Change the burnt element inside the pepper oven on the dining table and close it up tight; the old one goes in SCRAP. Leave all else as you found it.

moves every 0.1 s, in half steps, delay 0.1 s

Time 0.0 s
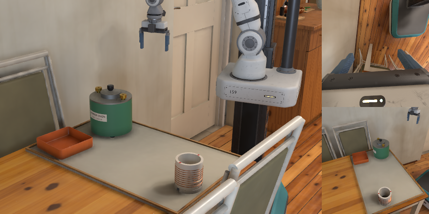C521 R494640795500600500595500468110e567526774

hold
B503500500
B511500500
B521500500
B531500500
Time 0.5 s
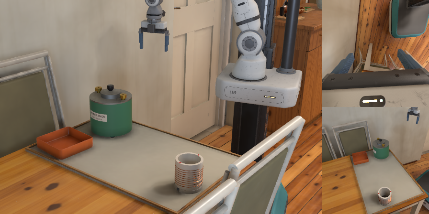C521 R493640792499600500595500468110e566526772

B540500499
B546500499
B550500499
B552500499
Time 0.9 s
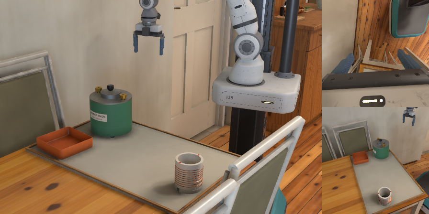C521 R488640775500600500595500468110e561526757

B550500498
B546500498
B541500498
B533500498
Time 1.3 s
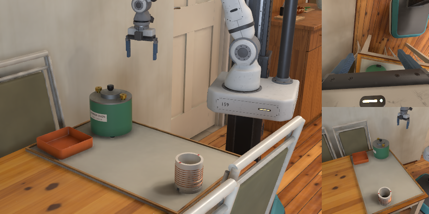C521 R481640755500600500595500468110e554526737

B522500498
B511500498
hold
hold
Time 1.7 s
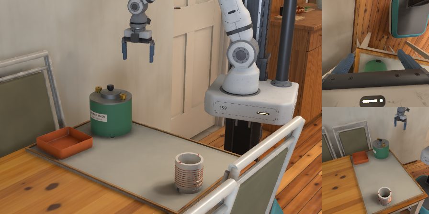C521 R478640748500600500595500468110e550526728

hold
R492500485500508500500 B500500500
R483500466500518500500
R472502445500528500500
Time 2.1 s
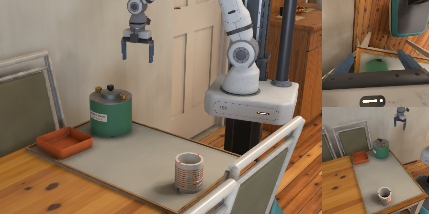C521 R477640746499600500593500464110e550526727

R463502428500536500500
R458502417500544500500
R457504413500546500500
R455504413500546500500
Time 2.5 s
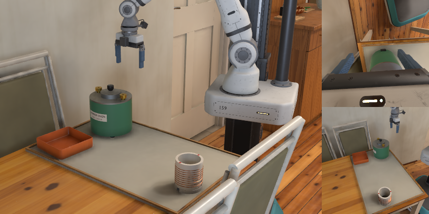C521 R469641730500600500579500439110e546528723

R455502413500546500500
R455502411500548500500
R457504411498548502500
R458504419498544502500
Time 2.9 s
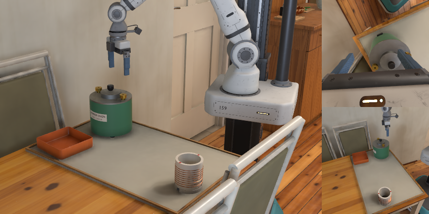C521 R460641711500600501553501415110e538531716

R463502430500538500500
R473500447500528500500
R483502466498518500500
R492500485
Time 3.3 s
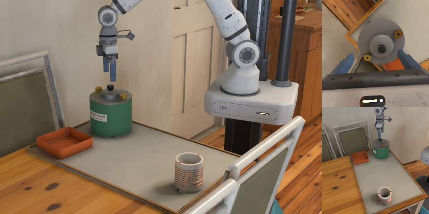C521 R453642697500600501531501405110e532535710

R496500496
R500498498500500502500
R502500500
hold
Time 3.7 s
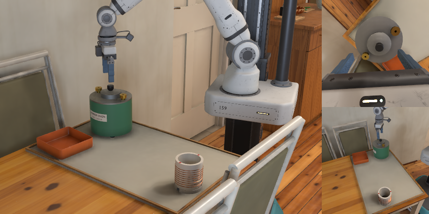C521 R453642696500600500529500404110e531535709

R500500500500500500460
R507506491500500500460
R514514481500500500460
R512530485500500498460
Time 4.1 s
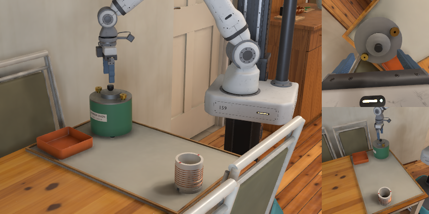C521 R454643694500600500529500404102e531535709

R505542494500500498460
R500542500500502500460
R502534500500500500462
R502518500
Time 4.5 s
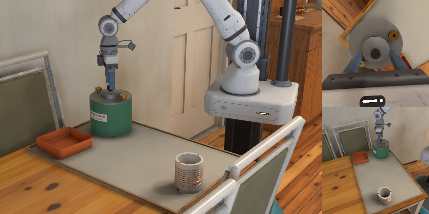C521 R455651693500600500528500404066e529537707

hold
hold
R500500500500500500469
hold
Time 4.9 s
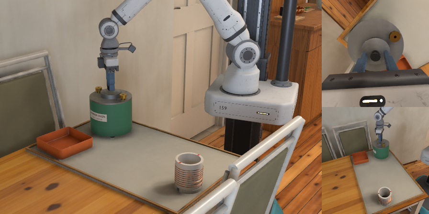C521 R455652693500600500529500404038e527538707

hold
hold
hold
hold
R500478500500502502500
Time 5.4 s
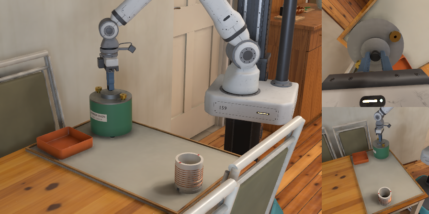C521 R455653693501600500529500404025e527538707

R502458496500506502500
R513452469500512500500
R525458438500518498500
R533476413500522500500
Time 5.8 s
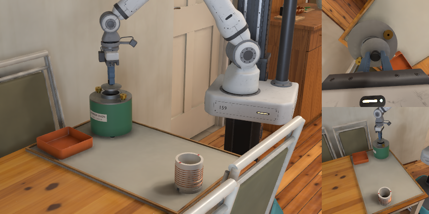C521 R457645689500600500522500403025e531536707

R538490403500526500500
R543498400500526500500
R541498398500526500500
R541498396498526500500
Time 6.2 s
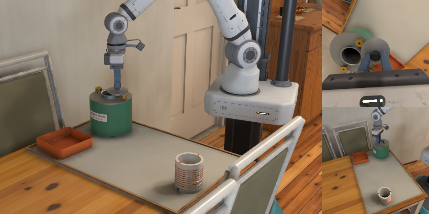C521 R465643668500600501504501400025e536534699

R541500398498526500500
R541500398500526500500
R543502398500526500500
R541518402498528500500
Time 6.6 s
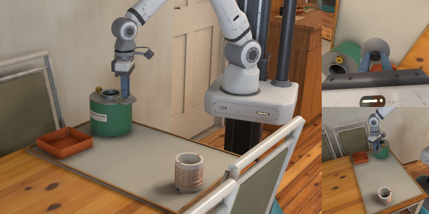C521 R474643646500600501484501401025e540535690

R535538411498532500500
R527566432500532500500
R519590456500530500500
R508604481498528500500
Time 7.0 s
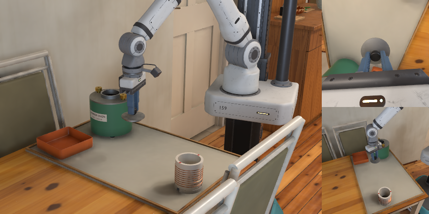C521 R482654629500600501462501407025e539539679

R502608496498526500500
R500608502500524500500
R500602502500522502500
R500584502500518502500
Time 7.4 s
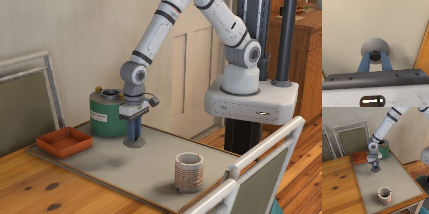C521 R482677627501600500445501416025e530549671

R502564502500514500500
R500542500500508500500
R500524500
R500508500
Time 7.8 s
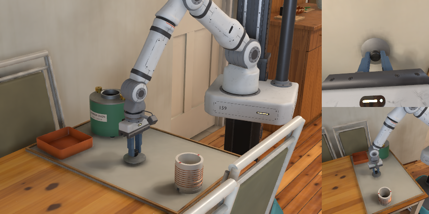C521 R482690627500600500438500421025e525558666

R500502502500500500515
hold
hold
hold
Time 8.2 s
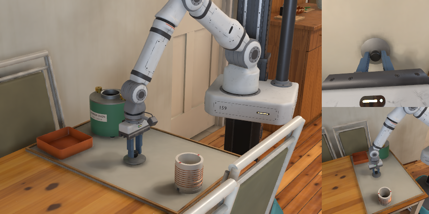C521 R482691627500600500438500421034e524558665

hold
hold
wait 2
R502480500500510500500
R500456500500522500500
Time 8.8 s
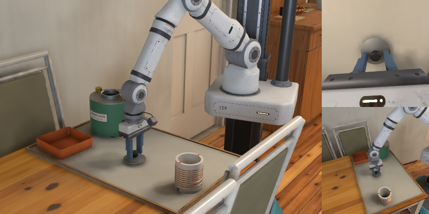C521 R482691628500600500438500422040e524559665

R500428500500534500500
R500408500500544500500
R500396500500550500500
R500392502500554500500
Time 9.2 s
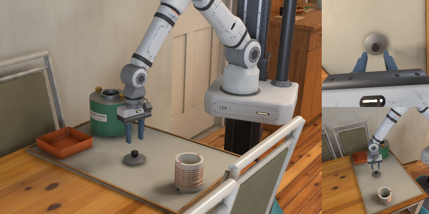C521 R482674627500600500419500442040e530550670

R497394512500560500500
R493400525500564500497
R487420549500568500500
R483442571500570500500
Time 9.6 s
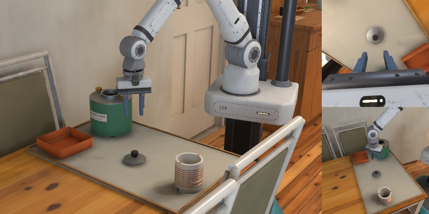C521 R481652631500600499401500483040e538540679

R477466588502568500500
R475484600502566500500
R475496606500564500500
R475498606500562500500
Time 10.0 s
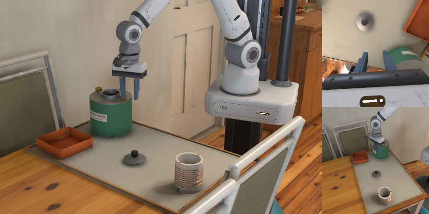C521 R476646651500600500406500534037e541534690

R473498606502562500500
R473502604502562500500
R475504600502558500500
R479508588500552500500
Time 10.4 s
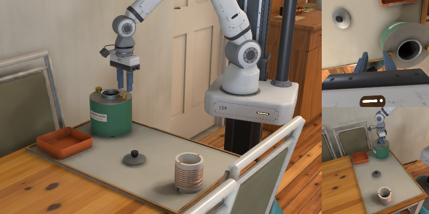C521 R470646673500600500431500572037e540532700

R486518555500534500500
R494526523502516500500
R500520504
hold
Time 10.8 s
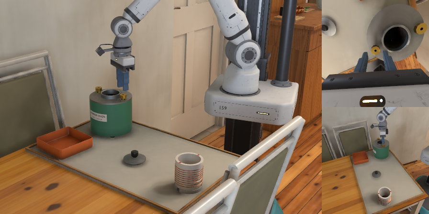C521 R468650684500600500448500586037e537533704

R500500500500500500500
hold
R500502500
R500512500
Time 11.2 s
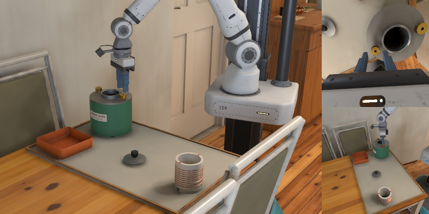C521 R468650684500600500448500586037e537533704

R500524500
R500528500
R500522500
R502512502
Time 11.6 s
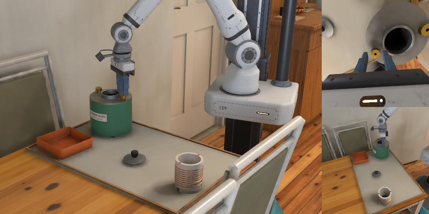C521 R467655684500600500448500586037e534534703

hold
R500500500
R500500500500500500477
hold
R500500500
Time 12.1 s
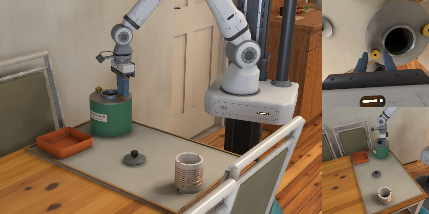C521 R468656684500600500448500586037e533535703

hold
hold
hold
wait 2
R498500500500454500500
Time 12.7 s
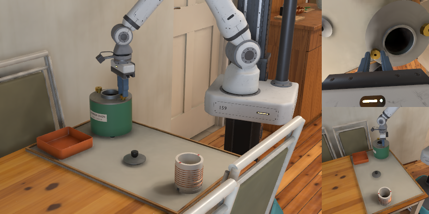C521 R468656684500600500448500586025e533535703

R498498500500410500500
R500498500500390500500
R500498500498388500500
R500498500498388500500
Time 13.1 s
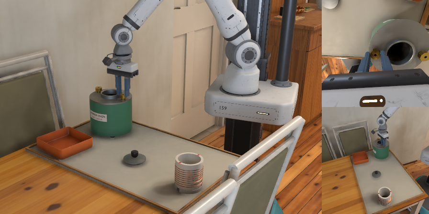C521 R468656684500600500408500538025e533535703

R500498500498390500500
R500498500500390500500
R500498500500390500500
R500498500500388498500
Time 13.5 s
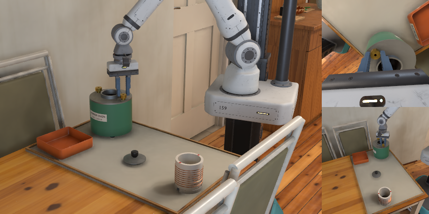C521 R468656684500600500409500459025e534535703

R500498500500388498500
R500498500500390500500
R500498500500390500500
R500498500500388498500
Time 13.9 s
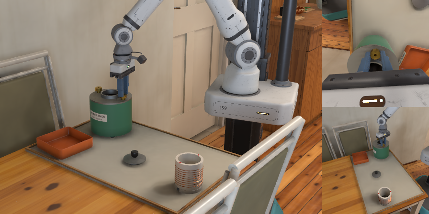C521 R468656684500600500468500405025e534535703

R500498500500388498500
R500498500500390500500
R500498500498390500500
R500498500498388500500
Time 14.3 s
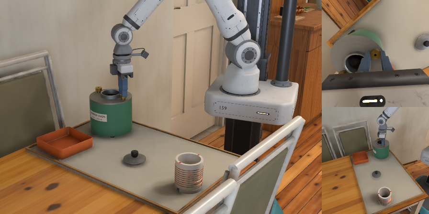C521 R468656684500600500548500412025e534535703

R500498500500388500500
R500498500500388500500
R500498500500390500500
R500498500498390500500
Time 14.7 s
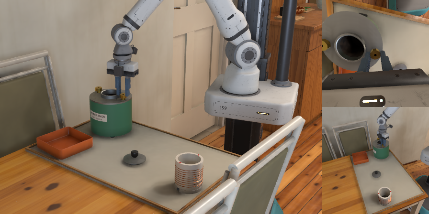C521 R468656684500600500597500476025e534535703

R500498500498388500500
R500498500500388500500
R500498500500390500500
R500498500500390500500
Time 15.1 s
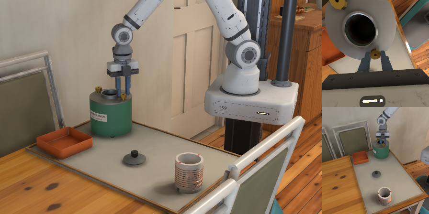C521 R468656684500600500584500555025e534535703

R500498500500388498500
R500498500500388498500
R500498500500396500510
R500498500500434500509
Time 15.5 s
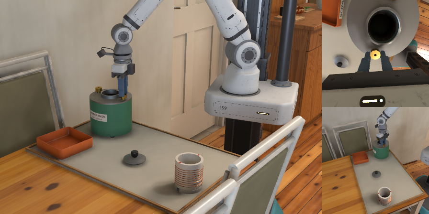C521 R468656684500600500517500598025e534535703

hold
hold
R500500500500508500500
R500500500500546500500
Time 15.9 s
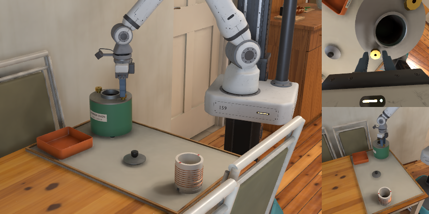C521 R468655684500600500499500600034e534535703

R500500500500586500500
R500498502500606500500
R500498502500612500500
R500498500500612500500
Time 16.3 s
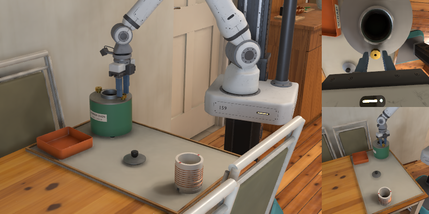C521 R467655684500600500557500582034e534535703

R500500500502610500500
R500500500502610500500
R500500500500612500500
R500498500500612500500
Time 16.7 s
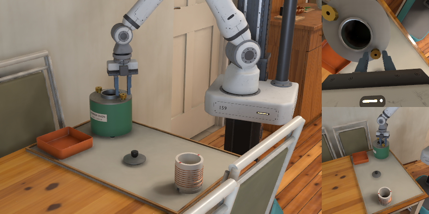C521 R467655684500600500599500513034e534535703

R500498500500610500500
R500500500500610500500
R502500500500612500500
R500500500502612500500
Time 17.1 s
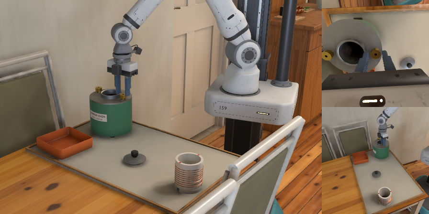C521 R467655684500600500577500436034e534534703

R500500500502610500500
R500500500500610500500
R500500500500610500500
R500500500500612500500
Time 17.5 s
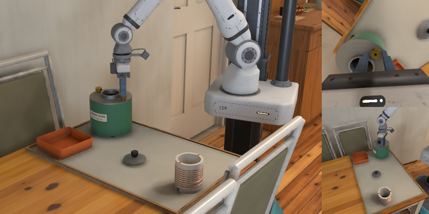C521 R468655684500600500506500400034e534535703

R500500500500612500500
R500500500500610500500
R500498500500610500500
R500500500500610500500
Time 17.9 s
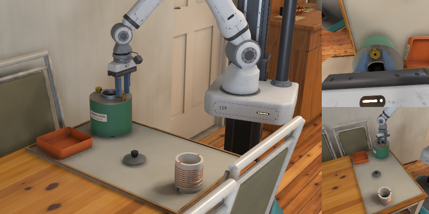C521 R467655684500600500431500428034e534535703

R500500500502612500500
R502500500502612500500
R500500500500610500500
R500500500500610502500
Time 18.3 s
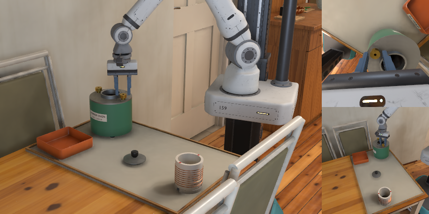C521 R468655684500600500400500502034e534535703

R500502500500612502500
R500502500500612500500
R500500500500604500500
R500500500502564500500
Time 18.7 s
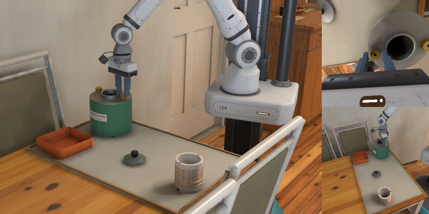C521 R467656684500600500433500574034e534535703

R500500500502524500500
R500500500500504500500
R500500500500500500479
hold
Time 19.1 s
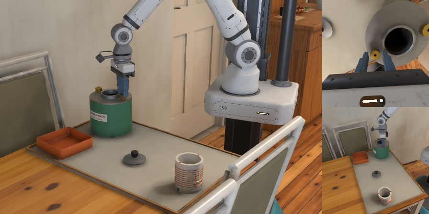C521 R468656684500600500449500586034e534535703

hold
hold
hold
hold
R500500500498454500500
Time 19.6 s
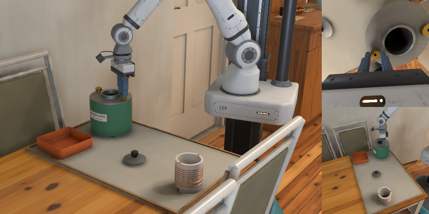C521 R468656684500600500449500586025e534535703

R500500500498408500500
R500500500500390500500
R500498500500388500500
R500498500500388500500
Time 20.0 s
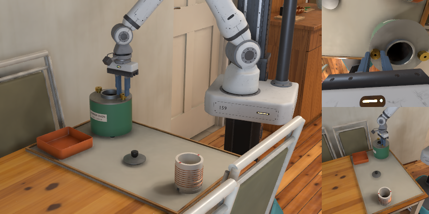C521 R468656684500600500408500538025e534535703

R500498502500390500500
R500498502500390500500
R500498502500388498500
R500498500500388498500
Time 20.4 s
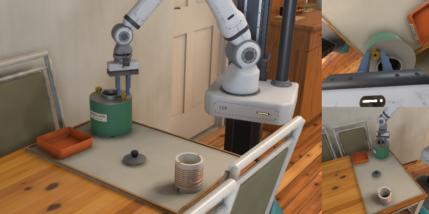C521 R468656684500600500409500458025e534535703

R500498500500388500500
R500498500500388500500
R498498500500390500500
R498498500500390500500
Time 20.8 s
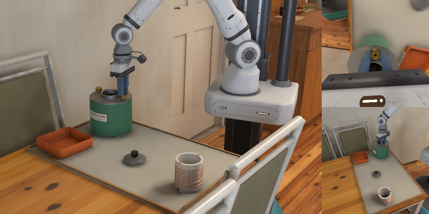C521 R468656684500600500469500405025e534535703

R498498500500388498500
R498498500500388498500
R498498500498390500500
R500498500498390500500
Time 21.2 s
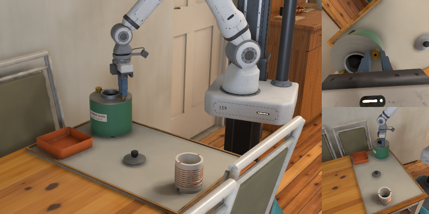C521 R468655684501600500549500413025e534535703

R500498500498388500500
R500498500498388500500
R500498500498388500500
R500498500498388500500
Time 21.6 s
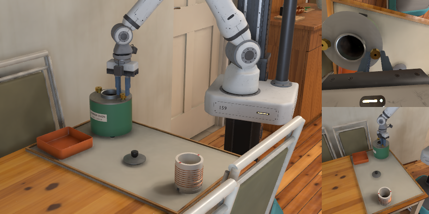C521 R468655684500600500597500476025e534535703

R500498500500390500500
R500498500500390500500
R500498500500388500500
R500498500500388500500
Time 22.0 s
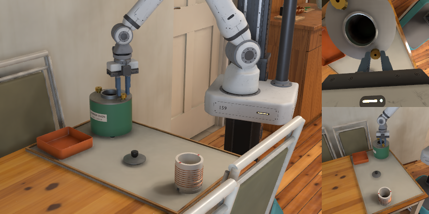C521 R468655684500600500583500555025e534535703

R500498500500388498500
R500498500500388498500
R500498500500396500510
R500498500500436500509
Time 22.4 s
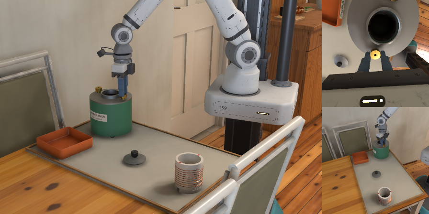C521 R468655684500600500516500599025e534535703

R500498500500476500500
hold
R500500500500508500500
R500500500500546500500
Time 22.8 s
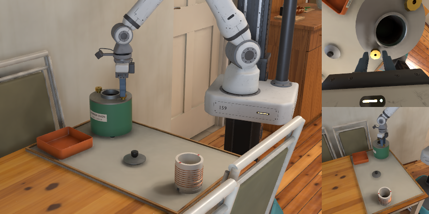C521 R468655684500600500497500600034e534534703

R500500500500588500500
R500500500500608500500
R500500500500610500500
R500500500500610500500
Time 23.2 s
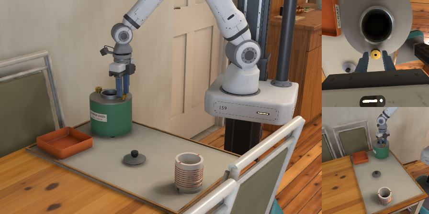C521 R467655684500600500557500582034e534534703

R500500502500612500500
R500500502500612500500
R500500500500610500500
R500500498502610500500
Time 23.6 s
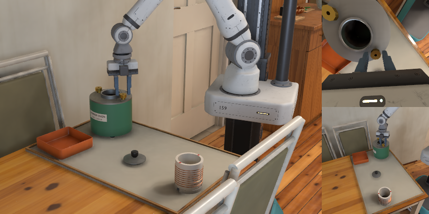C521 R467655684500600500599500514034e534535703

R500498500502610500500
R500498500500612500500
R502500500500612500500
R502500500500610500500
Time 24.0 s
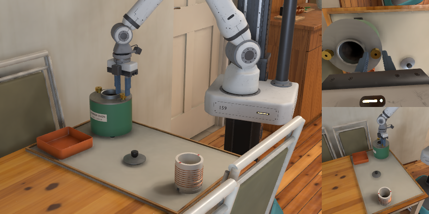C521 R467655684500600500578500437034e534534703

R500500500500610500500
R500500500500612500500
R500500500500612500500
R500500500500610500500
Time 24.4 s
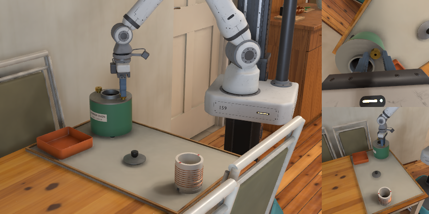C521 R468655684500600500507500400034e534535703

R500500500500610500500
R500500500500610500500
R500500500502612500500
R500500500502612500500
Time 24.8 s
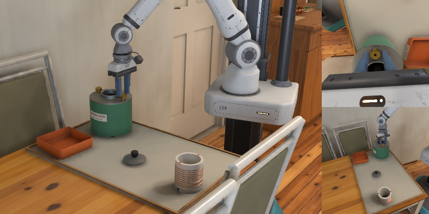C521 R468655684500600500432500427034e534535703

R500500500500610500500
R500500500500610500500
R500500500500612500500
R500500500500612500500
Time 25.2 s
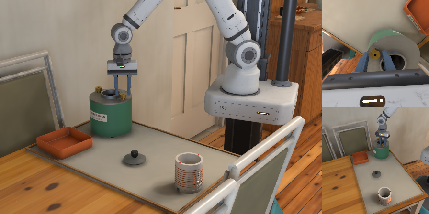C521 R468655684500600500400500501034e534535703

R500500500502610500500
R500500500502610500500
R500502500500604502500
R500500502500566502500
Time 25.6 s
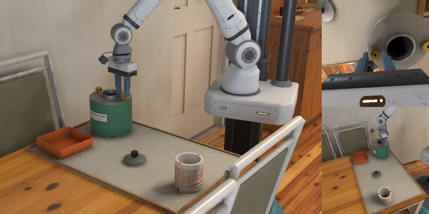C521 R467655683500600500432500573034e533535703

R500500500500524500500
R500500500
R500500500500500500479
hold
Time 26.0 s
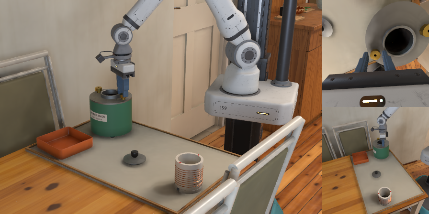C521 R467656684500600500448500585034e534535703

hold
hold
hold
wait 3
R500500500500454500500
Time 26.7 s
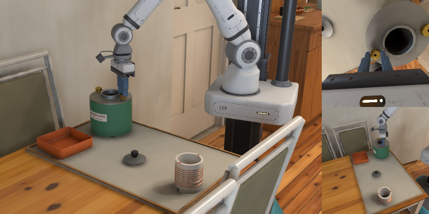C521 R468656684500600500448500585025e534535703

R500500500500408500500
R500500500500390500500
R500500500500390500500
R500500500500390500500
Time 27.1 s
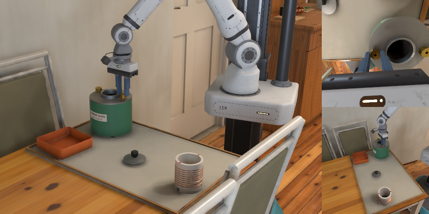C521 R468656684500600500412500547025e534535703

R500500502500388500500
R500500502500388500500
R500500502500390498500
R500500500500390498500
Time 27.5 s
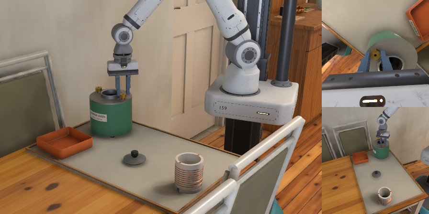C521 R468655684500600500406500467025e534534703

R500500500500388500500
R500500500500388500500
R498500500500390498500
R498500500500390498500
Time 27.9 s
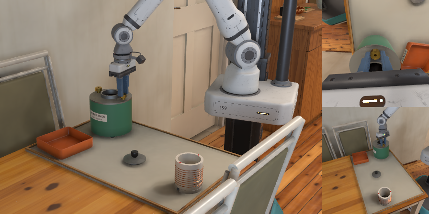C521 R468655684500600500460500408025e534534703

R498500500500388500500
R498500500498388500500
R498500500498390500500
R500500500500390500500
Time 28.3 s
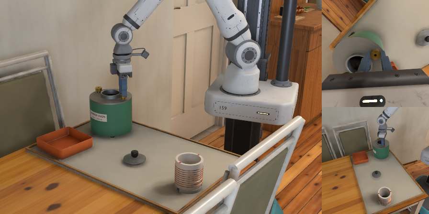C521 R468655684500600500540500408025e534535703

R500500500500390500500
R500500500498388500500
R500500500498388500500
R500498500498390500500
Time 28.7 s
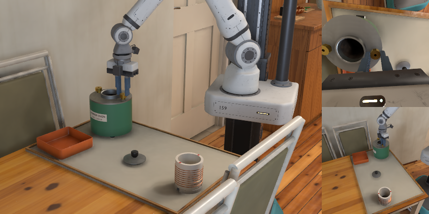C521 R468655684500600500594500466025e534535703

R500498500500390500500
R500498500500388500500
R500498500500388500500
R500498500500390500500
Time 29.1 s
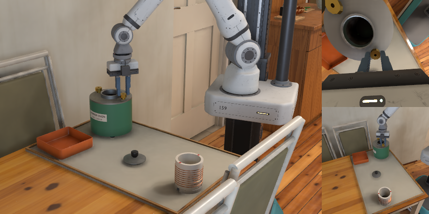C521 R468655684500600500589500546025e534534703

R500498500500390498500
R500498500500388498500
R500498500500396500510
R500498500500434500509
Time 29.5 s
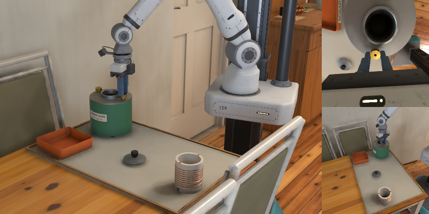C521 R468655684500600500527500596025e534535703

hold
R500500500
R500502500500508500500
R500500500500546500500
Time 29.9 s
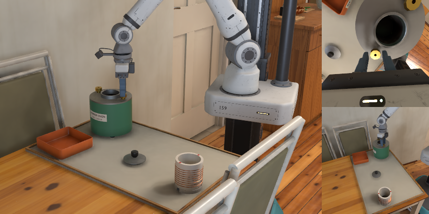C521 R468655684500600500498500600034e534534703

R500500500500588500500
R500500500500606500500
R500500500500610500500
R500500500500612500500
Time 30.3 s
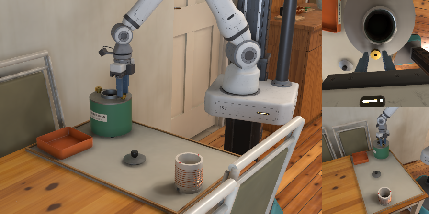C521 R468655684500600500549500587034e534535703

R500500500500612500500
R500500502500610500500
R500500502500610500500
R500498500502612500500
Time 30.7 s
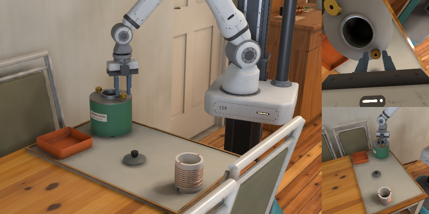C521 R467655684500600500597500524034e534535703

R500498498502612500500
R500500498500610500500
R502500500500610500500
R502500502500610500500
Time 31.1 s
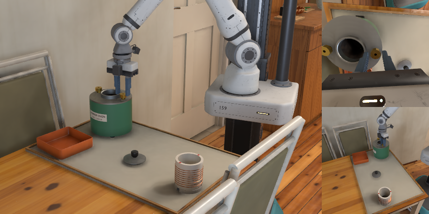C521 R467655683500600500583500445034e534535703

R500500500500610500500
R500500500500612500500
R500500500500612500500
R500500500500610500500
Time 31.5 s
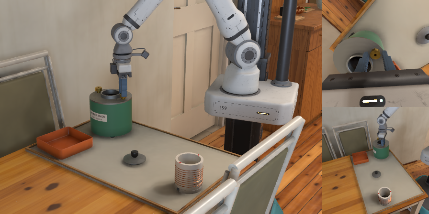C521 R468655684500600500516500401034e534535703

R500500500500610500500
R500500500500612500500
R500500500502612500500
R500500500502610500500
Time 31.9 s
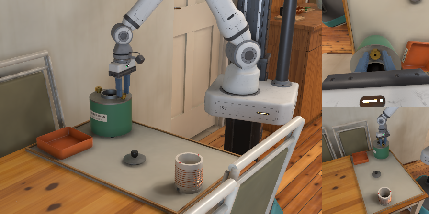C521 R468655684500600500439500421034e534535703

R500500500500610500500
R500500500500612500500
R500500500500612500500
R500500500500610500500
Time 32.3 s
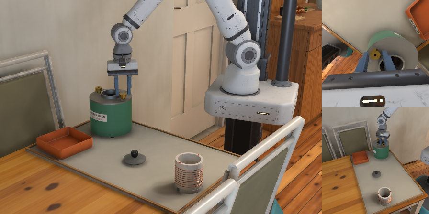C521 R468655684500600500400500491034e534535703

R500500500502610500500
R500500500502610500500
R500502500500604502500
R500500502500566502500
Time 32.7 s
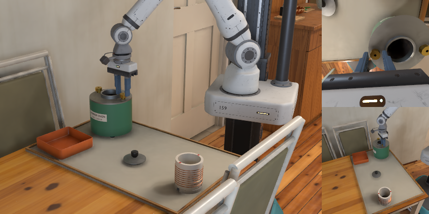C521 R467655684501600500426500567034e533535703

R500500500500524500500
R500500500
R500500500500500500479
hold
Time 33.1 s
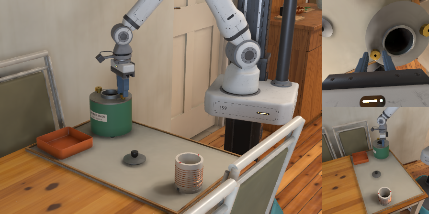C521 R467656684500600500448500586034e533535703

hold
hold
hold
hold
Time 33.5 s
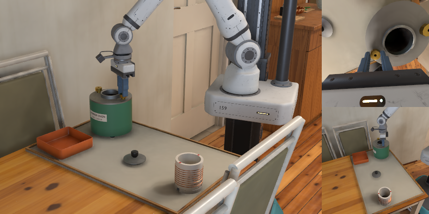C521 R468656684500600500448500586025e534535703

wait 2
R500500500500454500500
R500500500500408500500
R500500500500390500500
R500500500500390500500
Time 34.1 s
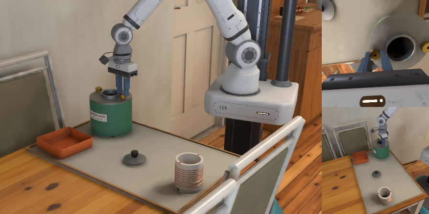C521 R468656684500600500417500556025e534535703

R500500500500390500500
R500500500500388500500
R500500500500388500500
R500500500500390498500
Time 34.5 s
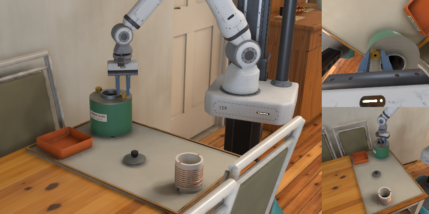C521 R468656684500600500403500477025e534535703

R500500500500390498500
R500500500498388500500
R500500500498388500500
R498500500500390500500
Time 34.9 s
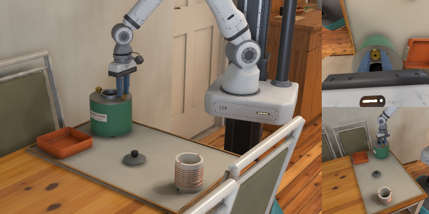C521 R468655684500600500450500413025e534535703

R498500500500390500500
R498500500500388500500
R498500500500388500500
R498500500500390500500
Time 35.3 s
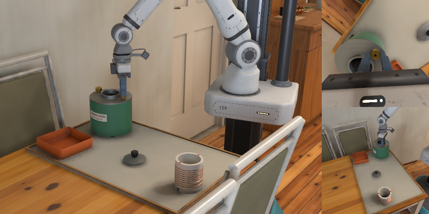C521 R468655684500600500530500404025e534535703

R498500500500390500500
R498500500498388500500
R498500500498388500500
R500498500500390500500
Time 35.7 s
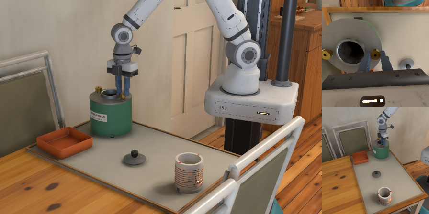C521 R468655684500600500590500457025e534535703

R500498500500390500500
R500498500498388500500
R500498500498388500500
R500498500500390500500
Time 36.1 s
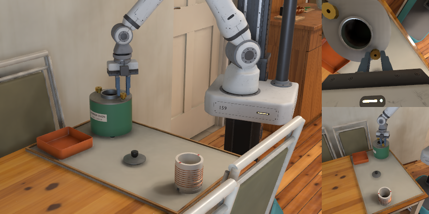C521 R468655684500600500593500537025e534535703

R500498500500390500500
R500498500500388500500
R500498500500388500500
R500498500500396500510
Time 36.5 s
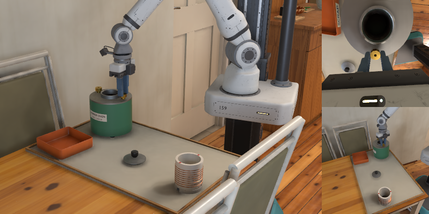C521 R468655684500600500537500593025e534535703

R500498500500434500509
hold
hold
R500500500500508500500
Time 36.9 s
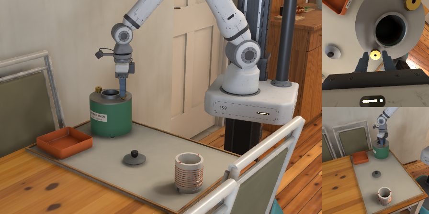C521 R468655684500600500498500600034e534534703

R500500500500546500500
R500500500500586500500
R500500500500606500500
R500500500500610500500
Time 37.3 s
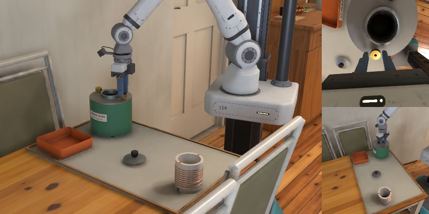C521 R468655684500600500539500592034e534534703

R500500500500610500500
R500500500500610500500
R500500500500610500500
R500500500500610500500
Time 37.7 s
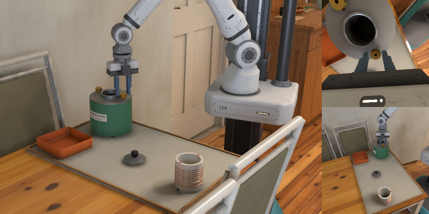C521 R467655684500600500594500534034e534534703

R500500500500610500500
R500500500500610500500
R502502500500610500500
R502502500500610500500
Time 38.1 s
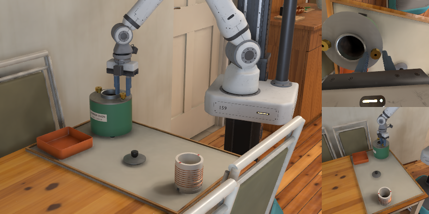C521 R467655684500600500589500455034e534534703

R500500500500610498500
R498500500500610498500
R500500502502610500500
R502500502502602500500
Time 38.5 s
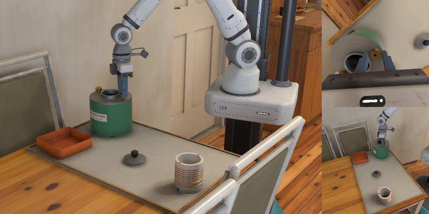C521 R467656684500600500528500404034e533535703

R500500500500564500500
R498500500500524500500
R500500500
R502500500500500500479
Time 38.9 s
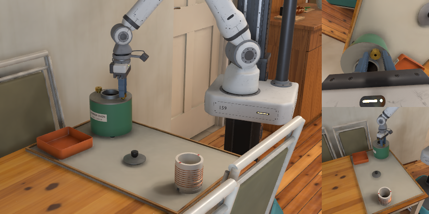C521 R467656684500600500489500401034e533535703

hold
hold
hold
hold
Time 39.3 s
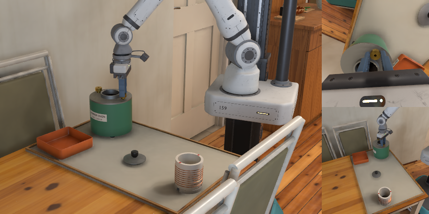C521 R468656684500600500489500401026e533535703

hold
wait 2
R500498500500454500500
R500498500500410500500
R500498500498392500500
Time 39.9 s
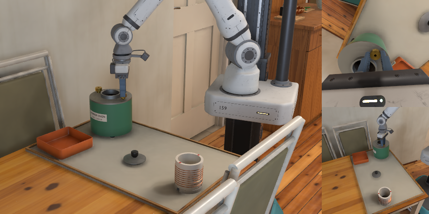C521 R468656684500600500512500401026e534535703

R500498500498390500500
R500498500500390500500
R500496500500390500500
R500496500498390500500
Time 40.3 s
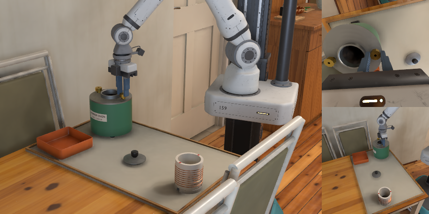C521 R468656684500600500580500440026e534535703

R500496500498390500500
R500496500500390500500
R500496500500390500500
R500494500500390498500
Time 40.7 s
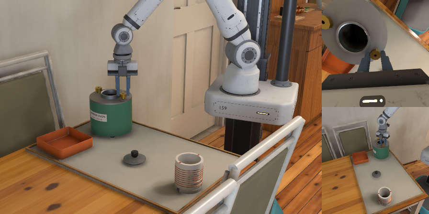C521 R468656684500600500598500517026e534535703

R500494500500390498500
R500494500500388500500
R500494500498388500500
R500494500498390500500
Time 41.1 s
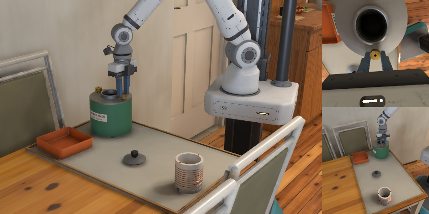C521 R468655684500600500554500584026e534535703

R500498500500398500500
R500500500500436500500
R500500500500476500500
hold
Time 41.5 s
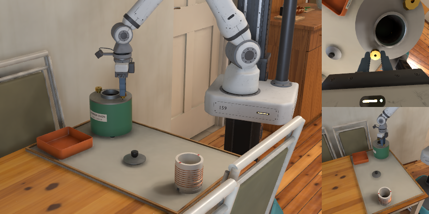C521 R467655683500600500498500600026e534534703

hold
R500478500500506500500
R500460496500514500500
R503456474500534500500
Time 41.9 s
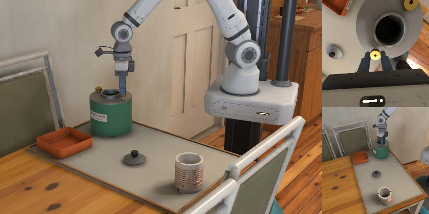C521 R467652683500600500501500600026e535534704

R503466450500554500500
R501480430500566500500
R504492424500572500500
R504500420500574500500
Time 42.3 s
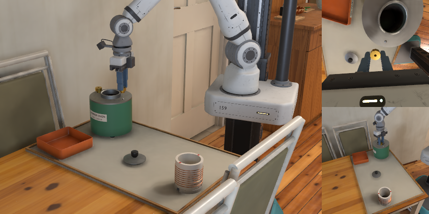C521 R468646672500600500540500591026e538532701

R504502422500572500500
R504508428500572500500
R503514434500574500500
R502526444498574500500
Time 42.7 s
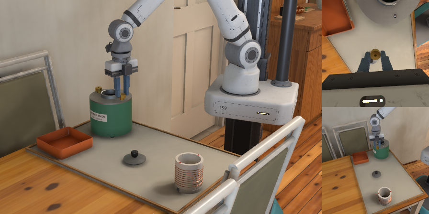C521 R469647656500600501582500558026e537535693

R501534452498572500500
R502546464500572500500
R503558474500574500500
R502570484500574502500
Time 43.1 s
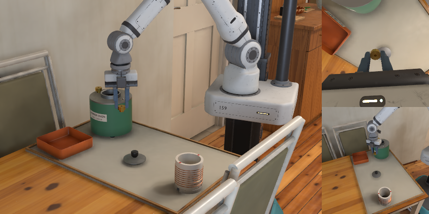C521 R470656646500600500600500507026e533540686

R501578494500572500500
R500582498500572500500
R500586500500572500500
R502584500500572502500
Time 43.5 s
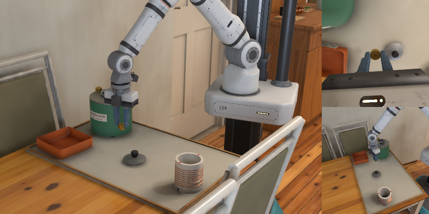C521 R470673645500600500589500455026e526547681

R500580502500568502500
R500566502500556500500
R500552502500544500500
R500534500500524500500
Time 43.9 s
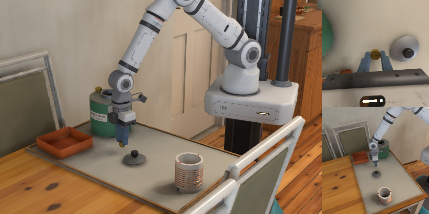C521 R470689645500600500560500420026e518556676

R502522500500508500500
R500510500
R500504500500500500513
R500502500
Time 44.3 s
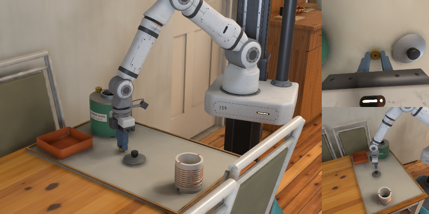C521 R470693645500600500554500416026e516560675

R500502500500500500500
hold
hold
hold
R500482500500514500500
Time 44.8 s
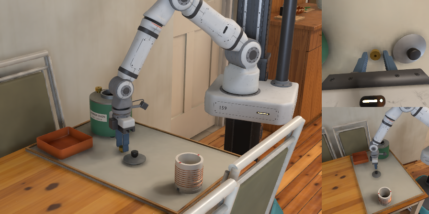C521 R470693645500600500554500416039e516560675

R500462500500528500500
R500438500500546500500
R500424500500560500500
R500412500500568500500
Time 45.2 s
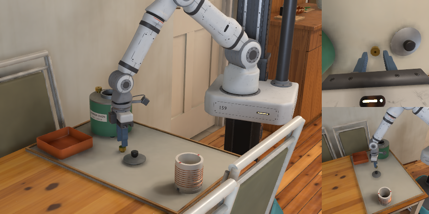C521 R470686645500600500536500407039e519555677

R500410500500570500500
R500410502500572500500
R498412504500572500500
R495420510502572500500
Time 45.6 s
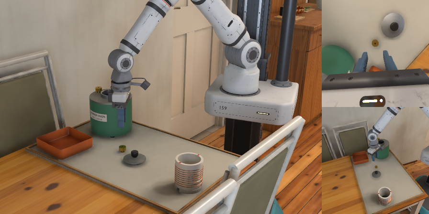C521 R470667645500600500485500401039e527545682

R492430517502572500500
R487442525500572500500
R482454534500572500500
R479466544500572500500
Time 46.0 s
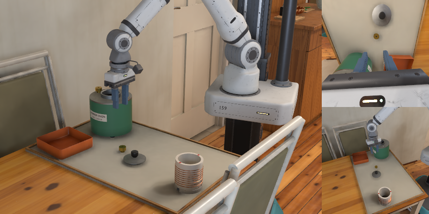C521 R468651648500600500436500423039e533539688

R474476552500572500500
R471484561500572500500
R469492567500572500500
R467498569500572500500
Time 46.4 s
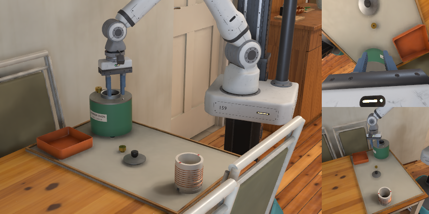C521 R463646659500600500406500467039e533537694

R466500571500572500500
R466500571502572500500
R466500571502572500500
R466500571502572500500
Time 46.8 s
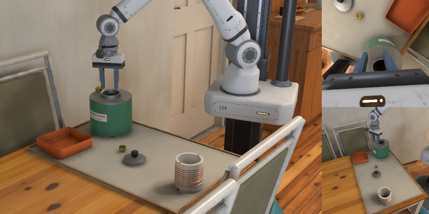C521 R455645675500600500402500520039e530538700

R466500573500572500500
R466500573500572500500
R466500571502572500500
R469504565502568500500
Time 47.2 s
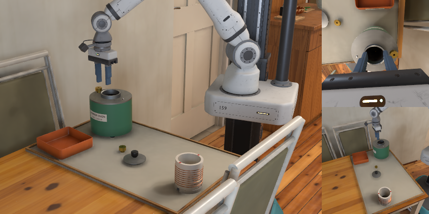C521 R448646690501600499426501568039e526539706

R472510557502560500500
R482518538500540502500
R492524517500520502500
R500518504502508500500
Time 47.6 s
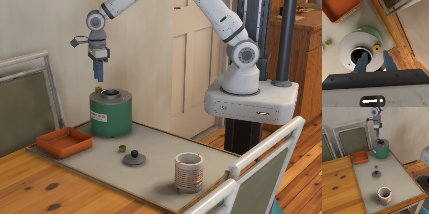C521 R442648702500600500461501592039e522542711

hold
hold
hold
hold
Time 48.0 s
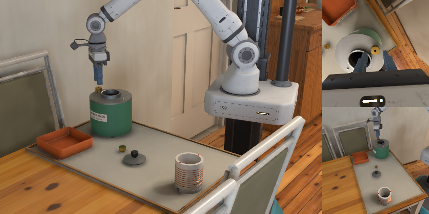C521 R442650703500600500464500593039e520543711

R498514500
R498526500
R500530500498500500500
R500524500
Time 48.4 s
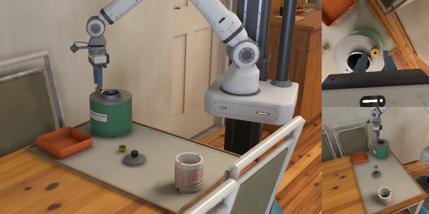C521 R442653702500600500464500593039e519544711

R500512500
hold
hold
R502500500500500500475
hold
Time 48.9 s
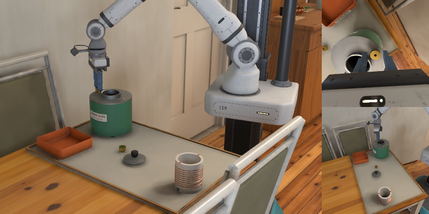C521 R442656702500600500464500593039e518545711

R500500500
hold
hold
hold
hold
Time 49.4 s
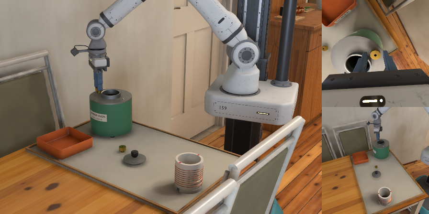C521 R442656702500600500464501593038e518545711

hold
hold
hold
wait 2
R500500500500454500500
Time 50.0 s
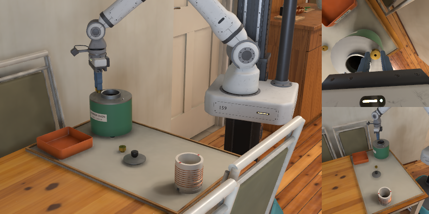C521 R442656702500600500464501593026e518545711

R500500500500408500500
R500500500500390500500
R500498500500390500500
R500498500500388500500
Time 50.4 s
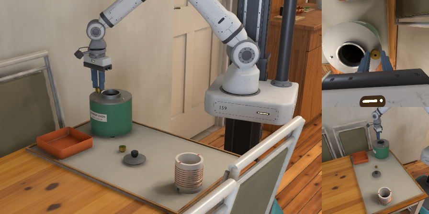C521 R442656702500600500416500554026e518545711

R500498500498388500500
R500498500498390500500
R500498500500390500500
R500498500500388500500
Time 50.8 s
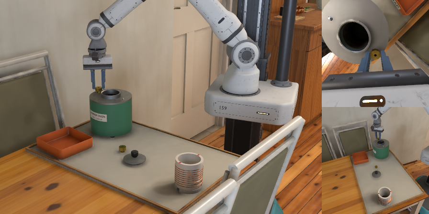C521 R442656702500600500403500475026e518545711

R500498500500388500500
R500498500500390500500
R500498500500390500500
R500498500500388500500
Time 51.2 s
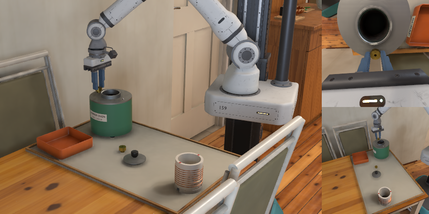C521 R442656702500600500452500412026e518545711

R500498500498388500500
R500498500498390500500
R500498500500390500500
R500498500500388500500
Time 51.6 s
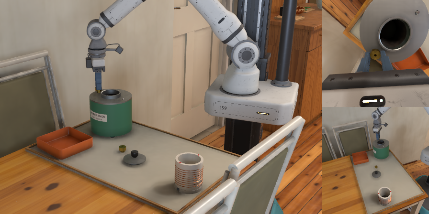C521 R442656702500600500532500405026e518545711

R500498500500388500500
R500498500500390500500
R500498500500390500500
R500498500500388500500
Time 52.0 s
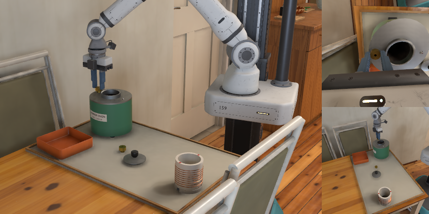C521 R442656702500600500591500459026e518545711

R500498500500388500500
R500498500500390500500
R500498500500390500500
R500498500500388500500
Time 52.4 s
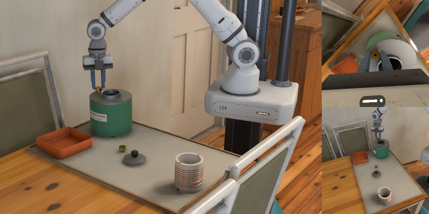C521 R442656702499600500592500539026e518545711

R500498500500388498500
R500498500500390498500
R500498500500396500510
R500498500500434500508
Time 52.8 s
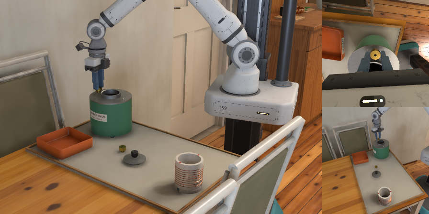C521 R442656702500600500535500594026e518545711

R500498500500476500500
hold
R500500500500508500500
R500500500500546500500
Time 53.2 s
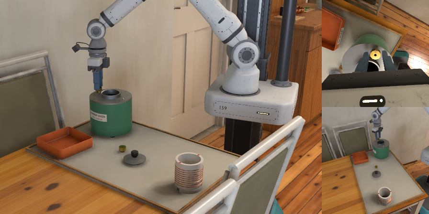C521 R442655702500600500516500599034e518545711

R500500500500588500500
R500498500500606500500
R500498500500610500500
R500498500500612500500
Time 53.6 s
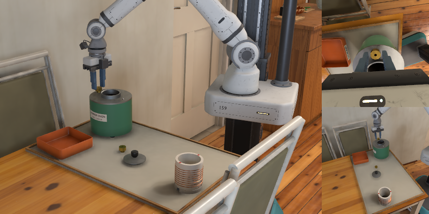C521 R442655702499600500571501570034e518545711

R502500500500612498500
R500500500500610498500
R500500500500610500500
R500498500500610500500
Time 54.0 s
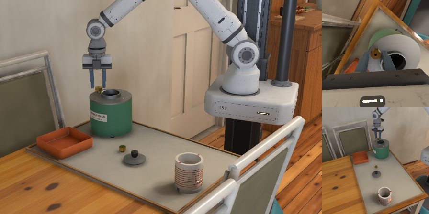C521 R441655702500600500600500496034e518545711

R502498500500612500500
R500500500500612500500
R500500500500610500500
R500500500500610500500
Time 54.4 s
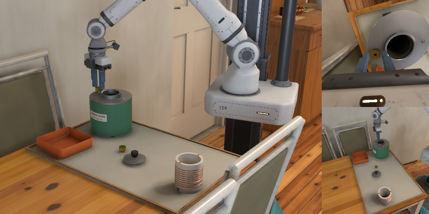C521 R442655702500600499565500424034e518545711

R500500500500612498500
R500500500500612498500
R500500500500610500500
R500500500502610500500
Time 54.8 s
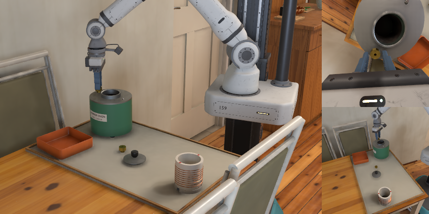C521 R442655702500600500488500401034e518545711

R500498500500610500500
R500500500500610500500
R502500500500612500500
R500500500500612500500
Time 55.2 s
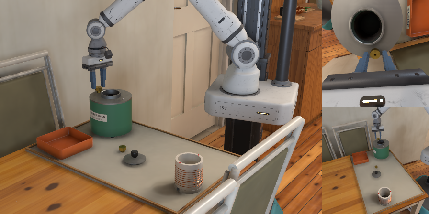C521 R442655702500600500419500441034e518545711

R500500500500610500500
R500500500500610500500
R500500500500612500500
R500500500500612500500
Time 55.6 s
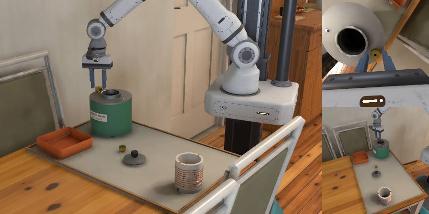C521 R442655702500600499402500519034e518545711

R500500500500610500500
R500502500502610500500
R500500500502604500500
R500500500500566500500
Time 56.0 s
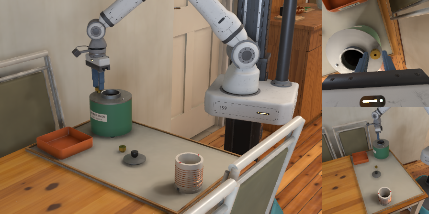C521 R442656702500600500447500585034e518545711

hold
R500500500500504500500
R500500500500500500479
hold
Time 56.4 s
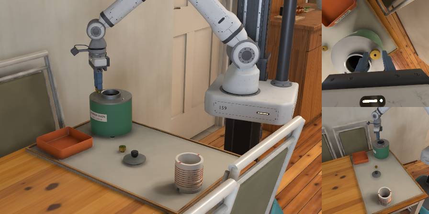C521 R442656702500600500465500594034e518545711

hold
hold
hold
hold
R500500500500454500500
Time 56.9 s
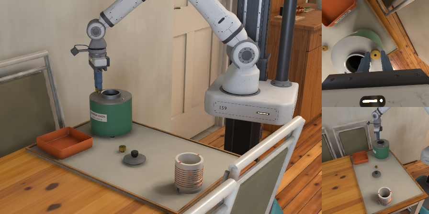C521 R442656702500600500464500593026e518545711

R500500500500408500500
R500500500500390500500
R500500500500390500500
R500500500500390500500
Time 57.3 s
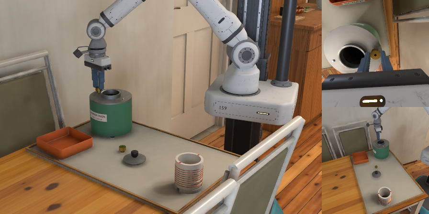C521 R442656702500600500422500562026e518545711

R500500500500390500500
R500500500500388500500
R500500500500388500500
R500500500500390500500
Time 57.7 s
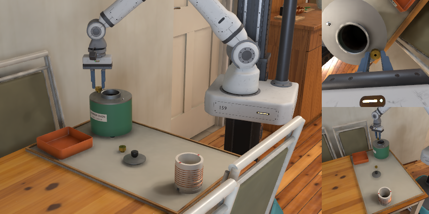C521 R442656702500600500401500485026e518545711

R500500500500390500500
R500498500500388500500
R500498500500388500500
R500498500500390500500
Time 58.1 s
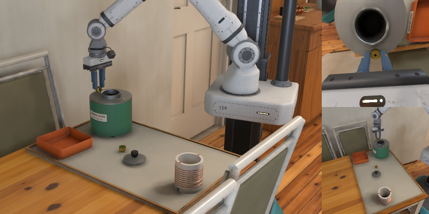C521 R442656702499600500443500417026e518545711

R500498500500390498500
R500498500500388498500
R500498500500388500500
R500498500498390500500
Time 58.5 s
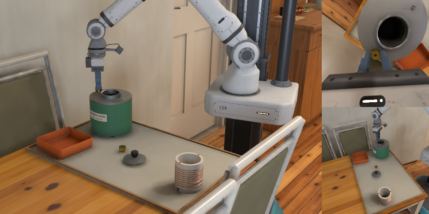C521 R442656702500600500522500402026e518545711

R500498500498390500500
R500498500500388500500
R500498500500388500500
R500498500500390500500
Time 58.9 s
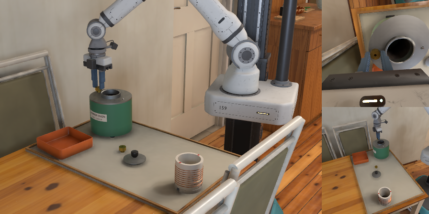C521 R442655702500600500586500450026e518545711

R500498500498390500500
R500498500498388500500
R500498500500388500500
R500498500500390500500
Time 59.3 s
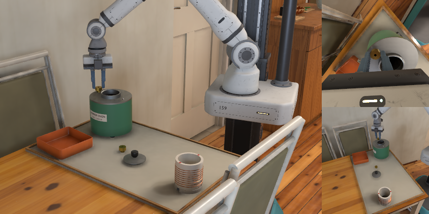C521 R442655702500600499596500529026e518545711

R500498500500390500500
R500498500500388500500
R500498500500396500510
R500498500500434500508
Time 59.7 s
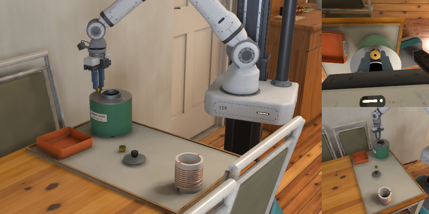C521 R442655702500600500544500590026e518545711

hold
hold
R500500500500508500500
R500500500500546500500
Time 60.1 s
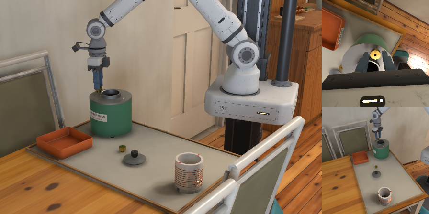C521 R442655702500600500516500599034e518545711

R500500500500586500500
R500500500500606500500
R500500500500612500500
R500500500500612500500
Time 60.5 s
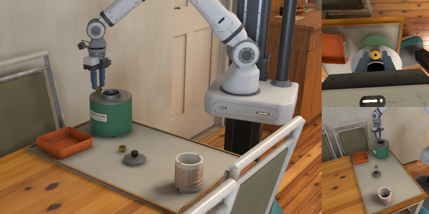C521 R442655702500600500564500577034e518545711

R500500500500610500500
R500500500500610500500
R500500500500612500500
R500498500500612498500
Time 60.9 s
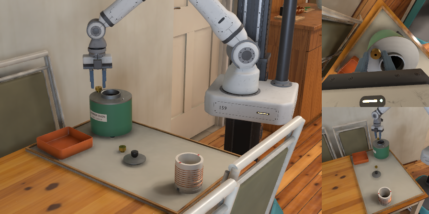C521 R442655702500600499600500506034e518545711

R500498500500610498500
R500500500502610500500
R502500500502610500500
R502500500500612500500
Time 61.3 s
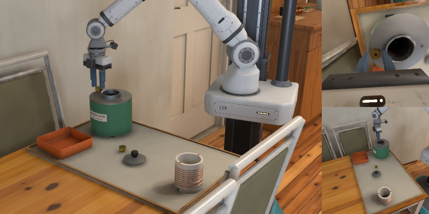C521 R441655702500600500572500431034e518545711

R500500500500612500500
R500500500500610500500
R500500500500610500500
R500500500500612500500
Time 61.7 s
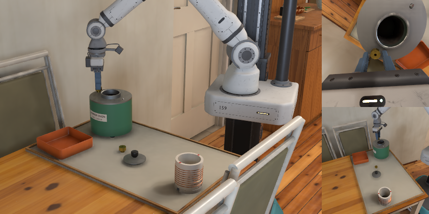C521 R442655702500600500498500400034e518545711

R500500500500612500500
R500500500500610500500
R500498500500610500500
R500498500500610500500
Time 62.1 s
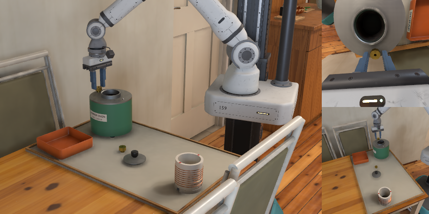C521 R442655702500600500425500433034e518545711

R500500500500612500500
R500502500500612500500
R500502500500610500500
R500500500500610500500
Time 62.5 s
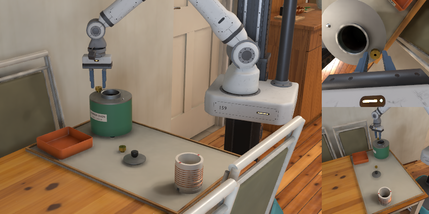C521 R442655702500600500400500510034e518545711

R500500500502612500500
R500500500502612500500
R500500500500602500500
R500500500500564500500
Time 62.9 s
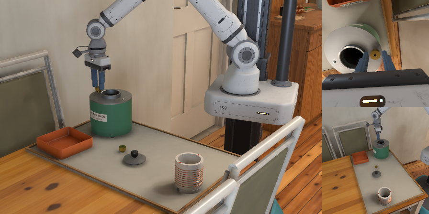C521 R442656702500600500439500580034e518545711

R500500500500524500500
hold
R500500500500500500479
hold
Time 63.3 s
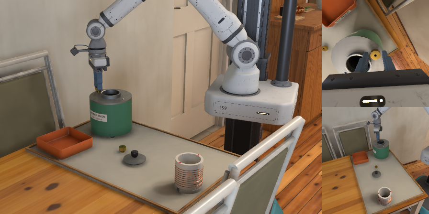C521 R442656702500600500465500594034e518545711

hold
hold
hold
hold
R500500500500454500500
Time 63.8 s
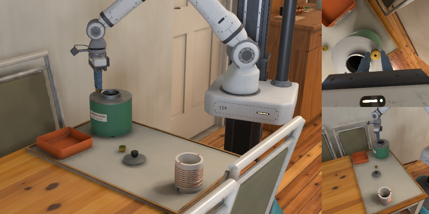C521 R442656702500600500465500594026e518545711

R500500500500408500500
R500500500500390500500
R500500500500390500500
R500500500500390500500
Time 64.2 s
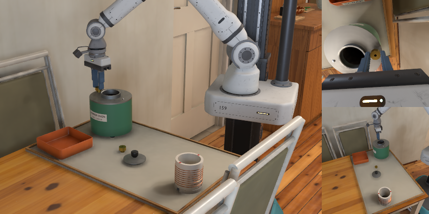C521 R442656702500600500422500563026e518545711

R500500500498388500500
R500500500498388500500
R500500500500390500500
R500500500500390500500
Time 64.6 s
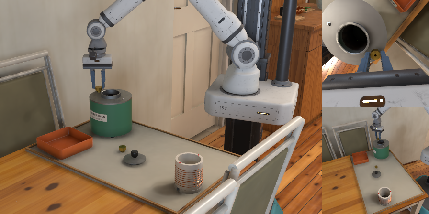C521 R442656702500600499401500485026e518545711

R500500500500388500500
R498500500500388500500
R498498500500390500500
R498498500500390500500
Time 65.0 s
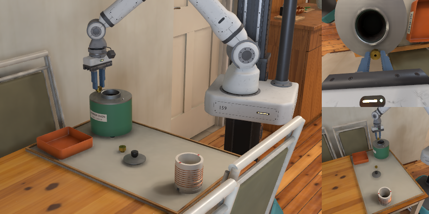C521 R442656702500600500443500418026e518545711

R498498500500388500500
R498498500500388500500
R498498500498388500500
R498498500498388500500
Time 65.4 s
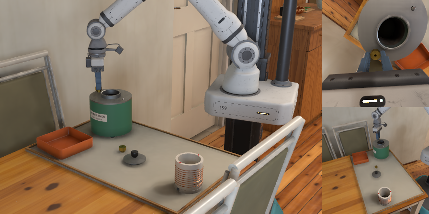C521 R442655702500600500522500402026e518545711

R498498500498390500500
R498498498498390500500
R498498498498388500500
R498498498498388500500
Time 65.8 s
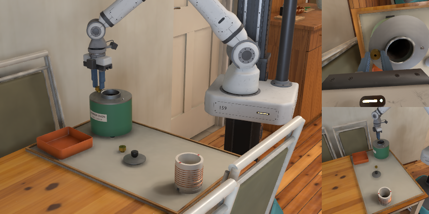C521 R442655703500600500586500450026e518545711

R498498498498390500500
R500498498498390500500
R500498498500388500500
R500498498500388500500
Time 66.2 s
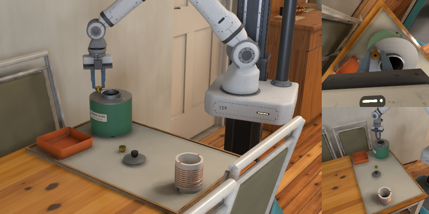C521 R442655703500600500596500529026e518545711

R500498498500390500500
R500498498498390500500
R500498498498396500510
R500498498500434500508
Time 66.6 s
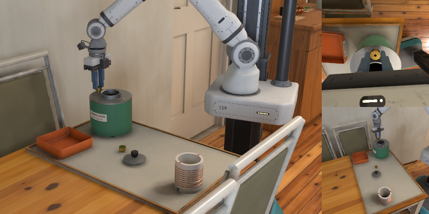C521 R442655703500600500544500590026e518545711

R500498498500476500500
hold
R500500502500508500500
R502500502500546500500
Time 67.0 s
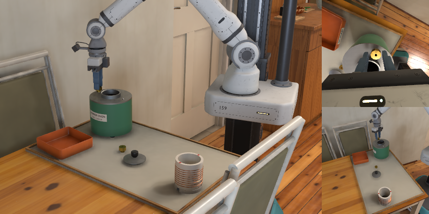C521 R442655702500600500516500599034e518545711

R502500500500586500500
R500500500500606500500
R500500500500610500500
R500500500500612500500
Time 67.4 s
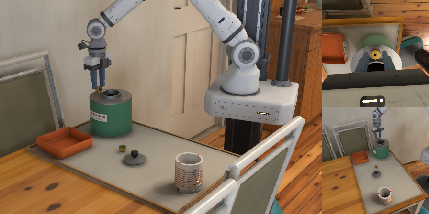C521 R442655702500600500563500577034e518545711

R500500500500612500500
R500500500500612500500
R500500500500610500500
R500498500500610500500
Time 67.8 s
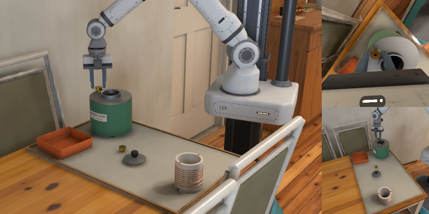C521 R442655702500600500600500506034e518545711

R500498500500612500500
R500500500500612500500
R500500500500610500500
R500500500500610498500
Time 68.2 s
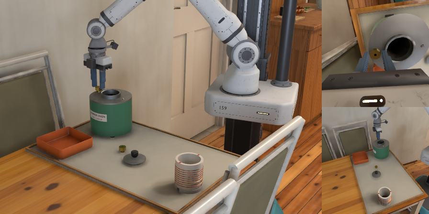C521 R442655702499600500572500431034e518545711

R500500500500610498500
R500500500500612500500
R500500500500612500500
R500500500500610500500
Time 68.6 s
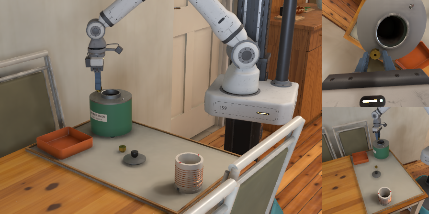C521 R442655702500600500498500400034e518545711

R500500500500610500500
R500498500500610500500
R500498500500612500500
R500500500500612500500
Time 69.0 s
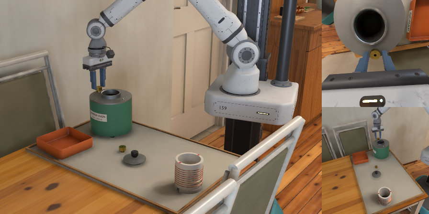C521 R442655702500600499426499433034e518545711

R500502500500610500500
R500500500500610500500
R500500500500612500500
R500500500500612500500
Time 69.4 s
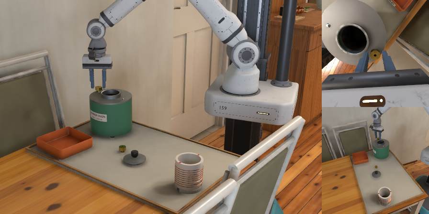C521 R442655702500600499400500509034e518545711

R500500500500610500500
R500502500500610498500
R500502500500604498500
R500500500502566500500
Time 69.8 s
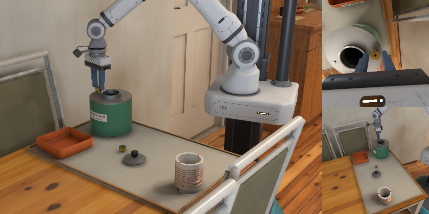C521 R442656702500600499439501579034e518545711

hold
hold
R500500500500500500479
hold
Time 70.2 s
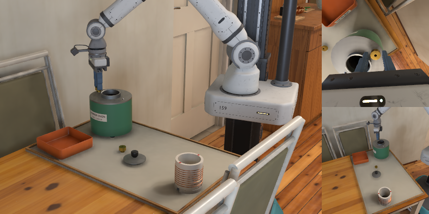C521 R442656702500600500464500593034e518545711

hold
hold
hold
hold
R500500500500454500500
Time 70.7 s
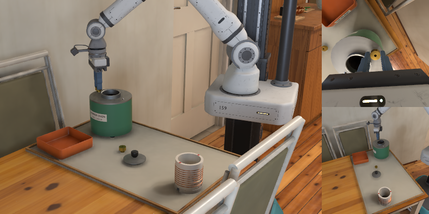C521 R442656702500600500464500593026e518545711

R500500500498408500500
R500500500498390500500
R500500500500390500500
R500500500500390500500
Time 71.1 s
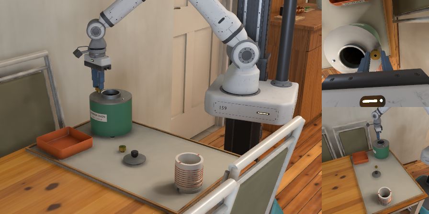C521 R442656702500600500422500562026e518545711

R500500500500388500500
R500500500500388500500
R500500502500390500500
R500500502500390500500
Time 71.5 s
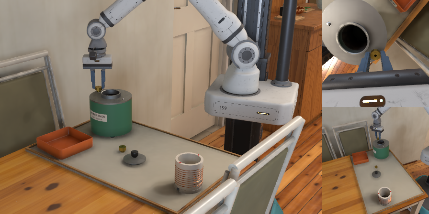C521 R442656702500600500401500485026e518545711

R500500500500388500500
R498500500500388500500
R498500500500388500500
R498500500500390500500
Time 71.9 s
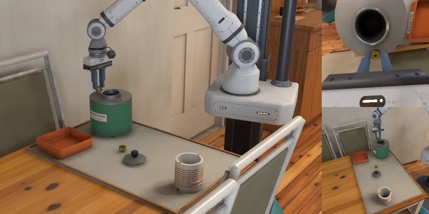C521 R442655702500600500444500417026e518545711

R498500500500390500500
R498500500500388500500
R498500500500388500500
R498500500500388500500
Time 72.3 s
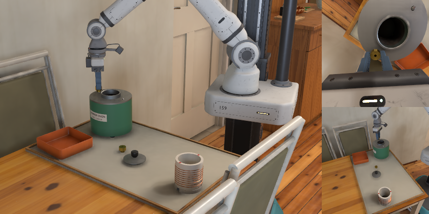C521 R442655702500600500522500403026e518545711

R498498500500390500500
R498498498500390500500
R498498498500388500500
R498498498498388500500
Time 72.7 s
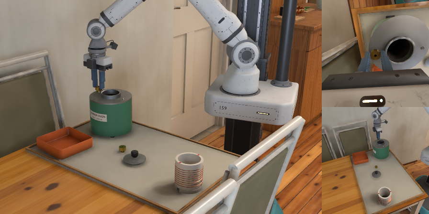C521 R442655703500600500586500450026e518545711

R500498498498388500500
R500498498500390500500
R500498498500390500500
R500498498500388500500
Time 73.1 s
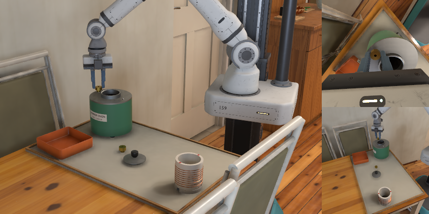C521 R442655703500600500596500529026e518545711

R500498498500388500500
R500498498500388500500
R500498498500396498510
R500498498500436498509
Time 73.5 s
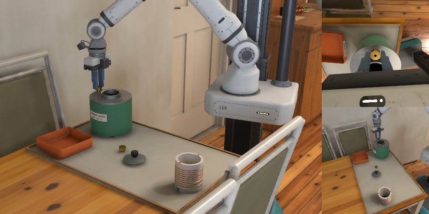C521 R442655703499600500543500590026e518545711

R500498500500476500500
hold
R502500500500508500500
R502500500500546500500
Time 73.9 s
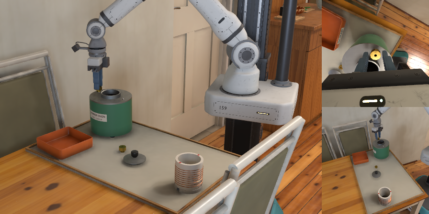C521 R441655702500600500515500599035e518545711

R500500500500586500500
R500500500500606500500
R500500500500610500500
R500500500500610500500
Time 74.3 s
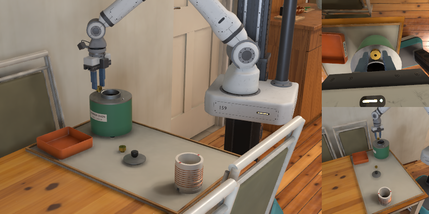C521 R442655702500600500563500578035e518545711

R500500500500610500500
R500500500500610500500
R500500500500610500500
R500500500500610500500
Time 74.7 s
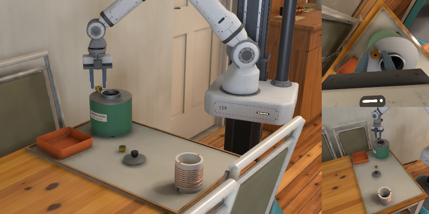C521 R442655702500600500600500508035e518545711

R500500500500610500500
R500500500500610500500
R500500500500610500500
R500500500500610498500
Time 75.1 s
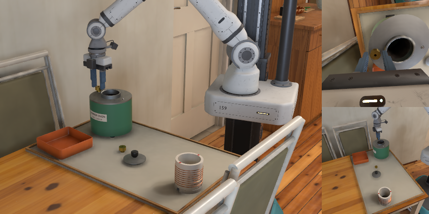C521 R442655702500600500574500433035e518545711

R500502500500610498500
R500502500500610500500
R500500500500602500500
R500498500500564500500
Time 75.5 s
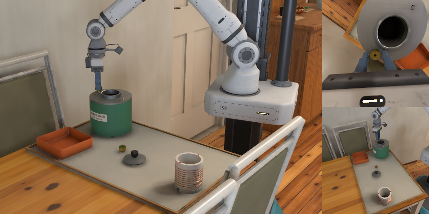C521 R442656702500600500501500400035e518545711

R500500500500524500500
hold
R500500500500500500479
hold
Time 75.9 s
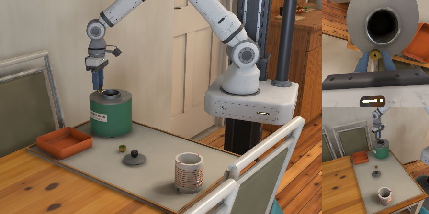C521 R442656702500600499473500404035e518545711

hold
hold
hold
hold
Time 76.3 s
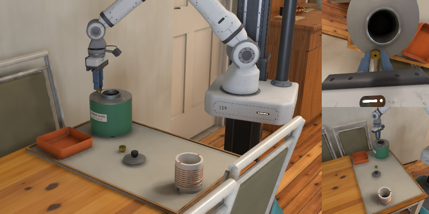C521 R442656702500600500473500404026e518545711

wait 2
R500498500500454500500
R500498500500410500500
R500498500500392500500
R500498500500390500500
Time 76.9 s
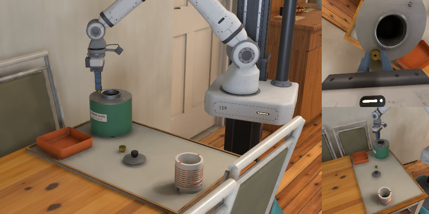C521 R442656702500600500515500401026e518545711

R500498500500390500500
R500496500500390500500
R500496500500390500500
R500496500498390500500
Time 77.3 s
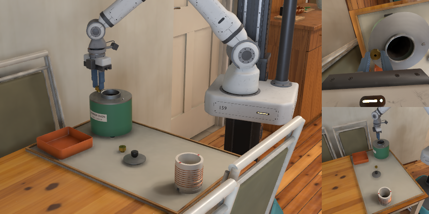C521 R442656702500600500582500443026e518545711

R500496500498390500500
R500494500500390500500
R500494500500390500500
R500494500500390500500
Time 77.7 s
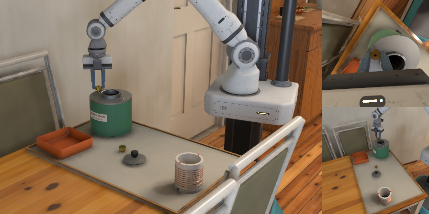C521 R442656702500600500598500521026e518545711

R500494500500390500500
R500494500500390500500
R500498500500390500500
R500500500500398500500
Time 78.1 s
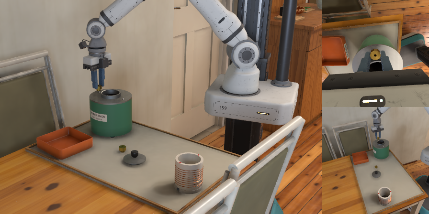C521 R442655702500600500552500585026e518545711

R500500500498436500500
R502500500498476500500
R500500502500496500500
hold
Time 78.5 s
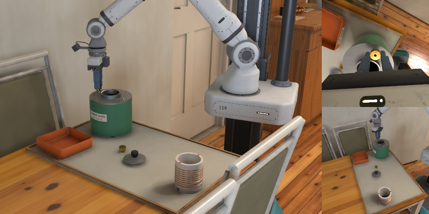C521 R442655702500600499515501599026e519545711

R500496500
R502478500500502500500
R503460492500504500500
R508458463500510500500
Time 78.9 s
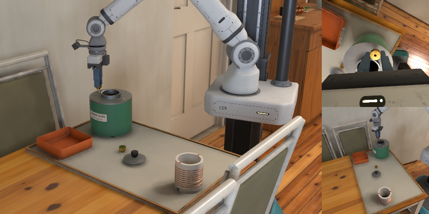C521 R442652702500600500516500599026e519544711

R514466429500518500500
R516480403500522500500
R519494393500524500500
R522500390500524500500
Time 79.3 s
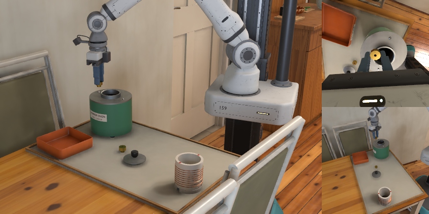C521 R445646686500600500529500596026e523541706

R522500390500524500500
R522498390498524500500
R519502391498524500500
R519514393500526500500
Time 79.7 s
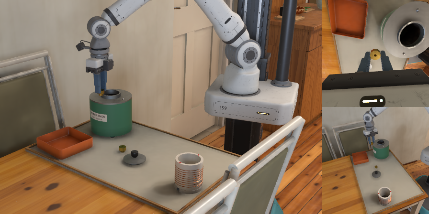C521 R450646662500600500546500589026e525542695

R519532399500528500500
R516562421500530500500
R512586447498530500500
R505602474498526500500
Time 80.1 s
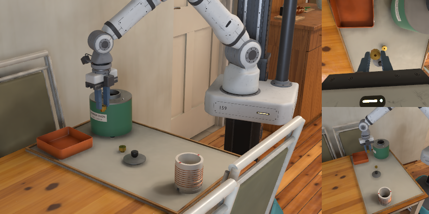C521 R454656643500600501564500577026e523548684

R501608490498522500500
R500610500500522500500
R500606502500522500500
R502588500500518502500
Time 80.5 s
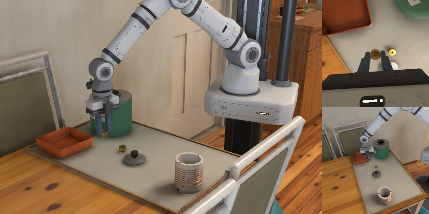C521 R454679641500600500576500564026e515559678

R502566500500512502500
R500542500500506500500
R500526502
R500512502
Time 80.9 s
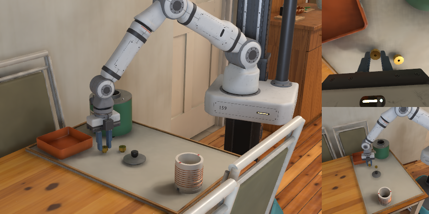C521 R454692641500600500581500558026e510567675

R502504500500500500513
R500500500
hold
hold
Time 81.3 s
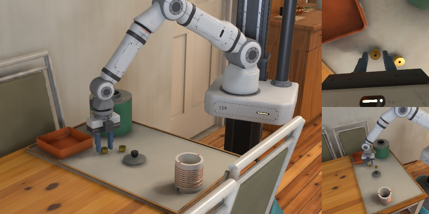C521 R454693641500600500581500558039e510568675

hold
R500500500
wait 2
R500482500
R500460500500498500500
R500434500500494500500
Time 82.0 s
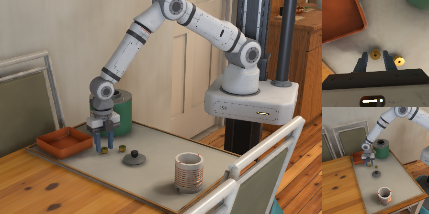C521 R454692641500600500581500558039e510567675

R500414500500492500500
R500402500500492500500
R500398502500492500500
R499398506500490500500
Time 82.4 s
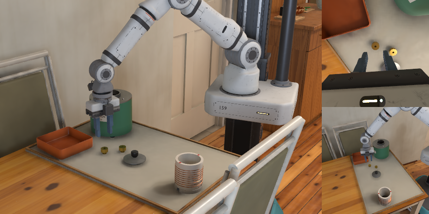C521 R454675641500600500578500562039e516558678

R501400514500490500540
R500410534500490500540
R502426559500488500540
R502452581500488498540
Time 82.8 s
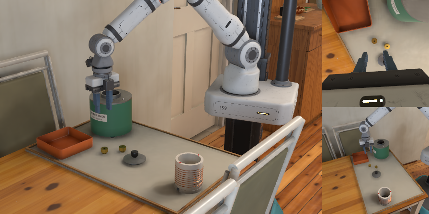C521 R454654645499600500573501568039e524547684

R502474595500488498540
R501490601500488500539
R503498603500490500500
R503500603502490500500
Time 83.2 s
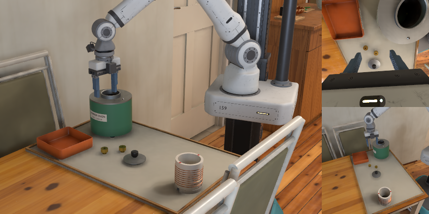C521 R454647664500600499567501574075e528540695

R501500601502490500500
R502502595500490500500
R503506585500492500500
R502514555
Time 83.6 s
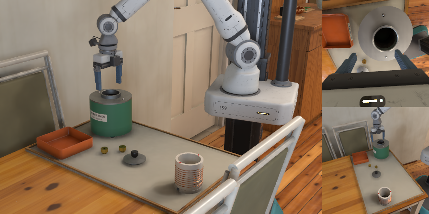C521 R455647685500600499561501579096e530537705

R499520524502498500500
R499516506
hold
hold
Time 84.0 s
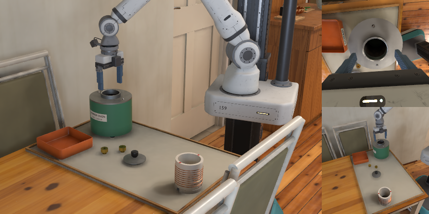C521 R455650693500600500559500581096e529537708

hold
R500512498
R500524500
R500532500
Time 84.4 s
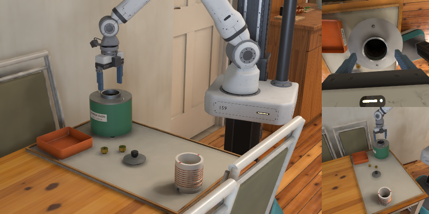C521 R455651693500600500559500580096e528537707

R500534500
R500528498
R500520498
R502512500
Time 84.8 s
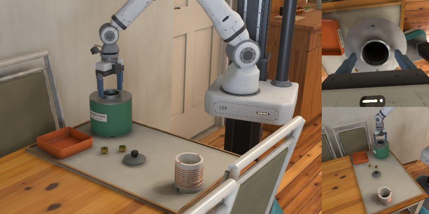C521 R455658693500600500559500580096e525540707

hold
hold
R500498500500500500470
hold
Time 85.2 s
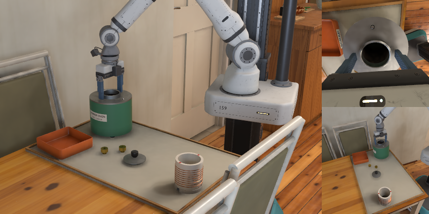C521 R455659693500600500559500580096e524540707

hold
hold
hold
hold
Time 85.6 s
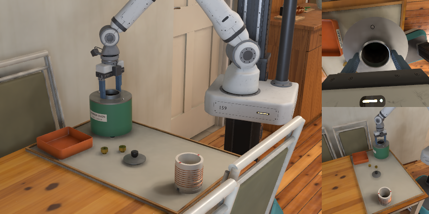C521 R455659693500600500559500580078e524540707

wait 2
R500480500
R504460496
R528456479
R557464458
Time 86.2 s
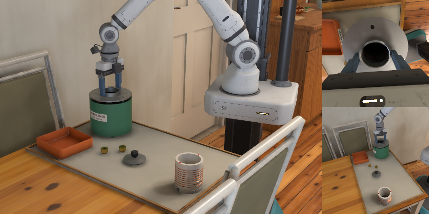C521 R455656693500600500559500580078e526539707

R577480440
R585490435
R588498433
R588500433
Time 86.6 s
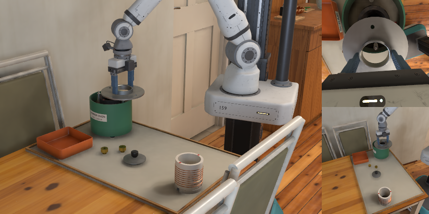C521 R470651681499600500559500580078e538532703

R588504433
R583512436
R566544451
R544578466
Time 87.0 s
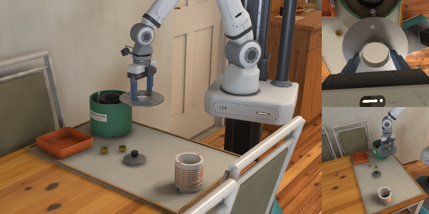C521 R489652667499600500559500580078e547529698

R522600482
R507606495
R502606500
R500602502
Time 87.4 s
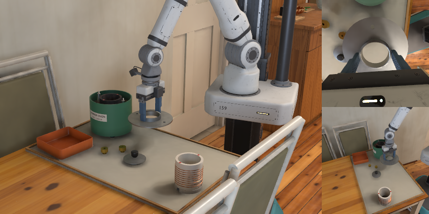C521 R495672663500600500559500580078e538536690

R500584500
R500564500
R502540500
R502524500
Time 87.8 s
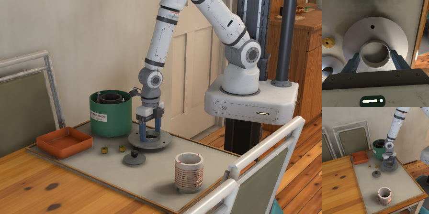C521 R495691663500600500559500580078e525547682

R500510500
R500502500500500500519
hold
R500500500
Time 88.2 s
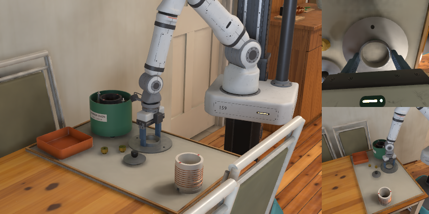C521 R495695663500600500560500580078e523549681

hold
hold
hold
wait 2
R500478500
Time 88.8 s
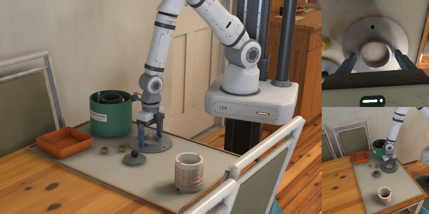C521 R495695663500600500559500580097e523549681

R500454500
R500426502
R500406502
R500394500
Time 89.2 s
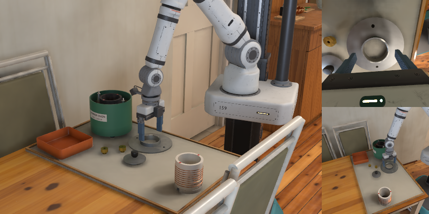C521 R495686663500600500559500580097e529543684

R498390502
R489392507
R476400518500500498509
R452424537
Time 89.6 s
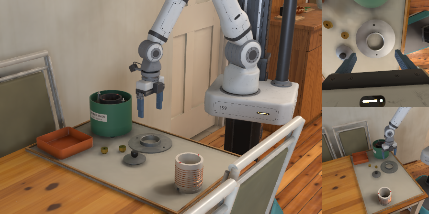C521 R494662663500600500559500580097e544531694

R430452553
R417478564500500500500
R412494567
R410500569
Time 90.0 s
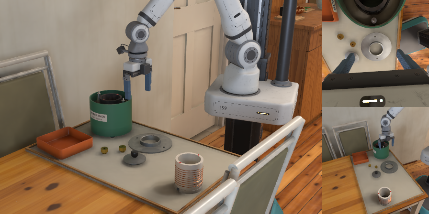C521 R480651673501600499559500580106e544530701

R412502567
R417504564
R425506559
R450516539
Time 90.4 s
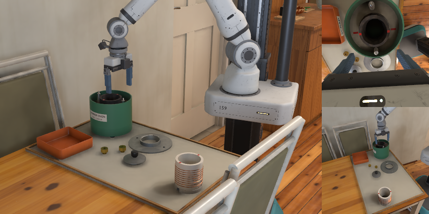C521 R462651688501600499559500581106e533535705

R476524518
R494518503
hold
hold
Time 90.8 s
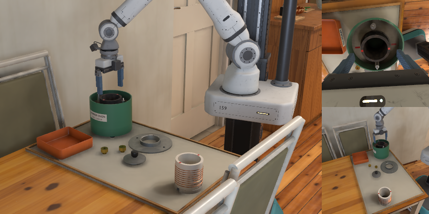C521 R455654693500600500559500581106e526539707

hold
R500516498
R502532500
R502542500
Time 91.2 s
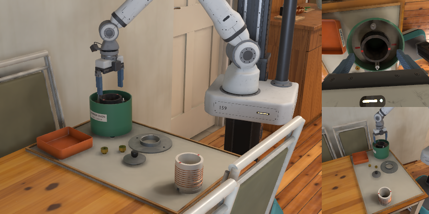C521 R455656693500600500559500580106e526539707

R502544500
R500540500
R500532500
R500516500
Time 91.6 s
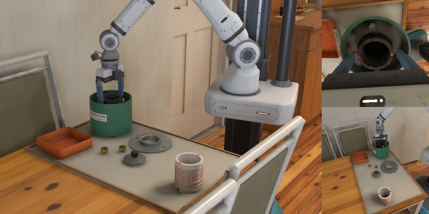C521 R455665693500600500559500580106e521543706

R500504500
hold
R500500500500500500470
hold
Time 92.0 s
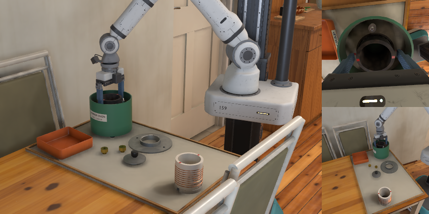C521 R455667693500600500559500580106e520544706

hold
hold
hold
hold
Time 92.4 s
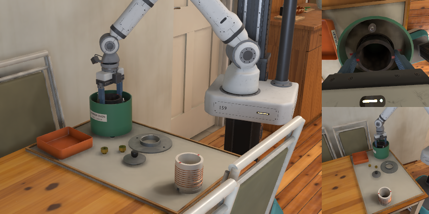C521 R455667693500600500559500580088e520544706

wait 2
R500480500
R500456500500502500500
R500424500500504502500
R500402500500504502500
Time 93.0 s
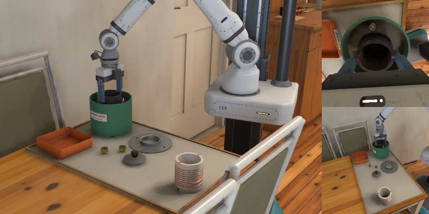C521 R455661693500600500560500580088e522542706

R500390500500504500500
R496392498500504500500
R480408482500506500500
R462430462500506500500
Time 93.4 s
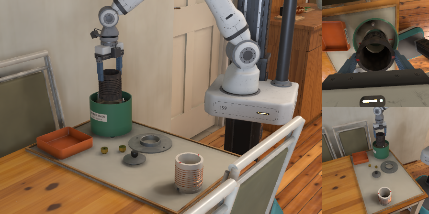C521 R454639692500600500563500578088e533535708

R442464440500506500500
R431490426500506500500
R426504422500506500500
R424504422500506502500
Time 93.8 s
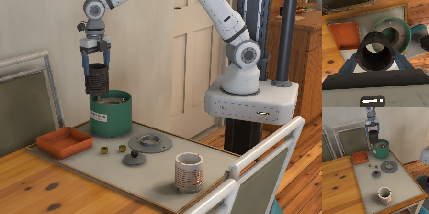C521 R442633679501600500566500575088e527539703

R424504422500506502500
R426506422500506502500
R428520424500506500500
R433536431500508502500
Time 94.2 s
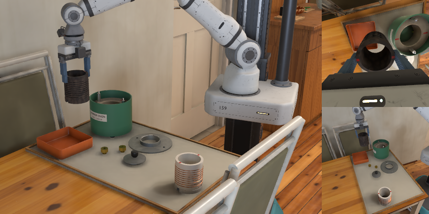C521 R426634662500600500570499572088e513554694

R451564449500508502500
R469586469500506502500
R487594487498504500500
R496588498498504500500
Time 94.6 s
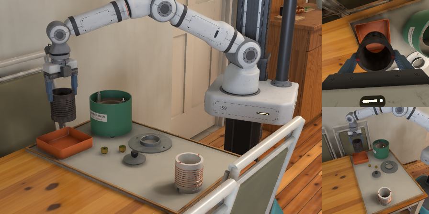C521 R417650652500600500573500568088e502572686

R502566504500504500500
R502540502
R500518502
hold
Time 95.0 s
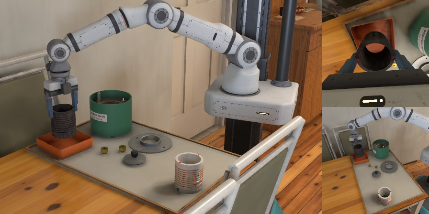C521 R417663652501600500574500567088e499578685

hold
R502494500
R502498500
R502516500
R500538500
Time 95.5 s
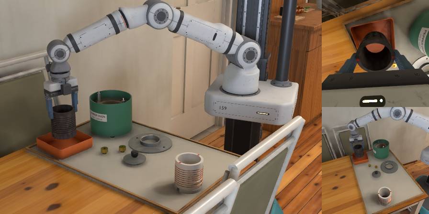C521 R417664652500600500574500567088e499578685

R500548500
R500544500
R502532500
R502522500
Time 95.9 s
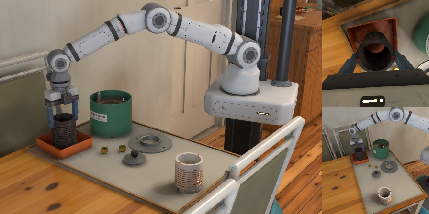C521 R416673652500600500574500567088e497582684

R500508500
hold
hold
R500498500500500500500
hold
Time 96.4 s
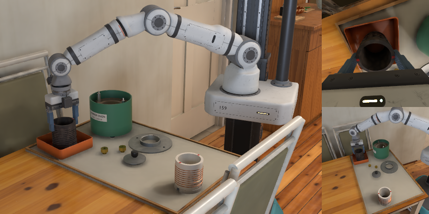C521 R417676652500600500574500567088e497584684

hold
hold
R500496500
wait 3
R500500500500500500519
hold
hold
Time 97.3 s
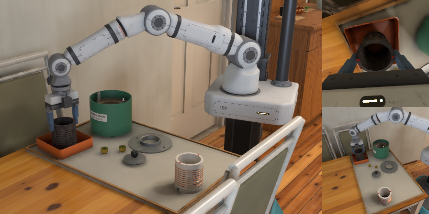C521 R416676652500600500574500567092e497584684

hold
hold
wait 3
R502482502
R504462500
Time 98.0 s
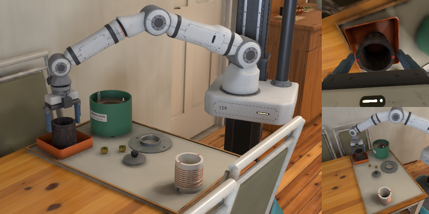C521 R416676652500600500574500567107e497584684

R517444490
R539442476
R564460461
R586486449
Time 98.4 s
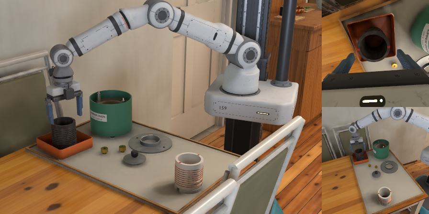C521 R420666649500600500574500567107e501575684

R595500442
R597502442
R597502442500500500500
R597500442
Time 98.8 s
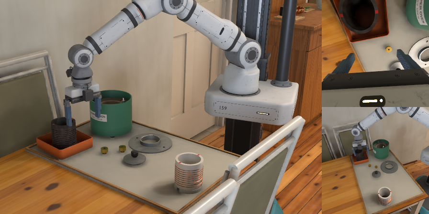C521 R440664638500600500574500567107e512563678

R597500442
R594500444
R594502444
R597502442
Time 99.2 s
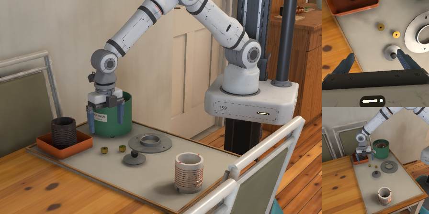C521 R461665626500600500574500567107e523555672

R597502442
R595500442
R595500442500500500500
R597502442
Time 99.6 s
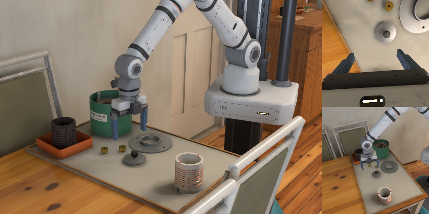C521 R482665613500600500575500567107e533550666

R597502442
R595500442
R594502444
R594502444
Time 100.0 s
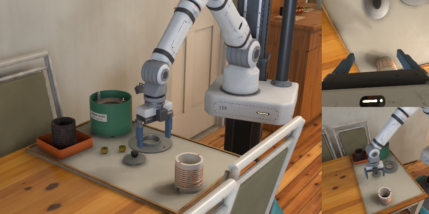C521 R502666601499600500575500567107e544548660

R588502445
R580500450
R562500462
R541500476
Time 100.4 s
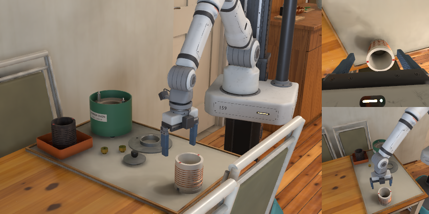C521 R522666589500600500575500567107e553549654

R519500488
hold
hold
hold
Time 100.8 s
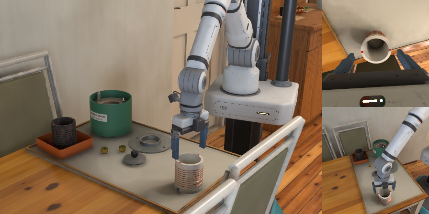C521 R527666586500600500575500567107e556549653

hold
R502514502
R504528502500502500500
R504538502
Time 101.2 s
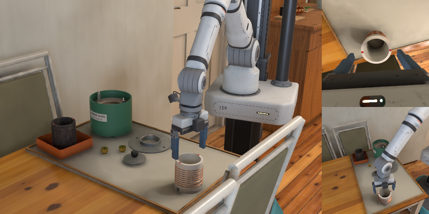C521 R527667586500600500575500567107e555550652

R502540500
R502534500
R500526500
R500514502
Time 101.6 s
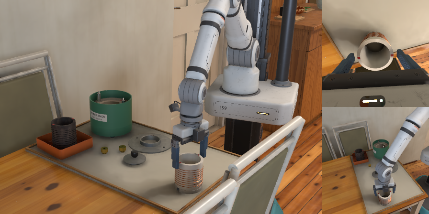C521 R528675586500600500575500566107e554553649

hold
hold
R500498500500500500469
hold
hold
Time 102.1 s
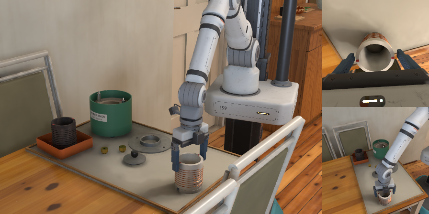C521 R528677586500600500575500566107e554554648

hold
hold
hold
hold
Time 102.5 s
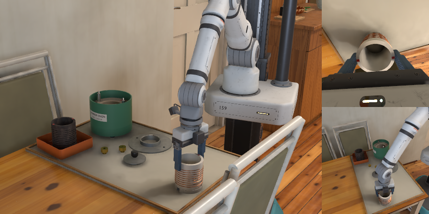C521 R528677586500600500575500566088e554554648

hold
R500480500
R500458502
R493432511500498500500
R483418526500496500500
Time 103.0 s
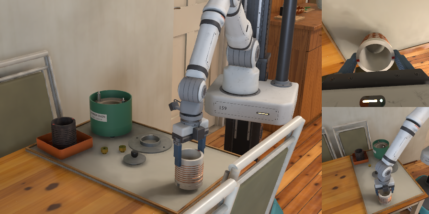C521 R528672587500600500575500566088e555552650

R467426549500496500500
R454446572500496500500
R445460583500496500500
R445462585500496500500
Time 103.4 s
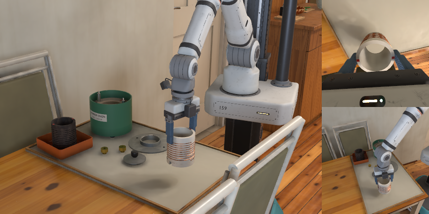C521 R520658598500600500573500568088e554543661

R445462583500496500500
R445464583500496500500
R445464585500496500500
R445462585500494500500
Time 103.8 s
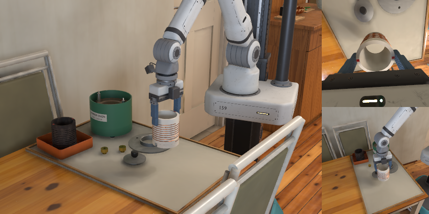C521 R507651616500600500571500571088e552536674

R445462585
R445464585502496500500
R443462582502496500500
R443462582500496500500
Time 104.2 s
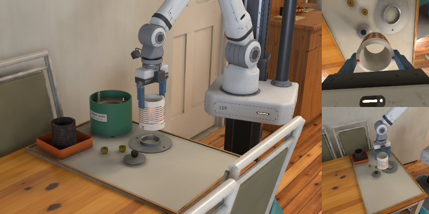C521 R495643634500600500568500573088e550531685

R443462582500494502500
R445464585
R445466585500496500500
R443472584500496500500
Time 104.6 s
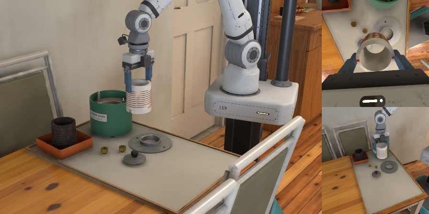C521 R483636652500600500566500575088e550529694

R441482586500496500500
R441490586500494500500
R440494588
R440496588502496500500
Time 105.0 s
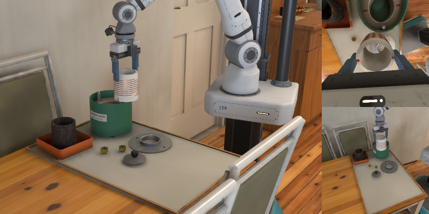C521 R470633671500600499563500578088e546529701

R442496588502496500500
R445502585500496500500
R455524568500496502500
R469544545
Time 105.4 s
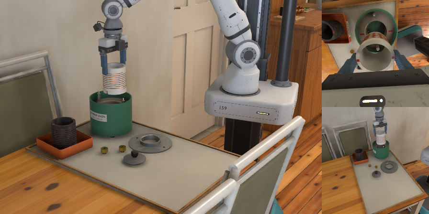C521 R458634689500600500560500580088e539531707

R486546521
R495536506
R502516500
R502504498
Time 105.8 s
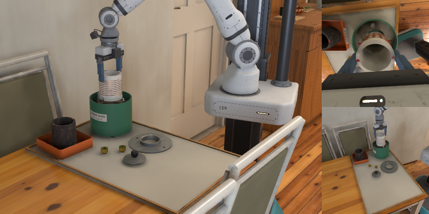C521 R455643693500600500560500580088e533535708

hold
hold
R498516500
R498538500
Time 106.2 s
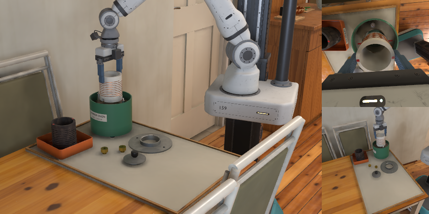C521 R455644693500600500560500580088e532535708

R498556500
R500562500
R502562500
R502556500
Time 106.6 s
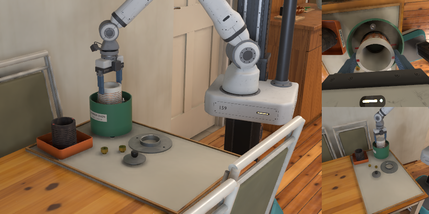C521 R455656693500600500560500580088e527539707

R502542500
R502528500
R500518500
R500514500
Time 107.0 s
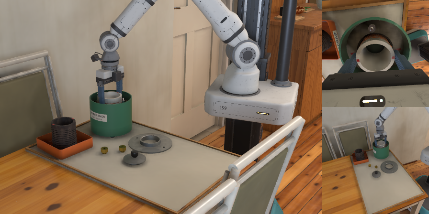C521 R455666693500600500560500580088e521543706

R500508500
hold
hold
R500498500
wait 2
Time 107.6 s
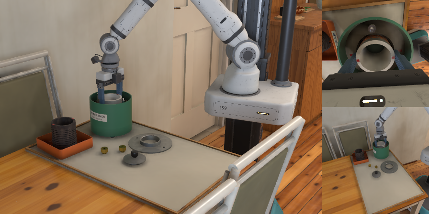C521 R455667693500600500560500580088e520544706

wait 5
R500500500500500500517
hold
hold
hold
hold
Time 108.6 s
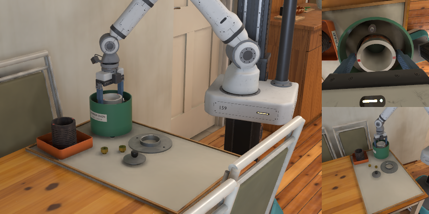C521 R455667693500600500560500580105e520544706

hold
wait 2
R500480500
R502458500500500498492
R509432495
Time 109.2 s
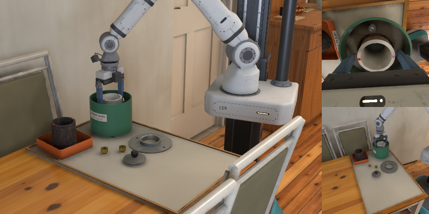C521 R455664693500600500560500580105e521543706

R522422484
R548446461
R577480442
R588498433500498500500
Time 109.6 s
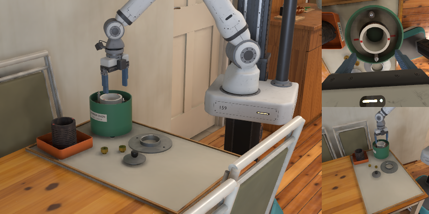C521 R462652687500600500560500580097e531536706

R590500431
R590500431
R588506433
R581528438
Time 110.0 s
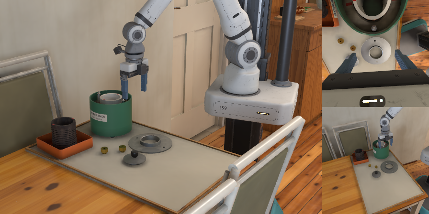C521 R482652673500600500559500581097e543530701

R570554447
R546582465
R522600482
R507604495
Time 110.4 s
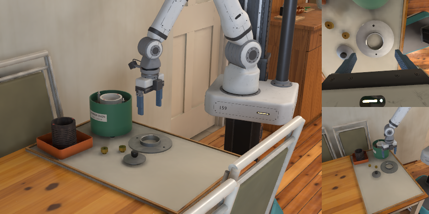C521 R494666663500600501559499581097e544532694

R502596500
R502572502
R500546500
R500522500
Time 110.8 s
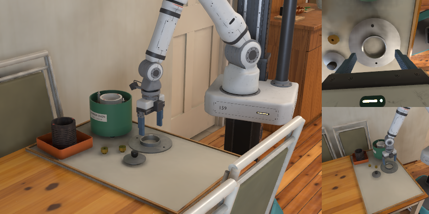C521 R495684663500600500559499581097e531542685

hold
hold
hold
hold
R500518500
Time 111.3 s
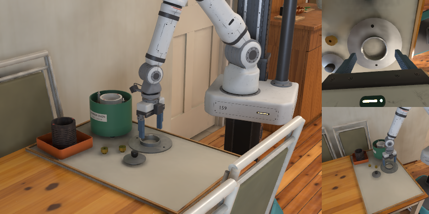C521 R495686663500600500559500581097e529543684

R500536500
R498542498
R498534498
R500520500
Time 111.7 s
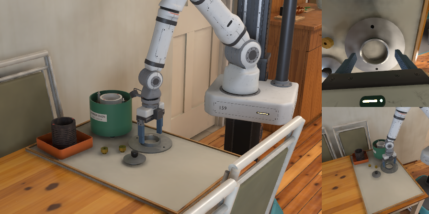C521 R495692663500600500559499581097e525547682

hold
hold
R500498500498500500469
R500500500
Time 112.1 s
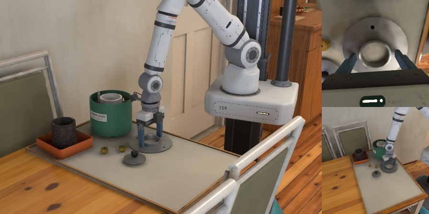C521 R495694663500600500559500581097e523549681

hold
hold
hold
hold
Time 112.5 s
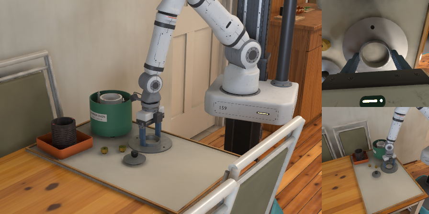C521 R495694663500600499559500581078e523549681

hold
hold
R500480500
R500460500
R500434500
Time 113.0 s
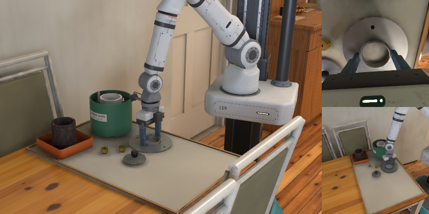C521 R495693663500600499559500581078e524548682

R500414500
R500400500
R500398502
R498396502
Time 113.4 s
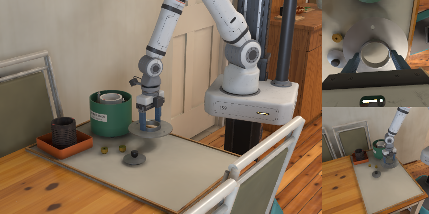C521 R495676663500600499559500580078e535538688

R494400503
R476412518
R454432535
R434460551
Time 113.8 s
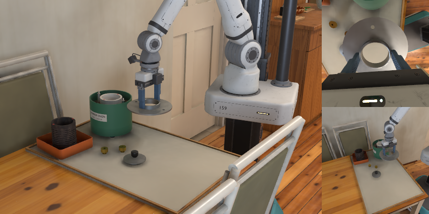C521 R493655664500600499559500581078e547529697

R423486558
R419500562
R417500564
R419500564
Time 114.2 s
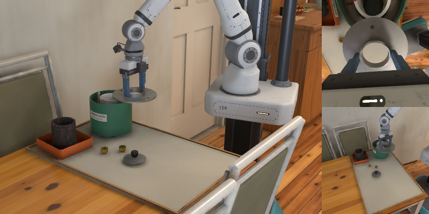C521 R477650676501600499559500581078e542531702

R421500562
R426504557
R436508550
R461518530
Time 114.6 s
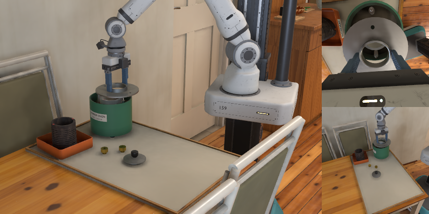C521 R460651689501600499559500581078e531536706

R485524510
R498518500
hold
hold
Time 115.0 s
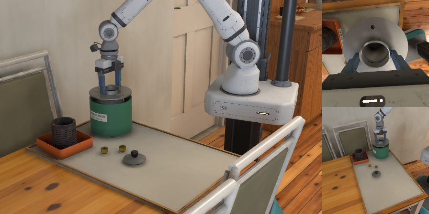C521 R455655693500600499559500581078e526539707

hold
hold
R500504500
R500508500502500502500
R500512500
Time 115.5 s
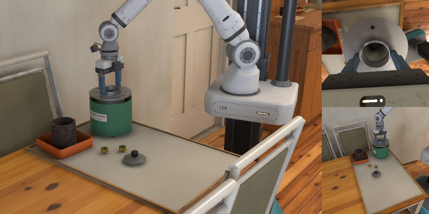C521 R455656693500600499559500581078e526539707

R502512500
R502512500
R500510500
hold
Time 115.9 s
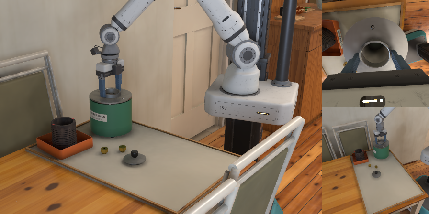C521 R455659693499600500559500581078e525540707

hold
R500502500500500500517
hold
hold
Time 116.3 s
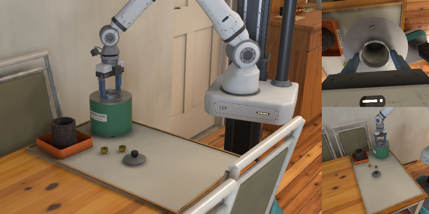C521 R455659693499600500559500581080e524540707

hold
hold
hold
R502478500500496500500
R502456496500494500460
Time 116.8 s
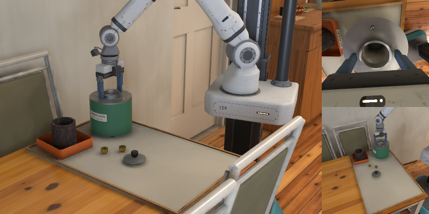C521 R455660693499600500559500581095e524540707

R509444475500490500460
R516448447500484500460
R523468418500478500460
R529488400500476500465
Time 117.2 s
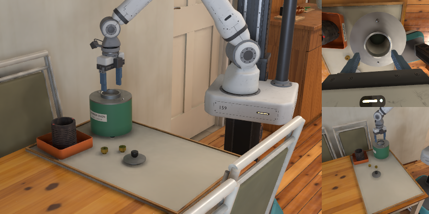C521 R457649688499600500553500585074e530536705

R531500393500476498500
R534502391500476498500
R533510393500476500500
R531522399498474500500
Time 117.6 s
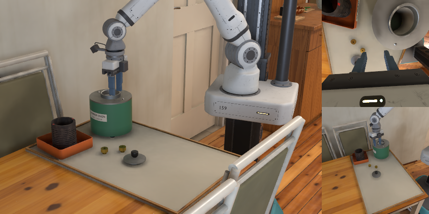C521 R463648665500600501537499593039e533536696

R525550416498472500500
R519578436498470500500
R512600463500472500500
R503608486500476500500
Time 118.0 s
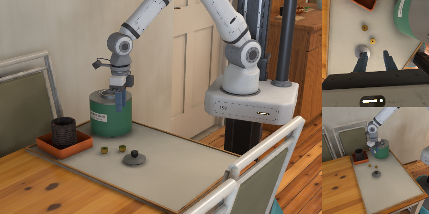C521 R469658647500600500517500599039e531542685

R500606498498480500500
R500598502498482500500
R502574502500486500500
R502548502500490500500
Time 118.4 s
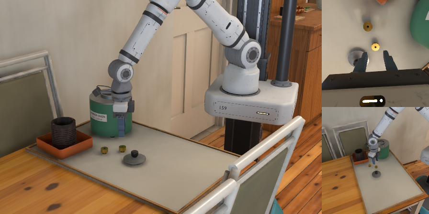C521 R470681645500600500500500600039e521552678

R500522500
hold
hold
hold
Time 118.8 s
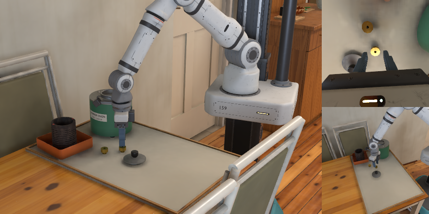C521 R470688645500600500496500600039e518556676

hold
R500510500
R500522500
R500526500
R500522502
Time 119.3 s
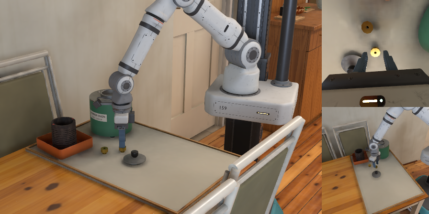C521 R470690645500600500496500600039e518558676

R500512502
R500504500
hold
R500500500500500500474
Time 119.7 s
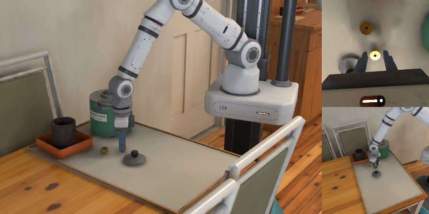C521 R470693645500600500496500600039e516560675

hold
hold
hold
hold
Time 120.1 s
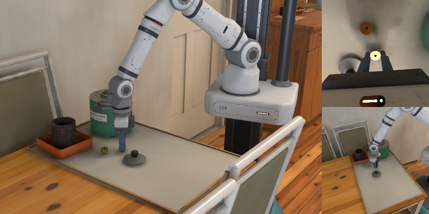C521 R470693645500600500496500600026e516560675

hold
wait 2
R500482500
R500460500
R500434500
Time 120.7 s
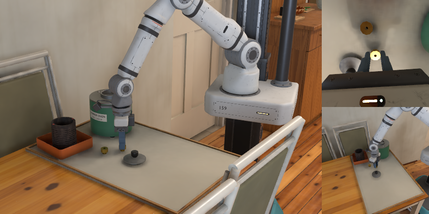C521 R470690645500600500496500600025e517559675

R502418500
R500406500
R500400500
R500398504500502500500
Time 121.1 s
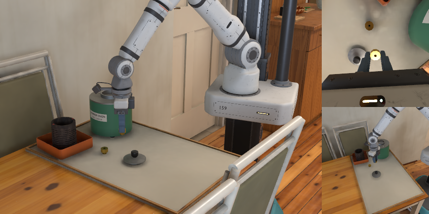C521 R470672645500600500496500600025e524549680

R501400510
R499408528
R497422550
R496446574
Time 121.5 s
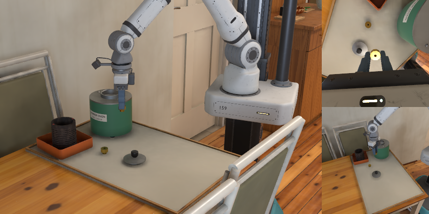C521 R470652649499600500497500600025e533539687

R497468590
R496486598500502500500
R495496600
R496502594
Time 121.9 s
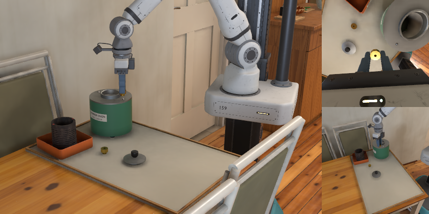C521 R469646669500600499498501600025e538533697

R496504580
R497512552
R499518526
R499514508
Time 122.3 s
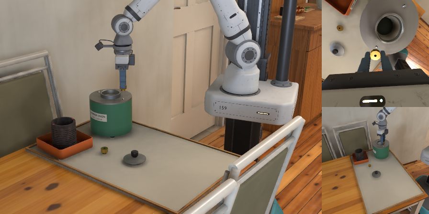C521 R468648683500600500498500600025e539532704

hold
hold
hold
R500514500
R500528498
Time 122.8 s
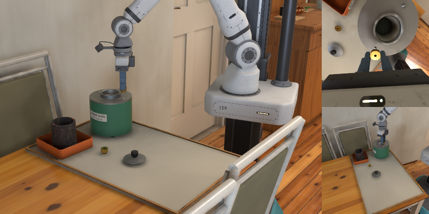C521 R468649684500600500498500600025e538532704

R500530498
R500522500
R500514502
R500510500
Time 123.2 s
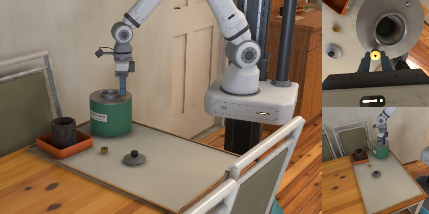C521 R468654684500600500498500600025e534534703

R500506500
R500504500
hold
hold
R500504500500546500500
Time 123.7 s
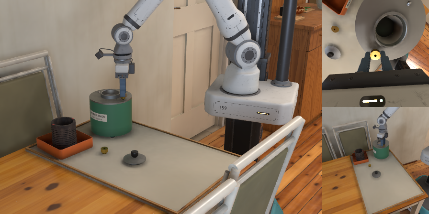C521 R468656684500600500498500600025e534535703

R500504500500592500500
R500504500500610500500
R500504500500612500500
R500504500500612500500
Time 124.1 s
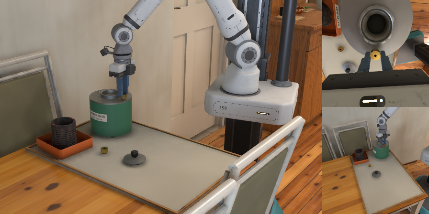C521 R468656684500600500557500582025e534535703

R500504500500612500500
R500504500500614500500
R500504500500614500500
R500504500500612500500
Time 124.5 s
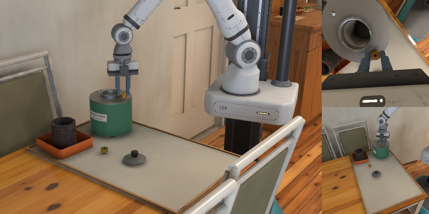C521 R468656684500600500599500514025e534535703

R500504500500612500500
R498504500500612500500
R498504500500612500500
R498504500500614500500
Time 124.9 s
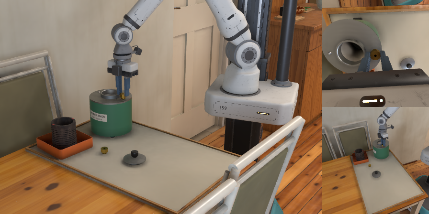C521 R468656684500600500578500437025e534535703

R498504500502614500500
R498504500502612500500
R498504500500612500500
R498504500500612500500
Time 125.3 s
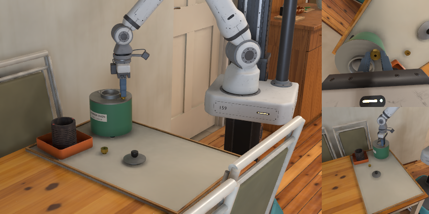C521 R468656684500600500507500400025e534535703

R498504500502612500500
R498504500502612500500
R498504500500614500500
R498504500500614500500
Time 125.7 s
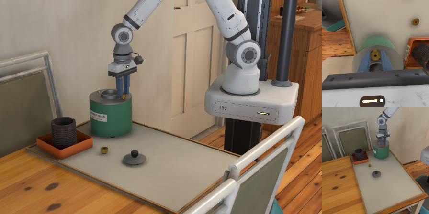C521 R468656684500600500432500427025e534535703

R498504500502612500500
R498504500502612500500
R500504500500612500500
R500504500500612500500
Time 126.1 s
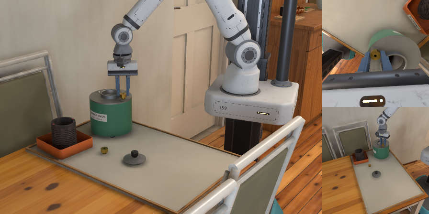C521 R468656684500600500400500501025e533535703

R500504500500612500500
R500504500500612500500
R500504500500606500500
R500500500500568500500
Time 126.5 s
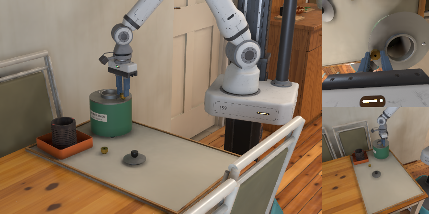C521 R468656684500600500432500573025e534535703

R500496500500526500500
R500494500
hold
hold
R500498500
hold
hold
hold
R500500500
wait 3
R500500500500500500510
R500500500500500500509
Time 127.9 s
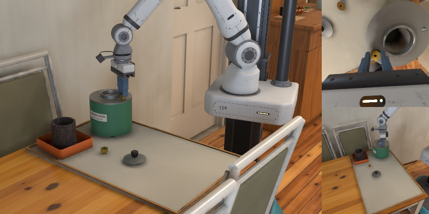C521 R468656684500600500448500585025e534535703

hold
hold
R500498500500490500500
R500496500500450500500
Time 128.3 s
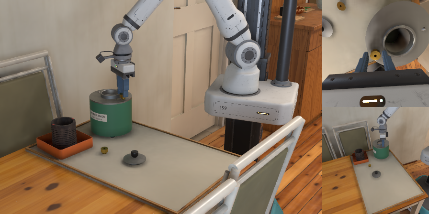C521 R468656684500600500447500585034e534535703

R500496500500412500500
R500496500500394500500
R500498500500390500500
R500500500500388500500
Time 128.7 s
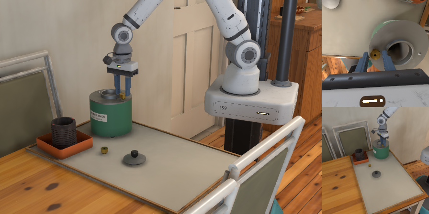C521 R467655684500600500407500537034e534534703

R500500500500388500500
R500500500500388500500
R502500500500390500500
R502500500500390498500
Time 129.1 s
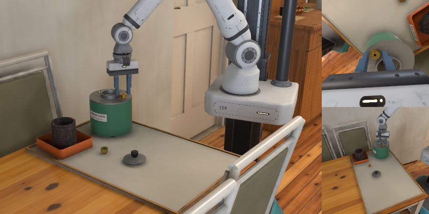C521 R467655684500600500410500456034e534534703

R500500500500388498500
R498500500500388500500
R500500502500390500500
R500498502500390500500
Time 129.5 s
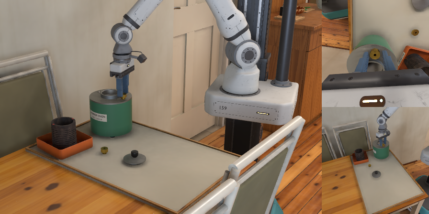C521 R467655683500600500471500404034e534535703

R500500500498390500500
R500500500498388500500
R500500500500388500500
R500500500500390500500
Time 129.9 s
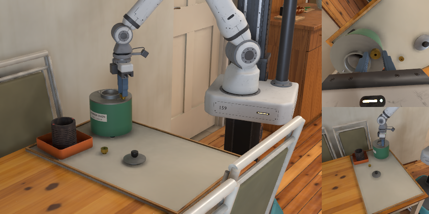C521 R467655684500600499550500414034e534534703

R500500500500390500500
R500500500500390500500
R500498500500388500500
R500500500500388500500
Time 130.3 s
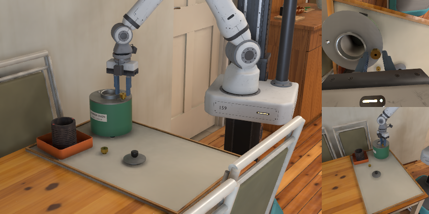C521 R467655684500600500597500478034e534534703

R500500500500390500500
R500502500500390500500
R500500500500388500500
R500500500500388500500
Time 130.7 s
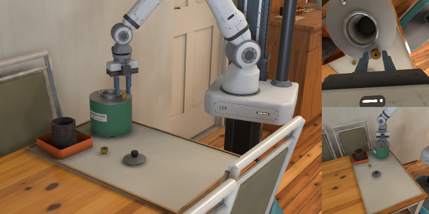C521 R467655684500600500583500556034e534535703

R502500500500390500500
R502502500500390500500
R500500500498400500500
R498500500498438500500
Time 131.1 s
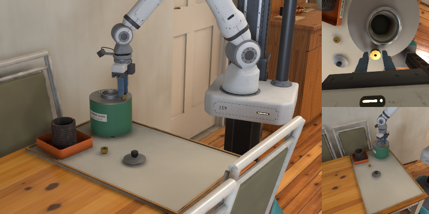C521 R468655684500600500516500599034e534535703

hold
hold
R502500500500500500479
hold
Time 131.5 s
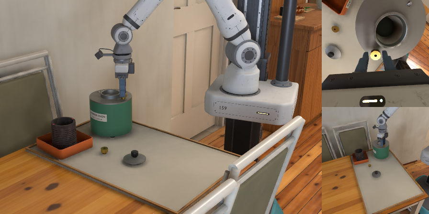C521 R467655684500600500498500600034e534535703

hold
hold
hold
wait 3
R498500500502546500500
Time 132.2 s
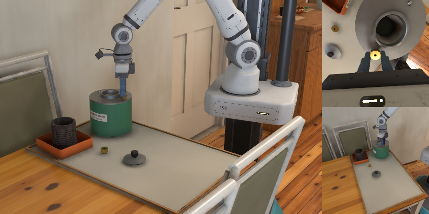C521 R468656684500600500498500600025e534535703

R498500500502592500500
R500500500500610500500
R500500500500612500500
R500500500500612500500
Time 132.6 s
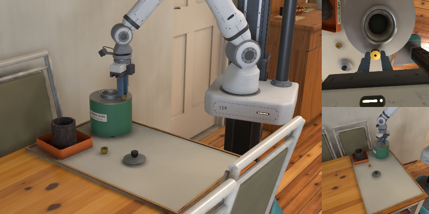C521 R468656684500600500549500587025e534535703

R500500500500612500500
R500500500502612500500
R500500500502610500500
R500500500500610500500
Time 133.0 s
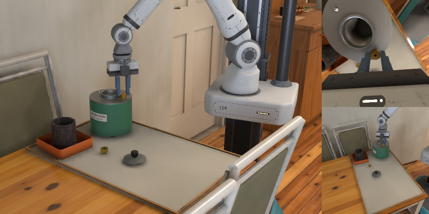C521 R468656684500600500597500523025e534535703

R500500500500612500500
R500500500500612500500
R498500500500612500500
R498500500500612500500
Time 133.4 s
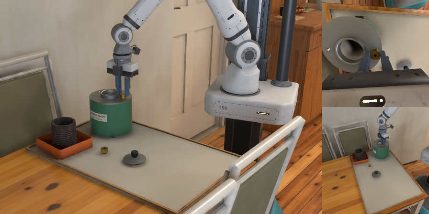C521 R468656684500600500583500444025e534535703

R498500500500610500500
R498500500502610500500
R498500500502612500500
R498500500500612502500
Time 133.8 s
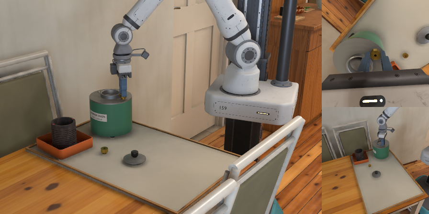C521 R468656684501600500516500401025e533535703

R498500500500612502500
R498500500502610500500
R498500500502610500500
R498500500500612500500
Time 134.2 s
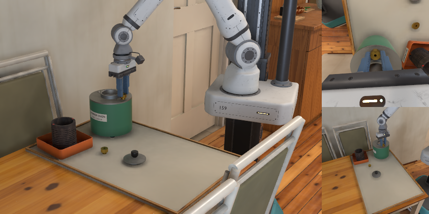C521 R468656684500600500438500421025e533535703

R500500500500612502500
R500500500502612502500
R500500500502610500500
R500500500500610500500
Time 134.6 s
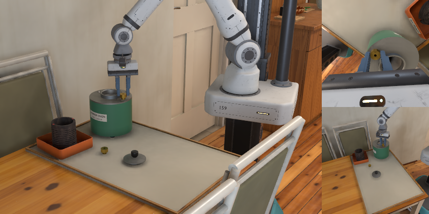C521 R468656684500600500400500492025e534535703

R500500500500612500500
R500500500500612500500
R500500500500604500510
R500500500500566500509
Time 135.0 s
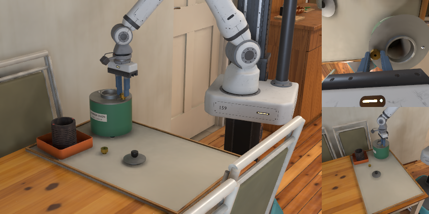C521 R468656684500600500426500568025e533535703

hold
R500500500500504500500
R500500500500492500500
R500498500500454500500
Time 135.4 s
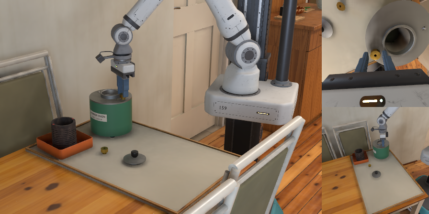C521 R468656684500600500449500586034e533535703

R500498500500412500500
R500498500500394500500
R500500500500390500500
R500498500500388500500
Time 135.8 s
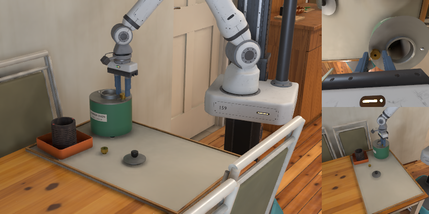C521 R468656684500600500413500549034e534535703

R500498500500388500500
R500498500498390500500
R500500500498390500500
R500500500500390500500
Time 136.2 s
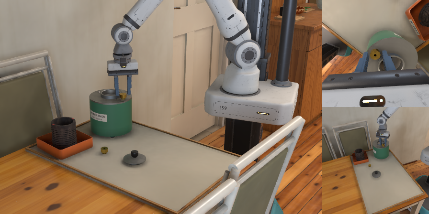C521 R468655684500600500405500469034e534535703

R500500500500388500500
R500498500500388500500
R500500502500390500500
R500500500500390500500
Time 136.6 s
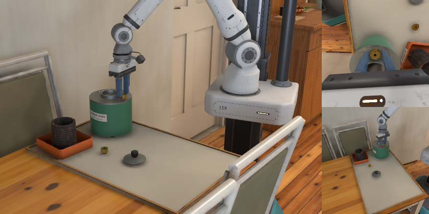C521 R467655684500600500458500409034e534534703

R500500500500390500500
R500500500500388500500
R500500500500388500500
R500500500500390500500
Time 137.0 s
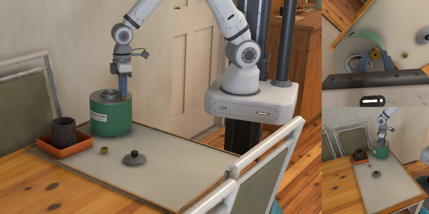C521 R468655684500600500538500408034e534534703

R500498500500390500500
R500498500500388500500
R500500500500388500500
R500502500500390500500
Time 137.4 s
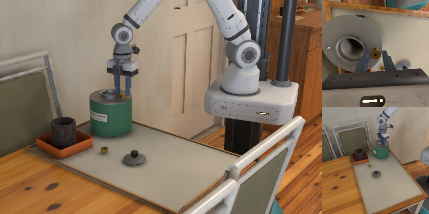C521 R467655684500600500594500465034e534534703

R500500500500390500500
R500500500500390500500
R500500500500388500500
R500502500500388500500
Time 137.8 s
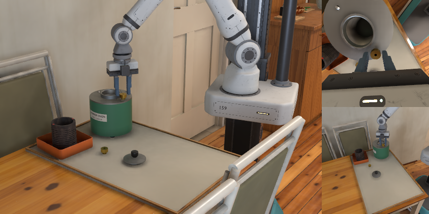C521 R467655684500600500589500545034e534535703

R500500500500390500500
R502500500500390500500
R500500500500396500500
R500500500500434500500
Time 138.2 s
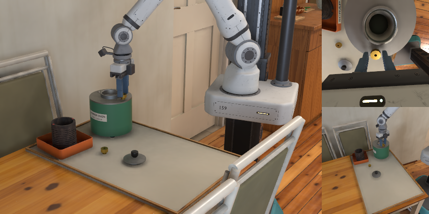C521 R468656684500600500528500596034e534535703

hold
hold
R500500500500500500479
hold
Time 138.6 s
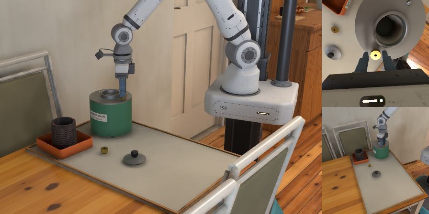C521 R468656684500600500499500600034e534535703

hold
R500500500
hold
hold
R500500500500546500500
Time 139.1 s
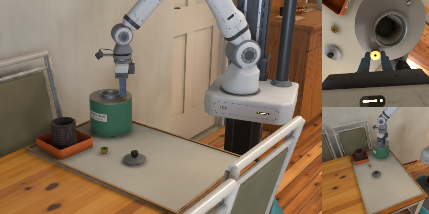C521 R468656684500600500499500600026e534535703

R500500500500592500500
R500500500500610500500
R500500500500610500500
R500500500500610500500
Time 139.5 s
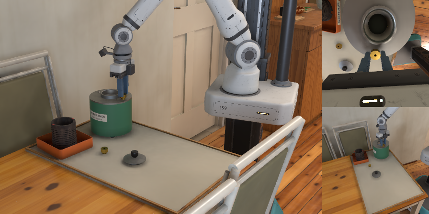C521 R468656684500600500550500587026e534535703

R500500500500610500500
R500500500500610500500
R500500500502612500500
R500500500502612500500
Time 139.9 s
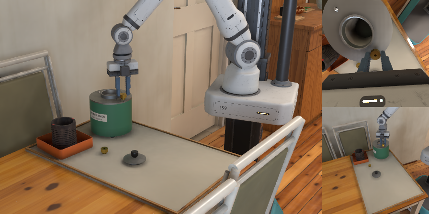C521 R468656684500600500597500523026e534535703

R500500500500610500500
R498500500500610500500
R498500500500610500500
R498500500500610500500
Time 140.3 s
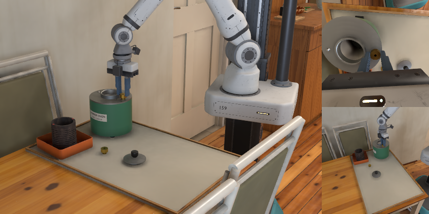C521 R468656684500600500583500444026e533535703

R498500500500612500500
R498500500502612500500
R498500500502610502500
R498500500502610502500
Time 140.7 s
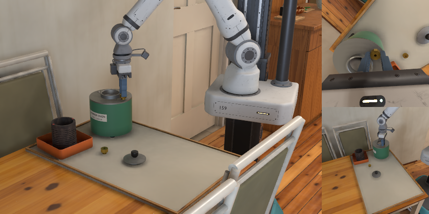C521 R468656684501600500516500401026e533535703

R498500500500612502500
R498500500500612500500
R498500500500610500500
R498500500500610500500
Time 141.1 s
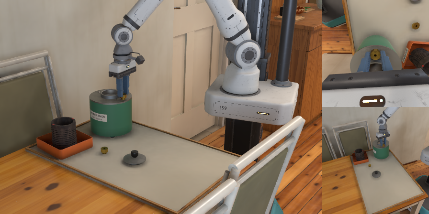C521 R468656684500600500438500421026e533535703

R498500500502610500500
R500500500502612500500
R500500500502612500500
R500500500500610500500
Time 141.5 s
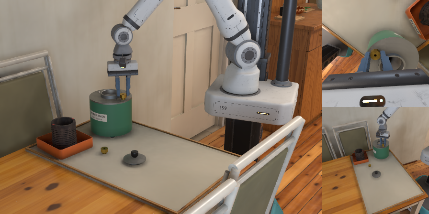C521 R468656684500600500400500491025e533535703

R500500500500610500500
R500500500500610500500
R500500500502604500510
R500500500500566500509
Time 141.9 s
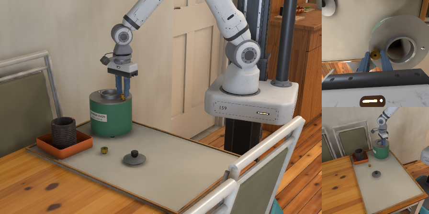C521 R468656684500600500425500567025e533535703

R500500500500524500500
hold
R500500500500492500500
R500500500500454500500
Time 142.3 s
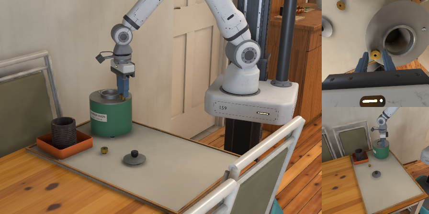C521 R468656684500600500448500585034e533535703

R500500500500414500500
R500498500500392500500
R500498500500388500500
R500498500498390500500
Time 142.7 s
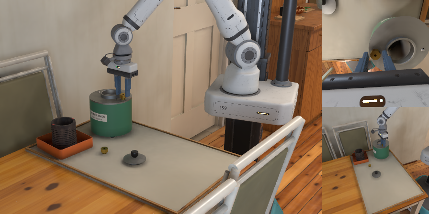C521 R468656684500600500412500547034e533535703

R500498500498390500500
R500498500500390500500
R500498500500388500500
R500500500500388500500
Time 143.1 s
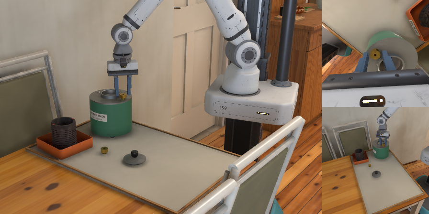C521 R468656684500600500405500468034e534535703

R500500502500390500500
R500498500500390500500
R500498500500388500500
R500500500500388498500
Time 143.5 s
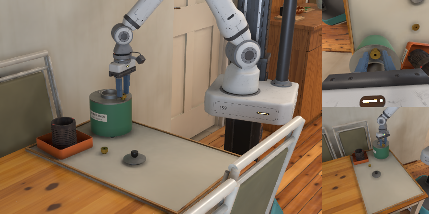C521 R468655684500600500459500409034e534535703

R500500500500390498500
R500500500500390500500
R500500500500390500500
R500500500500388500500
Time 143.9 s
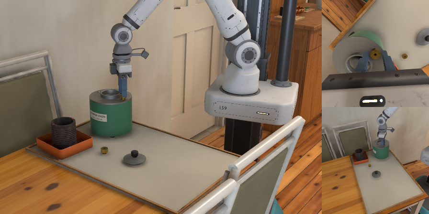C521 R467655684500600500539500408034e534535703

R500500500498388500500
R502498500498390500500
R500498500500390500500
R500500500500388500500
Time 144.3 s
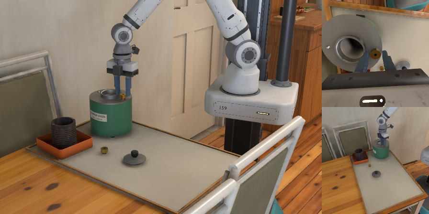C521 R468655684500600499594500466034e534535703

R500502500500388500500
R500502502500390500500
R500500500500390500500
R500500500500390500500
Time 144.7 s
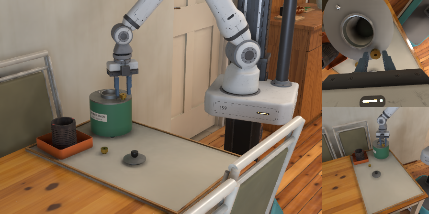C521 R468656684500600500589500546034e534535703

R500500500500388500500
R500500500500388500500
R500500500500398500500
R500500500500436500500
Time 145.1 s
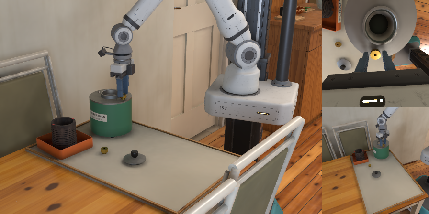C521 R467656684500600500526500597034e534535703

R500500500498476500500
hold
R500500500500500500479
hold
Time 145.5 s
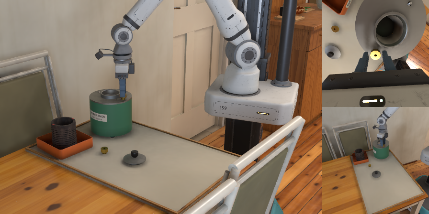C521 R467656684500600500497500600034e534535703

hold
hold
hold
hold
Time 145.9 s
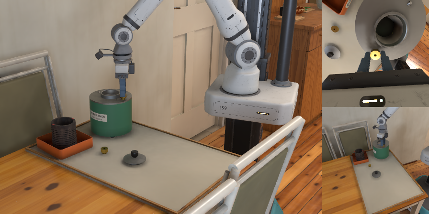C521 R467656684500600500497500600026e534535703

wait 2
R500500500500546500500
R500500500500592500500
R500500500500610500500
R500500500500610500500
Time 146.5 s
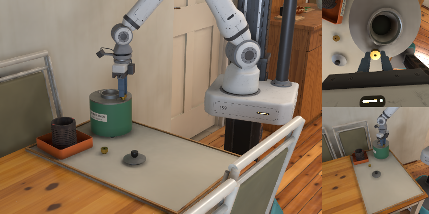C521 R468656684500600500530500595025e534535703

R500500500500610500500
R500500500500612500500
R500500498502612500500
R500500498502610500500
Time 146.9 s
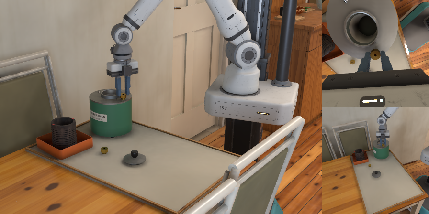C521 R468656684500600500590500543025e534535703

R500500498500610500500
R500500498500612500500
R498500498500612500500
R498500500500610500500
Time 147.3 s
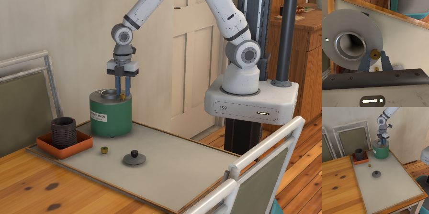C521 R468656684500600500593500463025e534535703

R498500500500610500500
R498500500500612502500
R498500500500612502500
R498500500500612502500
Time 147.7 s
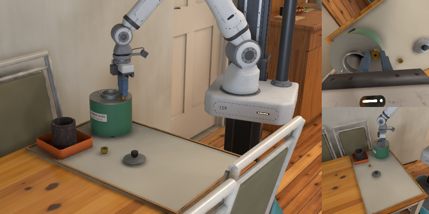C521 R468656684500600500536500407025e533535703

R498500500500610500500
R498500500502610500500
R498500500502612500500
R498500500502612502500
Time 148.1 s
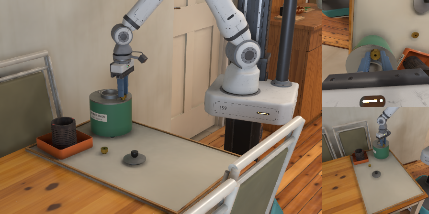C521 R468656684500600500456500410025e533535703

R500500500500612502500
R500500500500610500500
R500500500500610500500
R500500500500612500500
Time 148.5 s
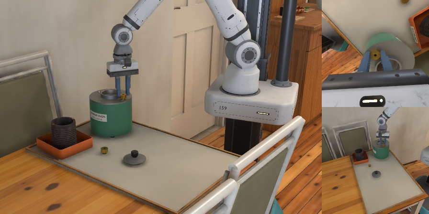C521 R468656684500600500404500471025e533535703

R500500500500612500500
R500500500500612500500
R500500500500610500500
R500500500502602500510
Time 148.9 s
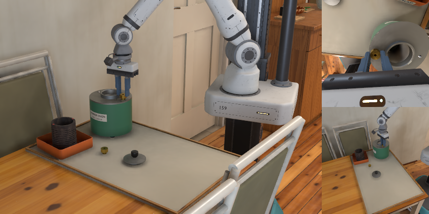C521 R468656684500600500414500551025e533535703

R500500500502566500509
hold
R500500500500504500500
R500500500500494500500
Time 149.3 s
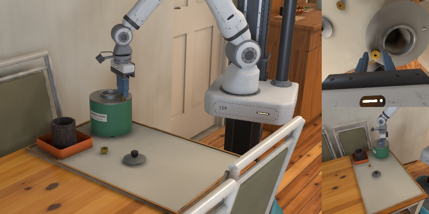C521 R468656684500600500448500586034e533535703

R500500500500458500500
R500500500500418500500
R500498500498400500500
R500498500498396500500
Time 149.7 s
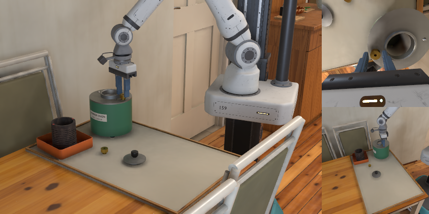C521 R468656684500600500425500566034e533535703

R500498500500396500500
R500498500500396500500
R500498500500396500500
R500498502500398500500
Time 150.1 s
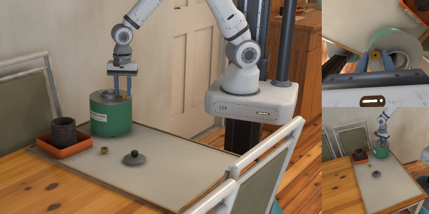C521 R468656683500600500400500495034e534535703

R500500500500398500500
R500500500500396498500
R500500500500396498500
R500500500500396500500
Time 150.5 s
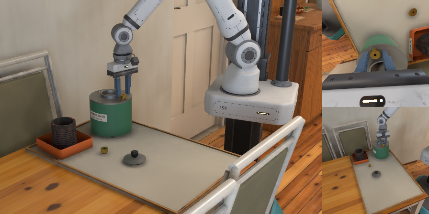C521 R468656684500600500431500427034e534535703

R500500500498396500500
R500500500498396500500
R500500500500398500500
R500500500500398500500
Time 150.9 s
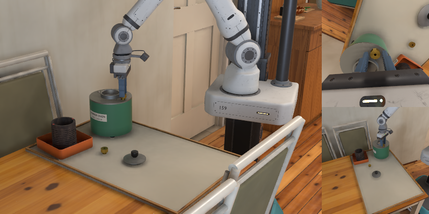C521 R467656684500600499501499400034e534535703

R500500500500396500500
R500500500500396500500
R500500500500396500500
R500500500500404500500
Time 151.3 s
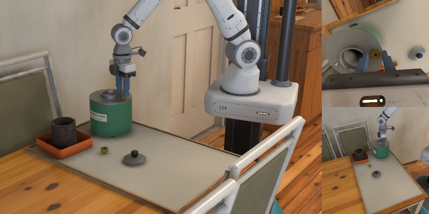C521 R467656684500600500570500429034e534535703

R500502500500440500500
R500500500500478500500
hold
R500500500500500500479
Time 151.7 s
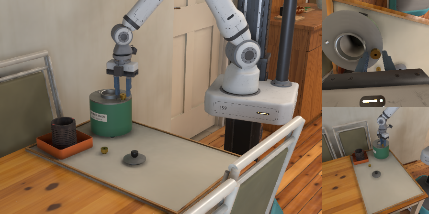C521 R467656683500600500595500468034e533535703

hold
hold
hold
hold
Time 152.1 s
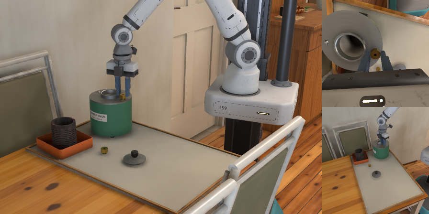C521 R468656683500600500595500468026e533535703

hold
R500500502500540500500
R500500502500580500500
R500500502500598500500
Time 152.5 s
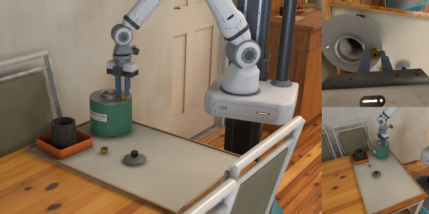C521 R468656683500600500587500450025e533535703

R500500502500598500500
R500500500502598500500
R500500500502598500500
R500500500500598500500
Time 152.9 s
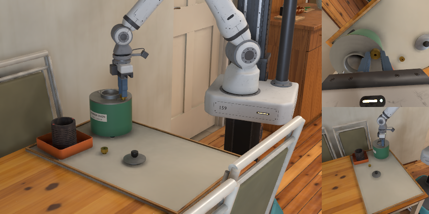C521 R467656684500600500531500405025e533535703

R500500500500598500500
R500500500500598500500
R500500500502598500500
R500500500502598500500
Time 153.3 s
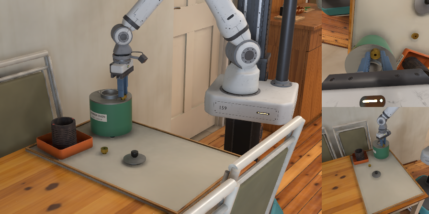C521 R467656684500600500460500408025e533535703

R500500500500596500500
R500500498500588500500
R500500498500574500500
R500500498500560500500
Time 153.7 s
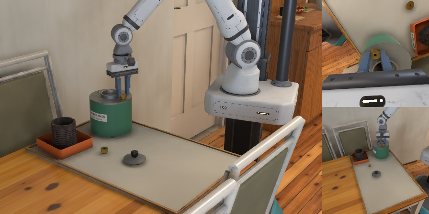C521 R468656684500600500412500453025e533535703

R500500498500546500500
R500500498500526500500
hold
hold
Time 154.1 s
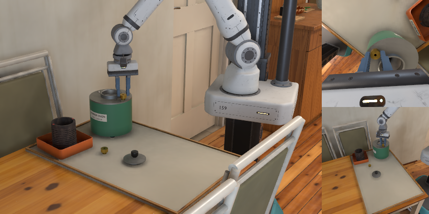C521 R468656684500600500402500478025e533535703

R500500500500524500500
R500500500500542500500
R500500500500532500500
R500500500500514500500
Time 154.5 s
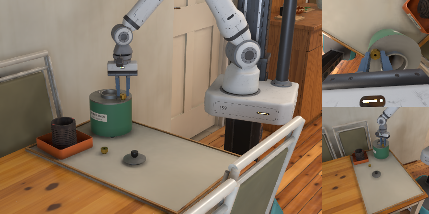C521 R468656684500600500400500496025e533535703

hold
hold
R500500500500502500512
hold
hold
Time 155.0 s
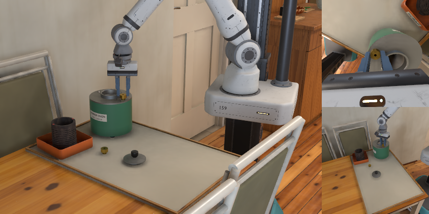C521 R468656684500600500400500498025e533535703

hold
hold
hold
R500480500500498500500
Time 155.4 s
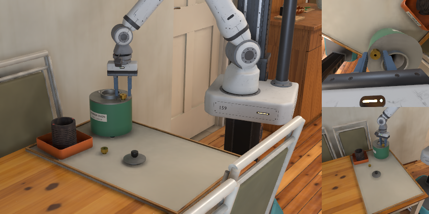C521 R468656684500600500400500499037e533535703

R498462496500490500500
R492460477500470500503
R485470454500450500500
R478484437500438500500
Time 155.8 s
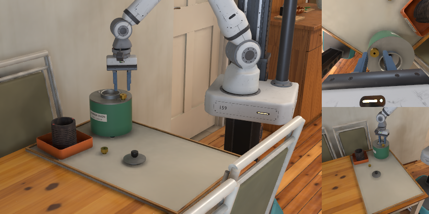C521 R467649680500600500401500483038e536533703

R477494431500432500500
R475500429500432500500
R475502429500432500500
R477500431500432500500
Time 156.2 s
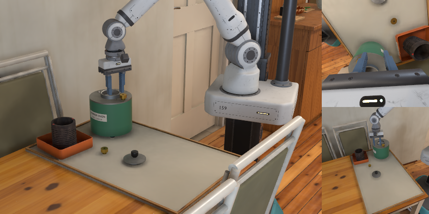C521 R462648666500600500421500438040e533536697

R477500431500432500500
R479508435498432500500
R480516442498430500500
R483524452500430500500
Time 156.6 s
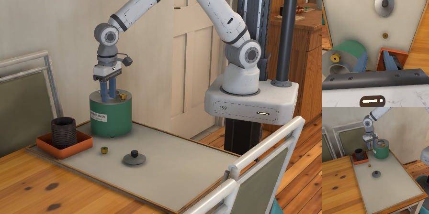C521 R457649651500600500462500408040e528542689

R486532458500432500500
R489544467498432500500
R493554475498432500500
R495564485500432500500
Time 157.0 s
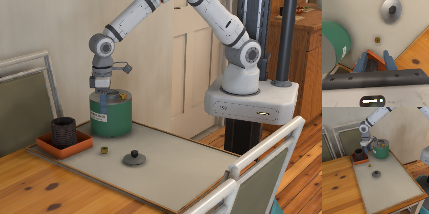C521 R454657643500600500512500401040e523548683

R499572492500430500500
R498578498498430500500
R500580500498432500500
R500576500500436500500
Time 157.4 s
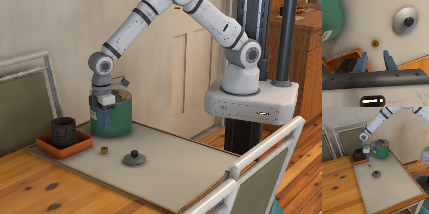C521 R454673641501600500560499420040e517556679

R500568500500442502500
R500550500500458502500
R502532502500472500500
R500514500500486500500
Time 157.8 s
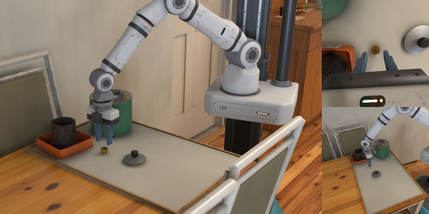C521 R454686641500600500585500447040e512564676

hold
hold
hold
R502512502
R502524502
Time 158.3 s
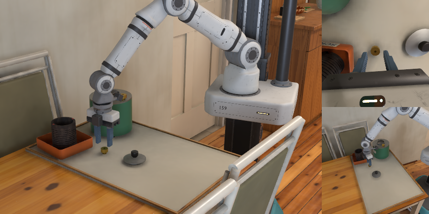C521 R454687641500600500587500451040e512565676

R502528500
R500522500
R500512500
hold
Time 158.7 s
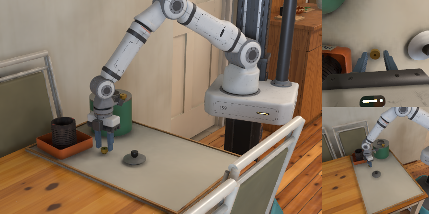C521 R454692641500600500587500450040e510568675

hold
R500500500500500500474
hold
hold
hold
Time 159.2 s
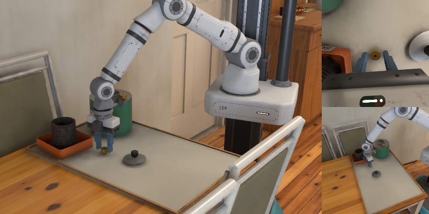C521 R454693641500600500587500450035e510568675

hold
hold
hold
hold
R500478500500490500500
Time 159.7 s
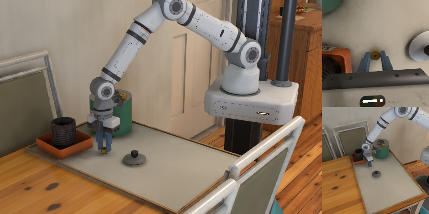C521 R454693641500600500587500450026e510568675

R500452500500478500500
R502422500500466500500
R500402500500456500500
R500390500500450500500
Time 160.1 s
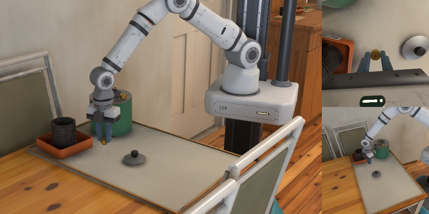C521 R454681641500600500595500468026e513562676

R500386504500446498500
R497388512500442498500
R493394525500438500500
R490416553500432500500
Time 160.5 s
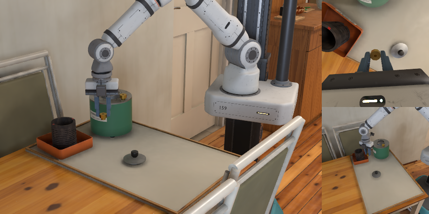C521 R454657643500600500600500509026e521551682

R486440579500428500500
R482468599500430498500
R479486606500434500500
R478498610500438500500
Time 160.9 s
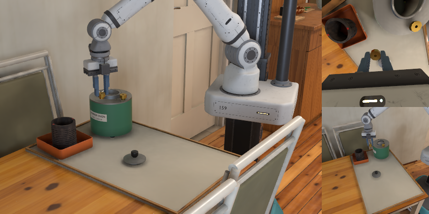C521 R450646660500600500582500557026e525543692

R478500612500438500500
R480500613500438500500
R480500611500438500500
R481500607502442500500
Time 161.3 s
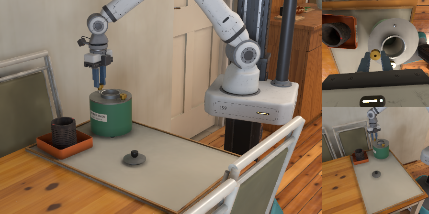C521 R446646685500600499549501587026e524541703

R482502595502448500500
R487510565500462500500
R492518533500480500500
R497516512500492500500
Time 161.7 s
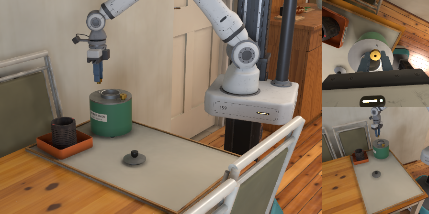C521 R442648702500600500518500598026e522542711

hold
hold
hold
R500514498
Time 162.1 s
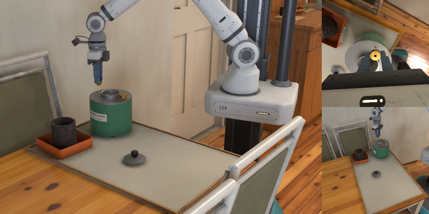C521 R442649703500600500516500599026e521543711

R498528498502500502500
R498532498
R500524500
R502516500
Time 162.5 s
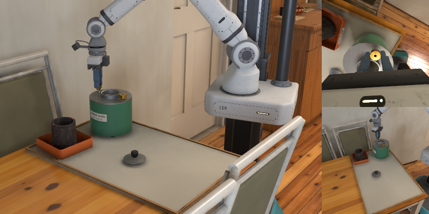C521 R442654702499600500516500599026e519544711

R500510500
R500506500
hold
hold
R500506500500546500500
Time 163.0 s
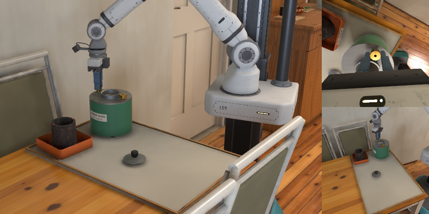C521 R442656702499600500516500599026e518545711

R500506500500592500500
R500506500500610500500
R500506500500612500500
R500506498500612500500
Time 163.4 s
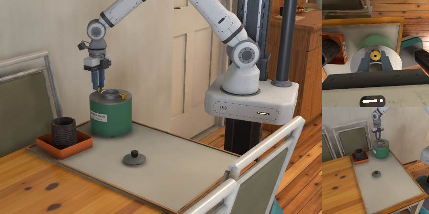C521 R442656702500600500563500578026e518545711

R500506498500612500500
R500506498500612502500
R500506498500612502500
R500506498500612500500
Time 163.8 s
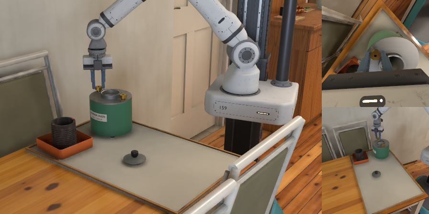C521 R442656702500600500600500507026e518545711

R500506498500612500500
R500506500500612500500
R500506500500612500500
R500506500500614502500
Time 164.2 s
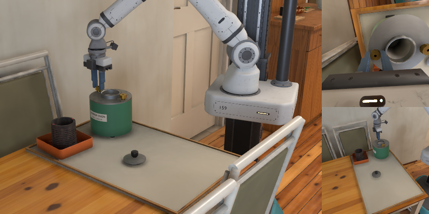C521 R442656702500600500573500432026e518545711

R500506500500614502500
R500506500500612500500
R500506500500612500500
R500506500500612500500
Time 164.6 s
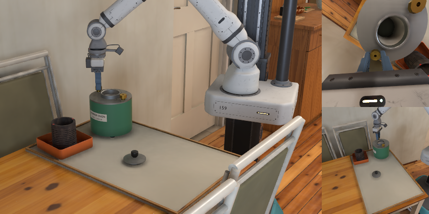C521 R442656702500600500499500400026e518545711

R500506500500612500500
R500506500500612500500
R500506500500612500500
R500506500500612500500
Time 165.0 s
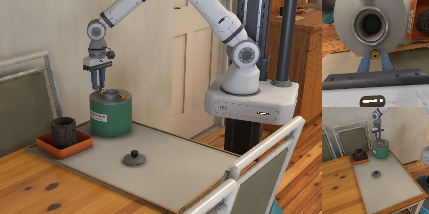C521 R442656702500600500426500432026e518545711

R500506500500614500500
R500506500500614500500
R500506500500612500500
R500506500500612500500
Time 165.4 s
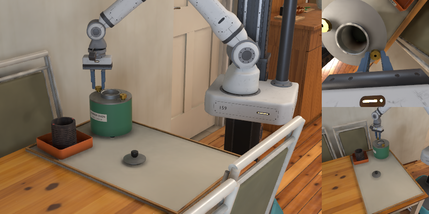C521 R442656702500600500400500508026e518545711

R500506500502612500500
R500506500502612500500
R500504500500606500500
R500500500500568502500
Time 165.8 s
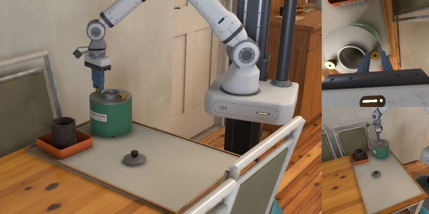C521 R442656702500600500438500578026e518545711

R500496500
R500494500
hold
hold
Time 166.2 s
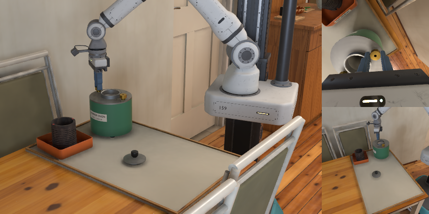C521 R442656702500600500463500593026e518545711

R500498500500500500500
hold
hold
hold
R500500500
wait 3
R500500500500500500510
R500500500500500500508
hold
hold
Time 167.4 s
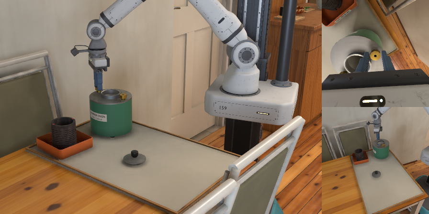C521 R442656702500600500463500593035e518545711

R500498500500490500500
R500496500500452500500
R500494500500412500500
R500496500500392500500
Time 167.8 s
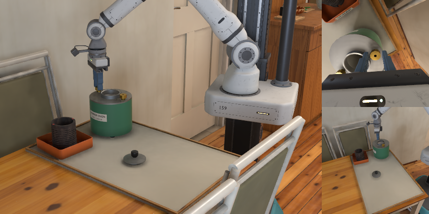C521 R442656702500600500450500587034e518545711

R500498500500388500500
R500498500500390500500
R502498500500390500500
R502500500500388500500
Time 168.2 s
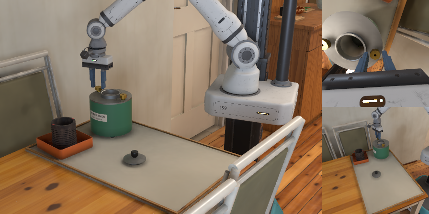C521 R442655702499600500403500524034e518545711

R500500500500388498500
R498500500500390498500
R500500500500390500500
R502500500500390500500
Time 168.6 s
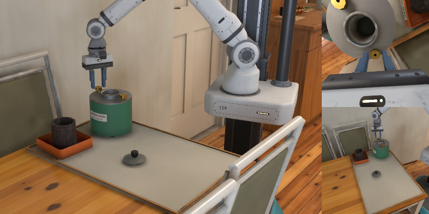C521 R442655702500600500417500445034e518545711

R500500500500388500500
R498500500500388500500
R500500500500390500500
R502498500500390500500
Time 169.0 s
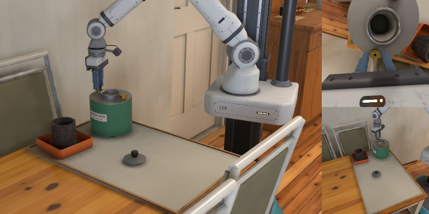C521 R441655702499600500484500401034e518545711

R500500500500388498500
R500500500500388498500
R500500500500390500500
R500498500500390500500
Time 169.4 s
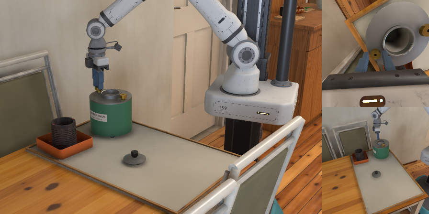C521 R442655702500600500562500421034e518545711

R500500500500390500500
R500502500500388500500
R502500500500388500500
R500500500500390500500
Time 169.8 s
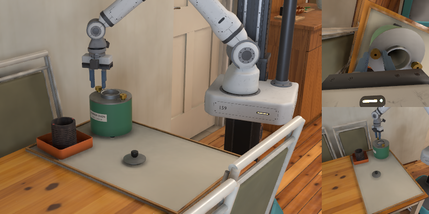C521 R442655702500600500600500491034e518545711

R500500500500390500500
R500502500500390500500
R500500500500388500500
R500500500500388500500
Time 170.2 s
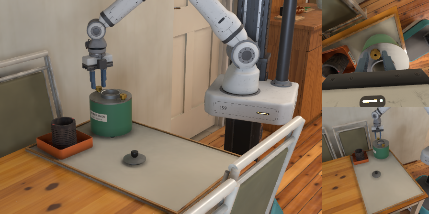C521 R442655702500600500574500567034e518545711

R500500500500400500500
R500500500500440500500
R500500500500478500500
hold
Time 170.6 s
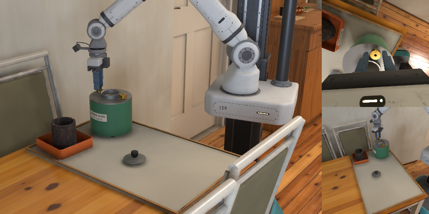C521 R442655702499600500517500599034e518545711

R500500500500500500479
hold
hold
hold
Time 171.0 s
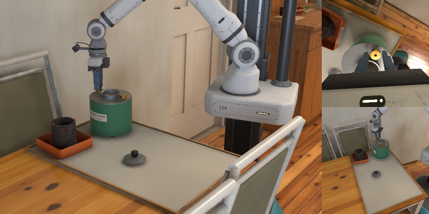C521 R442656702499600500515500599032e518545711

hold
hold
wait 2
R500500500500546500500
R500500500500592500500
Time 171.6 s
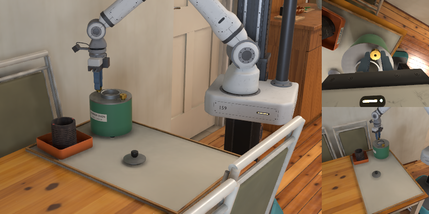C521 R442656702500600500515500599026e518545711

R500500500500610500500
R500500500500612500500
R500500500500612500500
R500500500500610500500
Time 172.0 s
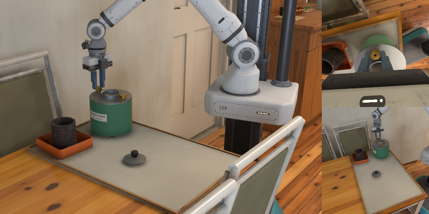C521 R442656702500600500578500563026e518545711

R500500500500610500500
R500500500500612500500
R500500500500612500500
R500500500502612500500
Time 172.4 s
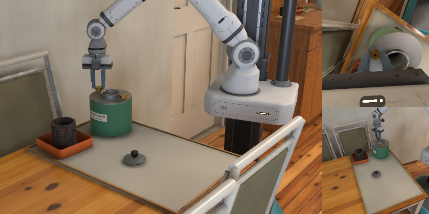C521 R442656702500600500599500486026e518545711

R500500500502610500500
R500500500500610502500
R500500500500612502500
R500500500502612500500
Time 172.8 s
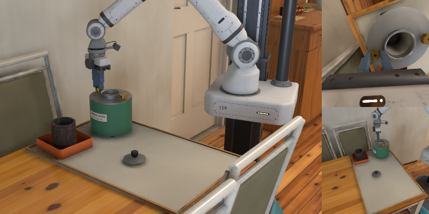C521 R442656702500600500557500418026e518545711

R500500500502610500500
R500500500502610500500
R500500500502612502500
R500500500502612500500
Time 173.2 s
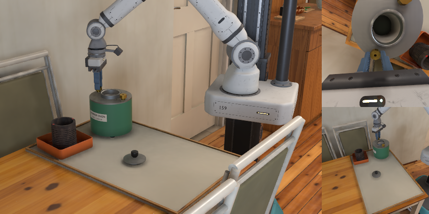C521 R442656702500600500479500402026e518545711

R500500500500610500500
R500500500500612500500
R500500500500612500500
R500500500500610500500
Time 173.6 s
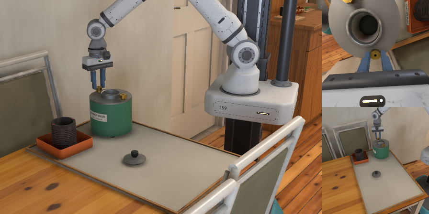C521 R442656702500600500414500450026e518545711

R500500500500610500500
R500500500500612500500
R500500500502612500500
R500500500502612500500
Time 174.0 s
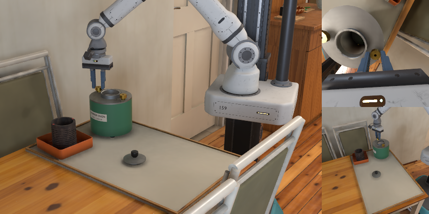C521 R442656702500600500404500529026e518545711

R500500500500612502500
R500500500500604502510
R500500500500564500508
R500500500502524500500
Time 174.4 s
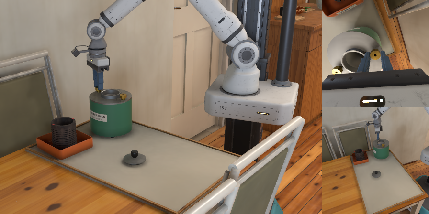C521 R442656702500600500455500589026e518545711

hold
R500500498500492500500
R500500500500454500500
R500498500500412500500
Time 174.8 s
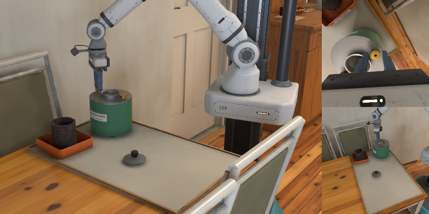C521 R442656702500600500463500593034e518545711

R500498500500392500500
R500498500500390500500
R500498500500390500500
R500498500500388498500
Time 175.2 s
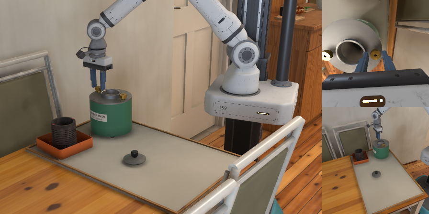C521 R442656702499600501411499545034e518545711

R500498500500388498500
R500500500500390500500
R500500500498390500500
R500498500500390498500
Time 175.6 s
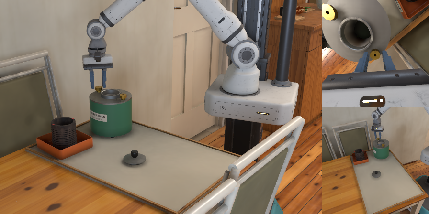C521 R442655702499600501406500465034e518545711

R500500500500388498500
R500500500500388500500
R500500500500390500500
R500498500500390500500
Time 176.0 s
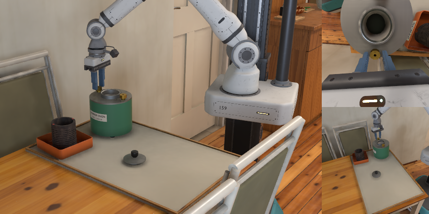C521 R442655702500600500462500408034e518545711

R500500500500388498500
R500500500500388498500
R500500500500390500500
R500500500500390500500
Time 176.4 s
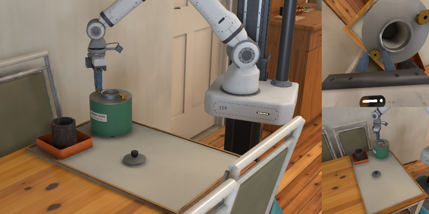C521 R442655702500600500542500409034e518545711

R502500500500390500500
R500500500500388500500
R500500500500388500500
R500500500500390500500
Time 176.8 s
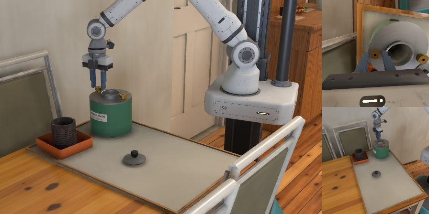C521 R442655702500600500595501469034e518545711

R500500500500390498500
R500500500500390498500
R500500500500388500500
R500500500500388500500
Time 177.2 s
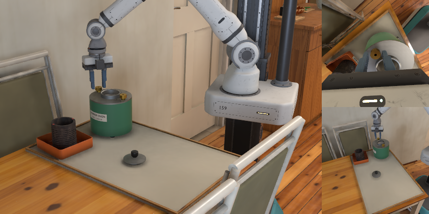C521 R442655702500600500588500548034e518545711

R500500500500390500500
R500502500500398500500
R500500500500434500500
hold
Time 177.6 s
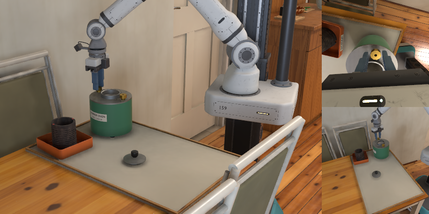C521 R442656702500600501527500596034e518545711

R500500500500496500500
R500500500500500500479
hold
hold
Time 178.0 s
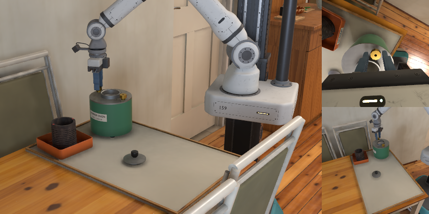C521 R442656702500600501515500599033e518545711

hold
hold
hold
R500500500500546500500
R500500500500592500500
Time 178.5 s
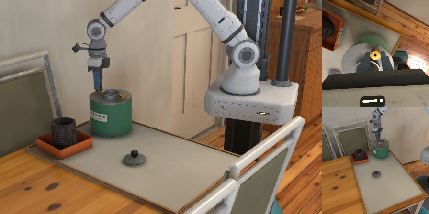C521 R442656702500600501516499599026e518545711

R500500500500610500500
R500500500500610502500
R500500500500610502500
R500500500500610502500
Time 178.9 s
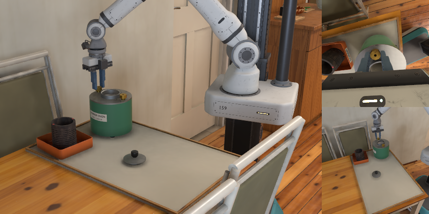C521 R442656702500600501578500563026e518545711

R500500498500612502500
R500500498500612502500
R500500498500610502500
R500500500500610502500
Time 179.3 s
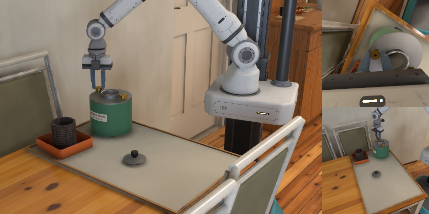C521 R442656702500600501599500485026e518545711

R500500500500612502500
R500500500500612502500
R500500500502610502500
R500500500502610502500
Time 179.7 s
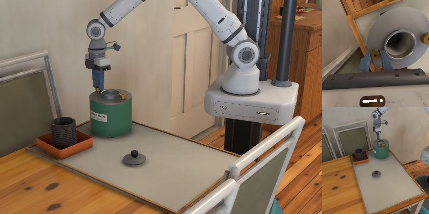C521 R442656702500600500557500418026e518545711

R500500500502612500500
R500500500500612500500
R500500500500610500500
R500500500502610500500
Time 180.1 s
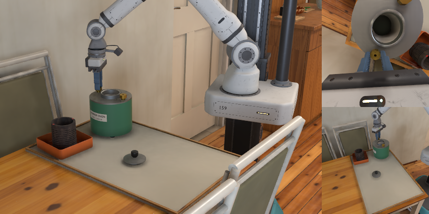C521 R442656702500600500478500402026e518545711

R500500500502612500500
R500500500500612500500
R500500500500610500500
R500500500500610500500
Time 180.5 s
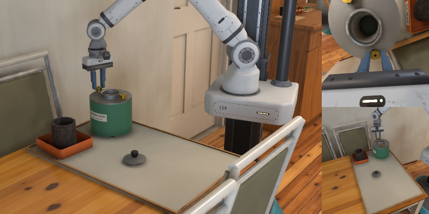C521 R442656702500600500414500450026e518545711

R500500500500610500500
R500500500502612500500
R500500500502612500500
R500500500500610502500
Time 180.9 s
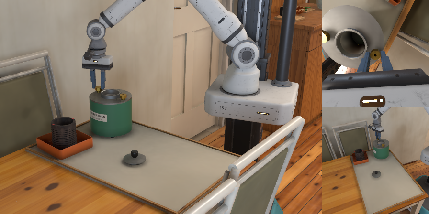C521 R442656702500600500404500529026e518545711

R500500500500610502500
R500500500500604502510
R500500500502566500508
R500500500502524500500
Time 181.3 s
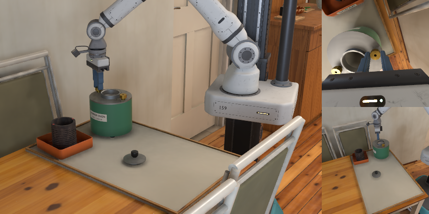C521 R442656702500600500454500589026e518545711

hold
R500500500500492500500
R500500500500454500500
R500498500500414500500
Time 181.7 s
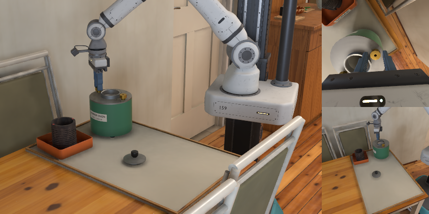C521 R442656702500600500462500592036e518545711

R500498500500394500500
R500498500500388500500
R500498500500388500500
R500498500500390498500
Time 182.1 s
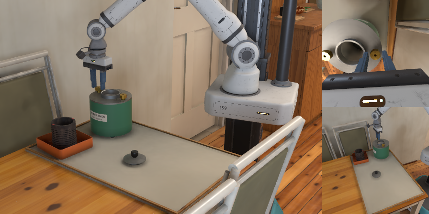C521 R442656702499600500410499544034e518545711

R500498500500390498500
R500500500500388500500
R500498500500388500500
R500498500500390498500
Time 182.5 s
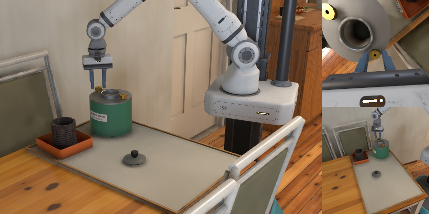C521 R442656702499600500406500465034e518545711

R500500500500390498500
R500500500500388500500
R500498500500388500500
R500498500500390498500
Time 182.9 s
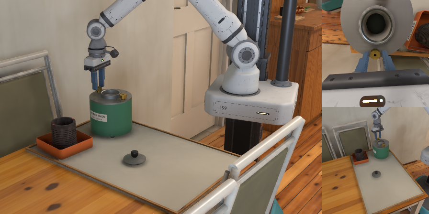C521 R442655702499600500462500407034e518545711

R500500500500390498500
R500500500500390500500
R502500500500388500500
R500500500500388498500
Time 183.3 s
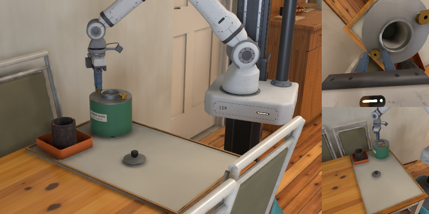C521 R442655702499600500542501409034e518545711

R500500500500390498500
R500500500500390500500
R502500500500388500500
R500500500500388500500
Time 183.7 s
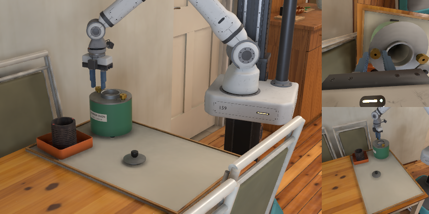C521 R442655702500600500595500469034e518545711

R500500500500390500500
R500500500500390500500
R500500500500390498500
R500502500500390498500
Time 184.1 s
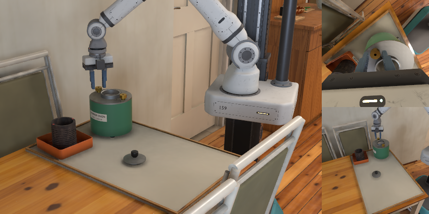C521 R442655702499600500587500549034e518545711

R500502500500388500500
R500500500498396500500
R500498500500434500500
R500500500500476500500
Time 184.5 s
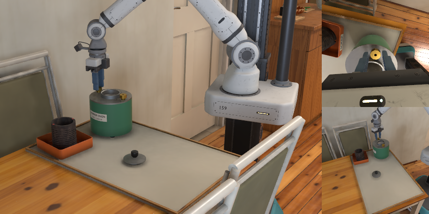C521 R442656702500600500525500597034e518545711

R500500500
R500500502500500500479
hold
hold
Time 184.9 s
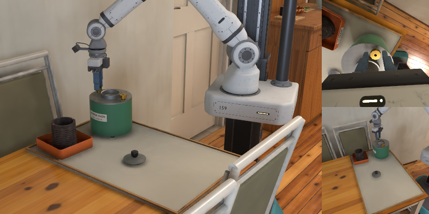C521 R442656702500600500515500599034e518545711

hold
hold
hold
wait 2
R500500500500546500500
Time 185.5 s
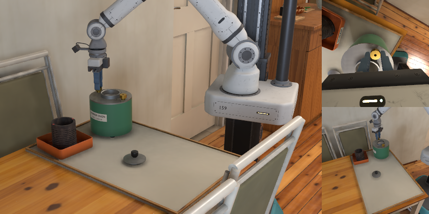C521 R442656702500600500515500599026e518545711

R500500500500592500500
R500500500500610500500
R500500500500610500500
R500500500500612502500
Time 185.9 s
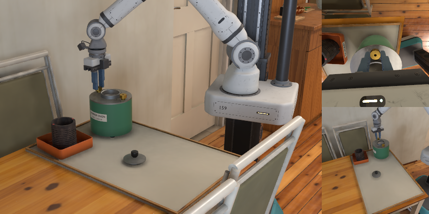C521 R442656702500600500563500578026e518545711

R500500500500612502500
R500500500500612500500
R500500500500610500500
R500500500500610502500
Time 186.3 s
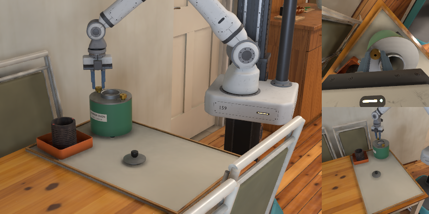C521 R442656702500600500600500506026e518545711

R500500500500612502500
R500500500502612500500
R500500500502612500500
R500500500500610500500
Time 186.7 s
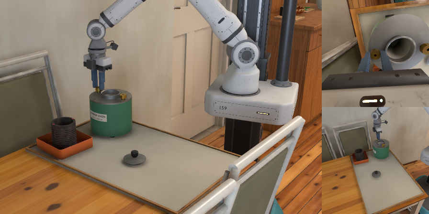C521 R442656702500600500573500431026e518545711

R500500500500610502500
R500500500502612502500
R500500500502612500500
R500500500500610500500
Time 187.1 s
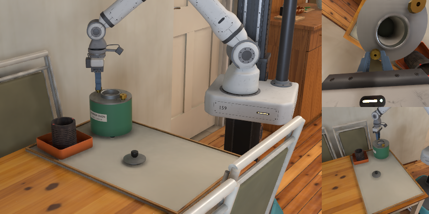C521 R442656702499600500499500400026e518545711

R500500500500610500500
R500500500500612500500
R500500500500612500500
R500500500500612500500
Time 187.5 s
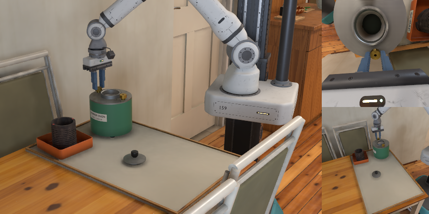C521 R442656702500600500426500433026e518545711

R500500500500612500500
R500500500502610500500
R500500500502610500500
R500500500500612500500
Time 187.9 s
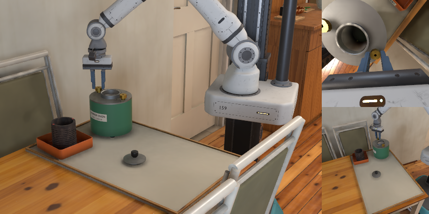C521 R442656702500600500400500509026e518545711

R500500500500612502500
R500500500500610502500
R500500500500604502510
R500500500502566500508
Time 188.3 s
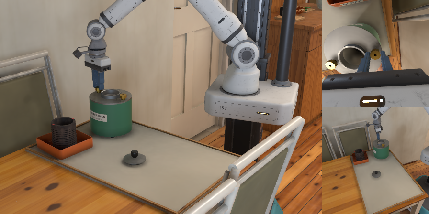C521 R442656702500600500438500579026e518545711

R500500500502524500500
hold
R500500500500492500500
R500498500500456500500
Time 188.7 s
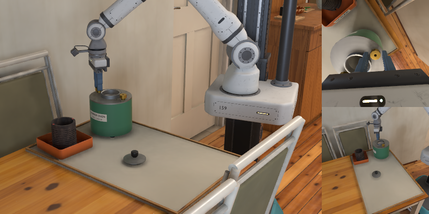C521 R442656702500600501464499593034e518545711

R500498500500418500500
R500498500500400500500
R500498500500398500500
R500500500500398500500
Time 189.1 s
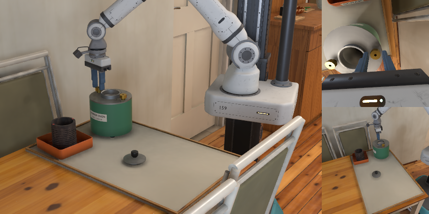C521 R442656702499600501424499565034e518545711

R500498500500396498500
R500498500500396498500
R500498500500396500500
R500500500498396500500
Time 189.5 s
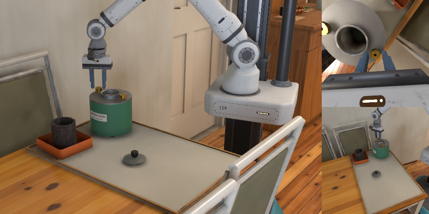C521 R442656702500600501400500494034e518545711

R500498500500396498500
R500500500500396498500
R500500500500396500500
R500500500500398500500
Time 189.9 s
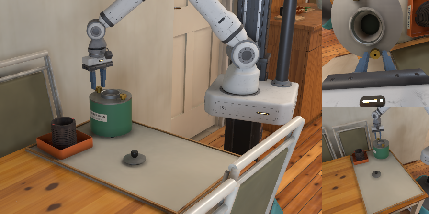C521 R442655702500600500433500426034e518545711

R500500500500398500500
R500500500500396498500
R500500500500396498500
R500500500500396500500
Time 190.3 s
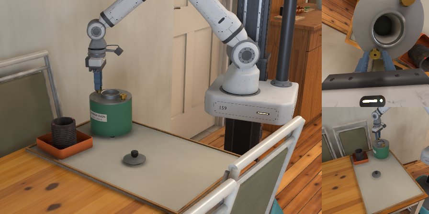C521 R442656702500600500503500400034e518545711

R500500500500396500500
R500500500500396500500
R500502500500404500500
R502500500500440500500
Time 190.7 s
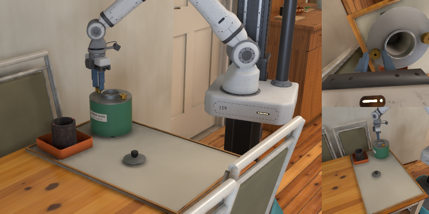C521 R442656702500600500572501430034e518545711

R500500500500478500500
hold
R500500500500500500479
hold
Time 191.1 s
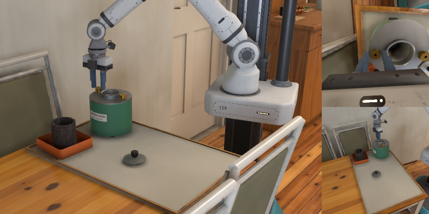C521 R442656702500600500588501452034e518545711

hold
hold
hold
hold
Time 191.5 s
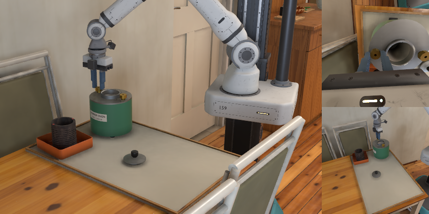C521 R442656702499600500588501452026e518545711

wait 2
R500500500500540500500
R500500500500582500500
R500500500500598500500
R500500500500598500500
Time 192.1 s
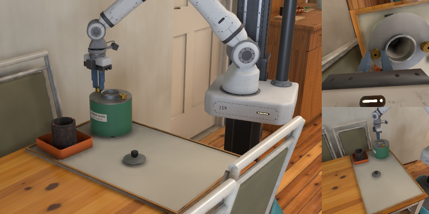C521 R442656702500600500570500429026e518545711

R500500500500598500500
R500500500500598500500
R500500500500598500500
R500500500500598500500
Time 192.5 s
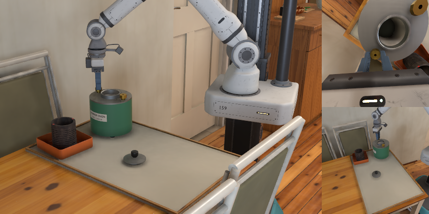C521 R442656702500600500505500400026e518545711

R500500500500598500500
R500500500500598502500
R500500500502598502500
R500500498500596500500
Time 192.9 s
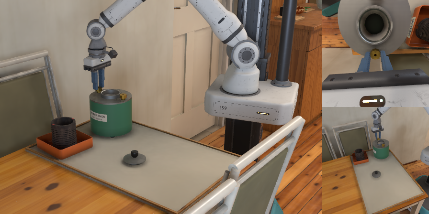C521 R442656702500600500438500422026e518545711

R500500498500588500500
R500500498500576500500
R500500498500560500500
R500500498500546500500
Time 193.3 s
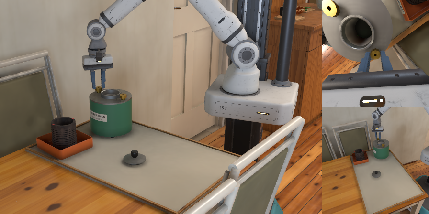C521 R442656702500600501403500475026e518545711

R500500500500528500500
hold
R500500500
hold
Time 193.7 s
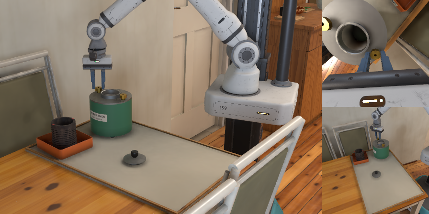C521 R442656702500600500400500495026e518545711

R500500500500502500512
hold
hold
hold
hold
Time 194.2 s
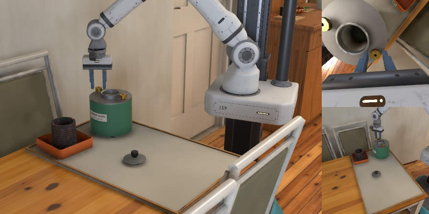C521 R442656702500600500400500496038e518545711

hold
R500482500
R503464494500496500509
R515460469500486500500
R530470441500478500500
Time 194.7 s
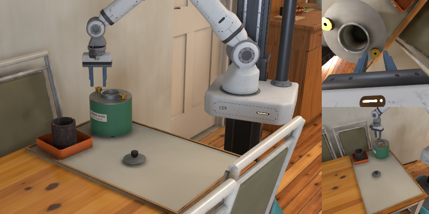C521 R442652702500600500400500495038e520543711

R543484420500472500500
R548494410500468500500
R548500409500466500500
R548500407500468500500
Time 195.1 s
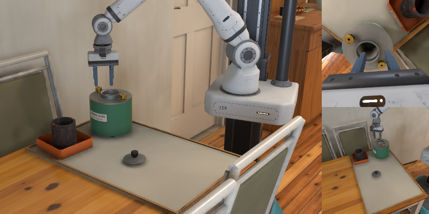C521 R450648686499600501403500475047e526539704

R550500407498468498500
R550500409498468498500
R548500409500468500500
R548500407500466500500
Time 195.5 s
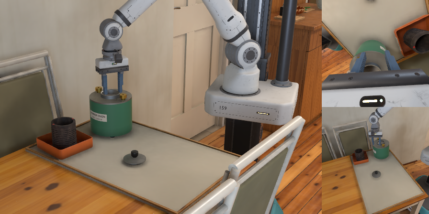C521 R461648667500600500412500453047e532537696

R548500407498466500500
R548500409498468500500
R548504409500466500500
R548514410500464498500
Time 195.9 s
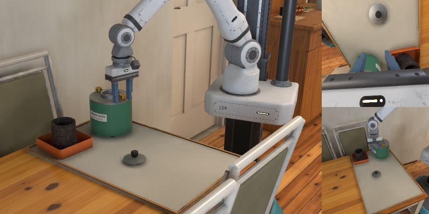C521 R472648647499600500426500432047e536537688

R540540422500462498500
R533566437498460500500
R520586460498462500500
R510596481500466500500
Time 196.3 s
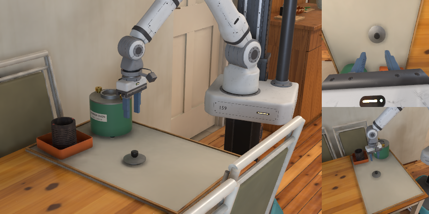C521 R481656630499600501448500414047e537541678

R503596494500472500500
R500586500498476500500
R500564502498482500500
R500542502500488500500
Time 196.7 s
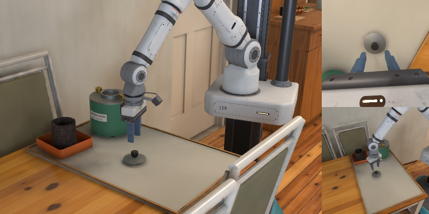C521 R482677627500600500469500405047e530551670

R500520500
hold
hold
hold
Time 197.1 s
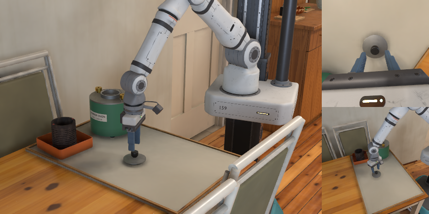C521 R482682627500600501474500404047e527554668

hold
hold
R500516502
R502532502
R502540502
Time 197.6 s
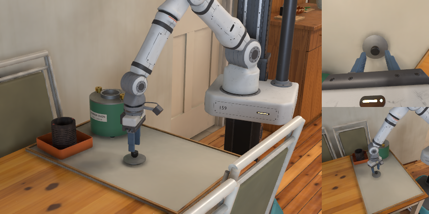C521 R482685627500600500474500404047e527554668

R502534502498498500500
R500518500
R500506500
hold
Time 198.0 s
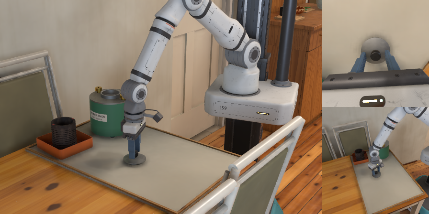C521 R482690628500600500474500403047e525558666

R500500500500500500466
hold
hold
hold
hold
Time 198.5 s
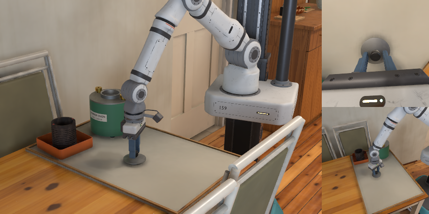C521 R482690627500600500474500403032e524558666

hold
hold
hold
R500478500500502500500
R500452500
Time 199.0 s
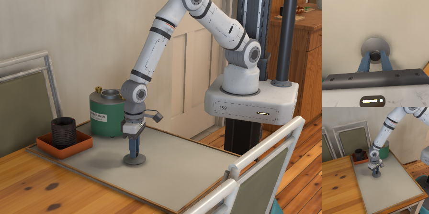C521 R482690627500600500474500403025e524558666

R500422502500502500500
R500402500500502500500
R500390500500504500500
R500388500
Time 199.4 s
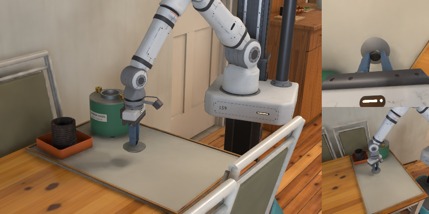C521 R482676628500600500473500404025e530550671

R497388506500504498500
R493392513500504498500
R484408541500504500500
R473432568500504500500
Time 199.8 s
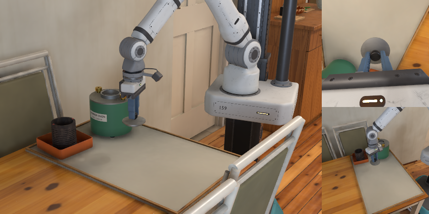C521 R481652629500600500470500405025e539540679

R464462591500506500500
R459486600
R459498604502504500500
R457500604502504500500
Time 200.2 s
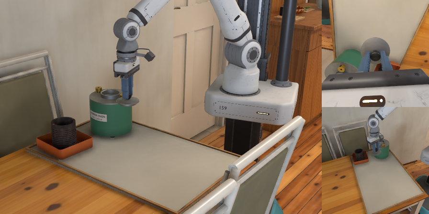C521 R474642646500600499467499406025e540534690

R457500604502504500500
R457498604500504500500
R459498604500504500500
R459500602500504500500
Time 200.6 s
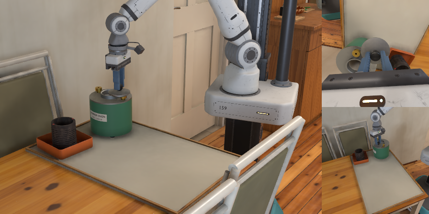C521 R465643669500600499464500407025e537534699

R459502598502504500500
R465504589502504500500
R478514558
R489524525
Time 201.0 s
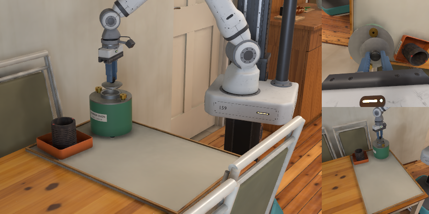C521 R456643690501600500461500408025e533535707

R497518506
R500506500
hold
hold
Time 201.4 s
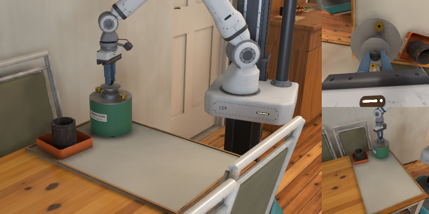C521 R455647693500600500461500408025e530536708

R500510498
R500520498
R500522500
R500518500
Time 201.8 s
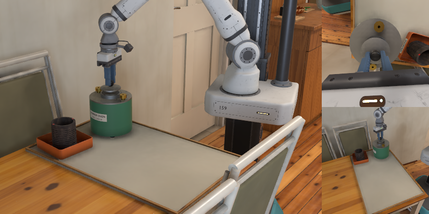C521 R455649693500600500461500408025e529537707

R500514500500500502500
R500512500
R500506500
R500502500
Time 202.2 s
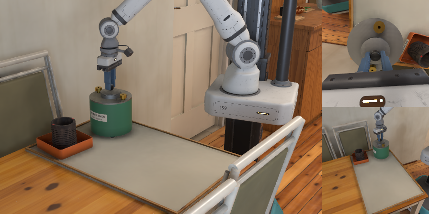C521 R455652693500600500461500408025e528538707

hold
hold
R500502500500500500521
hold
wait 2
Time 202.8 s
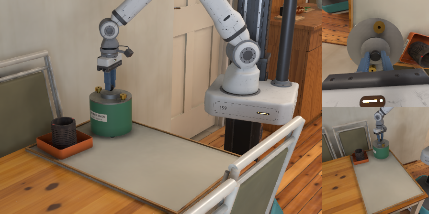C521 R455653693500600500461500408032e527538707

hold
hold
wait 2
R500482500500500500540
R500464500500500500540
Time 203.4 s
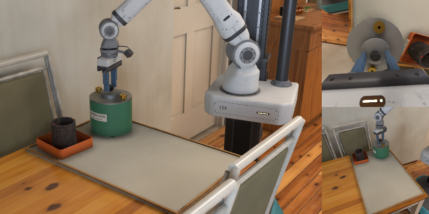C521 R455653693500600500461500408046e527538707

R502442500500500500540
R508428503500500500540
R528424505500500500540
R551432509500500500535
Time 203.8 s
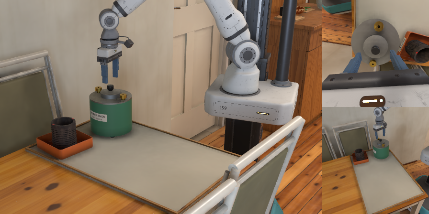C521 R455642693499600500461500408076e533534708

R565450511
R565466511
R549480509
R532488505
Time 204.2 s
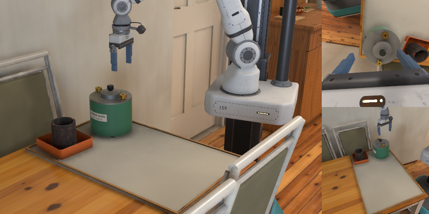C521 R467630695499600500461500408110e548527711

R516496504
hold
hold
hold
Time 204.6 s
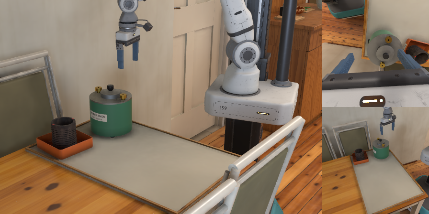C521 R472629696499600500461500408110e552525712

hold
hold
hold
hold
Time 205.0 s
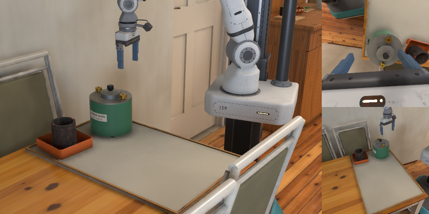C521 R472629696499600500461500408110e552525712

hold
hold
hold
hold
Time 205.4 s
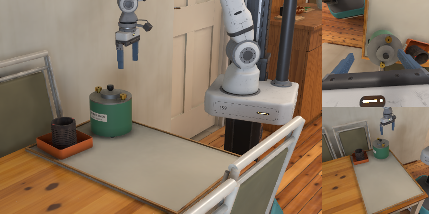C521 R472629696499600500461500408110e552525712

done
